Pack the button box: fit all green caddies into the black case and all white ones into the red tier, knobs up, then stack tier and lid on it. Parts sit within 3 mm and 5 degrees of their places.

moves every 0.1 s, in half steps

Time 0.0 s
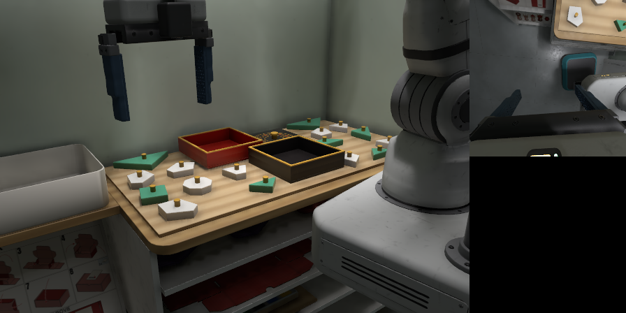C520 R476527370500600499574501567110e560438399

R500500500500500500460
R497504508500500500460
R493510519500500500460
R487524541500500500460
R480536562500500500460
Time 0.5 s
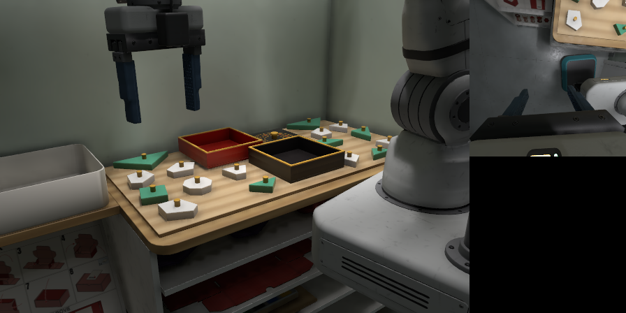C520 R475530374500600499574501567080e559438400

R474544579500500500460
R472548589500500500460
R472548591500500500462
R470548591
R470546591
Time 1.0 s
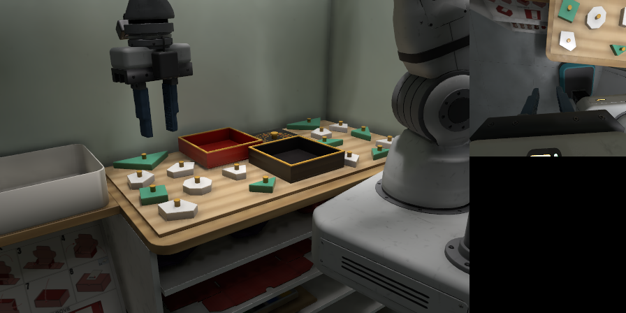C520 R467544400500600499574501567030e550440404

R470546591
R470546591
R468546591
R468546593
R470546591
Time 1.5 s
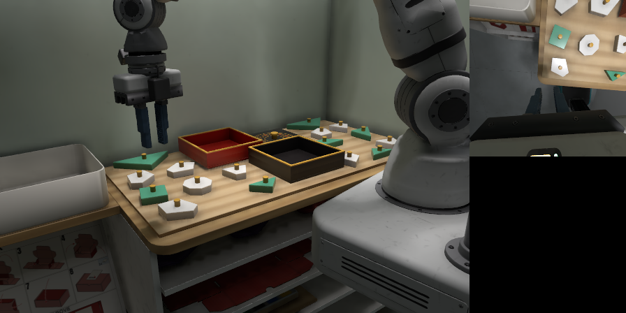C520 R460555422500600499574501567024e538445412

R470544591
R470542591
R470540591
R470538591502502500500
R470538591
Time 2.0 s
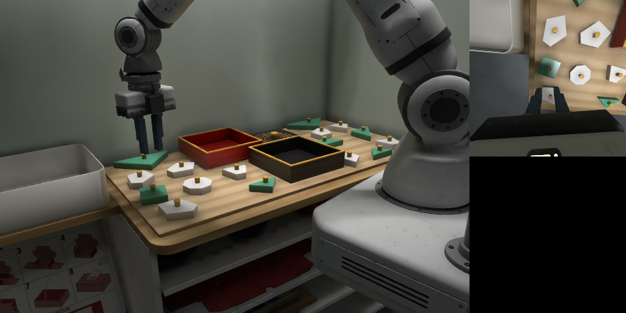C520 R452567448500600499575500567024e525454423

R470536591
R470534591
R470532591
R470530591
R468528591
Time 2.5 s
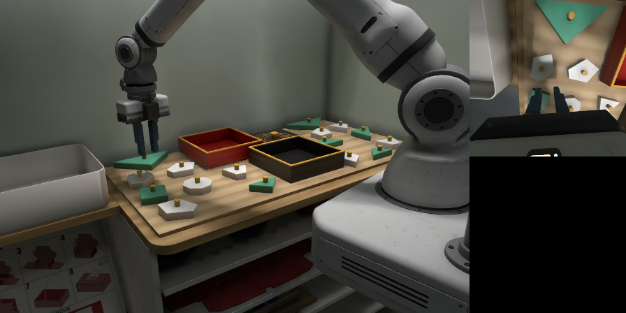C520 R444576473500600499575500567024e516466437

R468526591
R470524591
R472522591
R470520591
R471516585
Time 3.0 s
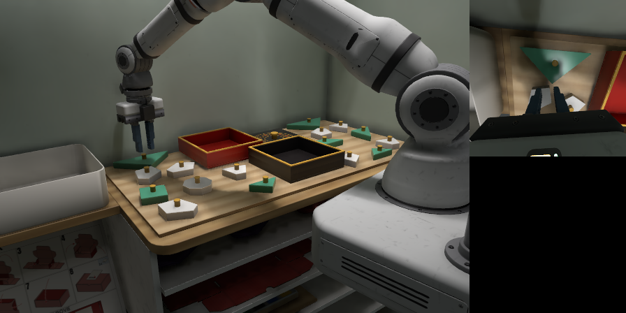C520 R436582497500600499575500567024e508482451

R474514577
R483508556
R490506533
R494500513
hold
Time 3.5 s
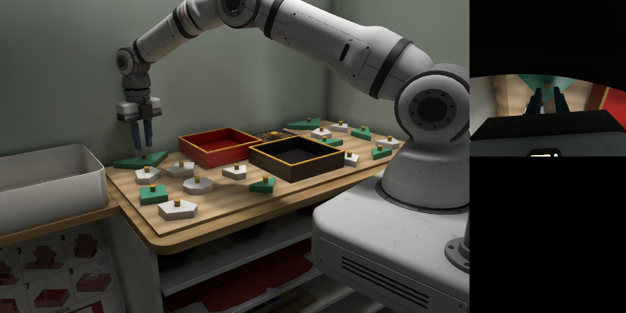C520 R433584508500600500574500567024e505493458

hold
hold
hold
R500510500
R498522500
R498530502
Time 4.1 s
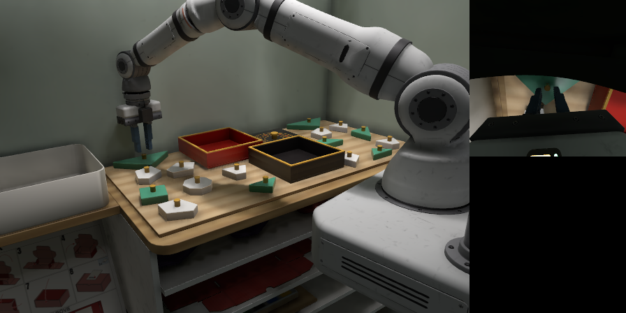C520 R433587508500600500575500567024e505494458

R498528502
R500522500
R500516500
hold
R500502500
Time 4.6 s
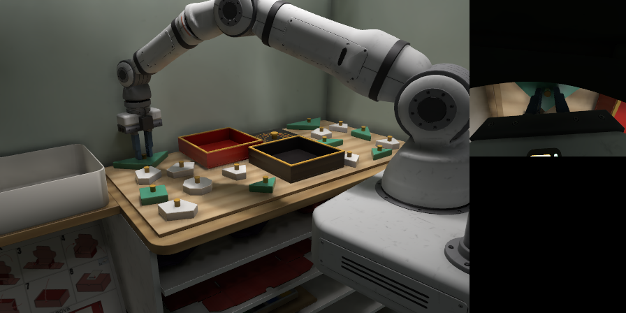C520 R433591508500600500575500567024e504497459

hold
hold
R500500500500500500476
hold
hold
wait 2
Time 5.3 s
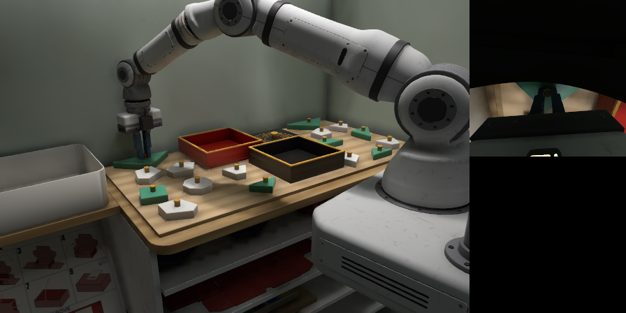C520 R433591508500600500575500567013e504497459

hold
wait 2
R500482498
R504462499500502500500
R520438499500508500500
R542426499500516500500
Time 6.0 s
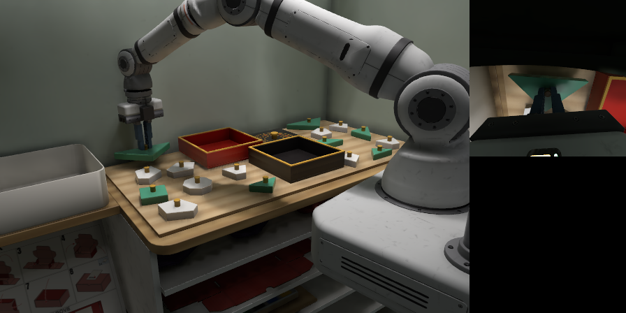C520 R435583508500600500577500564013e506492458

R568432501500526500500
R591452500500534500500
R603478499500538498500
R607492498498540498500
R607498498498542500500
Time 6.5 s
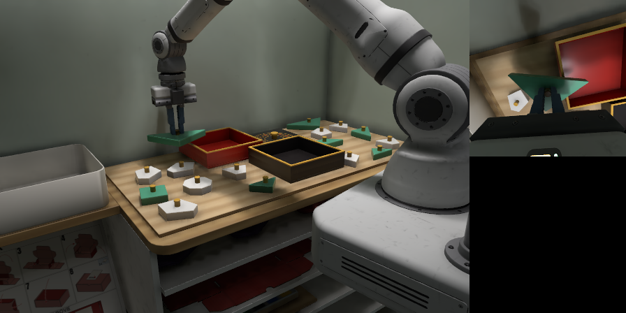C520 R460574507500600500594501535013e521471455

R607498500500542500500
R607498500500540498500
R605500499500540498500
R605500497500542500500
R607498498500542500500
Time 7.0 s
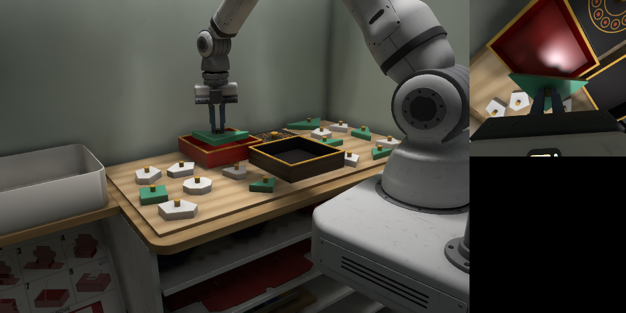C520 R488574507499600500600501498013e536458453

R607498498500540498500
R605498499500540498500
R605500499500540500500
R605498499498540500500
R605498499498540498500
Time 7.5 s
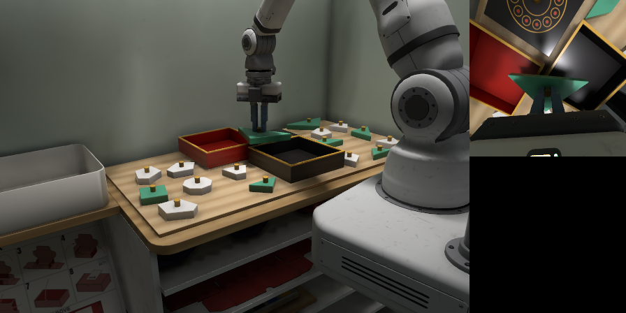C520 R514574506499600500594501465013e551450450

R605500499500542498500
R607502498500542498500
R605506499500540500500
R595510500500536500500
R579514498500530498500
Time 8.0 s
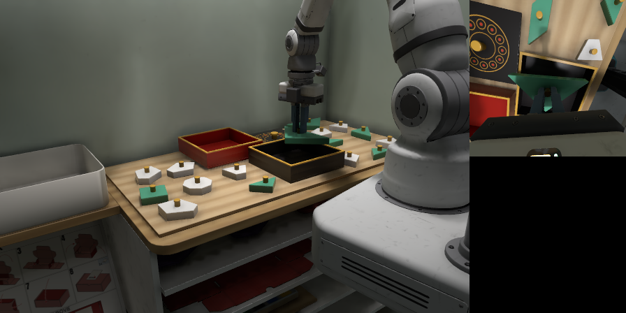C520 R543576506499600500573501431013e564446449

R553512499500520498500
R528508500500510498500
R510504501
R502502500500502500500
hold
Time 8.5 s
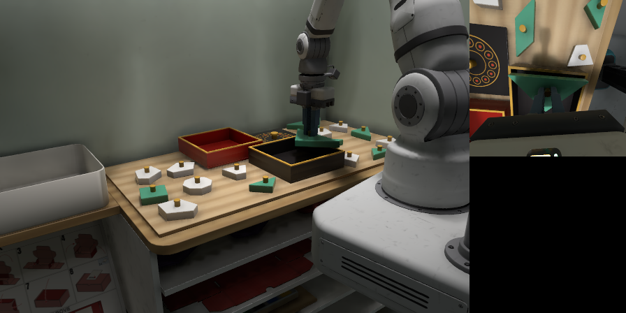C520 R549578506500600500567500426013e566446450

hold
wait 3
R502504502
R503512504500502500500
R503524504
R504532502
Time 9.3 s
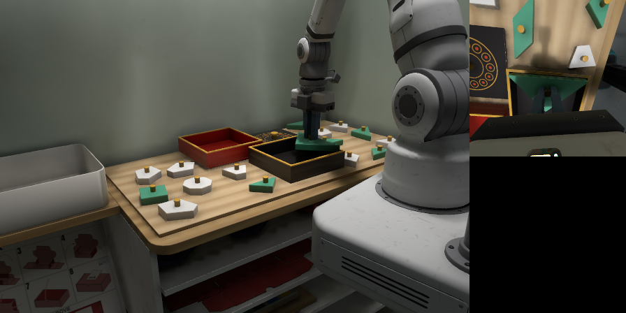C520 R549581506500600500566500425013e566448452

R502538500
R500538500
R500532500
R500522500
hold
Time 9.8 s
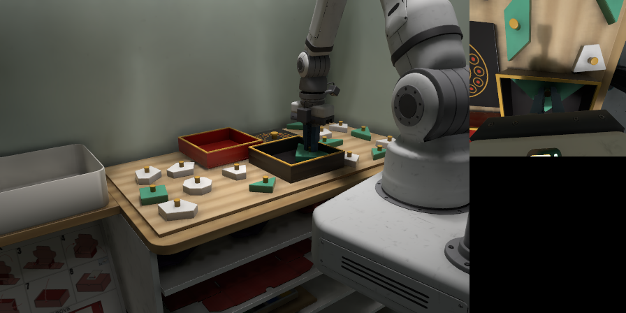C520 R549589506500600500566500425013e564452459

hold
hold
hold
R500500500500500500511
hold
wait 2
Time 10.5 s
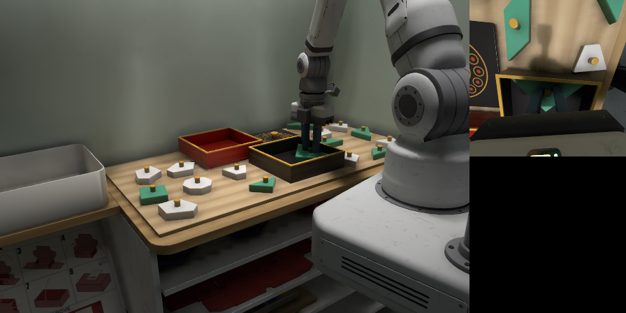C520 R549590507500600500566500425024e564452459

hold
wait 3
R500484500
R501468504
R504454519
R507450541500502500500
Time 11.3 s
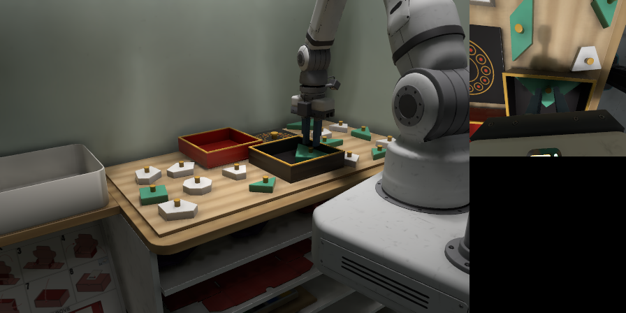C520 R550584508500600500566500425024e565450456

R513464572500504500500
R516484595500506500500
R519498607500508500500
R518500611500508500500
R518500611500506500500
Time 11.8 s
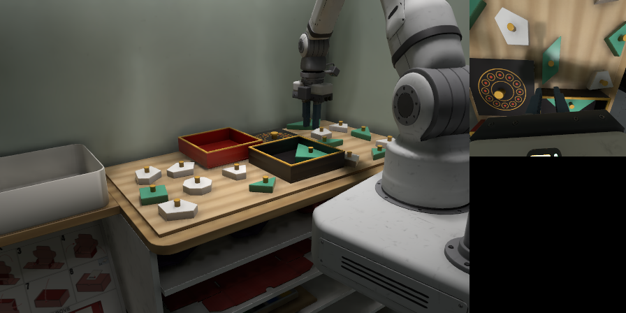C520 R554579532499600500562500422024e568456466

R518500611502506498500
R518500611502506498500
R518500611502506500500
R518500611500506500500
R520500611500508500500
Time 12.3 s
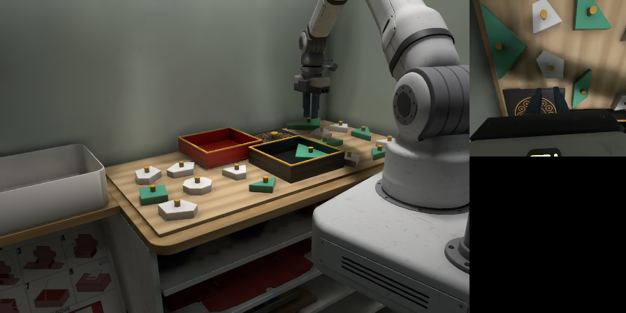C520 R559579561500600499558500419024e570472483

R518504611502508500500
R518508609502506500500
R515512601502506500500
R513514586
R509512556502504498500
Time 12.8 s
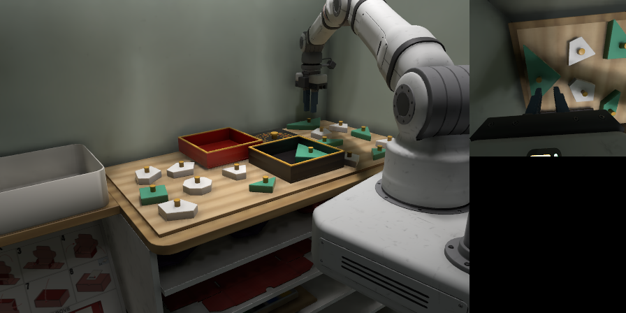C520 R564581588500600499553500415024e572498499

R506508529
R501502510
R501502504
hold
hold
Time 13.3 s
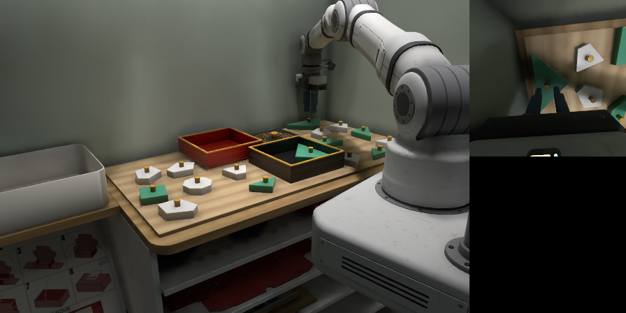C520 R565583592500600500552500415024e572504501

hold
hold
R498510500
R496522501
R496532501
R498534502
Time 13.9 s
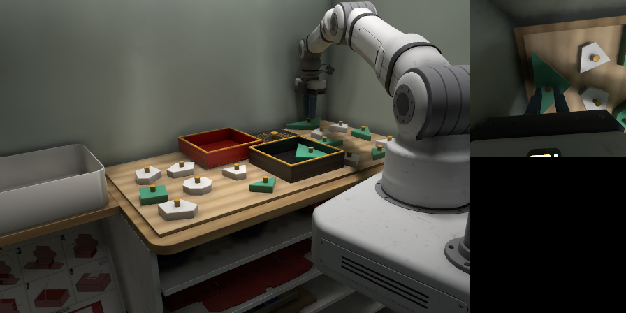C520 R564587592500600500552500415024e572506502

R500528500
R500518500
R500508498
hold
R500500500
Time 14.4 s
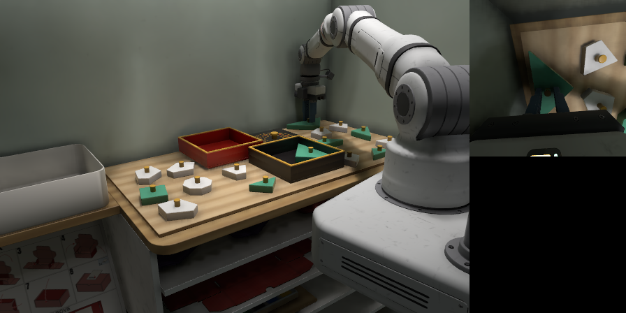C520 R564591592500600500552500415024e572508502

hold
R500500500500500500476
hold
hold
hold
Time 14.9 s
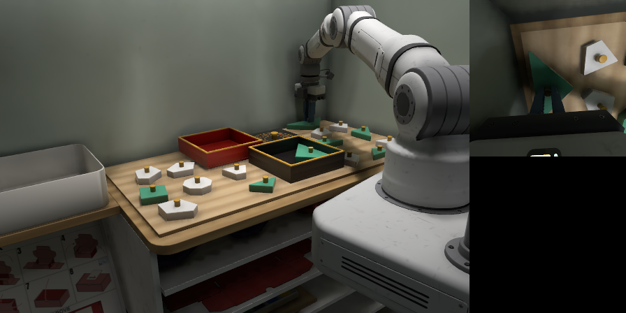C520 R564591592500600500552500415013e572508502

hold
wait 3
R499482496
R496462485
R486436464
R475424440
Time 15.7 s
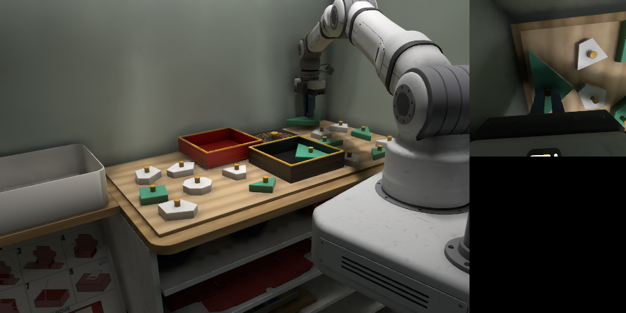C520 R563586590500600500552500415012e571500499

R466432417
R462452404
R461476398
R459492398
R459498398
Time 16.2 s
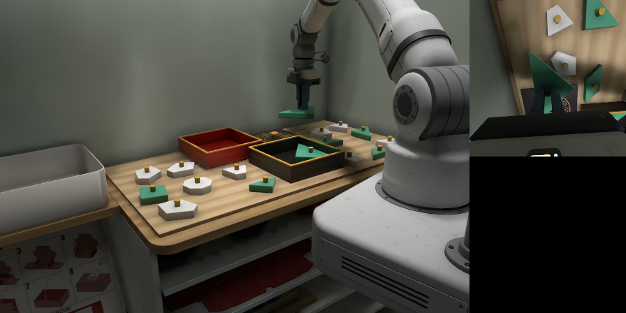C520 R553574565500600501552500415012e567472483

R460498400
R460498400
R461500398
R459500398
R460500400
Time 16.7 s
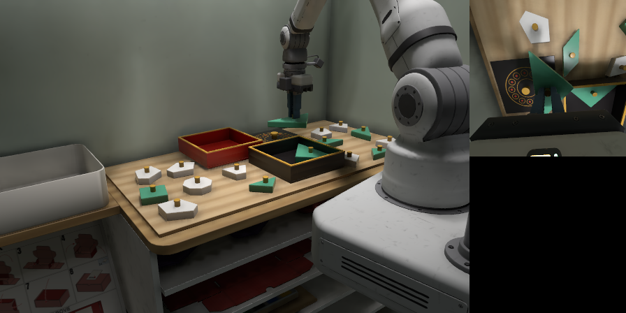C520 R543574541500600501552500415012e562458467

R460502400
R460504400
R463510409
R469514424
R480514451
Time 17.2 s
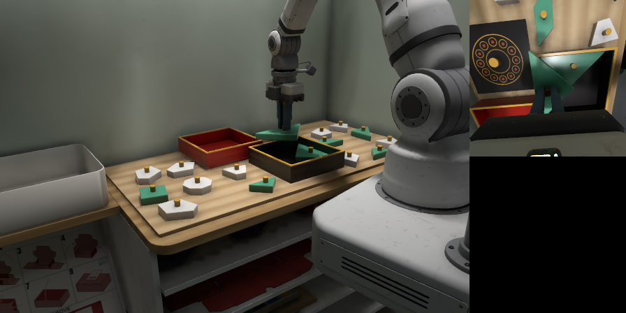C520 R531576514501600500552500415012e558451455

R489508474
R497504490500500500500
hold
R500498500
hold
hold
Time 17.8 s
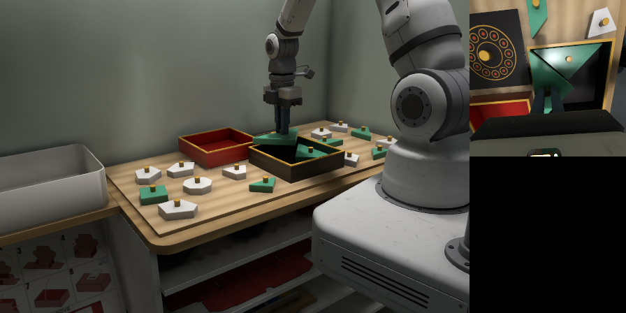C520 R530577511501600500552500415012e557450453

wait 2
R500506500
R500514498
R500524500
R500532502
R500538502
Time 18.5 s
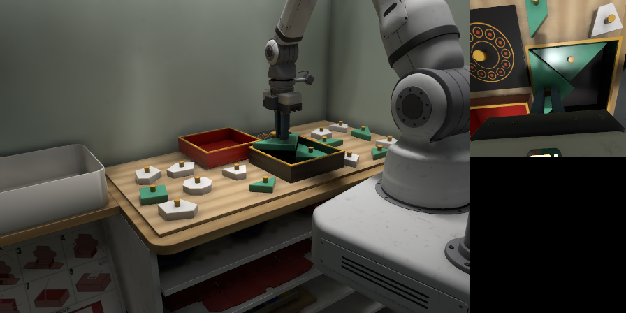C520 R530582511501600500552500415012e556452456

R500540500
R500532498
R500522500
R500510500
hold
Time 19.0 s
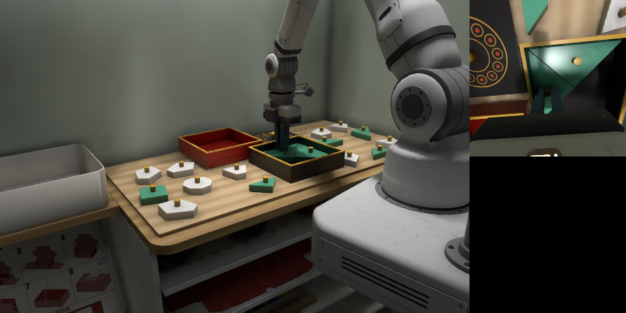C520 R530590511501600500552500415012e554456461

hold
R500500500500500500512
hold
hold
hold
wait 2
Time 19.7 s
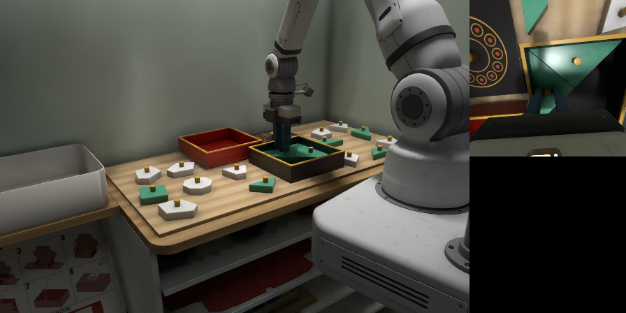C520 R530590511501600500552500415024e554456461

R504484502
R511468507
R532454520
R552450535
R572466550
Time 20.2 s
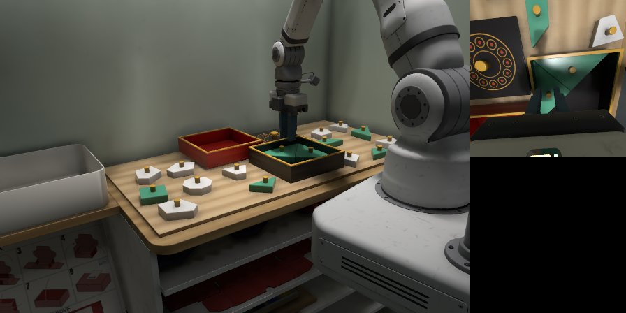C520 R536581515500600500552500415024e559452458

R583484557
R589498560
R589500562
R589500560500500500500
R587500560
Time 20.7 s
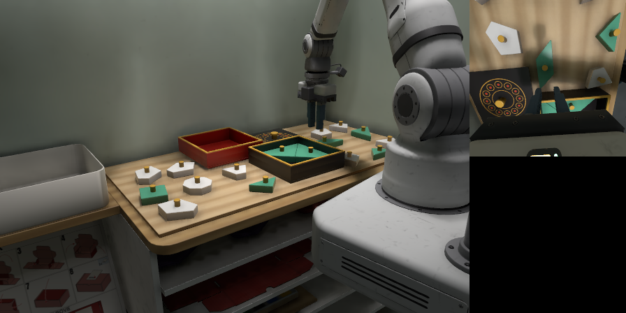C520 R559579530500600500552500415024e570455465

R589500560
R589500560
R589500560
R587500560
R587502560
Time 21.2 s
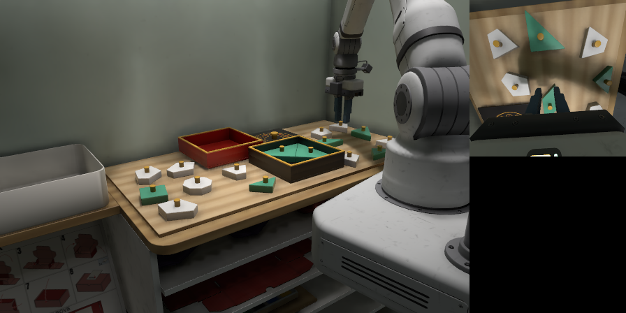C520 R583579546500600500552500415024e581461474

R587506560500500500500
R580512555
R567516547
R545514530
R524508517
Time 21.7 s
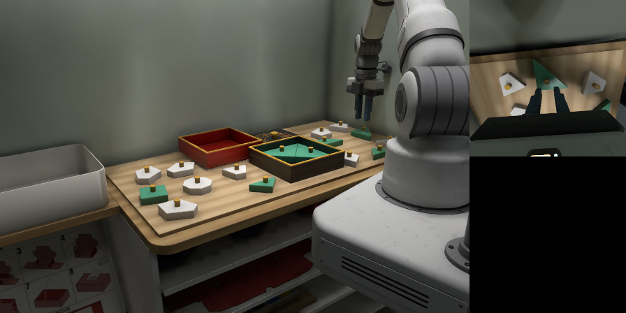C520 R601582558500600500552500415024e591471482

hold
R502500502
hold
hold
hold
R500512500
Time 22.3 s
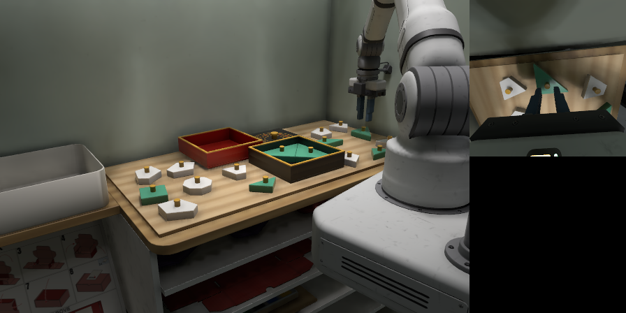C520 R603583559500600500552500415024e592472483

R500524502
R500532502
R500532502
R500526500
R502518500
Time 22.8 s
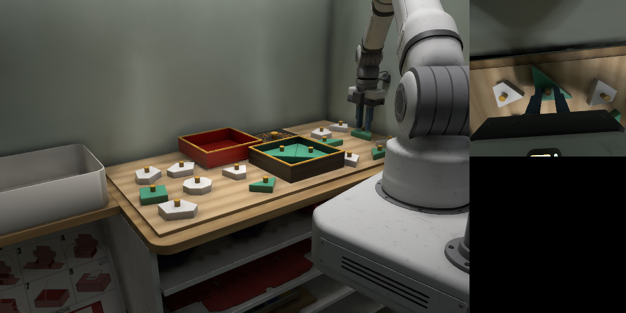C520 R603591560500600500552500415024e592475486

R500510498
hold
R500500500
hold
R500500500500500500476
R500498500
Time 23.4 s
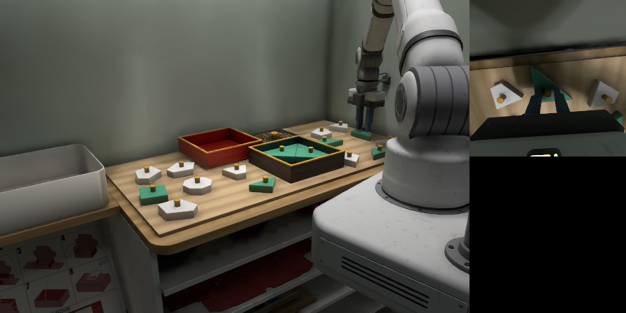C520 R603592559500600500552500415024e592476486

hold
hold
hold
hold
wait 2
R497482496500498500500
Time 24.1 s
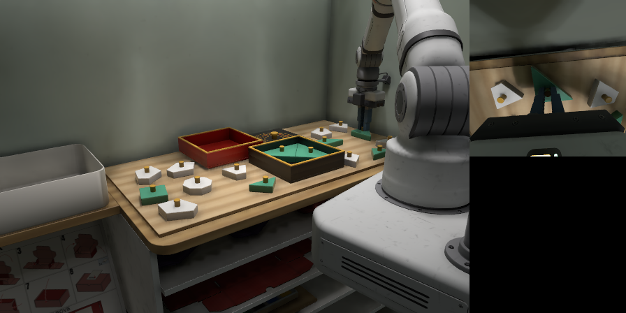C520 R603591559500600500552500415012e592476486

R491462489500494500500
R477438473500484500500
R461426455500474500500
R446434437500466500500
R437454423498460500500
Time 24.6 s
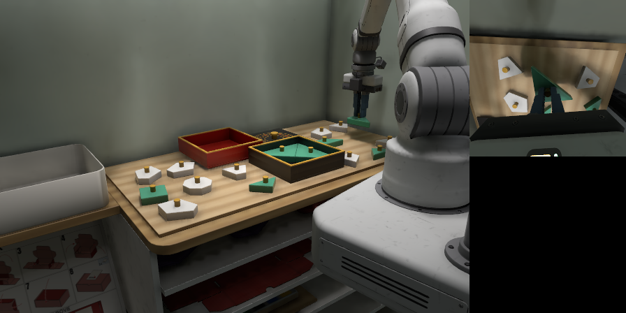C520 R595577551500600501566501425012e587463475

R433476421498456500500
R432492421498456502500
R433500421500456502500
R433500421500456500500
R433498421500456500500
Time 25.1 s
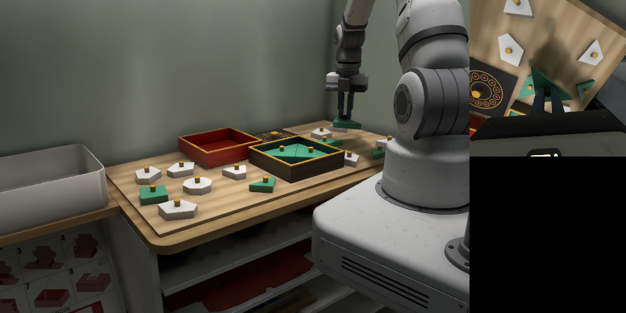C520 R577574530500600501590500457012e579452461

R433498421498456500500
R433500423498458502500
R433500423498458502500
R433500421500456500500
R433500421500456500500
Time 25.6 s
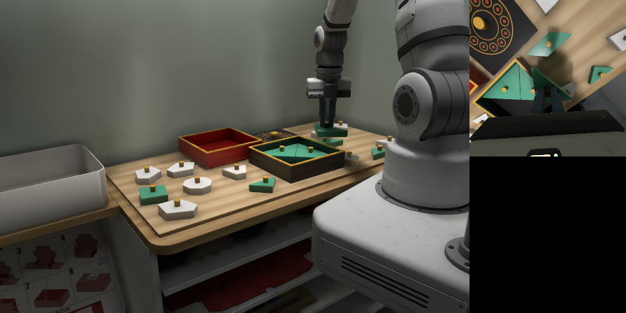C520 R561574512500600500600500492012e571445449

R433500421500456502500
R433500423498456502500
R433502423498456500500
R433506423500458500500
R440510430500462502500
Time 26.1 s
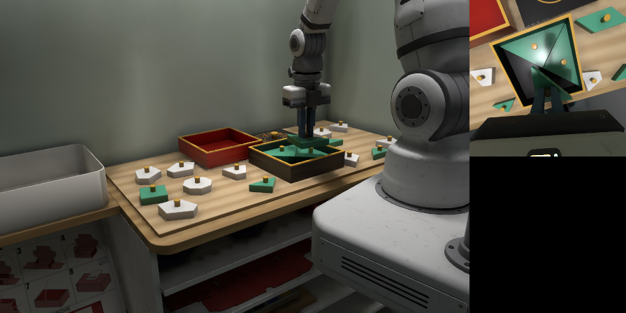C520 R541575489501600501593499536012e565442438

R449514441498466502500
R467512461498478502500
R480510481500488502500
R493504493
hold
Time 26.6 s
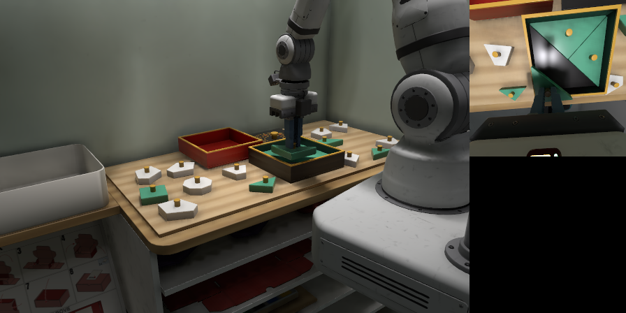C520 R533577480499600501585500552012e561441435

hold
hold
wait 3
R500506500500500498500
R502514498498500498500
R500524498
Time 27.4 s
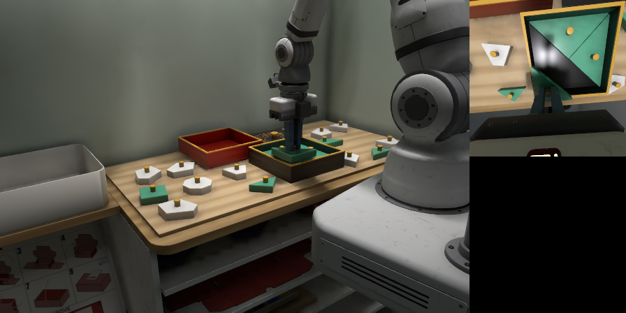C520 R533579480500600500585500552012e560442437

R501532496
R501538496
R500540498
R500532500
R500520500
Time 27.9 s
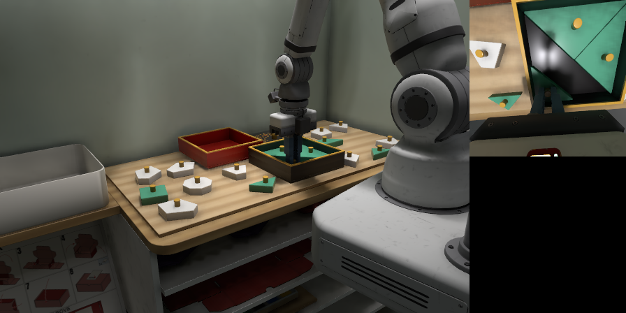C520 R533589479500600500585500552012e556446444

R500510500
hold
hold
hold
R500498500500500500512
hold
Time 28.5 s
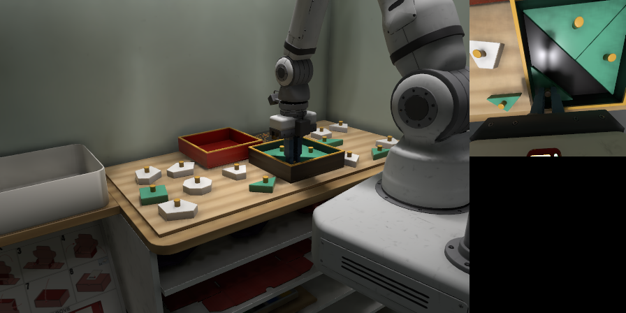C520 R533590479500600500585500552012e555447445

hold
hold
hold
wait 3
R500486500
R501468504
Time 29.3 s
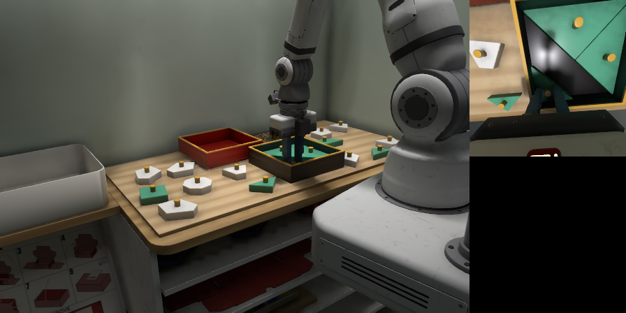C520 R533589479500600500585500552024e555446444

R512454518
R523450537
R536466563
R546484584
R554498596
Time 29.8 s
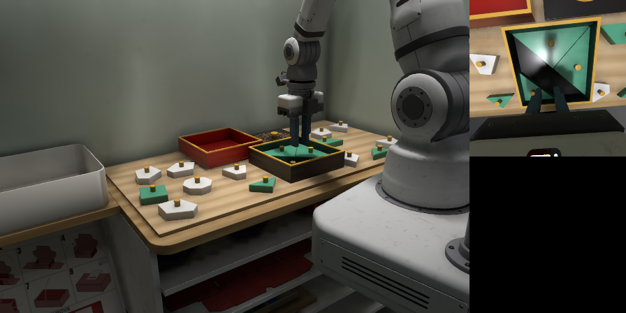C520 R540579492500600500585500552024e563444443

R556500600
R558500598
R558500600
R558504600
R556508598
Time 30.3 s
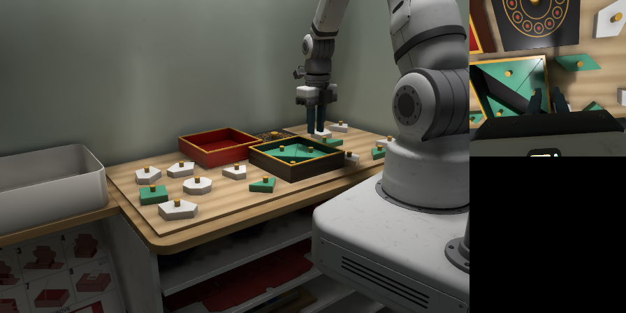C520 R556579518500600500585500552024e569450458

R549512589
R543516576
R528514550
R515510526
R505504509
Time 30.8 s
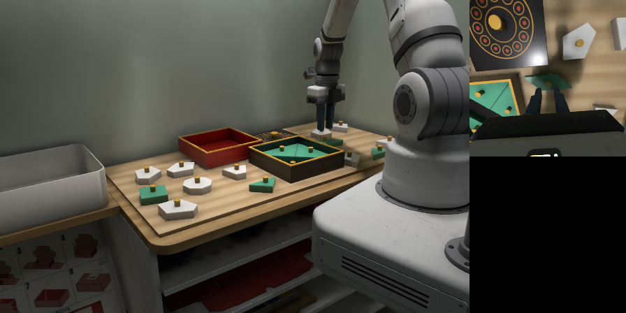C520 R565582534500600500585500552024e573457469

hold
hold
hold
hold
R500512500
R500524502
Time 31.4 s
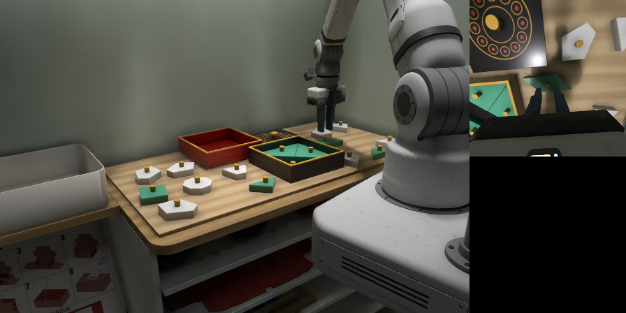C520 R565584534500600500585500552024e573458469

R500532502
R500532502
R502528500
R502518500
R500510500
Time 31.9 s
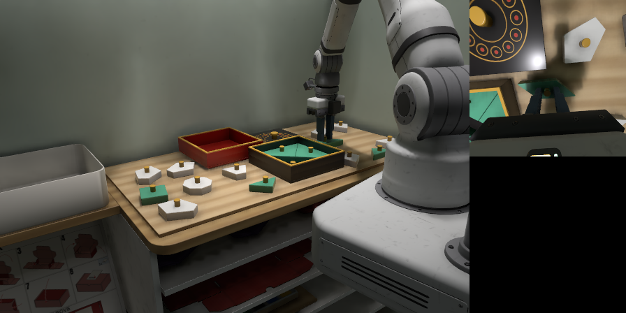C520 R565591535500600500585500552024e572462474

hold
hold
hold
R500498498500500502476
hold
hold
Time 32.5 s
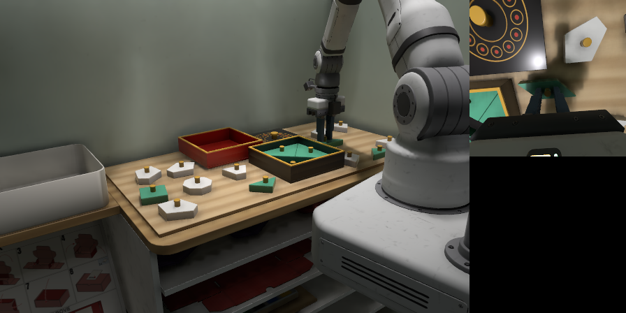C520 R565591535500600500585500552023e572462474

hold
hold
hold
hold
hold
R500482500
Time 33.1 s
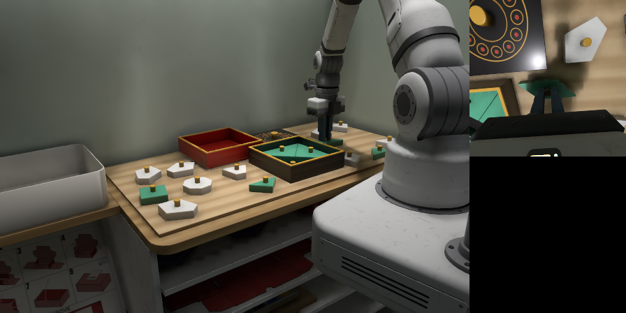C520 R565591535500600500585500552012e572462474

R500462500
R499440492
R494428481
R487434460
R480454437
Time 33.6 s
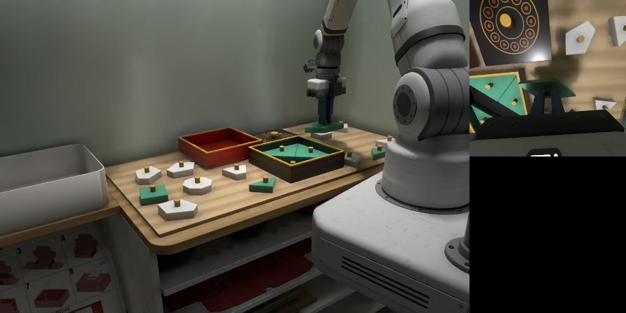C520 R564577530499600500585500552012e573453463

R476476420
R473492412
R471500410
R471500410
R471502410
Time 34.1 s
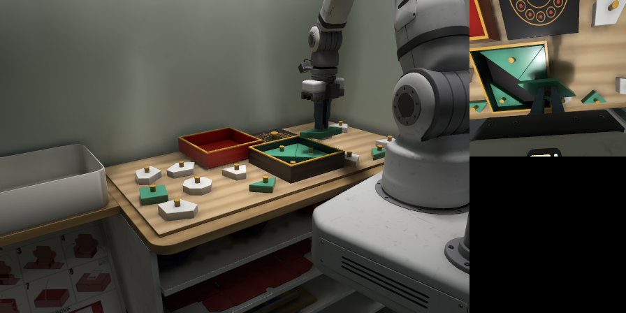C520 R556574506500600500585500552012e571445448

R473506410
R474512418
R478514433
R485512456
R493510475
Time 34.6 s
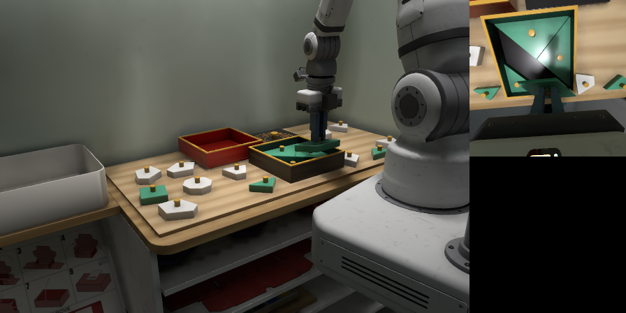C520 R550577488500600500585500552012e569441439

hold
hold
hold
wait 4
R500506500
R500514500498500500500
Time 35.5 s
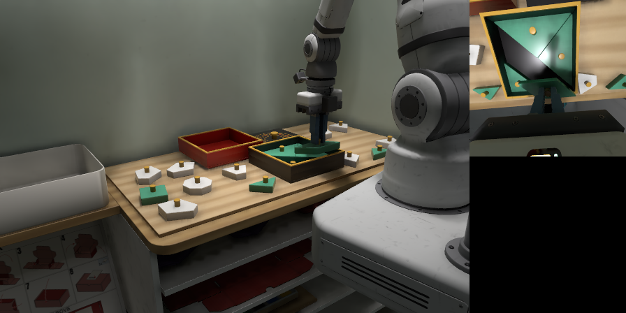C520 R550578488499600500585501552012e568442439

R502524500
R504532501
R502538500
R500540500
R500534500
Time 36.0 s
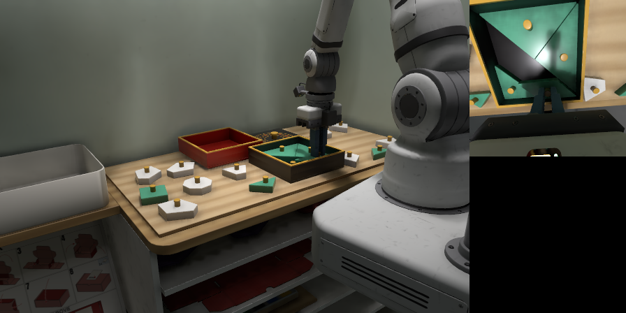C520 R550588488500600499585501552012e565445448

R500522498
R500510500
hold
hold
R500500500500500500512
hold
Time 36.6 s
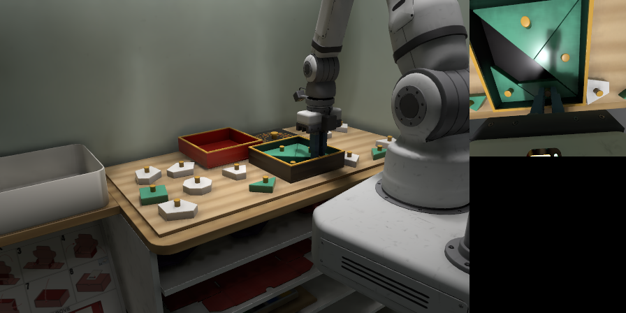C520 R550590488500600499585501552012e564447450

hold
hold
hold
hold
R500484500
R498468500
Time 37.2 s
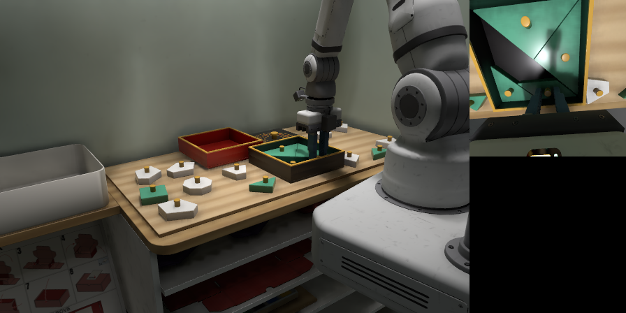C520 R550589488500600499585501552024e565446449

R483454492
R462450485
R435464476
R415484469
R404498465
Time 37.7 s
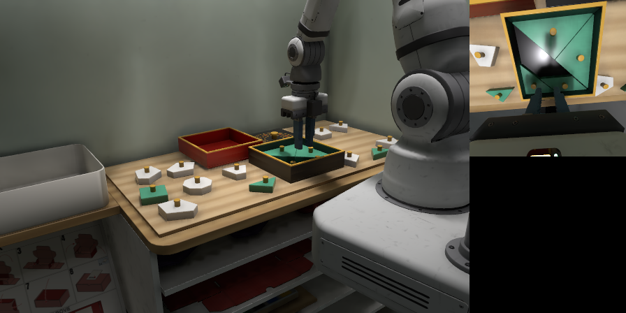C520 R538579483500600499585501552024e562442439

R400500463500500500500
R398500461
R398500463
R398502463
R398502463500500502500
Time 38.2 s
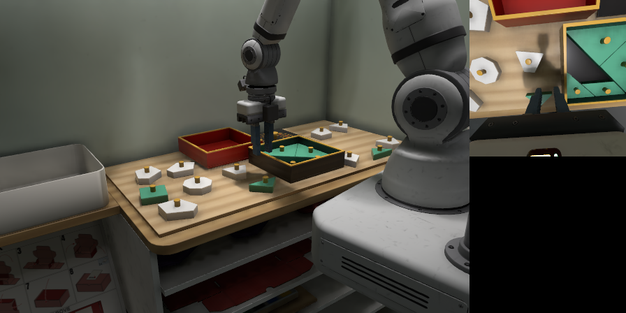C520 R513579475500600499585500552024e550445436

R398500463
R398500463
R398500463
R398502463
R398502463500500500500
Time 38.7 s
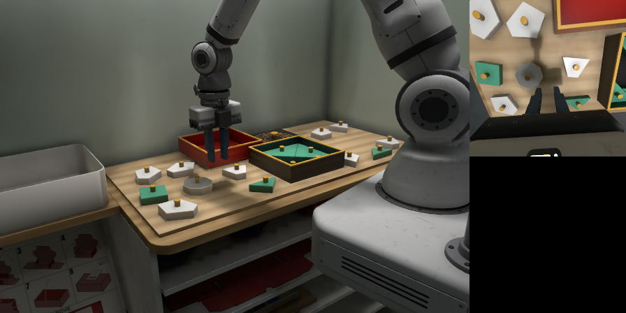C520 R484579464500600499585500552024e536450433

R398500463
R398502463
R400506463
R410512466500500502500
R423516470
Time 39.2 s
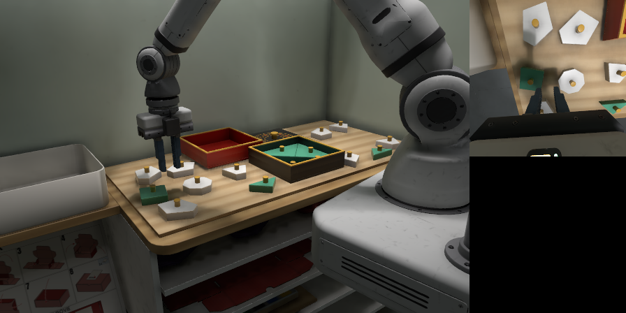C520 R460580455501600500585500552024e521458429

R450514482
R473510490
R490504497
hold
hold
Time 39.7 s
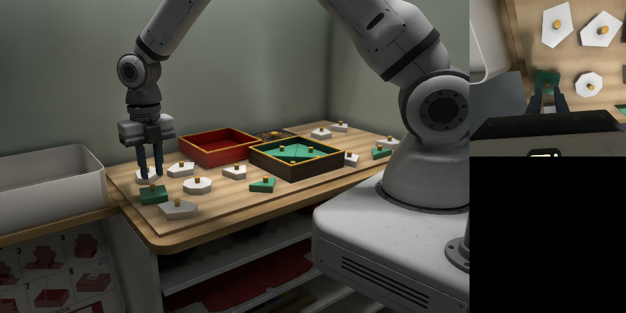C520 R450583452500600500585500552024e516462429

hold
hold
R500510500
R498524500
R498532500
R498532500
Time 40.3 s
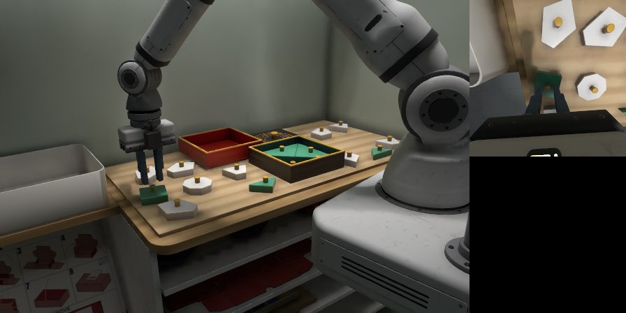C520 R450587452500600499585500552024e514464429

R500526500
R500518500
R500510500
hold
hold
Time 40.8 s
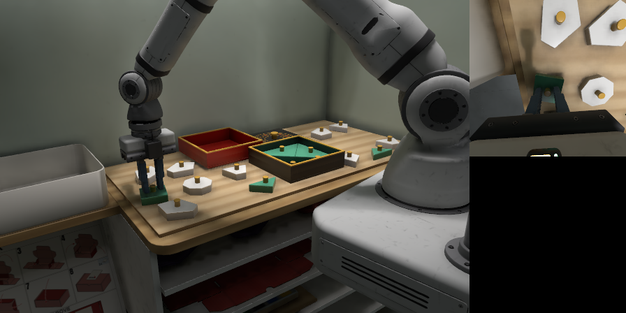C520 R450591452500600500585500552024e512466430

hold
R500500500502500500476
hold
hold
hold
hold
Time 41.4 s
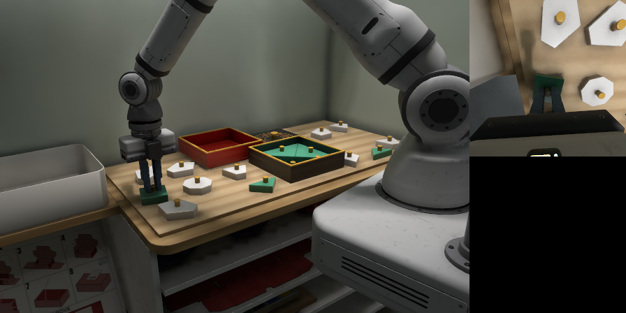C520 R450591452500600500585500552013e512466430

hold
hold
hold
R504482502
R513462508500502500500
R536438519500506500500
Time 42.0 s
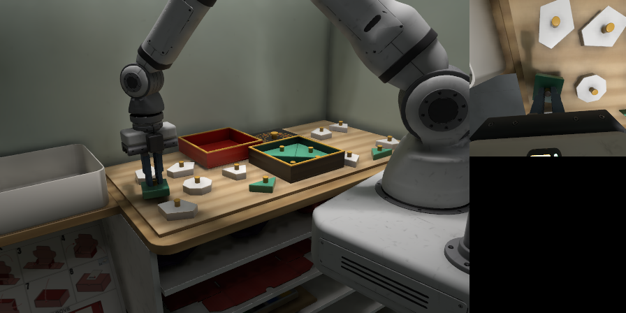C520 R451586453500600500586500551012e514464430

R557426529500512500500
R578436540500516500500
R591456548500518498500
R596478553500518498500
R598492553500518500500
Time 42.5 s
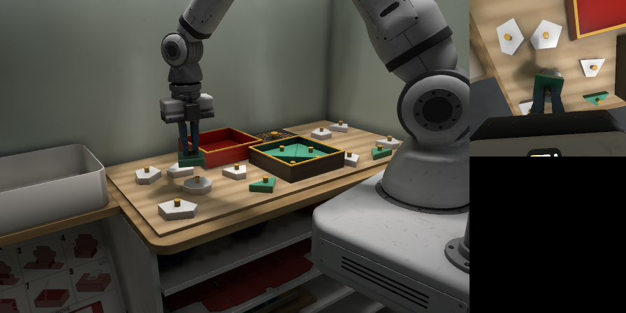C520 R473574465499600500592500538012e532452431

R598500551500518500500
R596500551500518498500
R596500551500518498500
R596500551500520498500
R596498551500520500500
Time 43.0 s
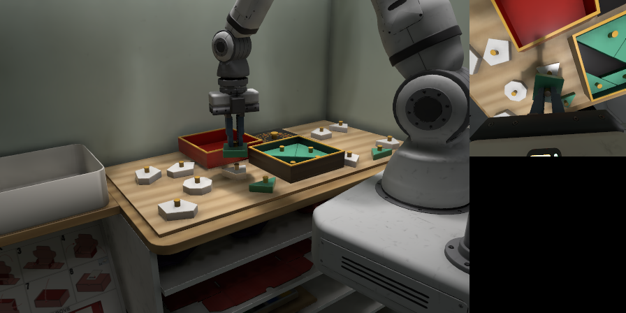C520 R499574478500600500598500521012e545446436

R596500553502518500500
R596502553502518498500
R594506550500518498500
R585512547500518498500
R574516540500514498500
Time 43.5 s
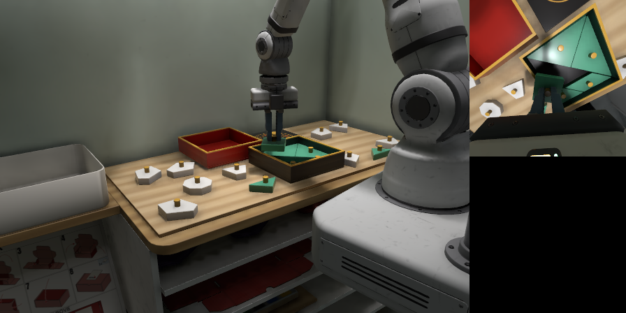C520 R524576491500600500600500505012e556445441

R549514526500510498500
R524508515
R509504505
hold
hold
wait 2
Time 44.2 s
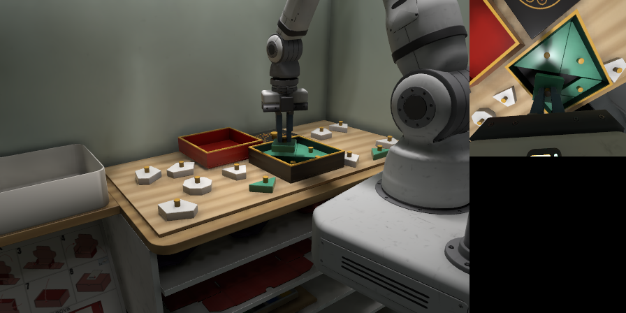C520 R529578493500600500600500502012e558445444

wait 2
R498506500
R496512498
R496524498
R498532498
R498538500
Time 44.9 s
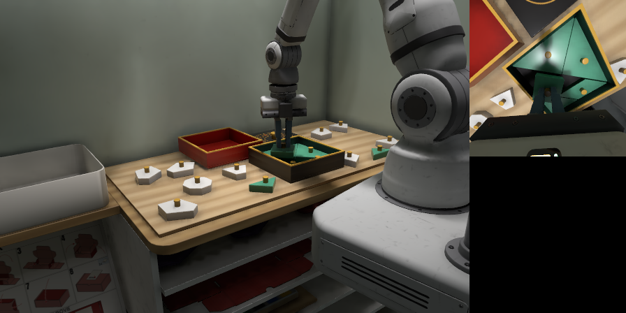C520 R528582493500600500600500502012e556447447

R498540500
R500532500
R500522500
R502510500
hold
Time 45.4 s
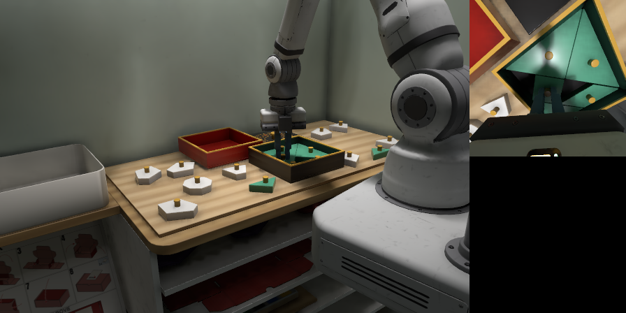C520 R528590493500600500600500502012e553451452

hold
hold
R498500500500500500512
hold
hold
hold
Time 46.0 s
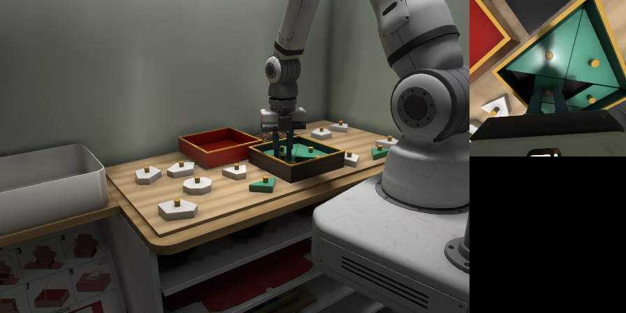C520 R528590493500600500600500502024e552451452

hold
hold
R506484501
R514468502
R535452507
R559450514
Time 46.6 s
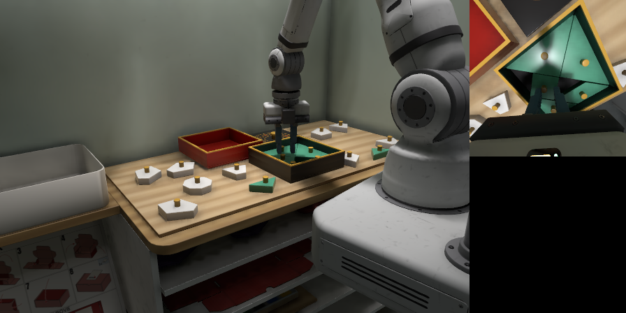C520 R531584494500600500600500502024e557448448

R580464520
R594484524
R598498525
R598500525500500500500
R600500525
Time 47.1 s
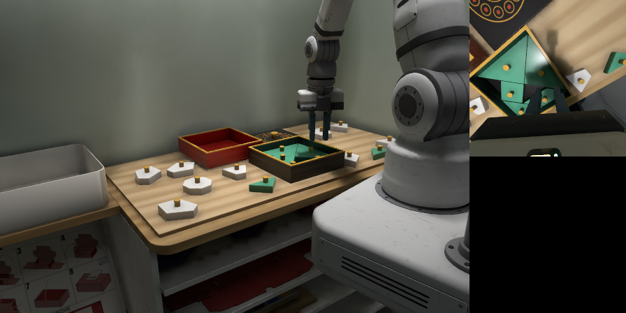C520 R553579499500600500600500502024e569444447

R600500525
R600500525
R600500525
R599504527
R598508525
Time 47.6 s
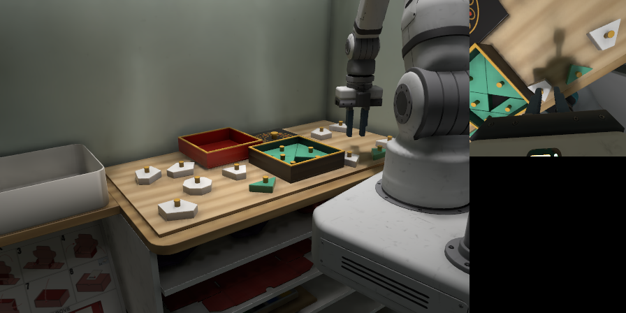C520 R582579505499600501600501502024e581445450

R588512523
R576516520
R551514513
R527510508
R510504503500500500500
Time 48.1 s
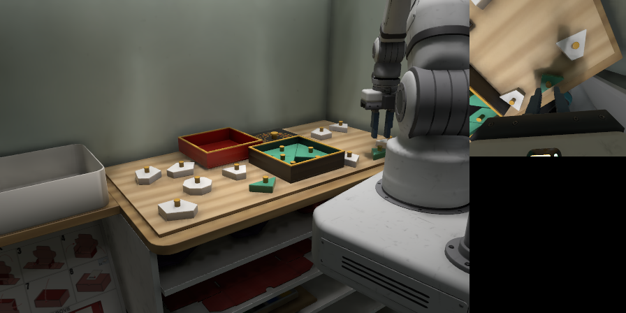C520 R598582509500600500600500502024e589448455

hold
hold
hold
hold
hold
R500512500
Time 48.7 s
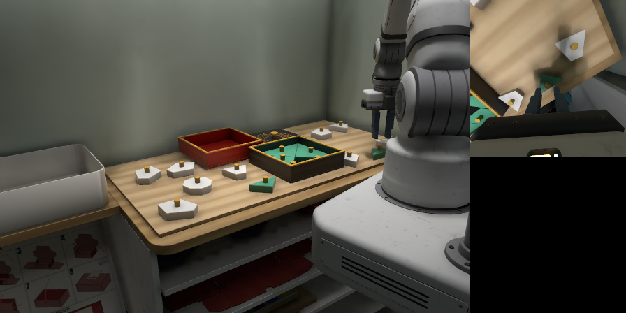C520 R599583510500600500600500502024e589448455

R500524500
R500532502
R500532502
R500526500
R500518500
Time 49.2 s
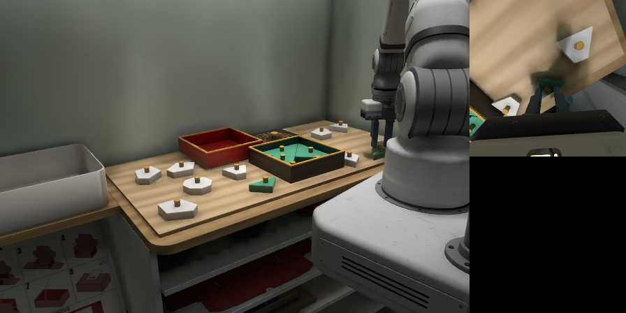C520 R599589510500600500600500502024e590452461

R500510500
hold
hold
hold
R500498500500500500476
hold
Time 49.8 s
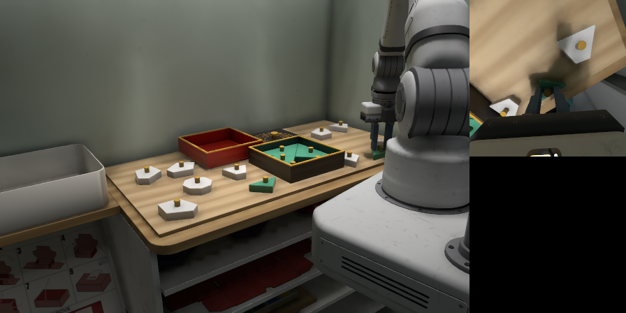C520 R599591510500600500600500502024e590453462

hold
hold
hold
hold
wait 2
R496484498
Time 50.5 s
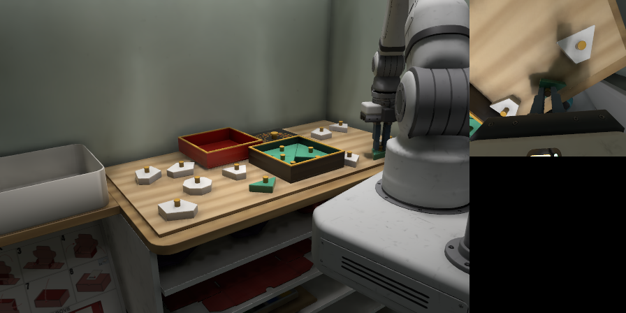C520 R599591510500600500600500502012e590453462

R488462496
R467438490
R444428481
R423438474
R411456472
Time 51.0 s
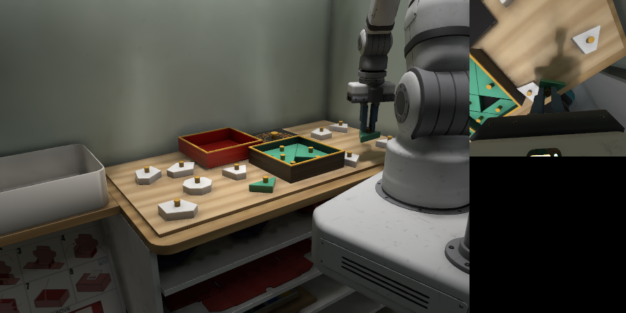C520 R585576506500600501600500502012e583445449

R407478470
R405492470
R405500470
R405502472
R405504472
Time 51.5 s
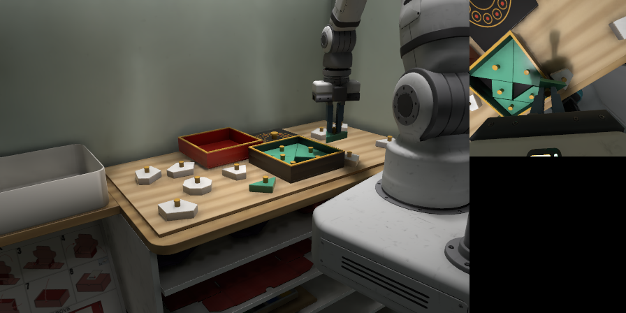C520 R560574498500600501600500502012e574442442

R407506472
R415512473
R428516477
R451516486
R473510492
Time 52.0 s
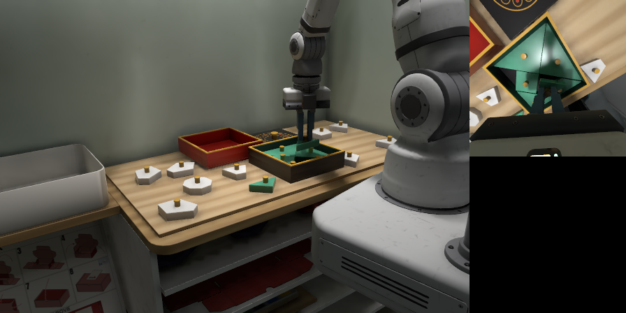C520 R542577493500600500600500503012e565443442

R490506497
hold
hold
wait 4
R500504500
R500512500498500498500
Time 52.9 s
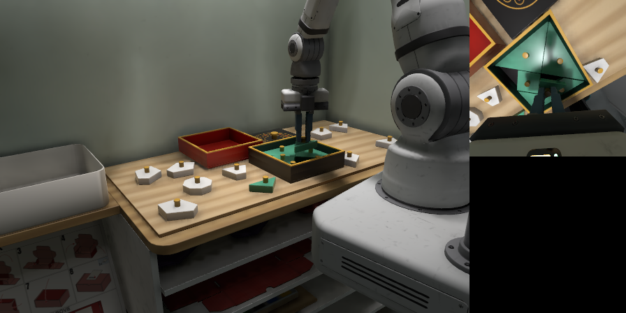C520 R541578493499600500600501502012e564444443

R500524500
R498534502
R500540500
R500540500
R500530500
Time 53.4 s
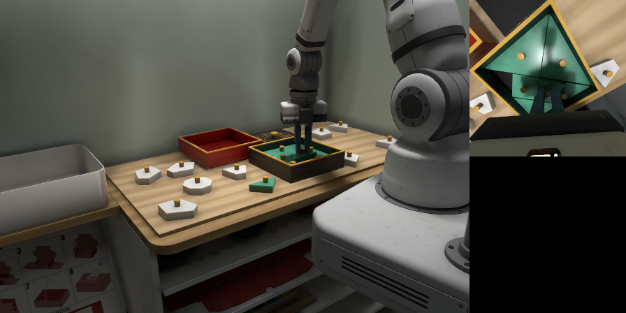C520 R541587493500600499600500502012e560448450

R500520500
R500510498
R500504500
hold
hold
R500500500500500500512
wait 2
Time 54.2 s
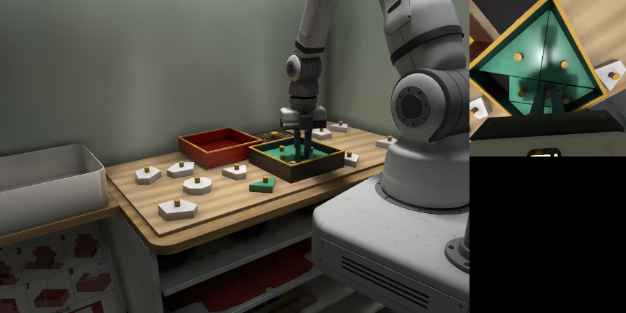C520 R541590493500600499600500502012e559449452

hold
hold
hold
hold
hold
R500484500
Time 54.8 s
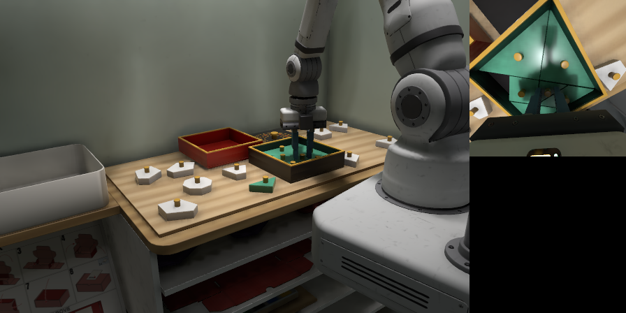C520 R541590493500600499600500502024e559449452

R498468498
R490454487502494500500
R479452471500488500500
R464466453500478500500
R452486437500472500500
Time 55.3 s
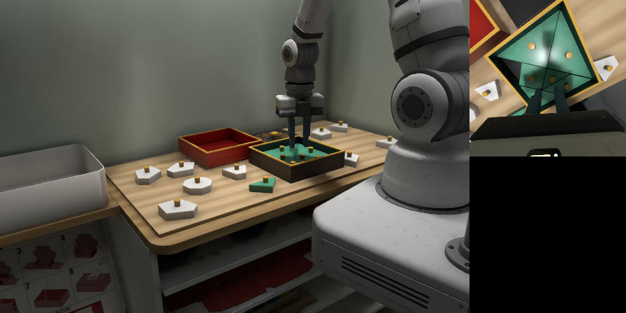C520 R537580487500600500599500511024e561444441

R447498429500468500500
R445500428500466502500
R443502428500466502500
R443506428498466500500
R448512433498470500500
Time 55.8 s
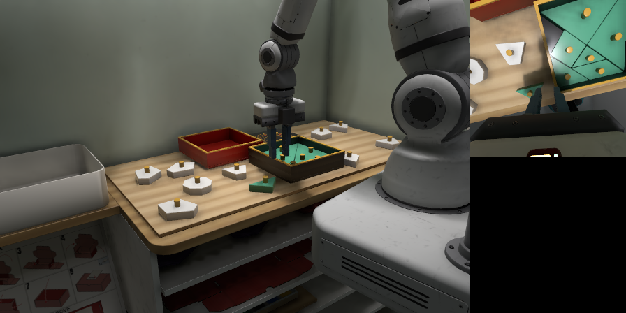C520 R521580468500600501591499540024e555442432

R457516444500474502500
R470514464500482502500
R484510480
hold
hold
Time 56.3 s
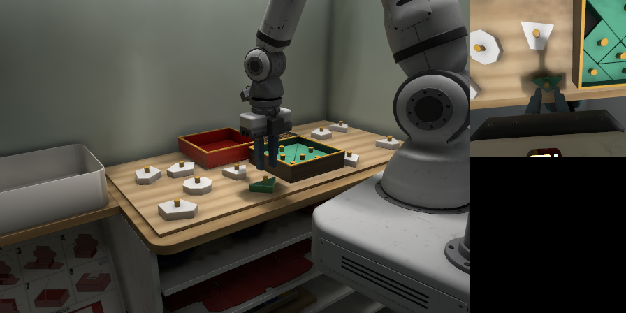C520 R514583460500600500585500552024e550443430

hold
R500500500500498500500
hold
hold
R498512502
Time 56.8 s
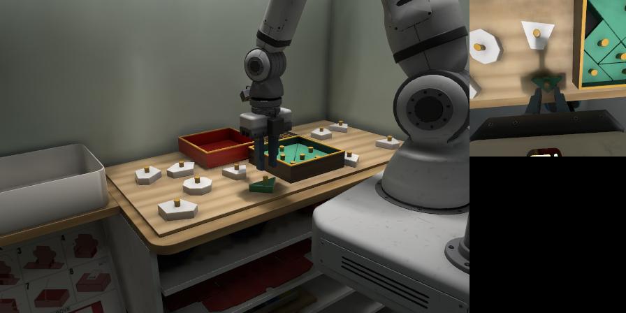C520 R514583460500600500585500553024e550443430

R498524502
R498532502
R498532502
R500526500
R500518500
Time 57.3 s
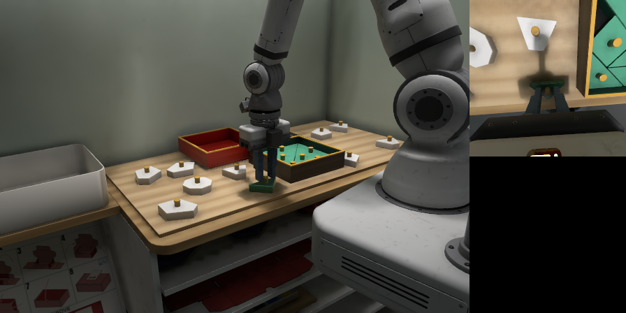C520 R514590460500600500585500553024e544447435

hold
R500502500
hold
hold
R500500500500500500476
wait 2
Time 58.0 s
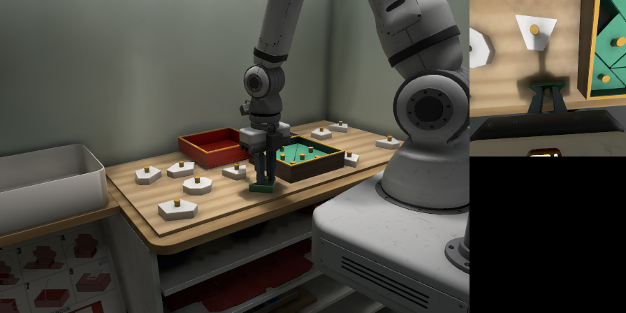C520 R514591460500600500585500553014e543447436

hold
hold
hold
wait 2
R500482502500496500500
R501462508500490500500
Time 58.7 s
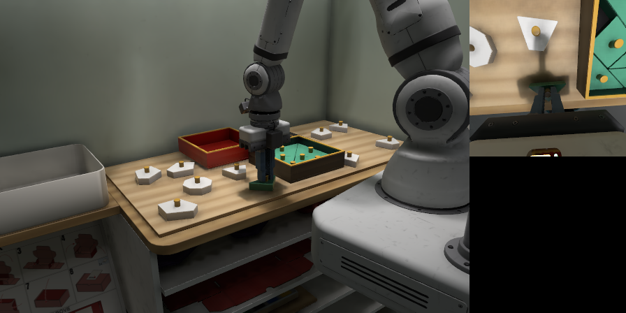C520 R514589461500600500584500555012e544447435

R503438523500476500500
R503428537500458500500
R504436551500440500500
R505456559500430500500
R504478565500426498500
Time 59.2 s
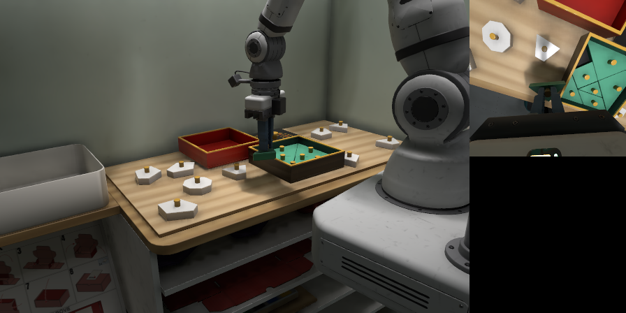C520 R515574473499600500549500587012e555442431

R504494565500426498500
R504500563500426500500
R504500563502426500500
R506502563502424500500
R504506561502426500500
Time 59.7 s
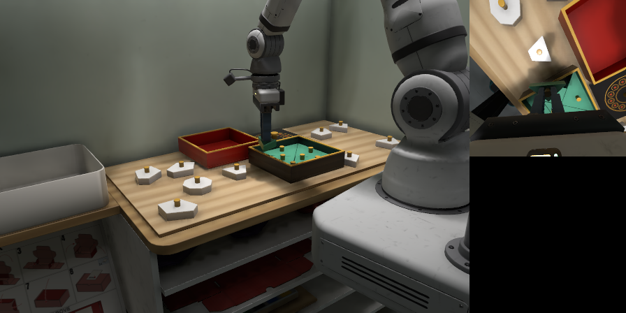C520 R517575489500600501483499598012e554445439

R503512557500432500500
R504514549500442500500
R502512533502462502500
R502508516502480502500
R501504504
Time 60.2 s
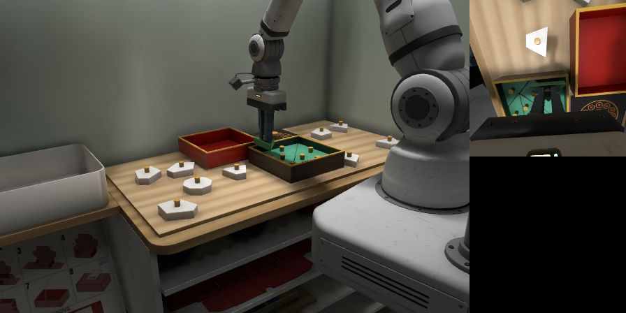C520 R517577498498600501448498585012e553448447

hold
hold
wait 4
R498506500500498498500
R496514499
R496524499
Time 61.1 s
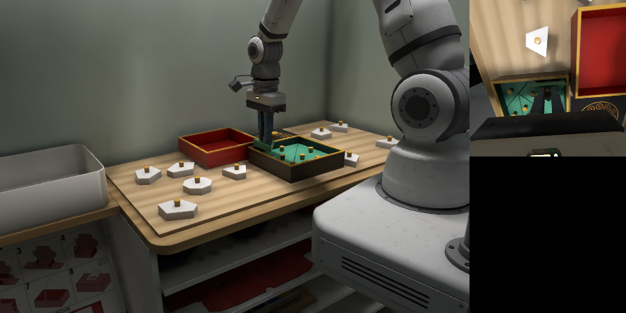C520 R517578498499600501447499585012e551449448

R496532499
R498538500
R500540500
R500532500
R500522500
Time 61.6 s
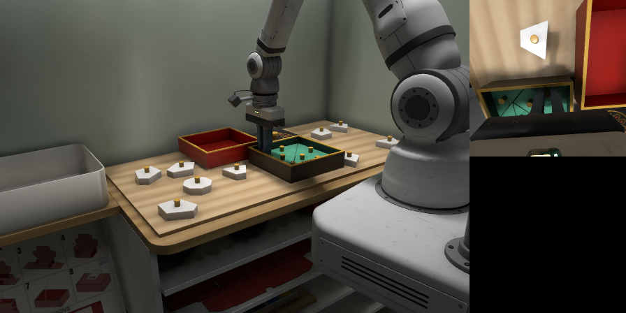C520 R517588499499600501447499585012e548453453

R500510500
hold
hold
R500500498
hold
R500500500498500500512
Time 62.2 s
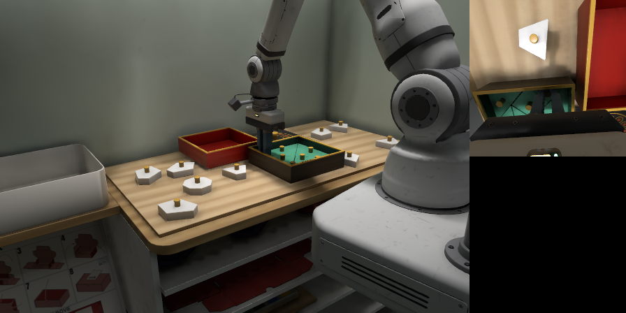C520 R517590498499600501447499585012e547454454

hold
R500500500500500500500
hold
hold
hold
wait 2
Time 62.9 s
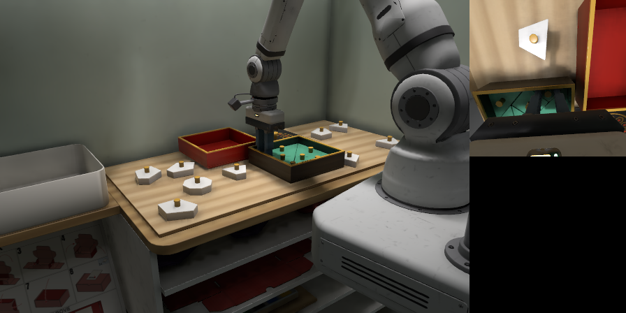C520 R516590498499600501447499585024e547454454

R500484500
R500466500
R500452498
R495450495
R482466486500502500500
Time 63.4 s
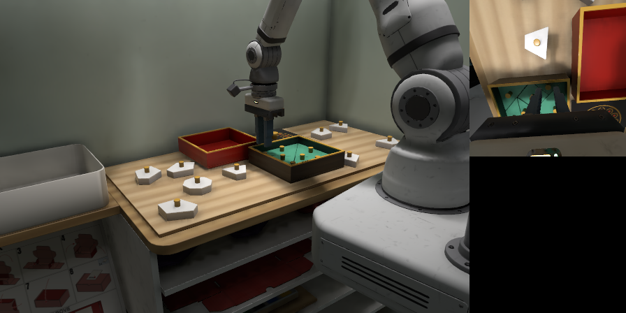C520 R516581498499600501447499585024e550450449

R465484471500504500500
R447496455500506500500
R435500443500508500500
R429500437498510500500
R429500439498510500500
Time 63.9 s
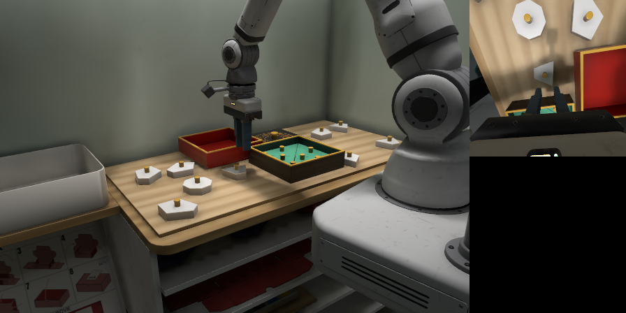C520 R502579486500600501453499588024e544449443

R429500439500508500500
R429500439500508500500
R427502438498508500500
R429506439498508500500
R437512444500508502500
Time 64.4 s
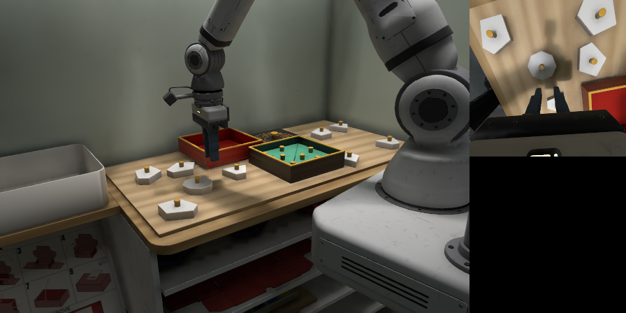C520 R483580470501600500460500591024e534451436

R446516453500508502500
R464514469
R480508483
hold
R498500498
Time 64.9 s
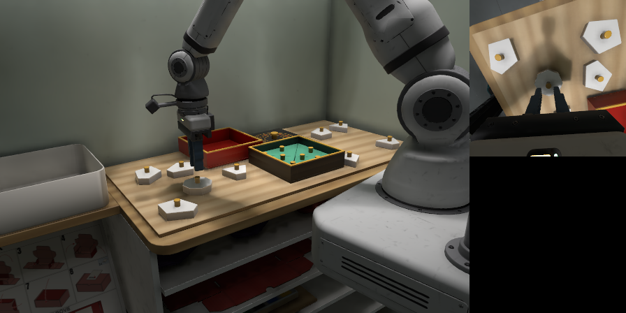C520 R474583462500600500463500593024e529454433

hold
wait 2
R500512502
R500524502
R498532502
R500532502
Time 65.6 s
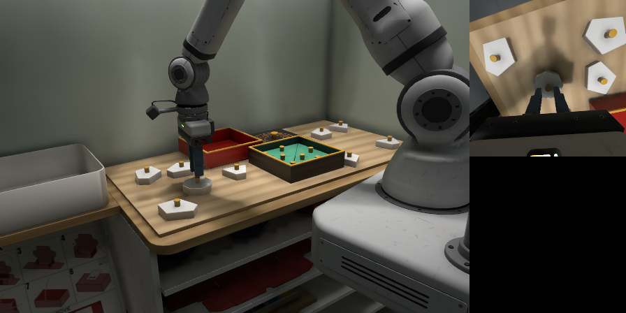C520 R474586463500600500463500593024e526456435

R500526502
R500518500
hold
R500502498
R500500500
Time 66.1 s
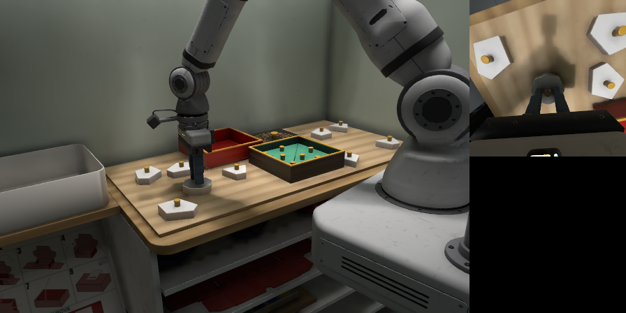C520 R474591463500600500463500593024e524458436

hold
R500500500500502500476
hold
R500500500500500500500
hold
hold
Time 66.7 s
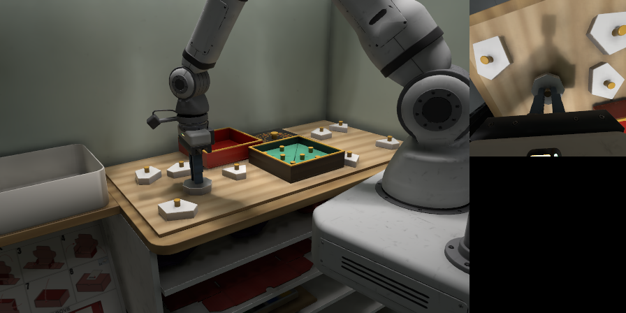C520 R474591463500600500463500593013e524458436

hold
hold
hold
R501482504
R504462513
R508438535500504500500
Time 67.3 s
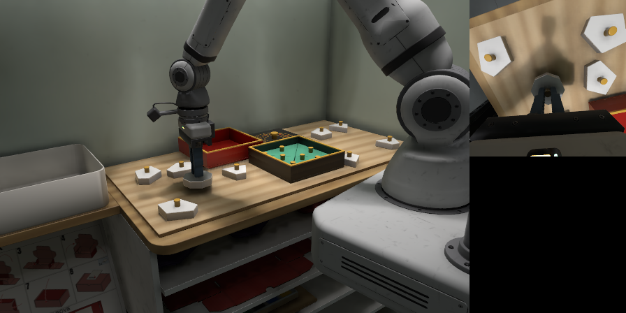C520 R474586465500600500463500593012e526457436

R511426560500506500500
R514432582500506500500
R518450595500508500500
R517474601500510498500
R517492603500508498500
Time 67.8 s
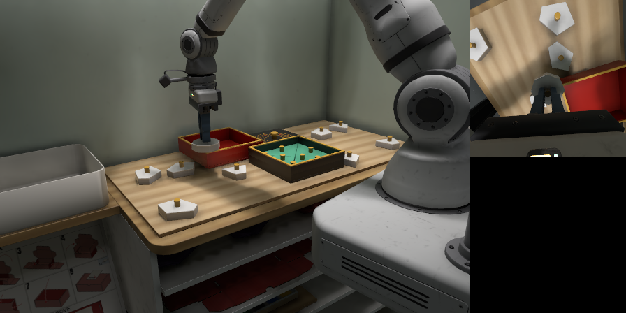C520 R478573488500600499470501596012e534454442

R517500603502508500500
R519500603502508500500
R519502601502508500500
R518508599500508500500
R517512591500508500500
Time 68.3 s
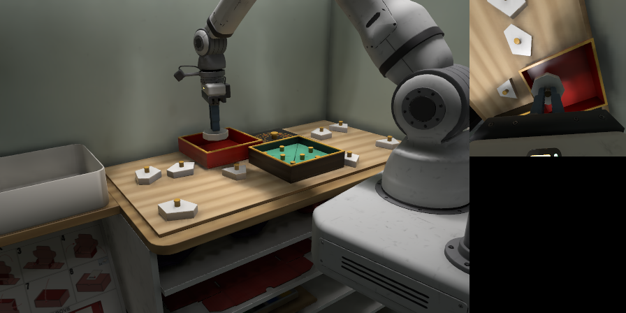C520 R484574515500600499477501597012e535462456

R514514578502506500500
R510512552502504500500
R503508527
R501504508
hold
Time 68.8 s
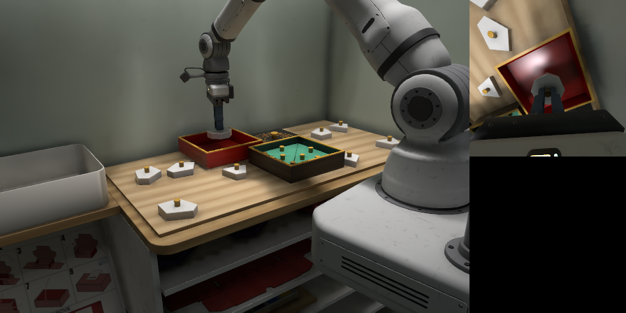C520 R485577524500600500480500598012e534467463

hold
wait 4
R498504500500502500500
R498512502
R498524502
R500534500
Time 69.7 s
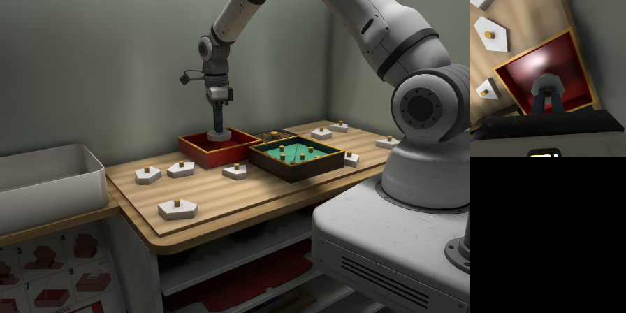C520 R485579525500600500480500598012e534468464

R500540498
R500540500
R500532500
R500522500
hold
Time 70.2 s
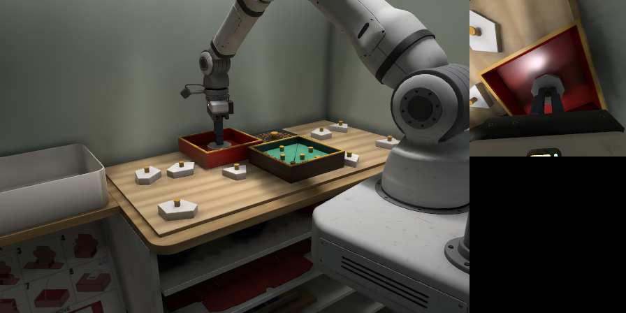C520 R485589525500600500480500598012e531473467

hold
hold
R502500500500500500512
hold
hold
hold
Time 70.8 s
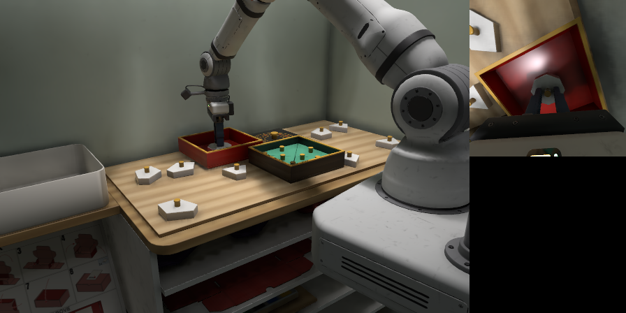C520 R485589525500600500480500598024e531473467

hold
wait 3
R500484498
R499468494
R497456479500504500500
R493454461500510500500
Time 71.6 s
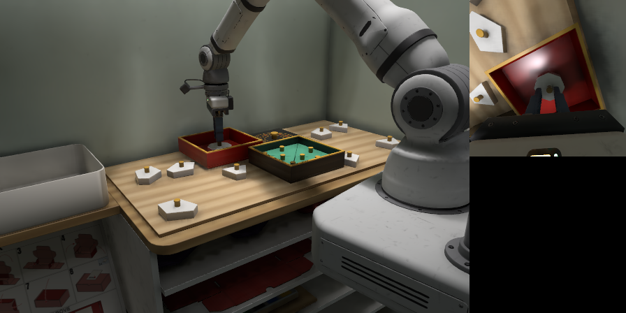C520 R485583523500600500481500598024e532469464

R486470434500514500500
R483486411500518500500
R481498399500522498500
R481498397500522500500
R479500396500522500500
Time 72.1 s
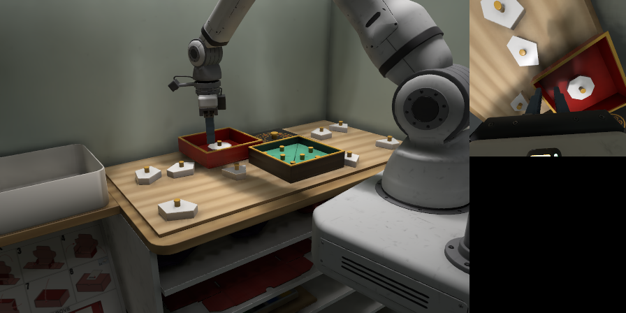C520 R480579500500600500498500600024e532460451

R481500397500522500500
R479500396498522500500
R479498396498522500500
R481500397500522500500
R481500397500522502500
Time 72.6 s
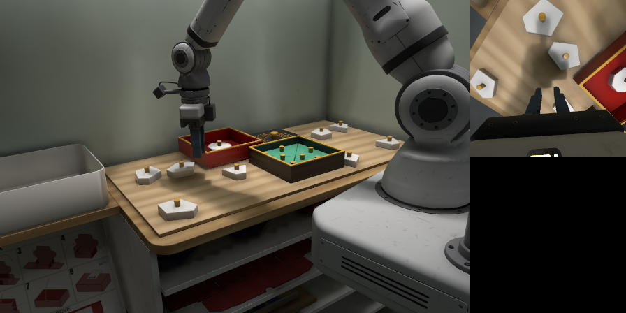C520 R474579473500600501519499598024e530455437

R481500397500522502500
R479500396498524500500
R479502395498524500500
R481506399500522500500
R482510407500518500500
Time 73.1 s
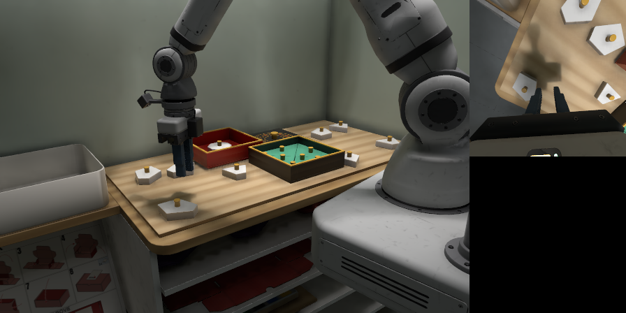C520 R468580445500600501539499592024e528452424

R484514421498516500500
R490514448498512502500
R495510473
R499504490500502500500
hold
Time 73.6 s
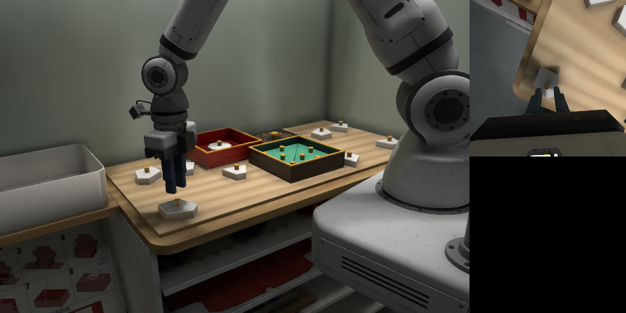C520 R466583433500600500547500588024e525453419

hold
hold
hold
R498510500
R500522498
R500532498
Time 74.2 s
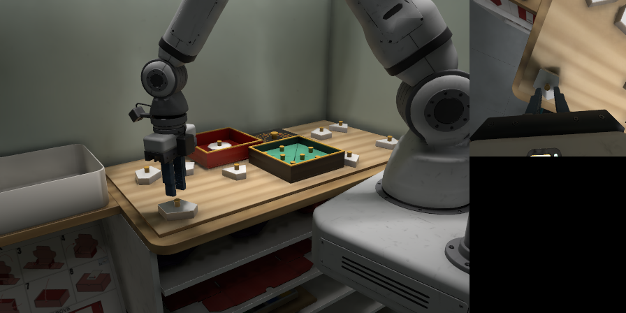C520 R466585433500600500547500588024e523454419

R500532498
R500526500
R500518500
hold
R500502500
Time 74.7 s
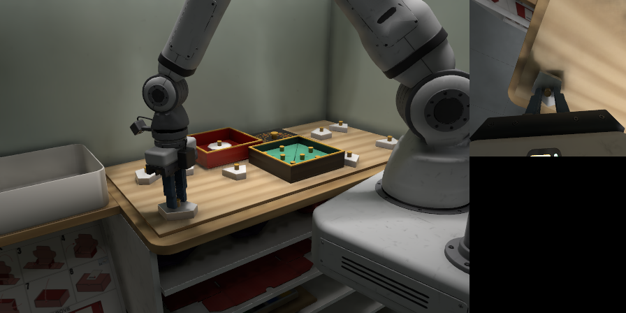C520 R466591433500600500547500588024e519457420

hold
hold
R500500500500500500476
hold
hold
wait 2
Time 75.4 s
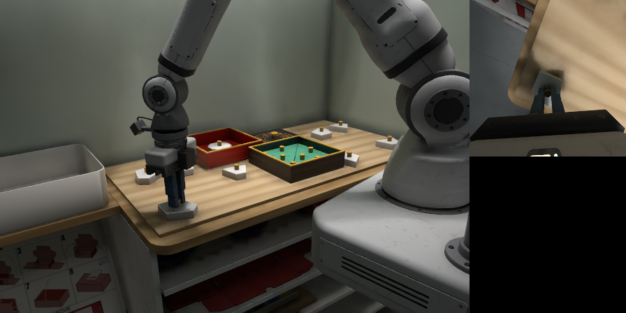C520 R466591433500600500547500588012e519457420

hold
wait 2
R501482504
R500462514
R501438536
R500426561
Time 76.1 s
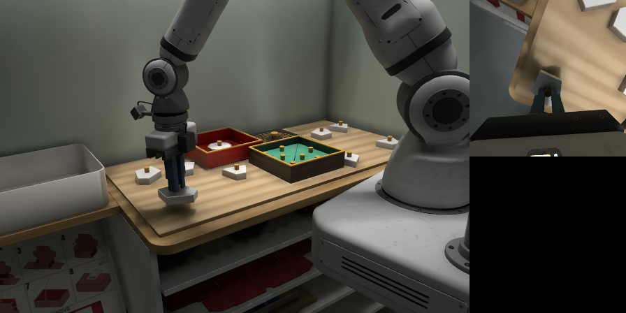C520 R466584436500600500547500588012e524454421

R502432583
R502452597
R501476603
R499492605
R499500605
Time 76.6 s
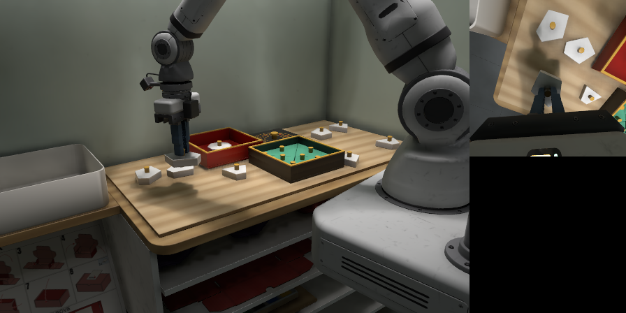C520 R466573464500600500547500588012e529453431

R501500603
R501500603
R501498603
R501500603
R501500603
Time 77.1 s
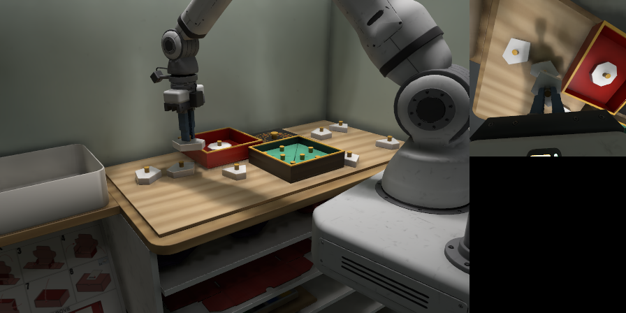C520 R467573492500600500547500588012e528459444

R501500603
R499500605
R499502603
R501506601
R502510593
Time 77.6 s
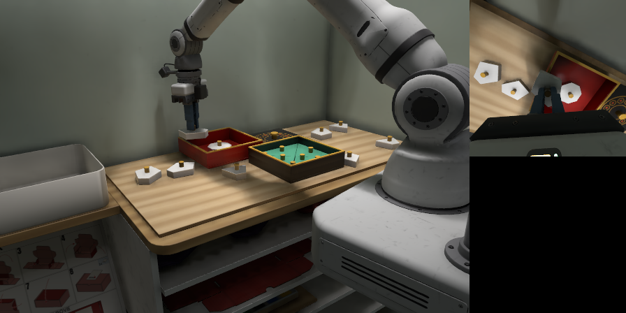C520 R468574519500600500547500588012e526470459

R502514579
R499512552
R499508526
R501502510
hold
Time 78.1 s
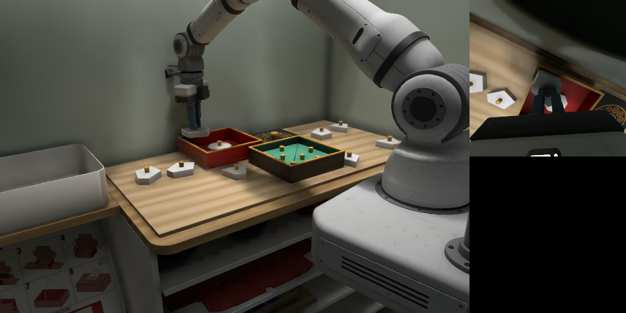C520 R468577529500600501547500588012e525478466

R500500500
hold
hold
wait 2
R500506498
R498514498
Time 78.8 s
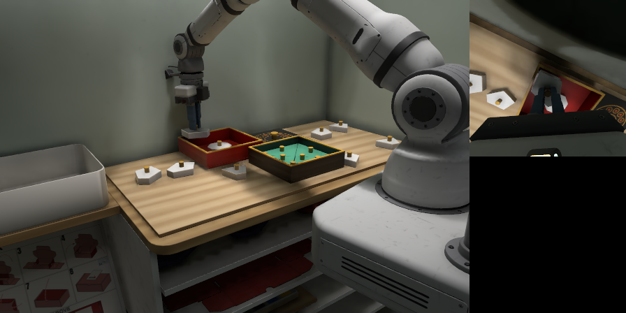C520 R468578529500600501547500588012e525478466

R496524499
R496532501
R498538502
R500540500
R500532498
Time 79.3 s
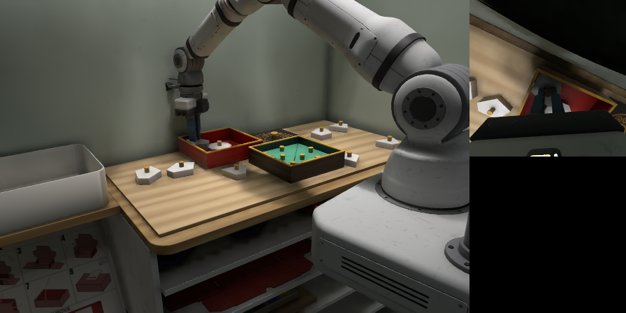C520 R467587529500600500547500588012e522482468

R500520498
R500510500
hold
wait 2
R500500500500500500512
hold
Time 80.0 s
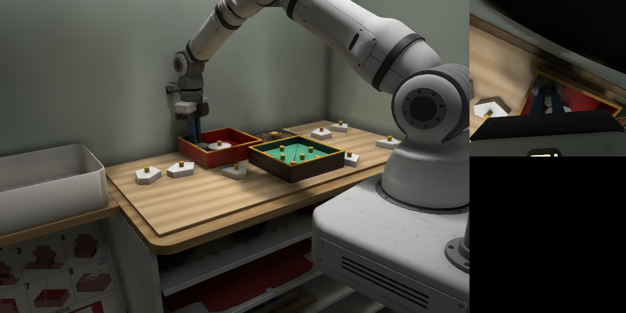C520 R467589529500600501547500588012e522484469

hold
hold
hold
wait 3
R502484500
R500468498
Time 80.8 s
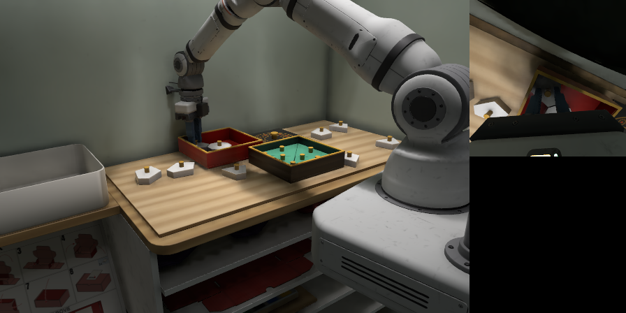C520 R467588529500600500547500588024e522483469

R500456498
R497456492500502500500
R487470476500504500500
R476488455500506500500
R462498433500508500500
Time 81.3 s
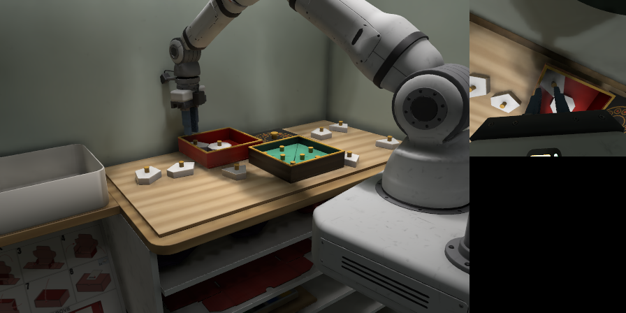C520 R465580525500600501549500587024e522478464

R454498416500512500500
R451498407500514500500
R451498407500514500500
R451500407500512500500
R449500407498512500500
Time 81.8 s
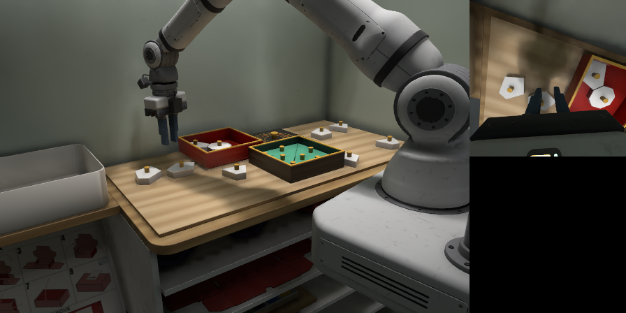C520 R451580500500600501559499581024e516474452

R449502407498512500500
R451506409500512502500
R456512418500512502500
R463514429500510500500
R476514455498506500500
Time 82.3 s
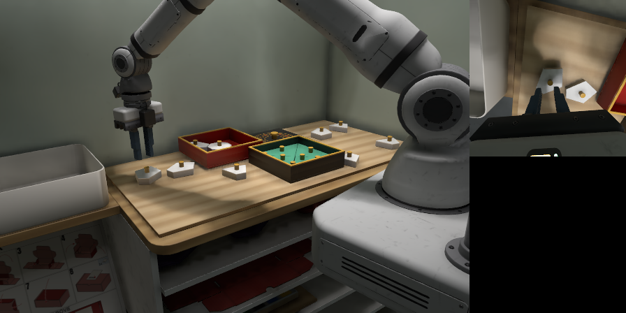C520 R439582478500600501567499574024e510474442

R487508476498504500500
R495504491
hold
hold
hold
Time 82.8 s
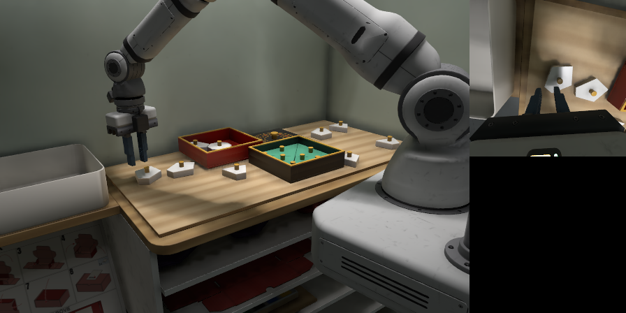C520 R437583475500600500569500573024e508475440

hold
hold
R506498513500498500500
R513498528500496500500
R516500534500496500500
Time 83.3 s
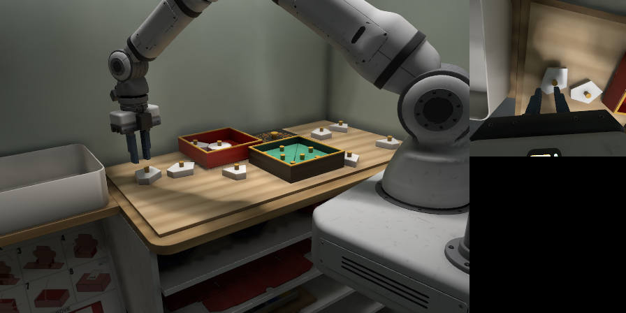C520 R438583478500600500568500574024e509475442

R514500530500496500500
R510500519
hold
hold
hold
hold
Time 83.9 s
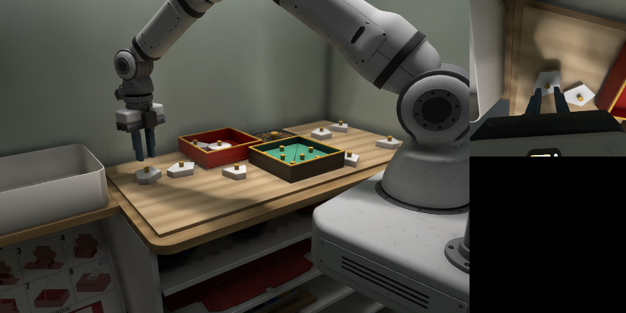C520 R440583482500600500566500575024e510475444

R500510498
R498522498
R498532500
R498532500
R500526500
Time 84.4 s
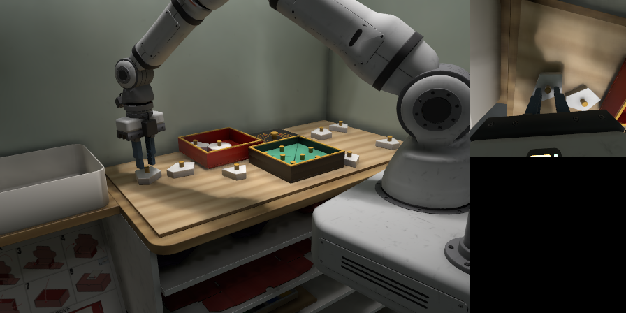C520 R440589482500600500566500575024e508478445

R500518500
R500508500
hold
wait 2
R500500500500500500476
hold
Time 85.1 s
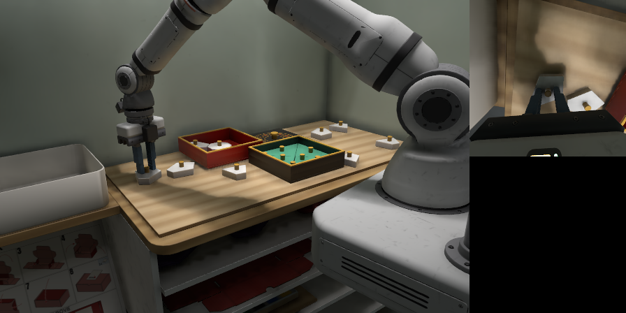C520 R440591482500600500566500575024e507479445

hold
hold
hold
hold
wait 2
R504482502
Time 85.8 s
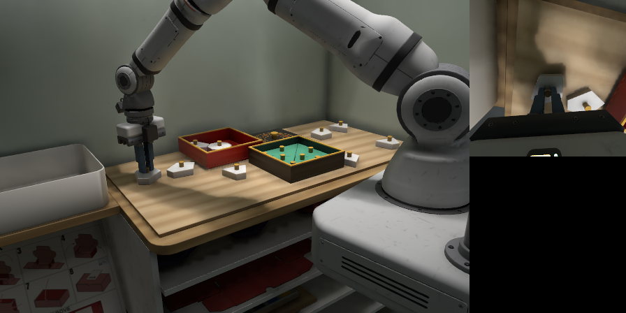C520 R440591482500600500566500575012e507479445

R509462509
R523436527500502502500
R537426543500504500500
R549430561500506500500
R556450570500508500500
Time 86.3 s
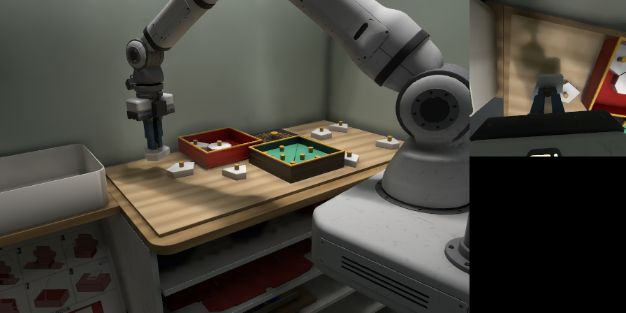C520 R447576490500600500568500573012e515471447

R559474574500508498500
R561492574500508498500
R559498574500508500500
R559498574500508500500
R559498572500506500500
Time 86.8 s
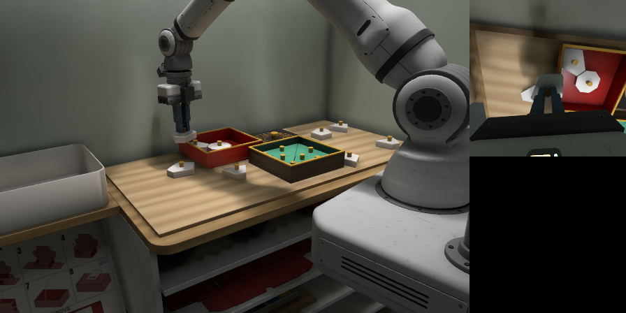C520 R463573510500600500574501568012e524469456

R559500572502506498500
R561500574502508498500
R561500574500508500500
R559502574500508500500
R557506572500508500500
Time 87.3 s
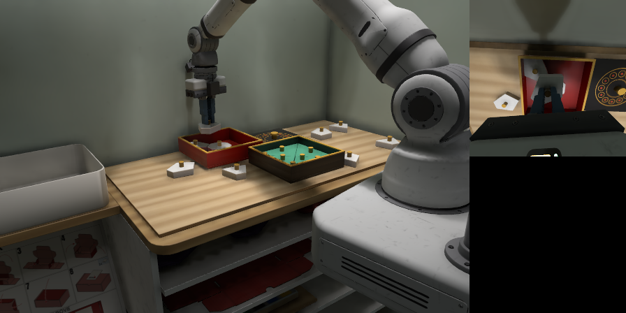C520 R479573529500600500578500563012e531471465

R552512565500506500500
R545514556500506500500
R531514538
R516508520
R505504507
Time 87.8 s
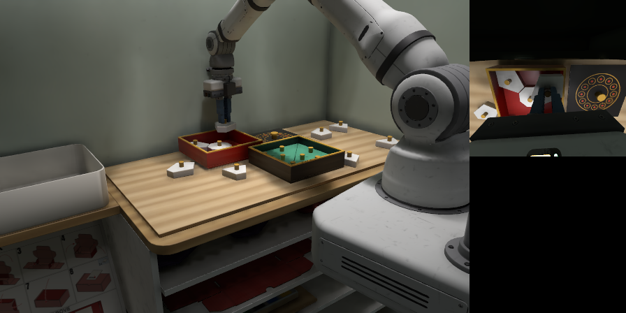C520 R489577542500600499580500560012e535475473

hold
hold
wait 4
R500504500
R500512502
R499524504
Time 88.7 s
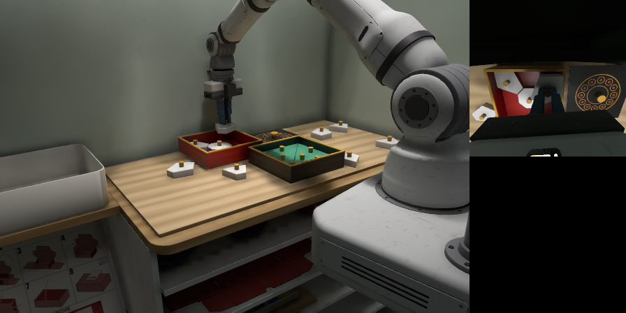C520 R489578542500600500580500560012e535476473

R499532504
R500538502
R502540500
R502532500
R500522500
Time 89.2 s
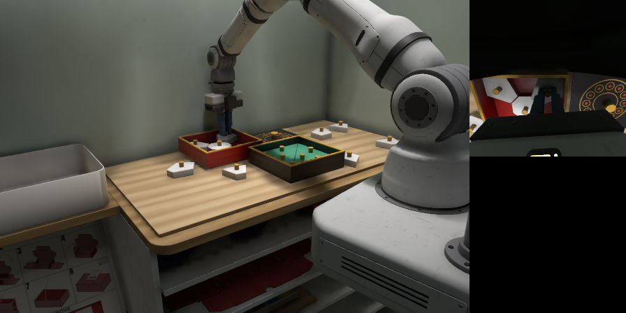C520 R489587543500600500580500559012e534481476

hold
R500502498
hold
hold
R500500500500500500512
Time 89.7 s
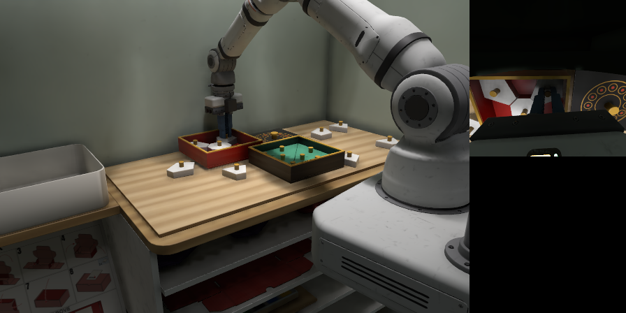C520 R489589543500600500580500559012e533481476

hold
hold
hold
hold
hold
R500484500
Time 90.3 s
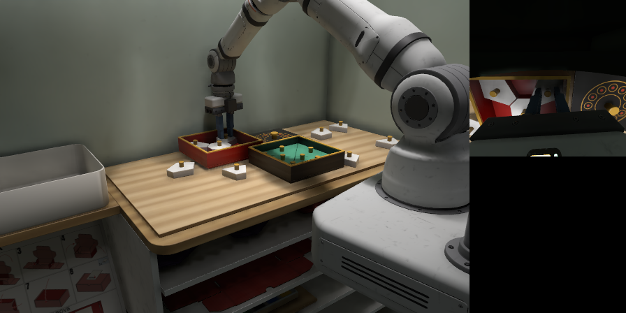C520 R489589543500600500580500559024e533481476

R502468500
R510452501
R522448505
R549462512
R574484518
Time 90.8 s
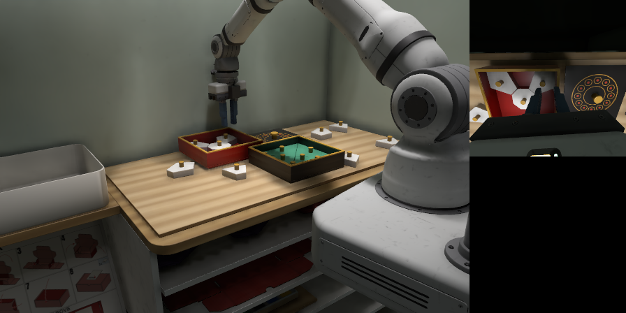C520 R494579544500600500580500560024e538475474

R596498524
R605500528
R609500528
R608500526
R608498526
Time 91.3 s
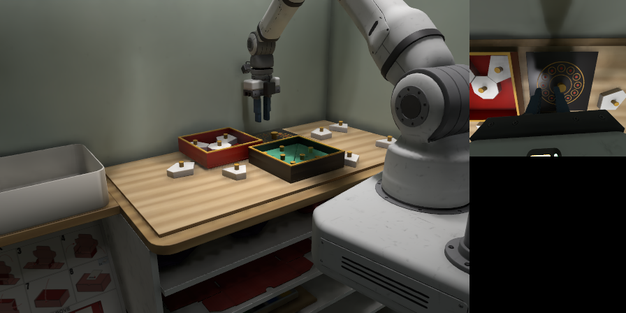C520 R519578550500600500580500560024e552470477

R609498528
R609500528
R607500528
R608502526
R607506528
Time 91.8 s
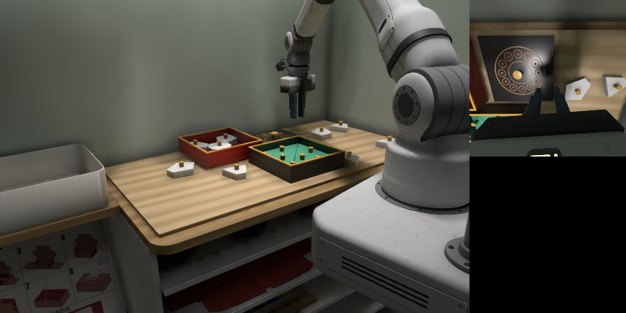C520 R551578557500600500580500559024e566469480

R598512525500500500500
R582516521
R555514513
R529508508
R510502503
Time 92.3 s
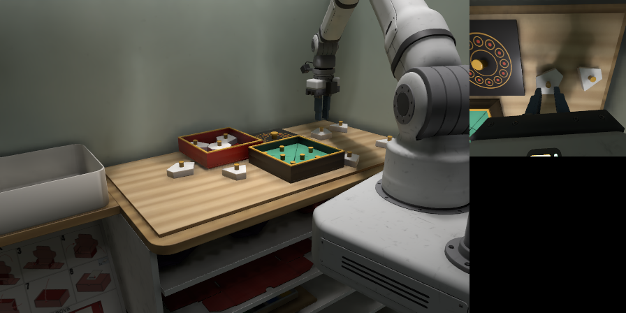C520 R569582562500600500580500559024e575472484

hold
hold
hold
hold
R500514500
R498526500
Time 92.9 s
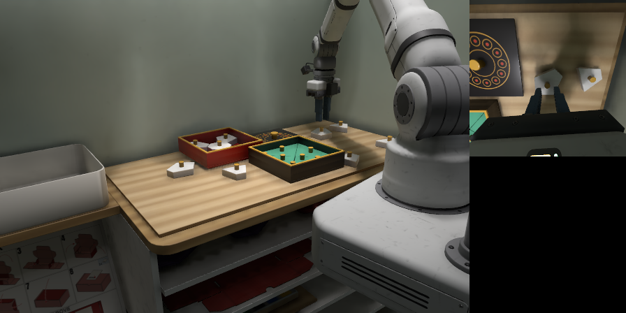C520 R569584562500600500580500559024e575473484

R498536500
R498536500
R500530498
R500520500
R500510500
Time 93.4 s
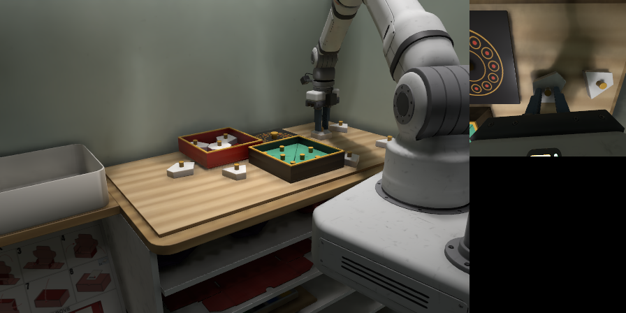C520 R569591562500600500580500559024e574476487

hold
hold
hold
R500498500500500500476
hold
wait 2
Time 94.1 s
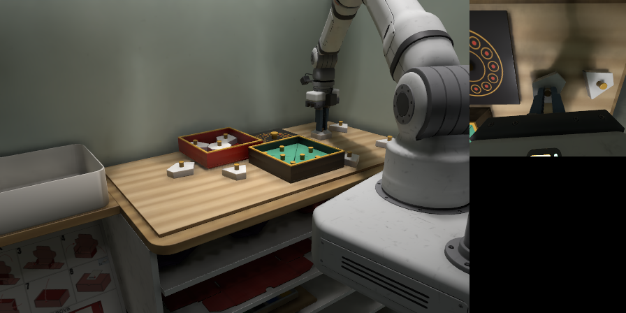C520 R569591562500600500580500559014e574477487

hold
hold
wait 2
R496482498
R489462493
R470438480
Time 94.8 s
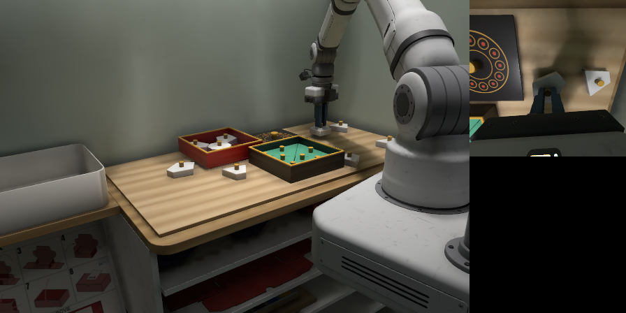C520 R567586561500600500580500559012e574474485

R452426468
R433432455
R422450448
R418474447
R416490447
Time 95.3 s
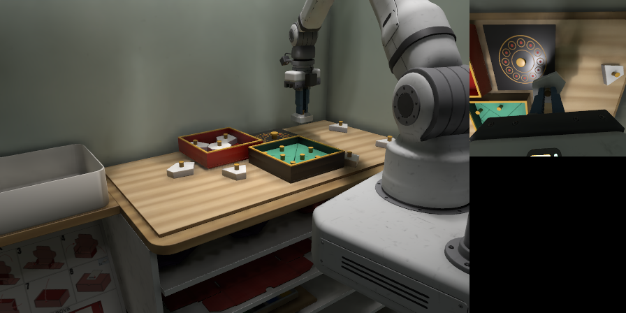C520 R550573550500600500580500559012e566463474

R416500447
R416500447
R418500445
R416498447
R416498447
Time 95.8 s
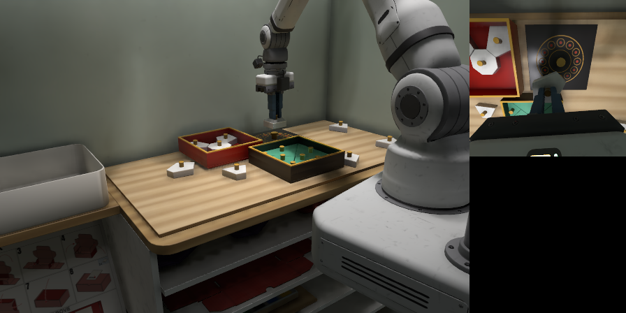C520 R525573535500600500580500559012e556459466

R416500447
R418500445
R418498447
R416498447
R416500447
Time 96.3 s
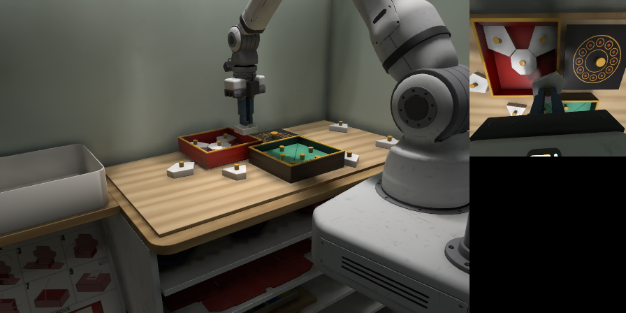C520 R503573521500600500580500559012e546458460

R416502447
R418506447
R425512452
R437516460
R459512473
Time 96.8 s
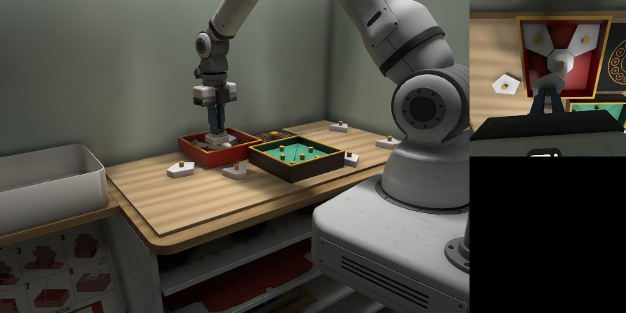C520 R485575510500600500580500559012e535461455

R478508485
hold
hold
hold
hold
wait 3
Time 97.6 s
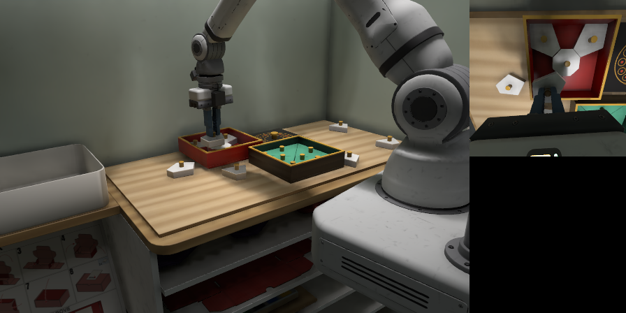C520 R482577508500600499580501559012e534461455

R497506496
R493512491
R495524491
R499532494
R500538498
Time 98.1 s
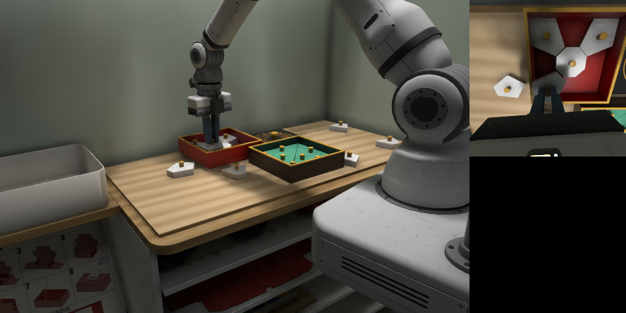C520 R481582506500600500580500559012e532463455

R500540500
R500534500
R500522500
hold
hold
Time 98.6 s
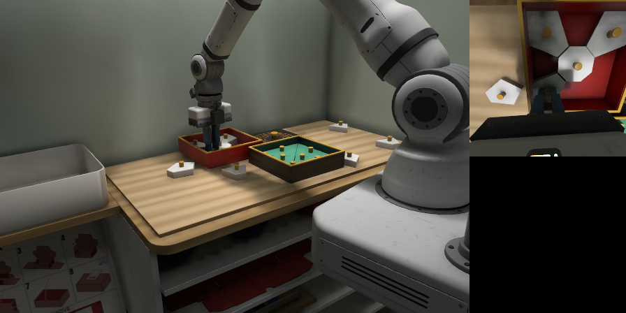C520 R481589506500600499580501559012e529466458

R500500500
hold
R500500500500500500512
hold
hold
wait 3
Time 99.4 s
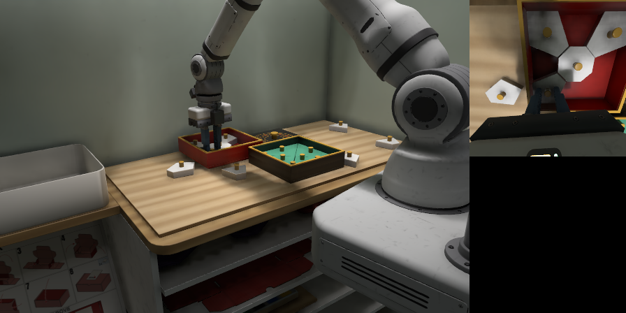C520 R481589506500600499580501559024e529467458

R500484500
R500468500
R500458498
R497458494
R480470483
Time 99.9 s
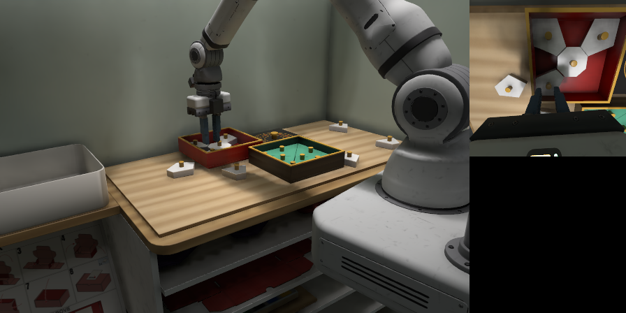C520 R480580506500600500580501559024e531463455

R464488469
R446500453
R435506443
R435510443
R444516450
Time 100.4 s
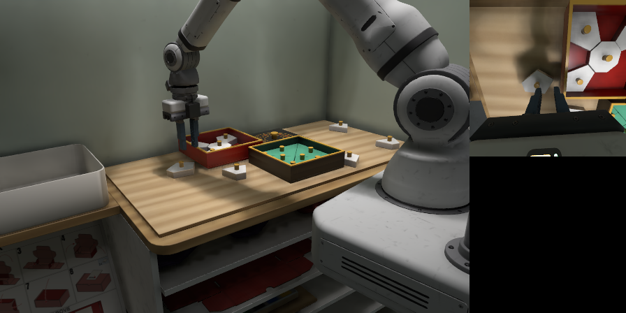C520 R465581493500600500580500559024e524464449

R464512467502500500500
R482508482
R493504493
hold
hold
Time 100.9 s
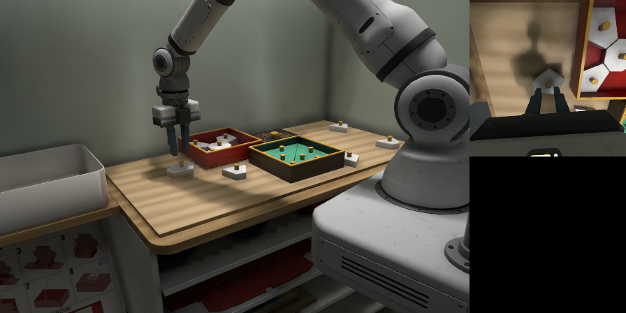C520 R461583489500600500580500560024e521466447

hold
hold
R500510502
R500522502
R500532502
R500532500
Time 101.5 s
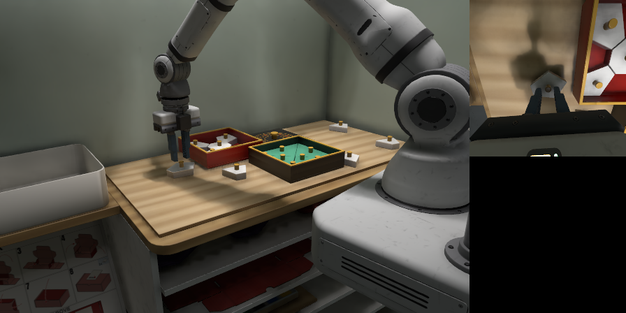C520 R461587490500600500580500559024e519468448

R502528500
R500518500
R500508500
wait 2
R500500500500500500476
hold
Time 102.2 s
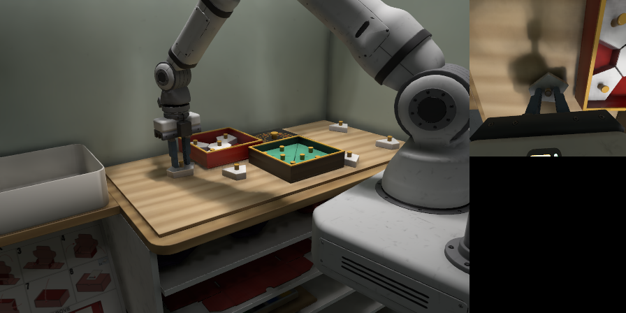C520 R461591490500600500580500559024e518470450

hold
hold
hold
hold
hold
hold
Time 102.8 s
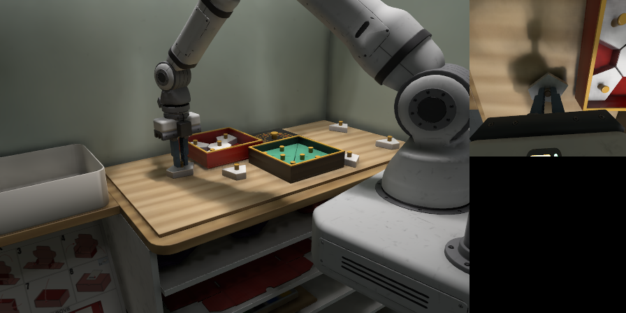C520 R461591490500600500580500559012e518470450

R502482500
R502462500
R502438500500502500500
R505424505500506500500
R522430517500516500500
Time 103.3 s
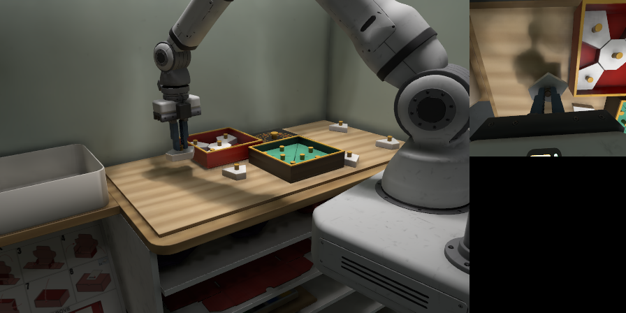C520 R462578491500600500582500557012e522465447

R543448530500530500500
R565474547498546500500
R579492559500556500500
R587500563500560500500
R587500563500562498500
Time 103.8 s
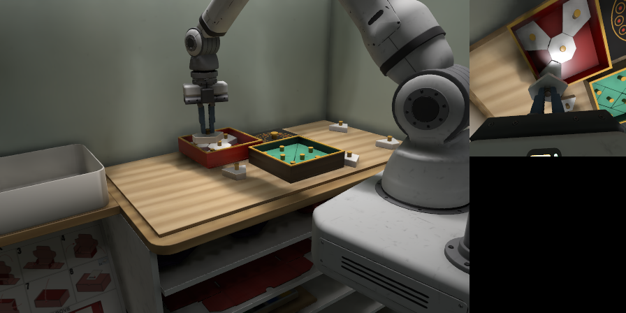C520 R481573504499600500599501514012e533459451

R587502563500562498500
R585506563500562498500
R577510556502556500500
R566514549502548500500
R544512532500532500500
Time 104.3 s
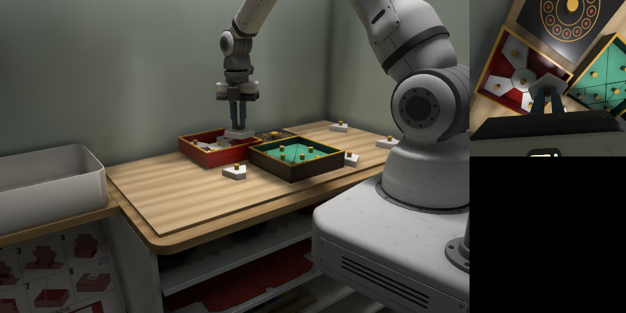C520 R501576519500600500594500465012e543459458

R524508517500516498500
R507504505500506498500
hold
R500500500
hold
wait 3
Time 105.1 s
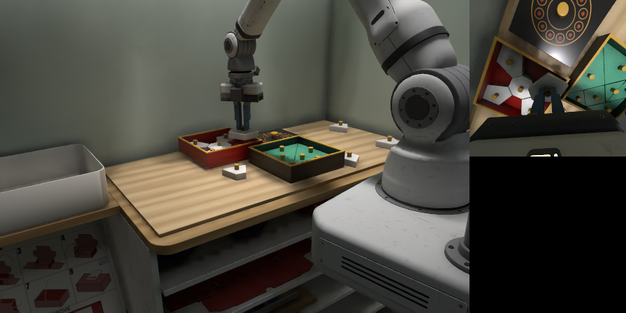C520 R503577520500600500592500461012e544459460

R500506500
R500514502
R502524502
R504532501500500502500
R504538499
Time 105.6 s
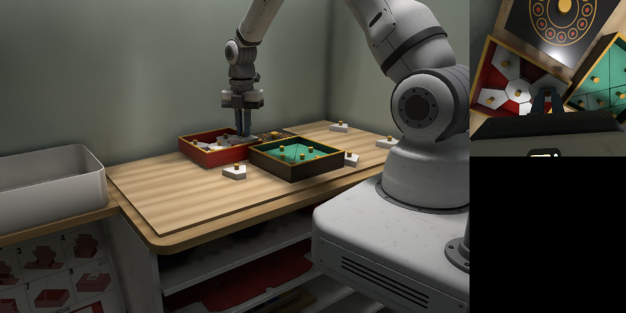C520 R503582520500600499592500461012e542461462

R502540500
R500532500
R500520500
R500508500
R500502500
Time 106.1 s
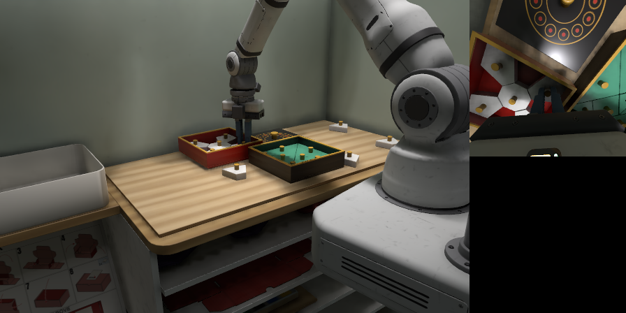C520 R503589520500600499592500461012e541465465

hold
hold
R500500500500500500512
hold
hold
hold
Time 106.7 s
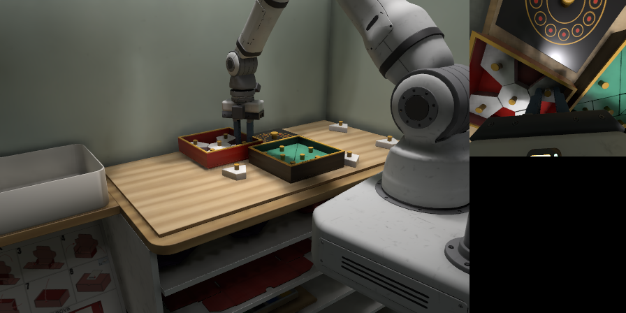C520 R503589520500600499592500461024e541465465

hold
hold
R500484500
R502468500
R510456499
R522456501500498500500
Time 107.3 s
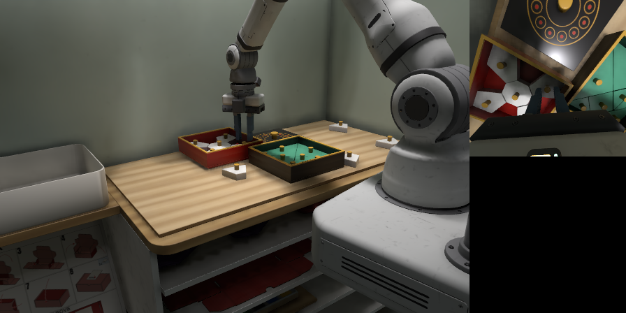C520 R504583520500600500592500461024e543462463

R546470504500494500500
R572488507498490500500
R592498510498488500500
R602500509500488500500
R604498509502488498500
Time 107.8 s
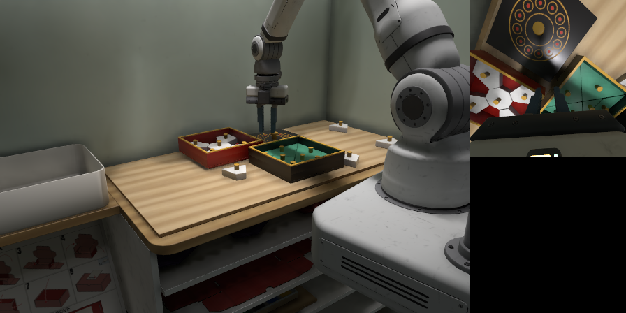C520 R523579522499600499595500469024e553456461

R606498509500486498500
R603500511500486500500
R605500511500488500500
R606500509500488498500
R604500509500486498500
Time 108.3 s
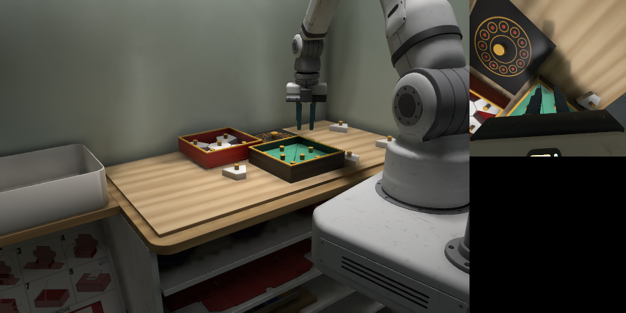C520 R551579525500600500598500480024e567453462

R603500511500486500500
R603498511500488500500
R606500509500488498500
R604500509500486498500
R604500509500486500500
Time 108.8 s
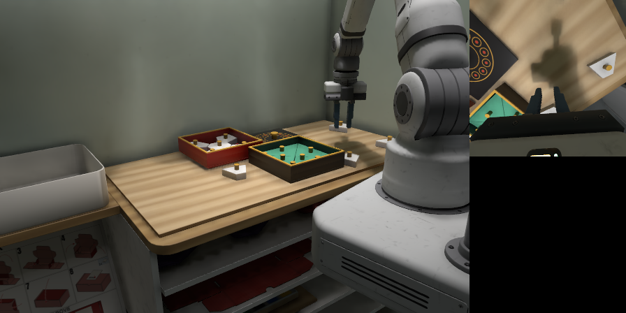C520 R576579527500600500600500491024e580453463

R603500511500488500500
R605502511500488498500
R603506511500486498500
R593512510500488500500
R580514508500490500500
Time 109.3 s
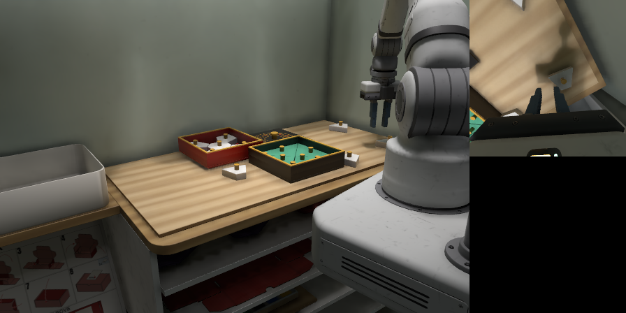C520 R606581529499600500600501504024e593455465

R552514505
R528508504500496498500
R510504501
hold
hold
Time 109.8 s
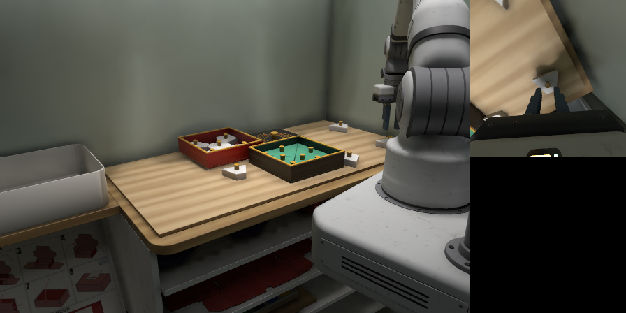C520 R614583530500600500600500508024e597457467

hold
hold
R500512500
R500524502
R500532502
R500530502
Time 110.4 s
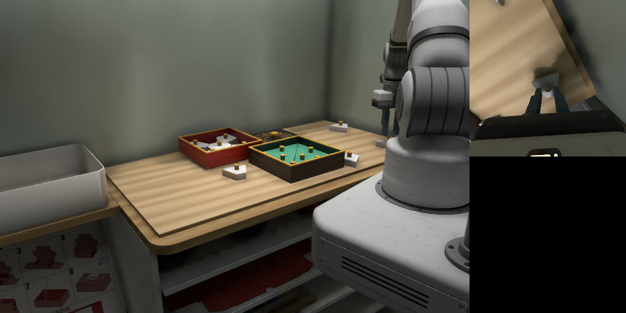C520 R614587530500600500600500508024e597459469

R500526500
R500518500
R500510500
hold
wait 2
R500498500500500500476
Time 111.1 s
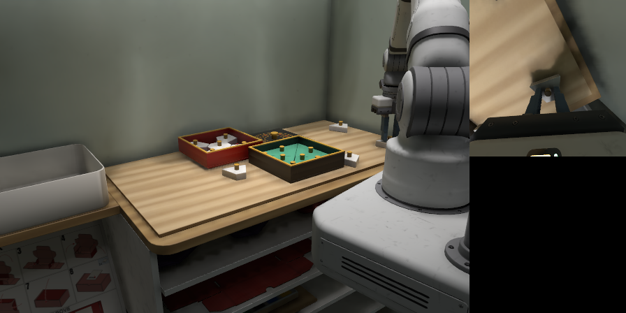C520 R614591531500600500600500508024e598462472

hold
hold
hold
hold
hold
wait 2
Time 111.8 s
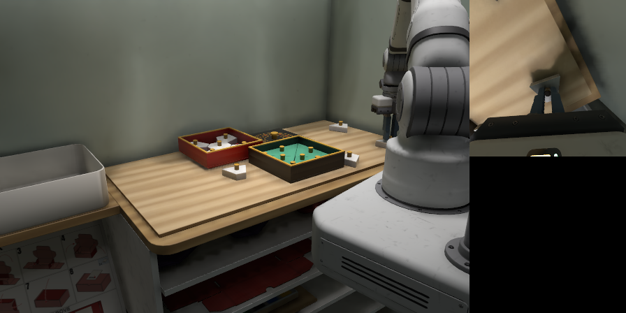C520 R614591531500600500600500508012e598462472

R496482499
R486462500
R464438499
R441426503500498500500
R419432504500496500500
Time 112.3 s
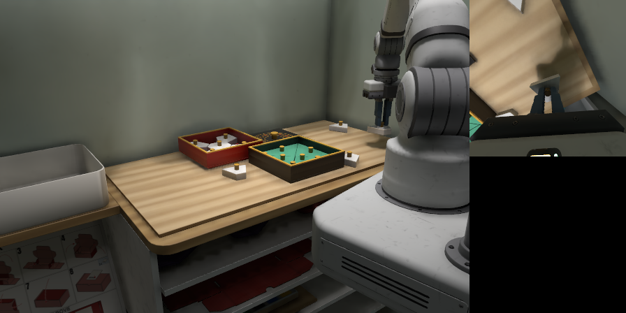C520 R604578531500600500600500509012e593455465

R405450504500496500500
R399474503500496500500
R399490503500494502500
R401498503500494502500
R401500505500496502500
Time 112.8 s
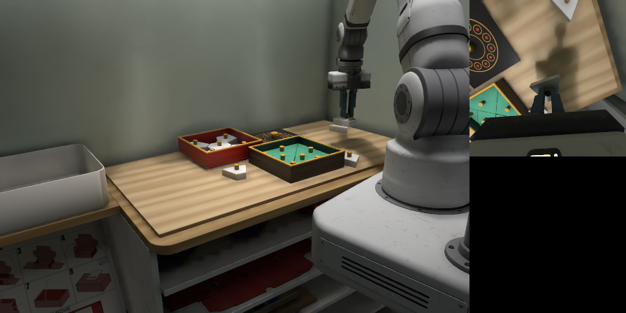C520 R578573532500600500599500513012e580452462

R399500503500496500500
R399500503500496500500
R399500503500496502500
R401500505500496502500
R401500503500494502500
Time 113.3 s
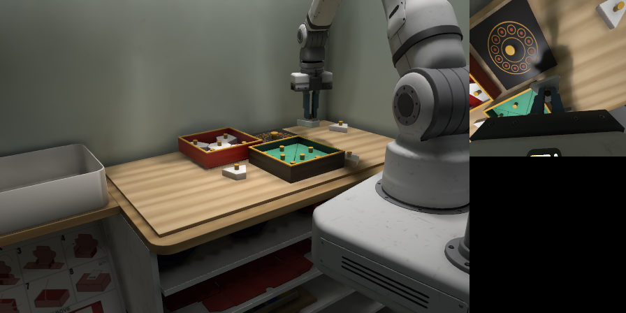C520 R551573534500600500599500517012e568454464

R399498503
R399498503500496500500
R399500505500496500500
R399500505500494500500
R401500503500494502500
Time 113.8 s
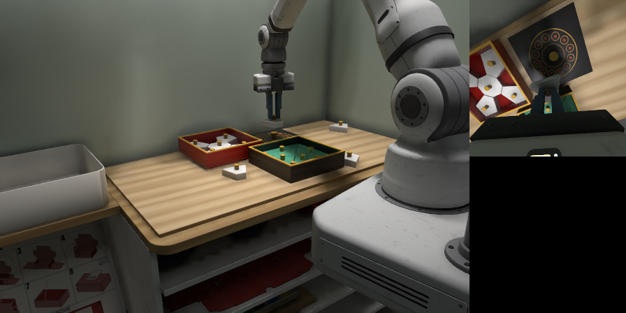C520 R524573535500600499598500521012e555459466

R401500503500496502500
R399500503500496502500
R399500503500496500500
R399500503502496500500
R399502505502496502500
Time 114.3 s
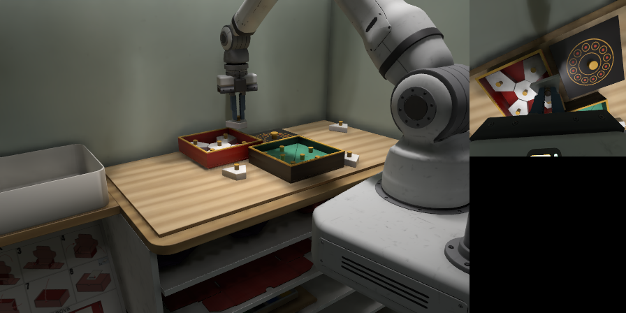C520 R497573536500600500597500525012e542467468

R401506503500494502500
R411512503
R423514502500496500500
R449512504
R474508501
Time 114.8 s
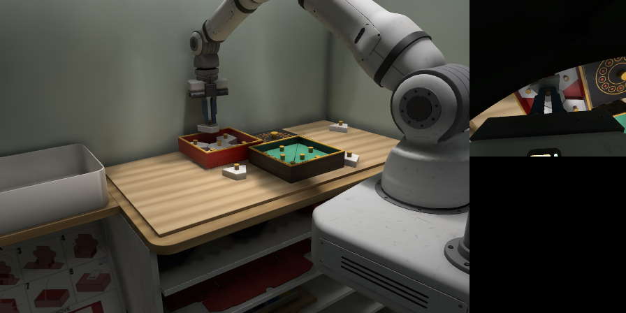C520 R478576537500600499596500528012e530478471

R492504501
hold
hold
hold
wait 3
R500504500
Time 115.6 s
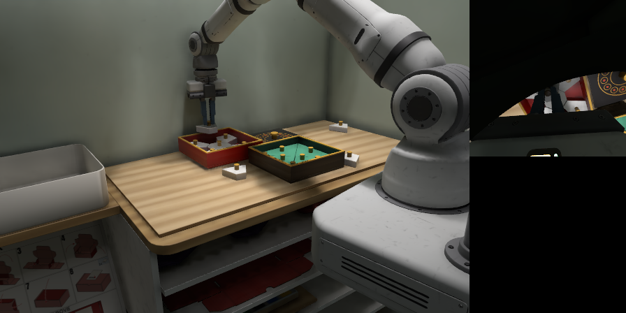C520 R477576537500600499596500528012e529478471

R500512500
R498524500
R498534502
R500540502
R500540500
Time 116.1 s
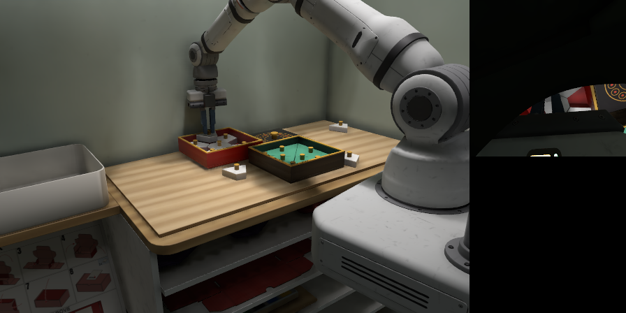C520 R477583538500600499596500528012e528482473

R500530500
R500520500
R500510500
hold
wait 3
R500500500500500500512
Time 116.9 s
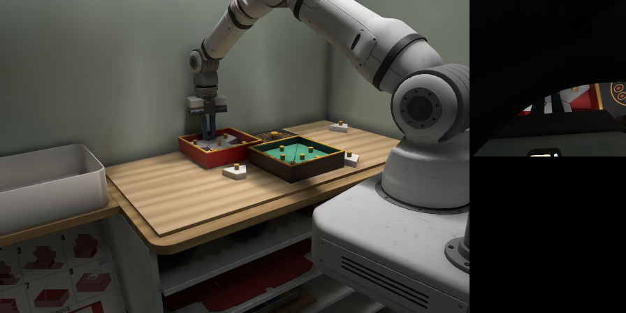C520 R477588538500600499596500528012e527484474

hold
hold
hold
hold
hold
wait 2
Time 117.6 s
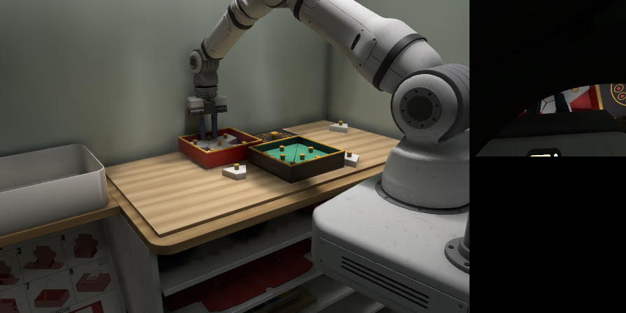C520 R477589538500600499596500528024e527484474

R502484498
R504470499
R519458492500504500500
R538458485500508500500
R566468476500514500500
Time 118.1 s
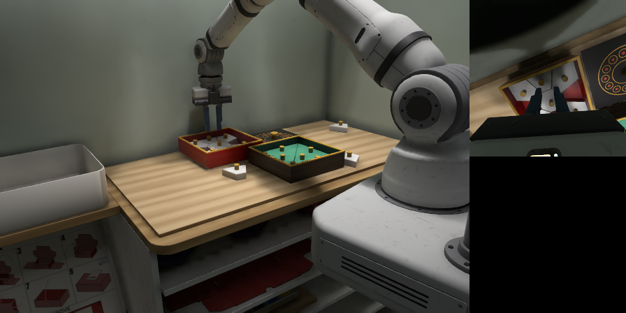C520 R482580535500600500597500524024e531477471

R585486466500520500500
R596498462500522500500
R600500462500522500500
R600500462500522500500
R600500460500524498500
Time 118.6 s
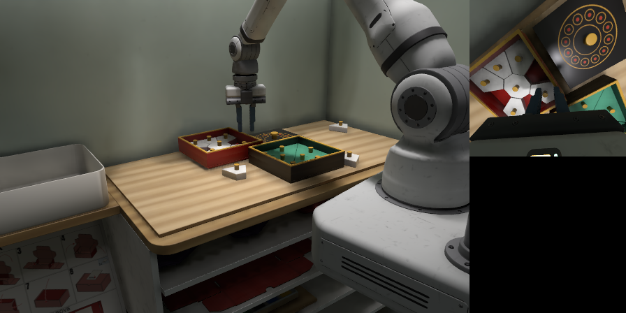C520 R508580525499600500600501504024e544462464

R600498460500524498500
R600498460500522500500
R600500462498522500500
R600500462498522498500
R600500462500524498500
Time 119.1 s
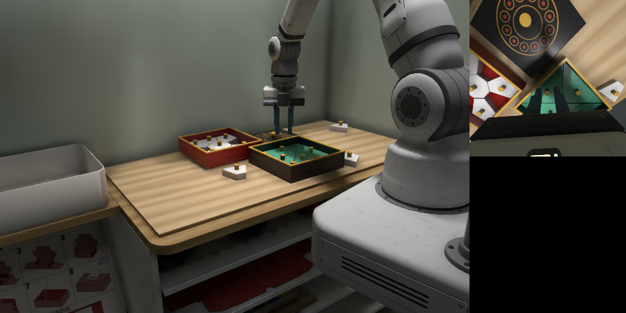C520 R534580515500600500599500483024e558453458

R600500460500524500500
R600500460500522500500
R598500462500522498500
R598502462500522498500
R598506462498522498500
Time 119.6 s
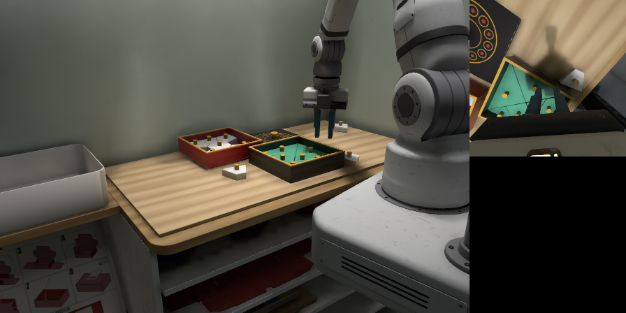C520 R560580504499600501593501463024e570446451

R589510465498520500500
R574514471500518500500
R549514482500512498500
R527510491500506498500
hold
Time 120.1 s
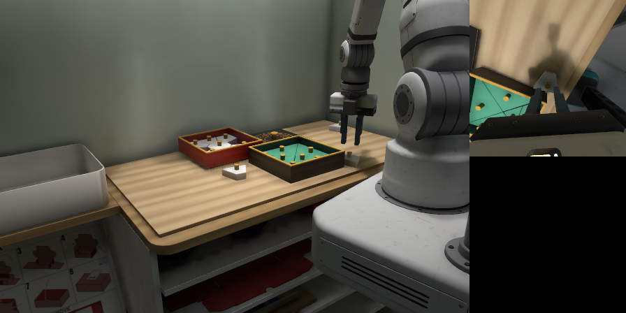C520 R575583499500600500588501452024e578445449

hold
hold
R500500500
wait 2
R500510500
R500522502
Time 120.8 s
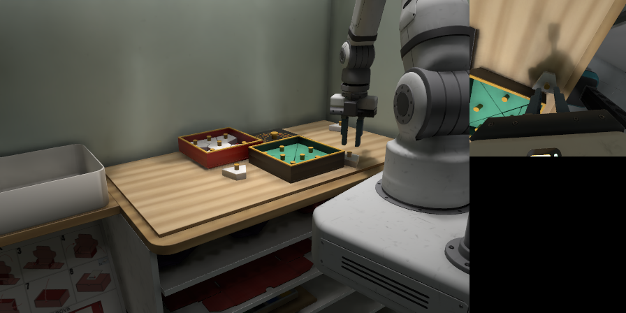C520 R575584499500600500588500452024e578445450

R500530502
R498532502
R498526500
R500518500
hold
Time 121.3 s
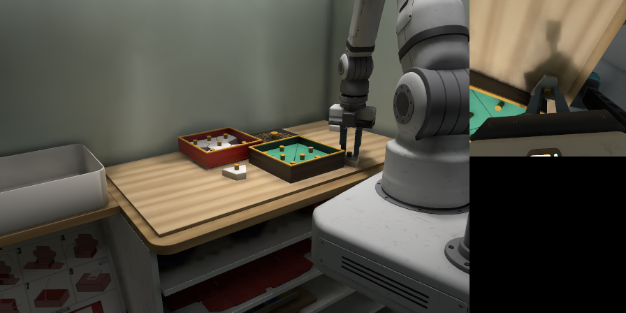C520 R574591499500600500588500452024e577449457

hold
R500500500
hold
R500500500500500500476
hold
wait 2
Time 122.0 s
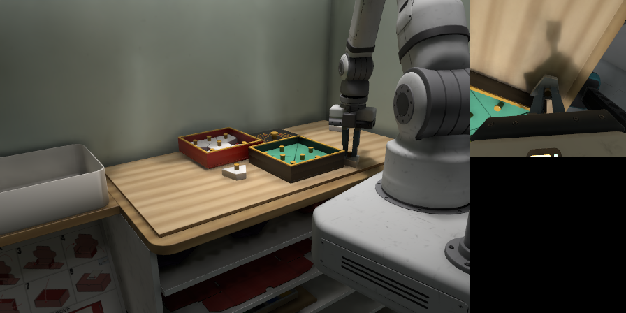C520 R574591499500600500588500452013e577449457

hold
hold
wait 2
R500482500
R500462500
R498438500
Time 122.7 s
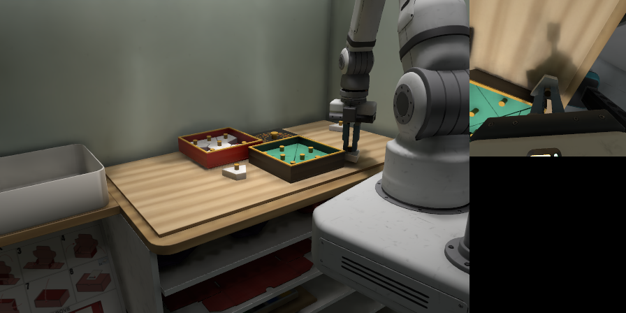C520 R574587499500600500588500452012e577447453

R492426501
R471434504500502500500
R447452507
R418476514498504500500
R397490517498506500500
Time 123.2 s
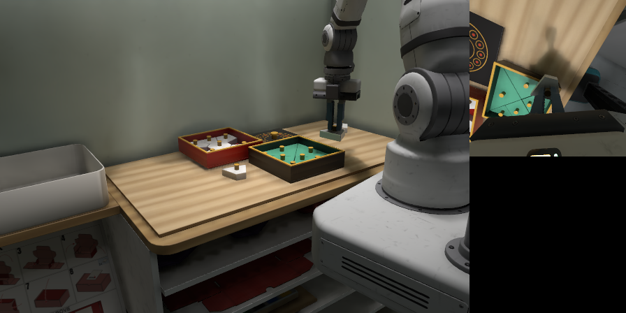C520 R561573501500600500587500450012e574442442

R389500518500506500500
R387500518500506502500
R387500518500506502500
R385502518500506502500
R385502518
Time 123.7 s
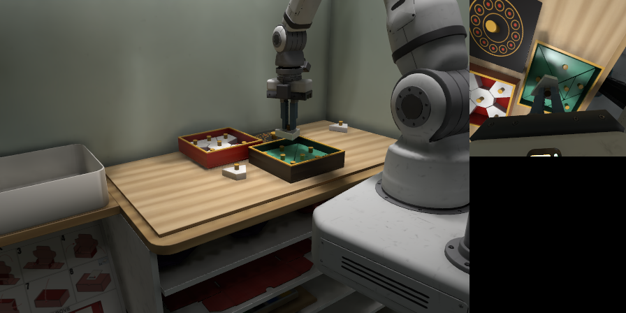C520 R531573506500600500584499446012e561446448

R387500518502504502500
R387500518502506500500
R387500518500506500500
R387502520500506502500
R387502520500506502500
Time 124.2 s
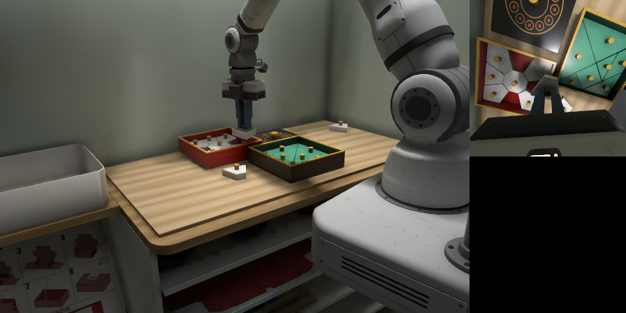C520 R501573511500600500581500442012e546454453

R387504518500506502500
R387506518500506500500
R399512515502506500500
R414514513502504502500
R442512509
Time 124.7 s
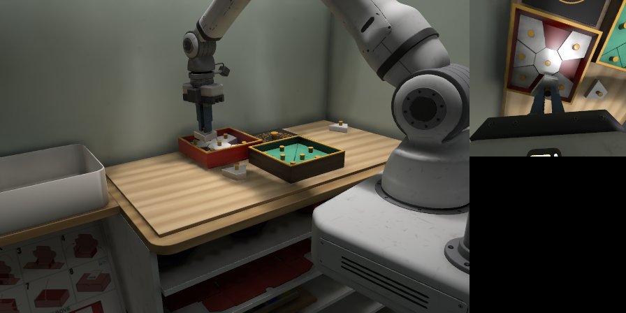C520 R474576516500600500578500438012e530466458

R471508506
R490504503
R498502500500502500500
hold
R502498500500500500500
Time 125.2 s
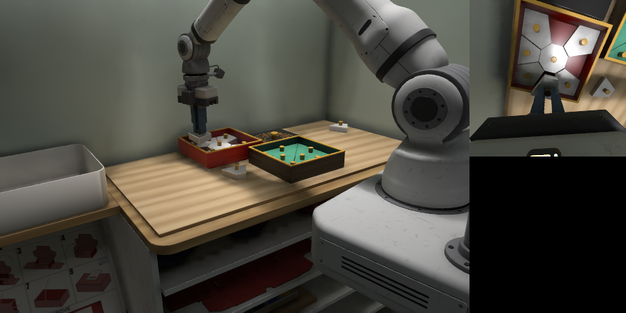C520 R472577516500600500578500437012e528469459

R502498500
hold
hold
R500506500498500502500
R500512500
R498524500498500502500
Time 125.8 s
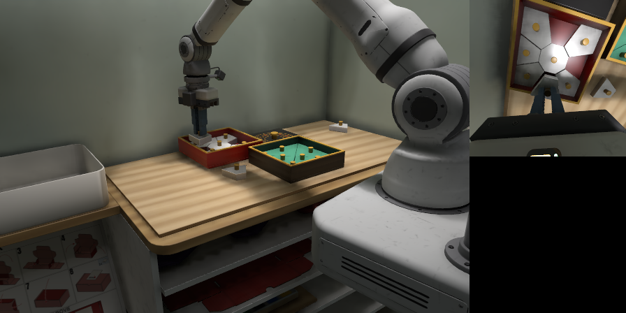C520 R472578516499600499578500438012e528469460

R498532500
R498540500
R500540500
R500532498
R500522498
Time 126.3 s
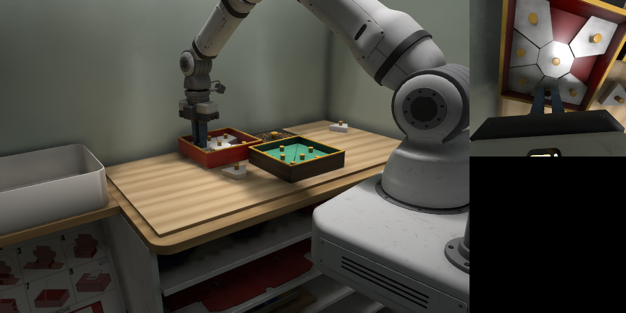C520 R472588516499600499578500438012e525474463

R500510500
hold
hold
R500500500500500500512
hold
hold
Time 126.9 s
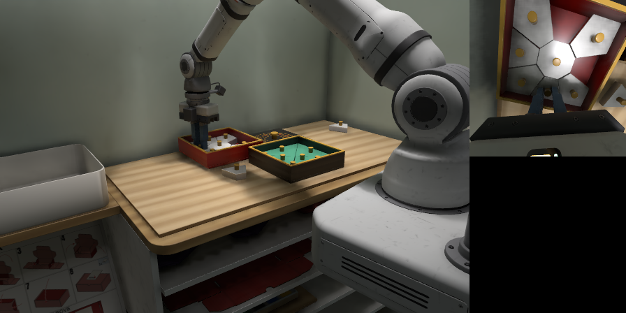C520 R472589516499600499578500438017e525474463

hold
hold
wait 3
R506484503
R513468506
R534456516
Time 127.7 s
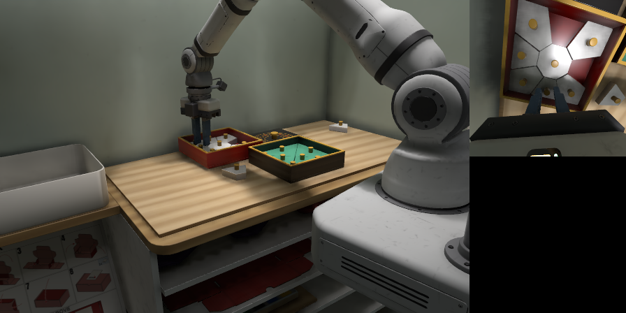C520 R474584517499600499578500438024e526473462

R555456529
R575470544
R589488548
R594498550
R594500550
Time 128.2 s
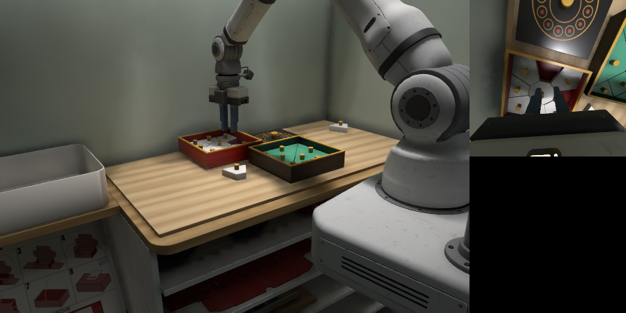C520 R495579529498600499578500438024e538467466

R594500552
R594500552
R594500550
R594500550
R594500550
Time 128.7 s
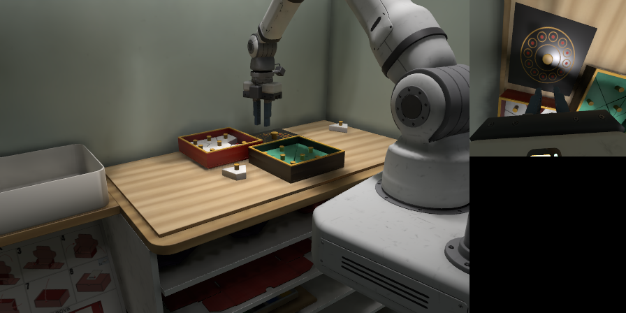C520 R518579541498600499578500438024e550466472

R594500552502500498500
R592500552
R592498550
R594498550
R594500550
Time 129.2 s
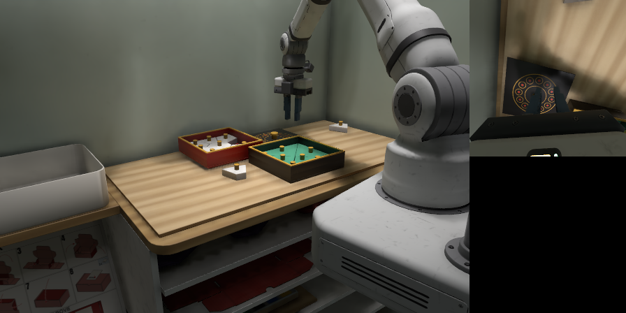C520 R546579555499600500578501438024e562469479

R594500552
R592500552
R594500550
R594500552
R594504552
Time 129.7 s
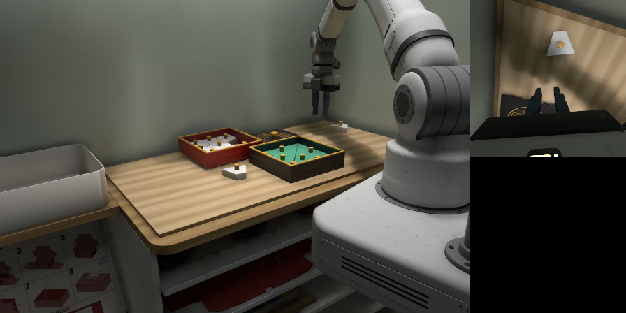C520 R571579569499600500578501438024e575475486

R592506550500500498500
R583510545
R570514539
R547514526
R526510515
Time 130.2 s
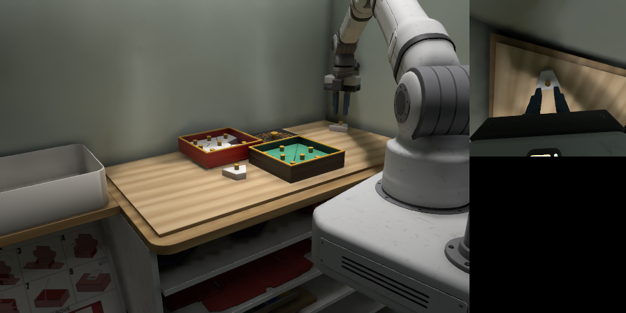C520 R588582578500600499578500438024e584486493

hold
R502502500
hold
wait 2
R498510500
R498524500
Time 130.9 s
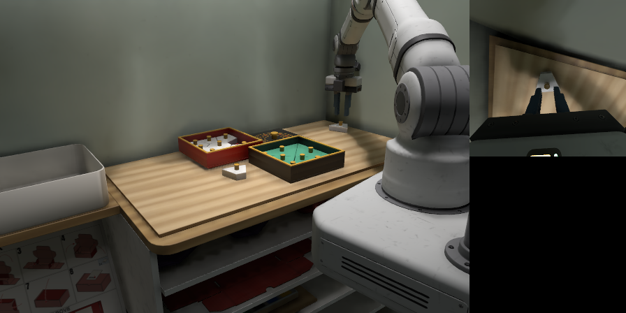C520 R590583579500600500578500438024e585487494

R500532502
R500532502
R500526500
R500520498
hold
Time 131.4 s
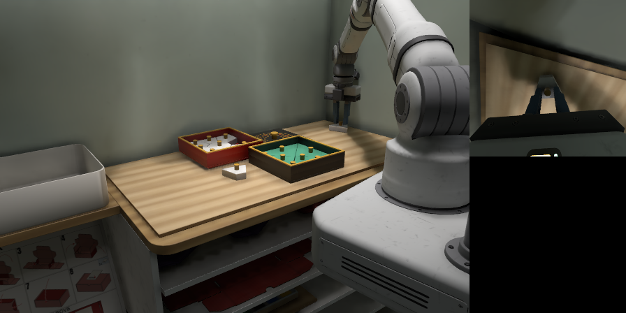C520 R589591579500600500578500438024e585490496

R500502500
hold
hold
R500500500500500500476
hold
hold
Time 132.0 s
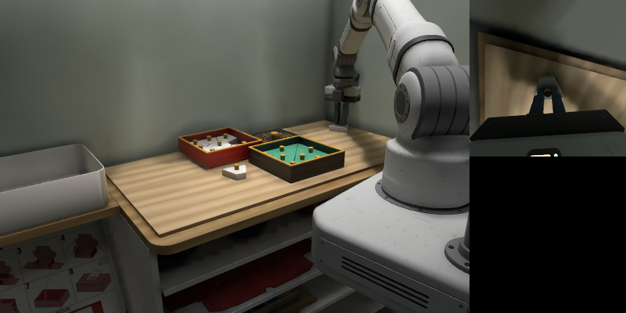C520 R589592579500600500578500438014e585491496

hold
hold
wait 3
R496482498500498500500
R489462491500496500500
R471436478502490500500
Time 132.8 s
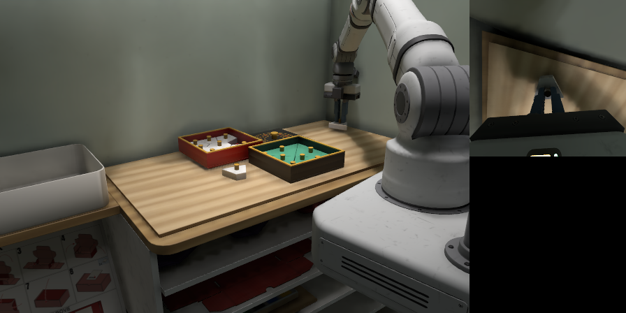C520 R588588578500600500579500439012e584488494

R452426464500482500500
R434430451500474500500
R421448441498470500500
R417472439498470500500
R417490439498470500500
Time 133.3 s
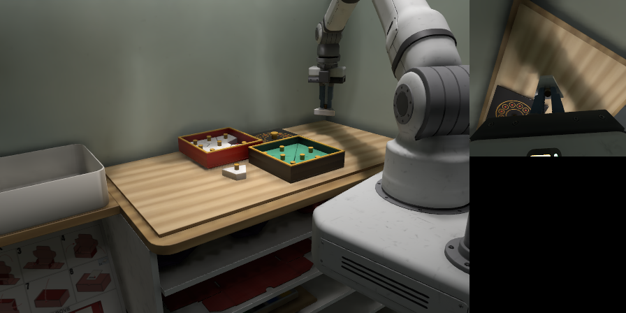C520 R573574567500600500590500456012e575471483

R417500439500470500500
R417500437500470502500
R417498437500468502500
R417498439498468500500
R417500439498470500500
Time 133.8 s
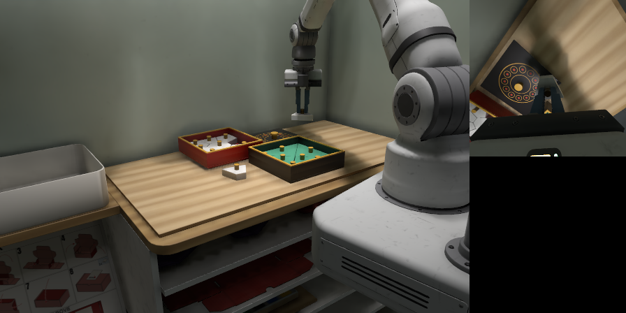C520 R551573551500600501598500483012e565463473

R417500439500470500500
R417498439500470502500
R417498439500470500500
R417500439498468500500
R417500439498468500500
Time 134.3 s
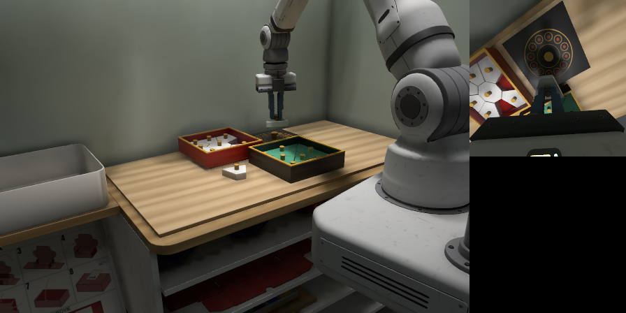C520 R526573534501600500599499514012e555458465

R417500441500470502500
R417500439500470502500
R417502439500470500500
R419506439500470500500
R426512446498472500500
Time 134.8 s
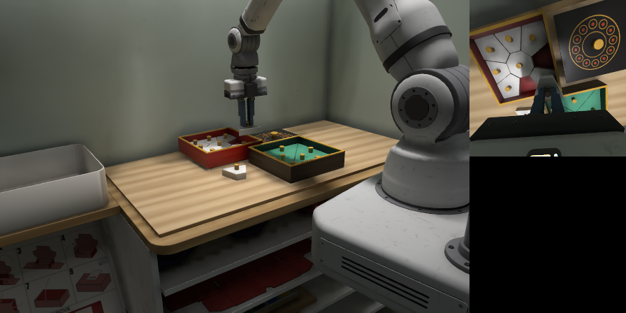C520 R503574518501600501591499541012e545457457

R437514454498476502500
R457512470500484502500
R478508483500492500500
R493504493
hold
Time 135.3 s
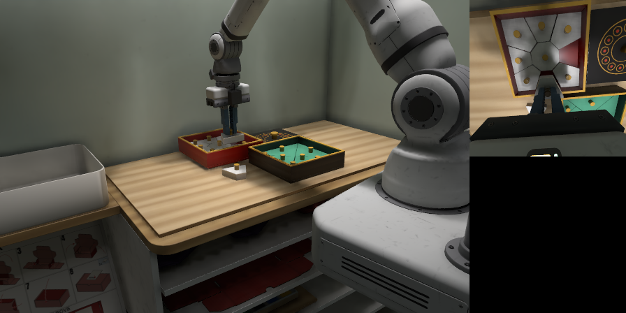C520 R493577511501600500585499552012e539458455

hold
hold
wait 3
R500506502
R499512504498498502500
R500524502
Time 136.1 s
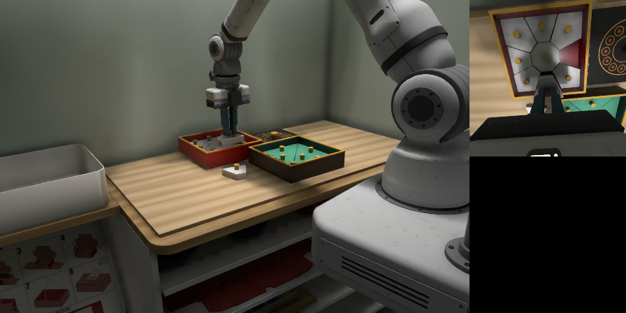C520 R493578511501600500585500552012e539459456

R502532498500500500500
R502540496
R500540498
R500532500
R500520500
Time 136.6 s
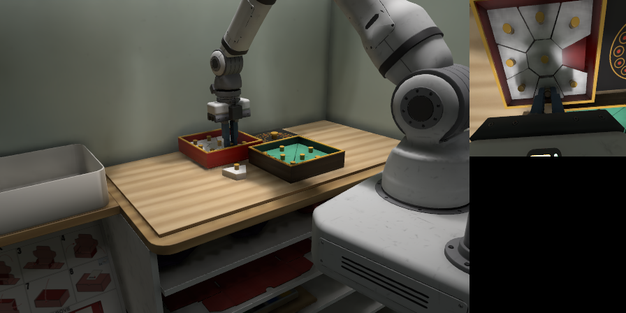C520 R494587511500600499585500552012e536463460

R500510500
hold
hold
hold
hold
R500500500500500500512
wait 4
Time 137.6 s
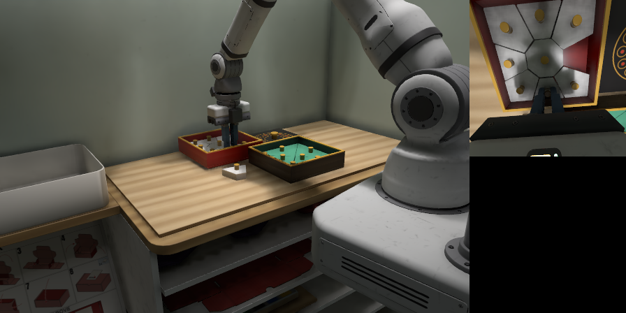C520 R493589511500600499585500552012e535464460

hold
hold
hold
hold
hold
R500484500
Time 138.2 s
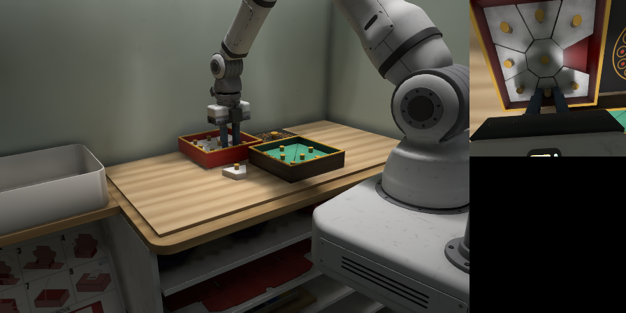C520 R493589511500600499585500552024e535464460

R500468498
R503456492
R505456480
R506470456
R511488433
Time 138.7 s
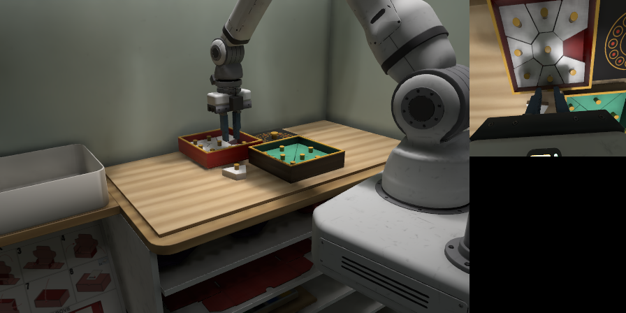C520 R494580504500600500585500552024e539458454

R513500417
R514506409
R513512413500500500500
R511514427
R508512453
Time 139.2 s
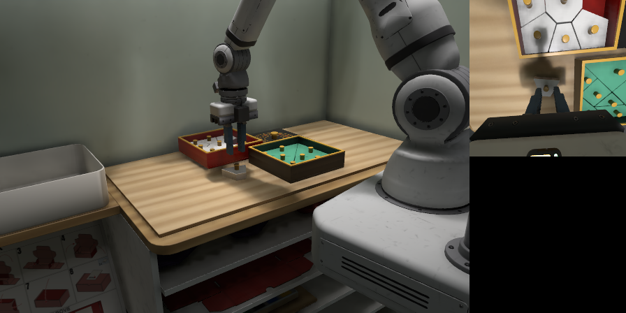C520 R497582483500600500585500552024e541451443

R505510474
hold
hold
hold
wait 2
R500512502
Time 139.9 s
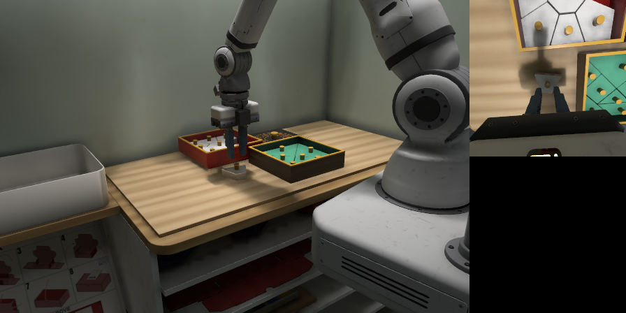C520 R498583481500600500585500552024e540451442

R498524502
R498530502
R500530502
R500526502
R500518500
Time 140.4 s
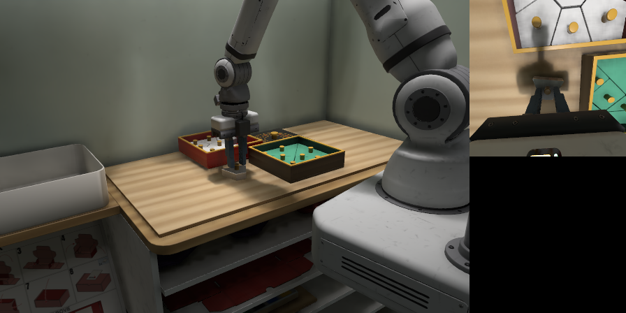C520 R497589482500600500585500552024e537455446

R500508500
hold
hold
hold
R500500500500500500476
hold
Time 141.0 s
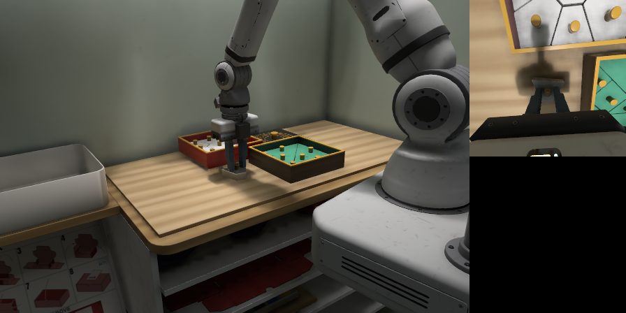C520 R497591482500600500585500552022e536455447

hold
hold
hold
hold
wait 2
R499482504500504500500
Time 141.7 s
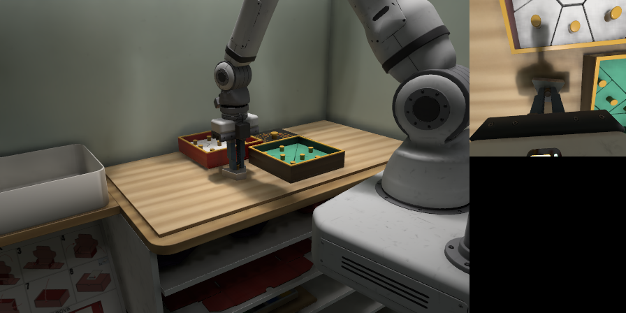C520 R497591482500600500585500552012e536455447

R500462512500510500500
R502438534502528500500
R501426559500548500500
R502434581500564500500
R502452595500574500500
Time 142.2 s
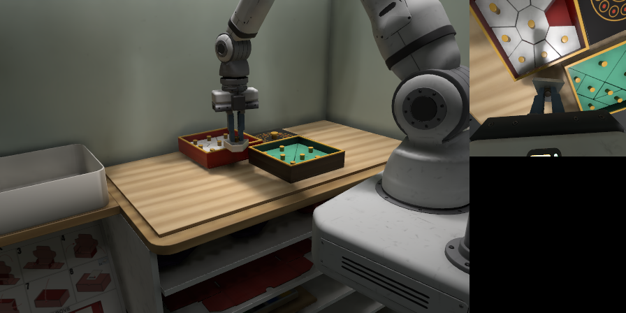C520 R498575496500600500599500515012e543451446

R501476601500580500500
R501492601500580500500
R501502601500580500500
R499506599502578500500
R500512591502572500500
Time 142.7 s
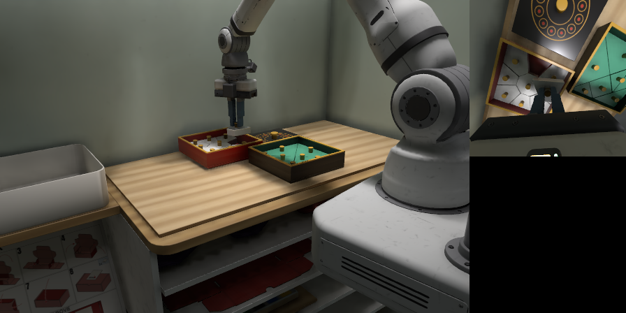C520 R498574520499600499587500451012e542460460

R500516577502560500500
R502514551500540500500
R501508526500522500500
hold
R500500502502502500500
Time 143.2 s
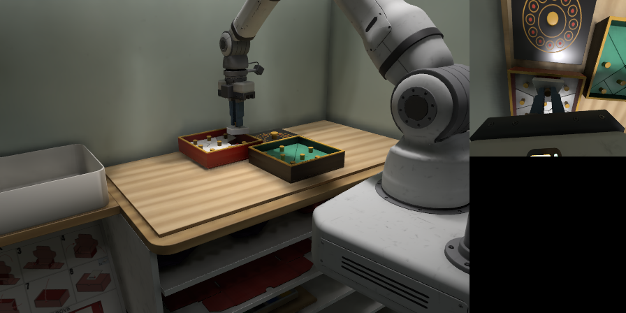C520 R499577532499600499567500426012e541466467

hold
hold
R500500498
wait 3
R500504500
R500512502
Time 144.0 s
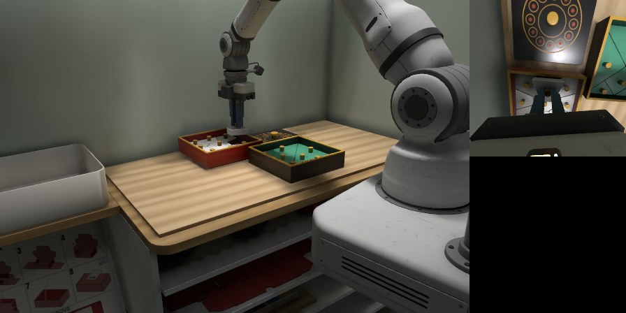C520 R499578532499600500567500426012e541466467

R500524502500502502500
R502534502
R502540500
R500540500
R500532500
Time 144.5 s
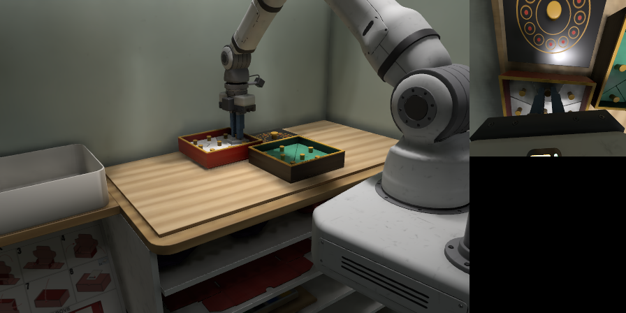C520 R499587533498600499566501425012e539470470

R500520500
R500510500
R500502500
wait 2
R500500500500500500512
hold
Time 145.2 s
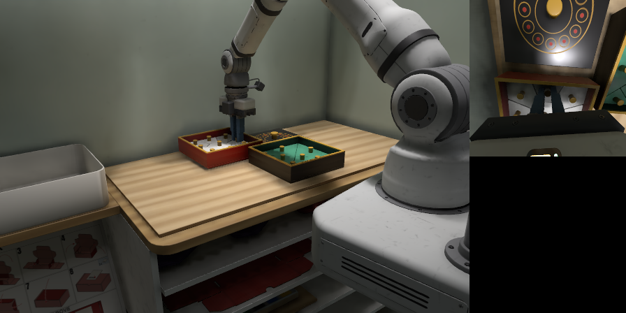C520 R499589533498600499566501425015e539472471

hold
hold
hold
hold
R498484498502496500488
R493466493502488500500
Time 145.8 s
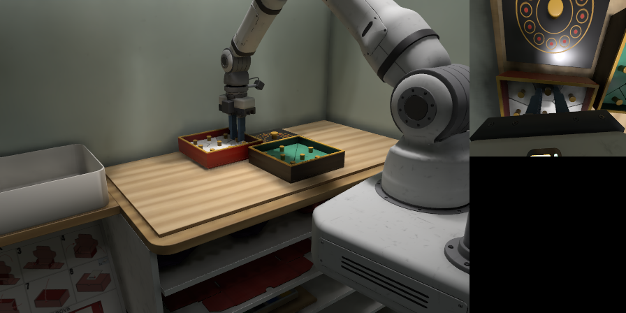C520 R498587532498600500568501426018e539471471

R480446481500472500500
R468440470498454500500
R453454460500436498500
R446478453500424498500
R442494450500420500500
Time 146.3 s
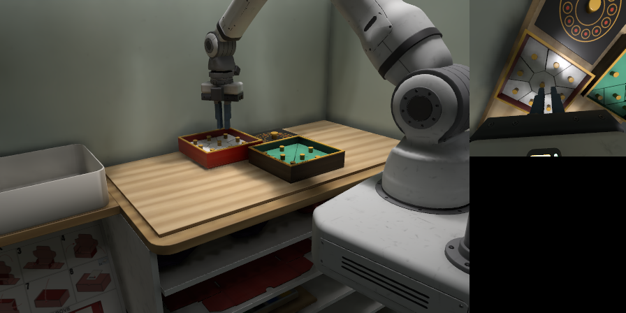C520 R489576524499600500593501464012e536465463

R442498450498420500500
R442500450500420500500
R442506452500420500500
R447510455500428500500
R456510462500440500500
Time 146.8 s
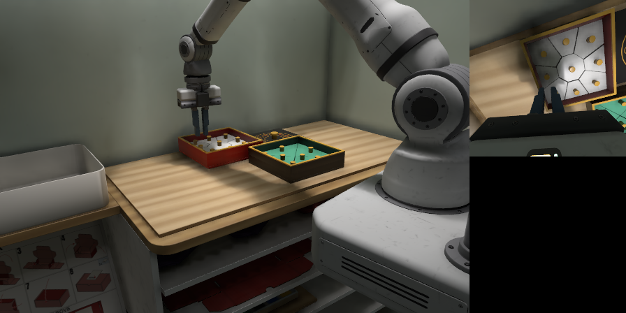C520 R472578511500600500592500539012e529466457

R471508474500460500500
R486506486500478500500
hold
R498500498500498500500
R500500500
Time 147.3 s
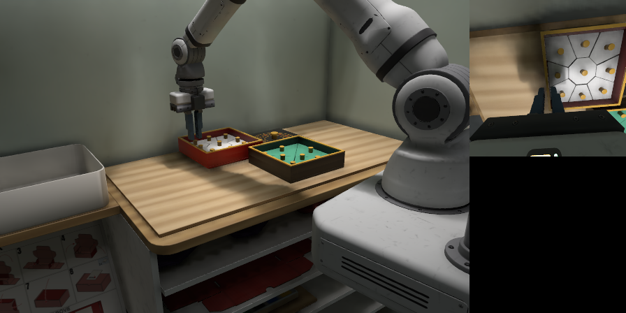C520 R469579508500600500585500552012e526467456

hold
hold
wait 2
R500506500
R500512500
R500520500
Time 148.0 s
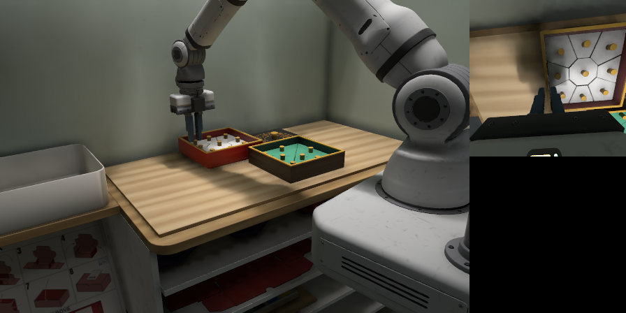C520 R469581508500600500585500552012e526468456

R500526500
R500532500
R500534500
R500528500
R500520500
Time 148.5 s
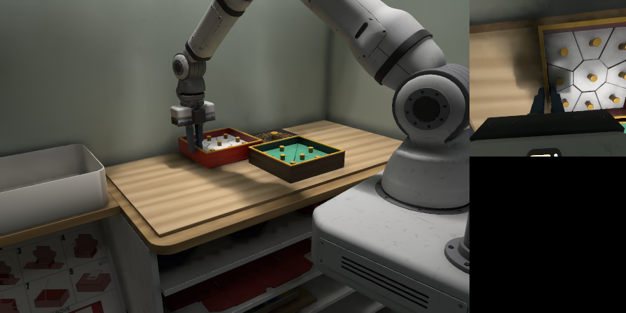C520 R469588508500600500585500552012e523472458

hold
hold
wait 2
R500500500500500500488
hold
hold
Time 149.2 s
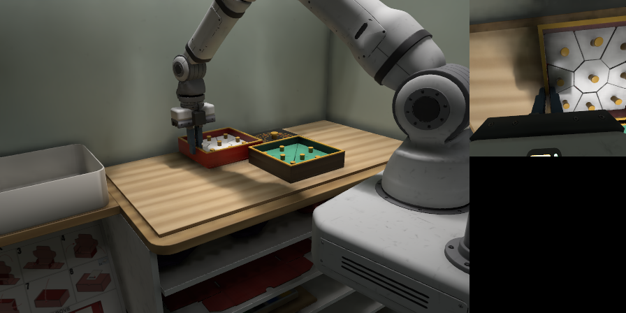C520 R469589508500600500585500552009e523472459

hold
R502500500500500500500
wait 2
R502496500
R502494500
R500488500
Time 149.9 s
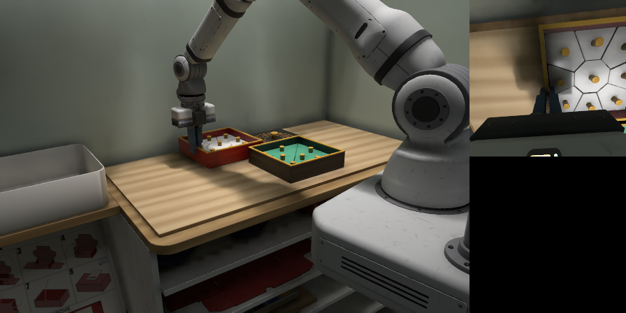C520 R469589508499600500585501553006e523472459

R500484500
R500484500
R502486500
hold
R502488500
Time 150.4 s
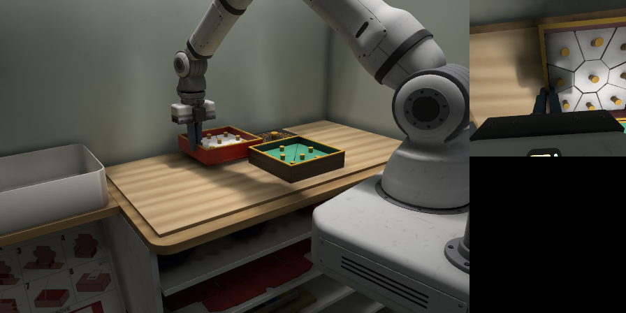C520 R469587508499600499585502552006e524471458

hold
R502492500505500495500
hold
R500496500
hold
hold
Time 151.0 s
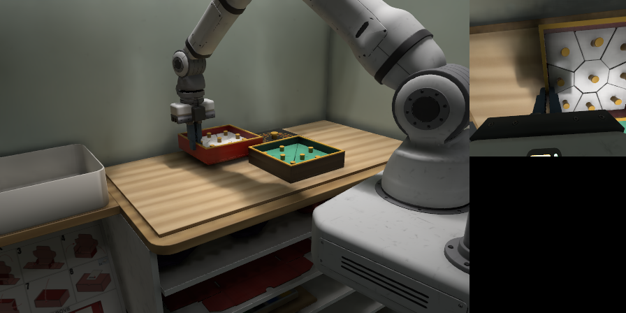C520 R469586508500600499585500552006e524471458

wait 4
R502486500
R502476500
R502458500
R504446499
R511440495
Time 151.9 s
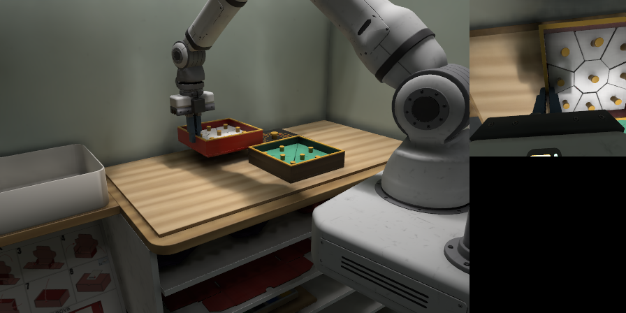C520 R469579508500600499585500552006e526468456

R523448491
R540464487
R555478481
R574488473
R589492467
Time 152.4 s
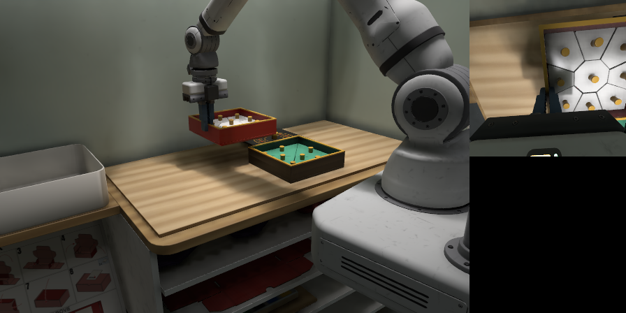C520 R481572504500600500585501552006e535458451

R596496462
R598496462
R598496462
R597496464
R593498466
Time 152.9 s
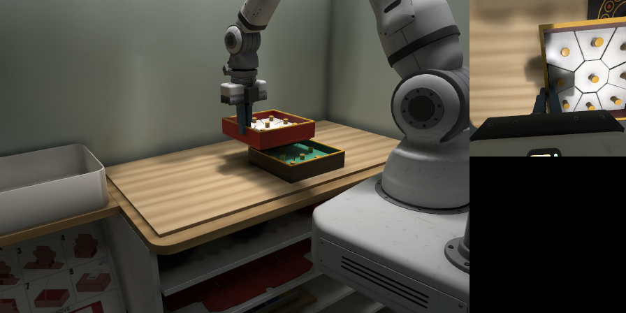C520 R503572495499600500585501552006e549448443

R585502468
R568504474
R551504480
R532502488
R517500494504500497500
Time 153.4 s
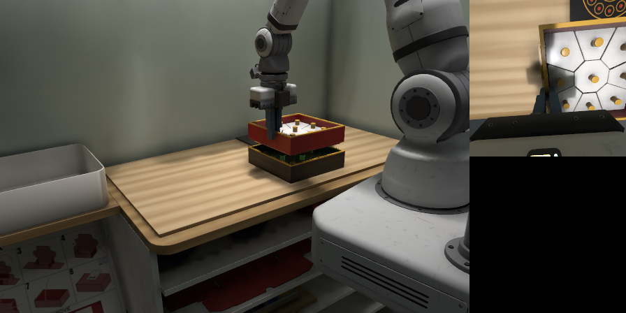C520 R522574487500600500585500552006e557444439

R506496499
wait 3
R502496500
hold
hold
R501498496
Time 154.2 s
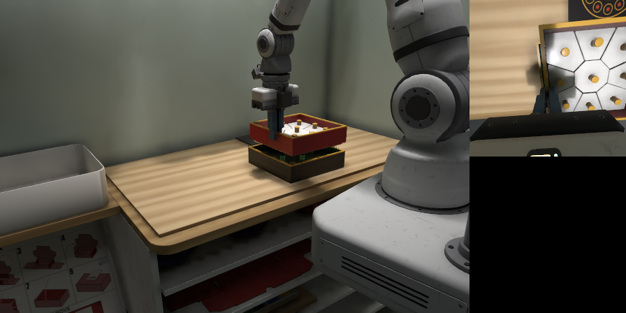C520 R523574487500600501585500552006e557443438

R497500490
R496502481502498496500
R495502479
R496504483
R499504490
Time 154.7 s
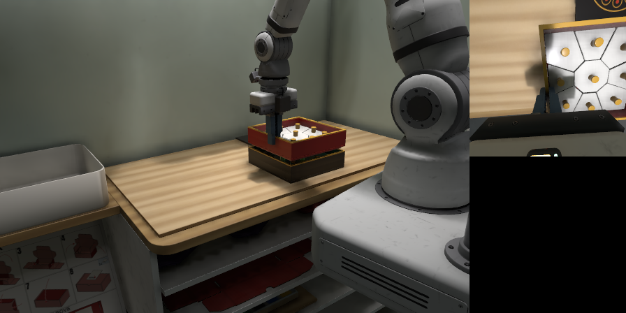C520 R521576483500600500585499553006e556443437

R501506496
R502506500
R502508500
R502506500
R500502500
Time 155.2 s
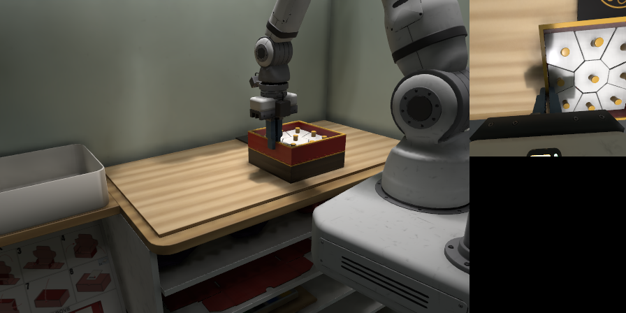C520 R521579482501600501585499553006e555444439

hold
hold
R502496500
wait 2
R502500500500500500510
R502500500500500500506
hold
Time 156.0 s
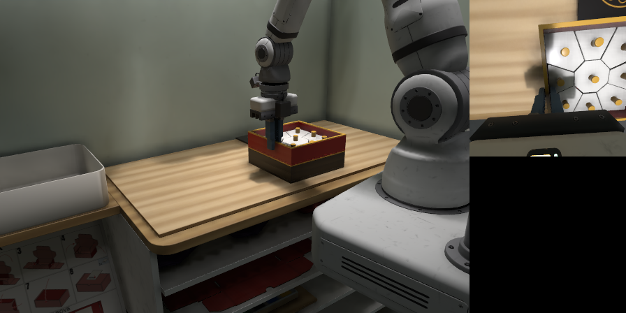C520 R521579482500600500585500553010e555444439

hold
hold
hold
R500486500500500500526
R500468500
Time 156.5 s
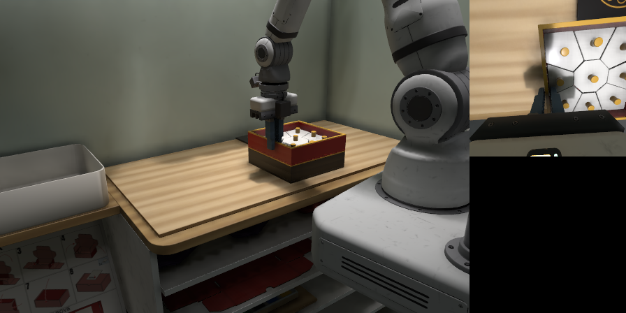C520 R521578482501600501585499553012e555444438

R500456502
R501454506500502500500
R503468527500506500500
R506486549500510500500
R507498573500512500500
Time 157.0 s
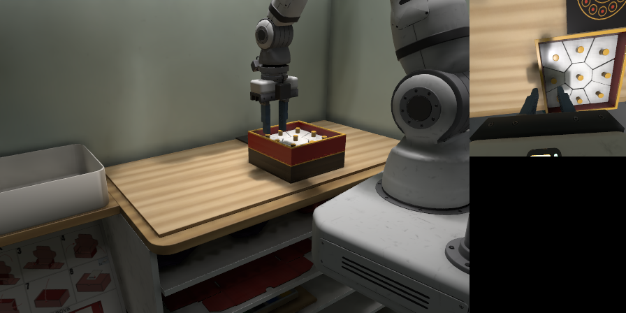C520 R522569488500600501587499549038e559442436

R509500590500516500500
R510500598500518500500
R509500600500518500500
R509500600500518500500
R510500598500518500500
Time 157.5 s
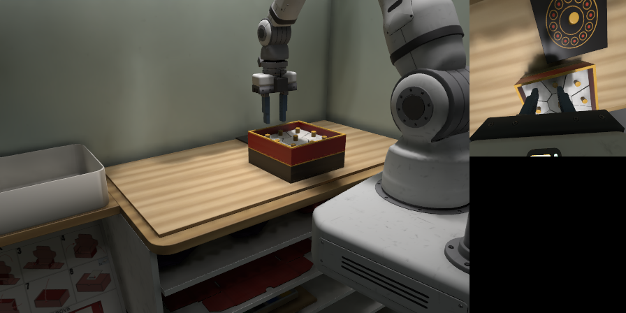C520 R524569510500600500593500537038e557449451

R510500598500520500500
R509502600502520500500
R509512600502518500500
R510524598502518500500
R509544590500516500500
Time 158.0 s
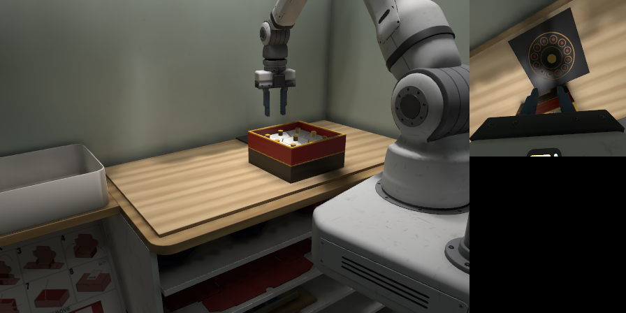C520 R528572539500600500598500519038e556460468

R508558576500514500500
R506554551502510500500
R501536526
R501516508
hold
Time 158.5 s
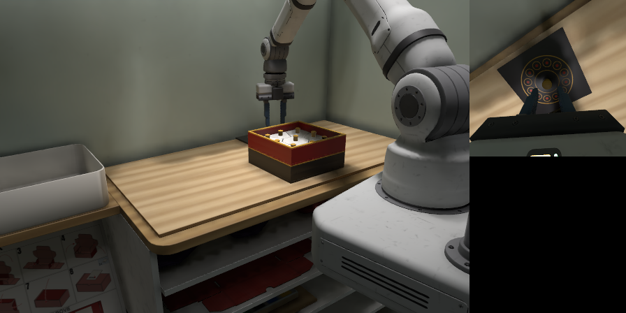C520 R529583551500600500599500511038e555471479

hold
hold
hold
hold
R498514500
R498528500
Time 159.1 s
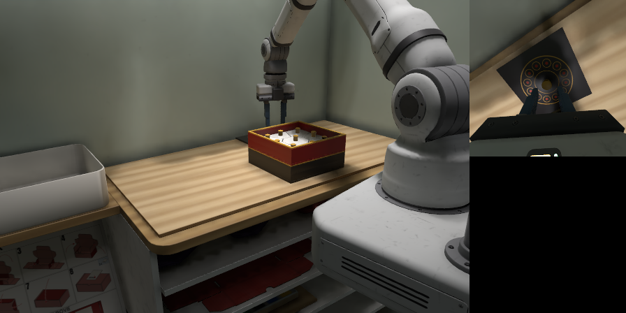C520 R529583551500600500599500512038e555471479

R498538502
R500538502
R500532500
R500522500
hold
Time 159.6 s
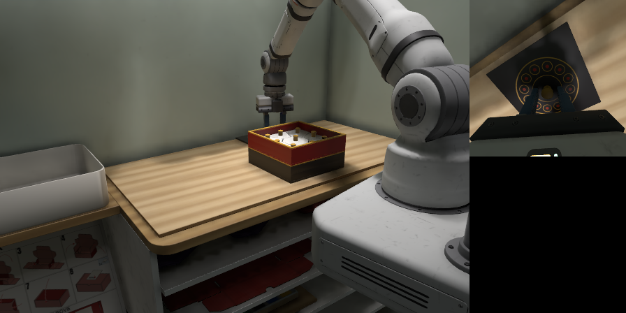C520 R529592551500600500599500512038e553476482

hold
hold
R500500500500500500462
hold
hold
hold
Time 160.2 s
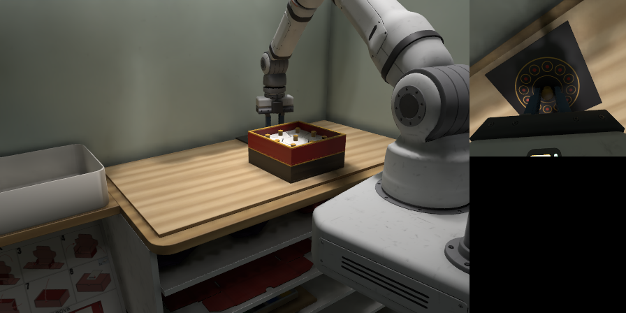C520 R529593551500600500599500512024e553476482

hold
hold
hold
hold
R500480500
R500458500
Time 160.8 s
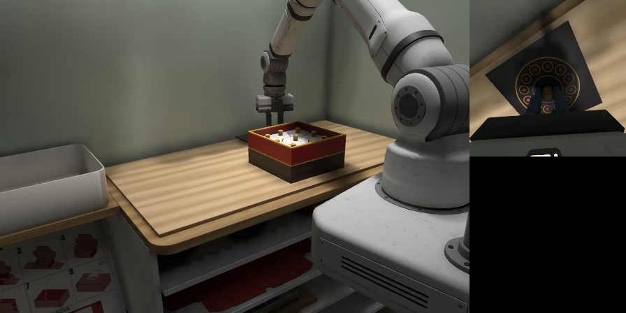C520 R529592551500600500599500512023e553475482

R502432498
R502416498
R500406498
R501410494
R507430475
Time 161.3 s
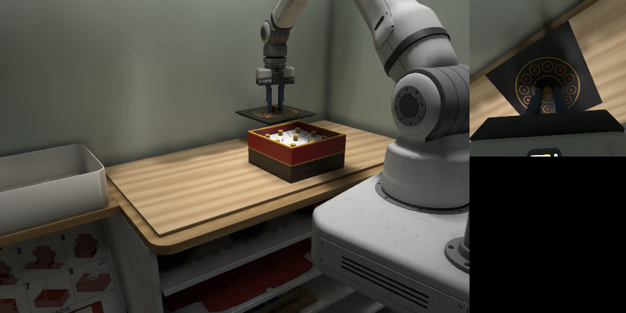C520 R529569550500600500599500512023e556466474

R512452453
R517474430
R521490414
R524498406
R524498404
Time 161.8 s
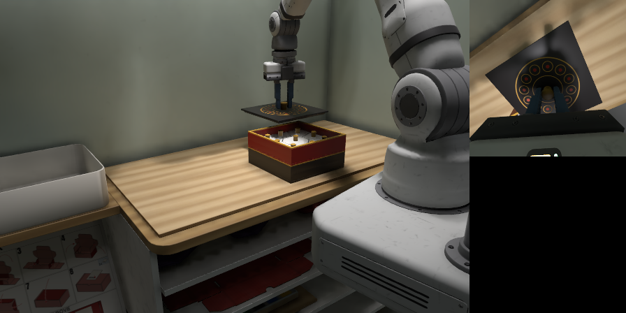C520 R534564530500600501599500512023e560453460

R524500404
R524504404
R521506414
R519508428
R512508451
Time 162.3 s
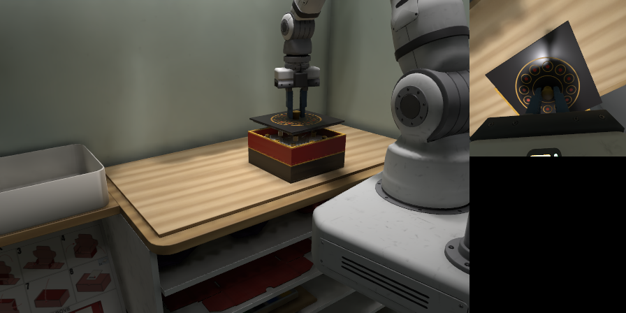C520 R539566508500600500599500512023e565444445

R507504475
R501500490
hold
R500498500
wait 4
R497502492
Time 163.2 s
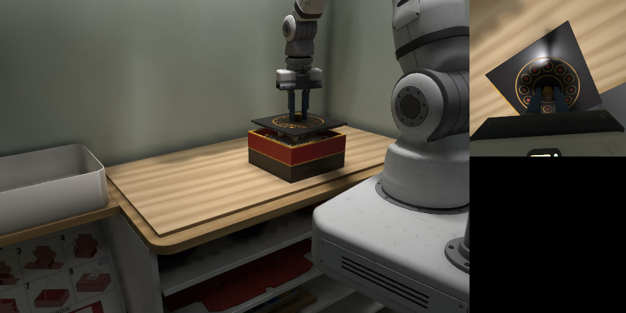C520 R540567506500600500599500512023e565443443

R494504481
R492504471
R492504467
R493506473
R496508483
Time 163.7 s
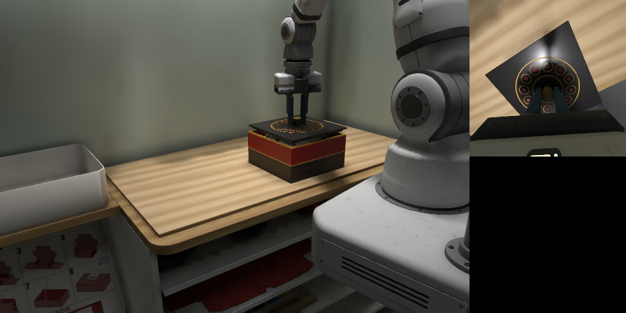C520 R538568499500600500599500511023e565442440

R499508494
R500510498
R500512500
R500510500
R500506500
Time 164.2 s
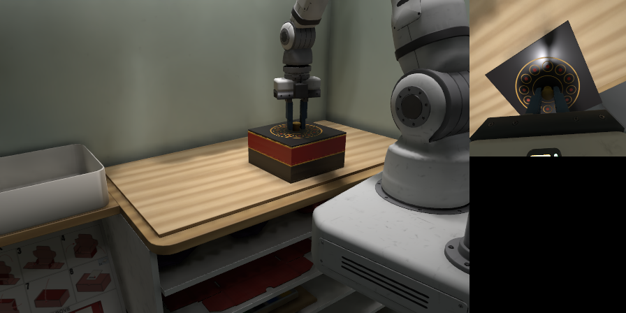C520 R537571498500600500599500512023e564443442

hold
hold
R500498500
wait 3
R500500500500500500523
hold
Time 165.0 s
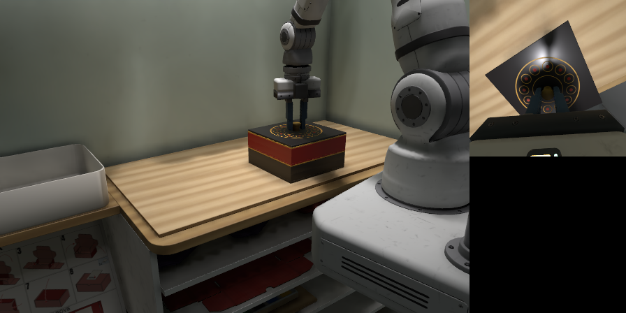C520 R537571498500600500599500512024e564443442

hold
hold
hold
hold
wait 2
R500486500
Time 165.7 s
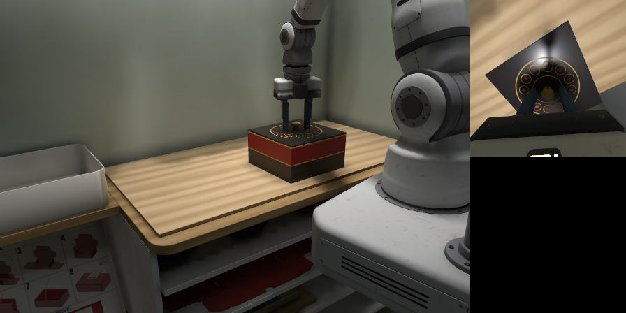C520 R537571498500600500599500512046e564443442

R502468498
R505446495
R505430489
R511420479
R514418470
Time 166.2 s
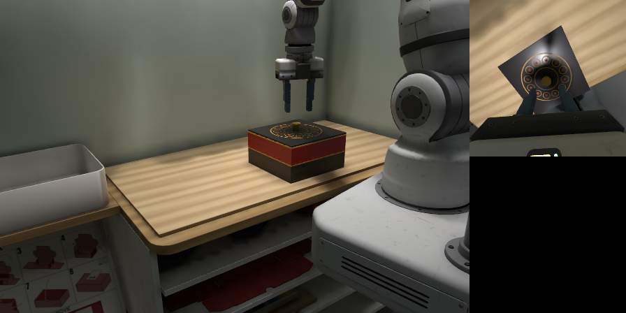C520 R539557496500600500599500512046e569439430

R516430466
R514448470
R511470479
R505484489
R502494496
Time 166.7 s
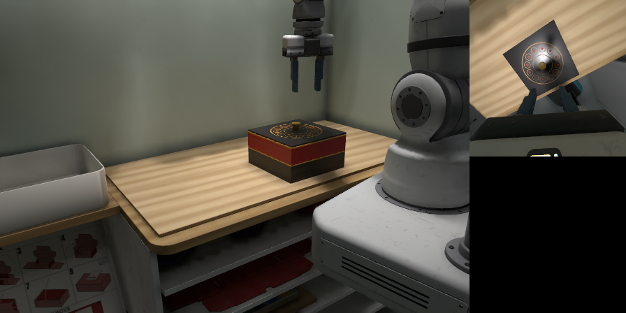C520 R542544489500600500599500512046e575436418

hold
hold
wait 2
R498500500
hold
hold
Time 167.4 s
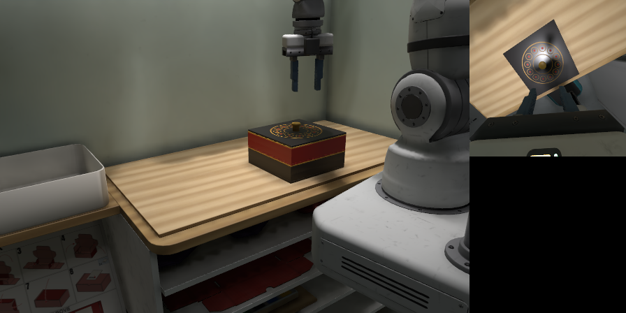C520 R541544489500600500599500512046e575436418

hold
hold
hold
hold
hold
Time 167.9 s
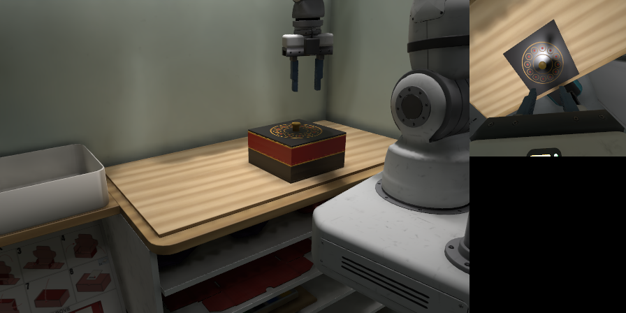C520 R541544489500600500599500512046e575436418

hold
hold
hold
hold
hold
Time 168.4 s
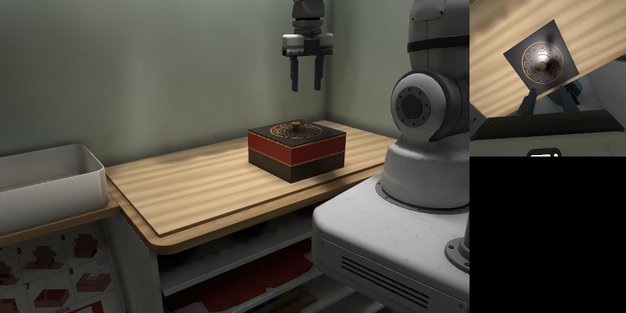C520 R541544489500600500599500512046e575436418

done
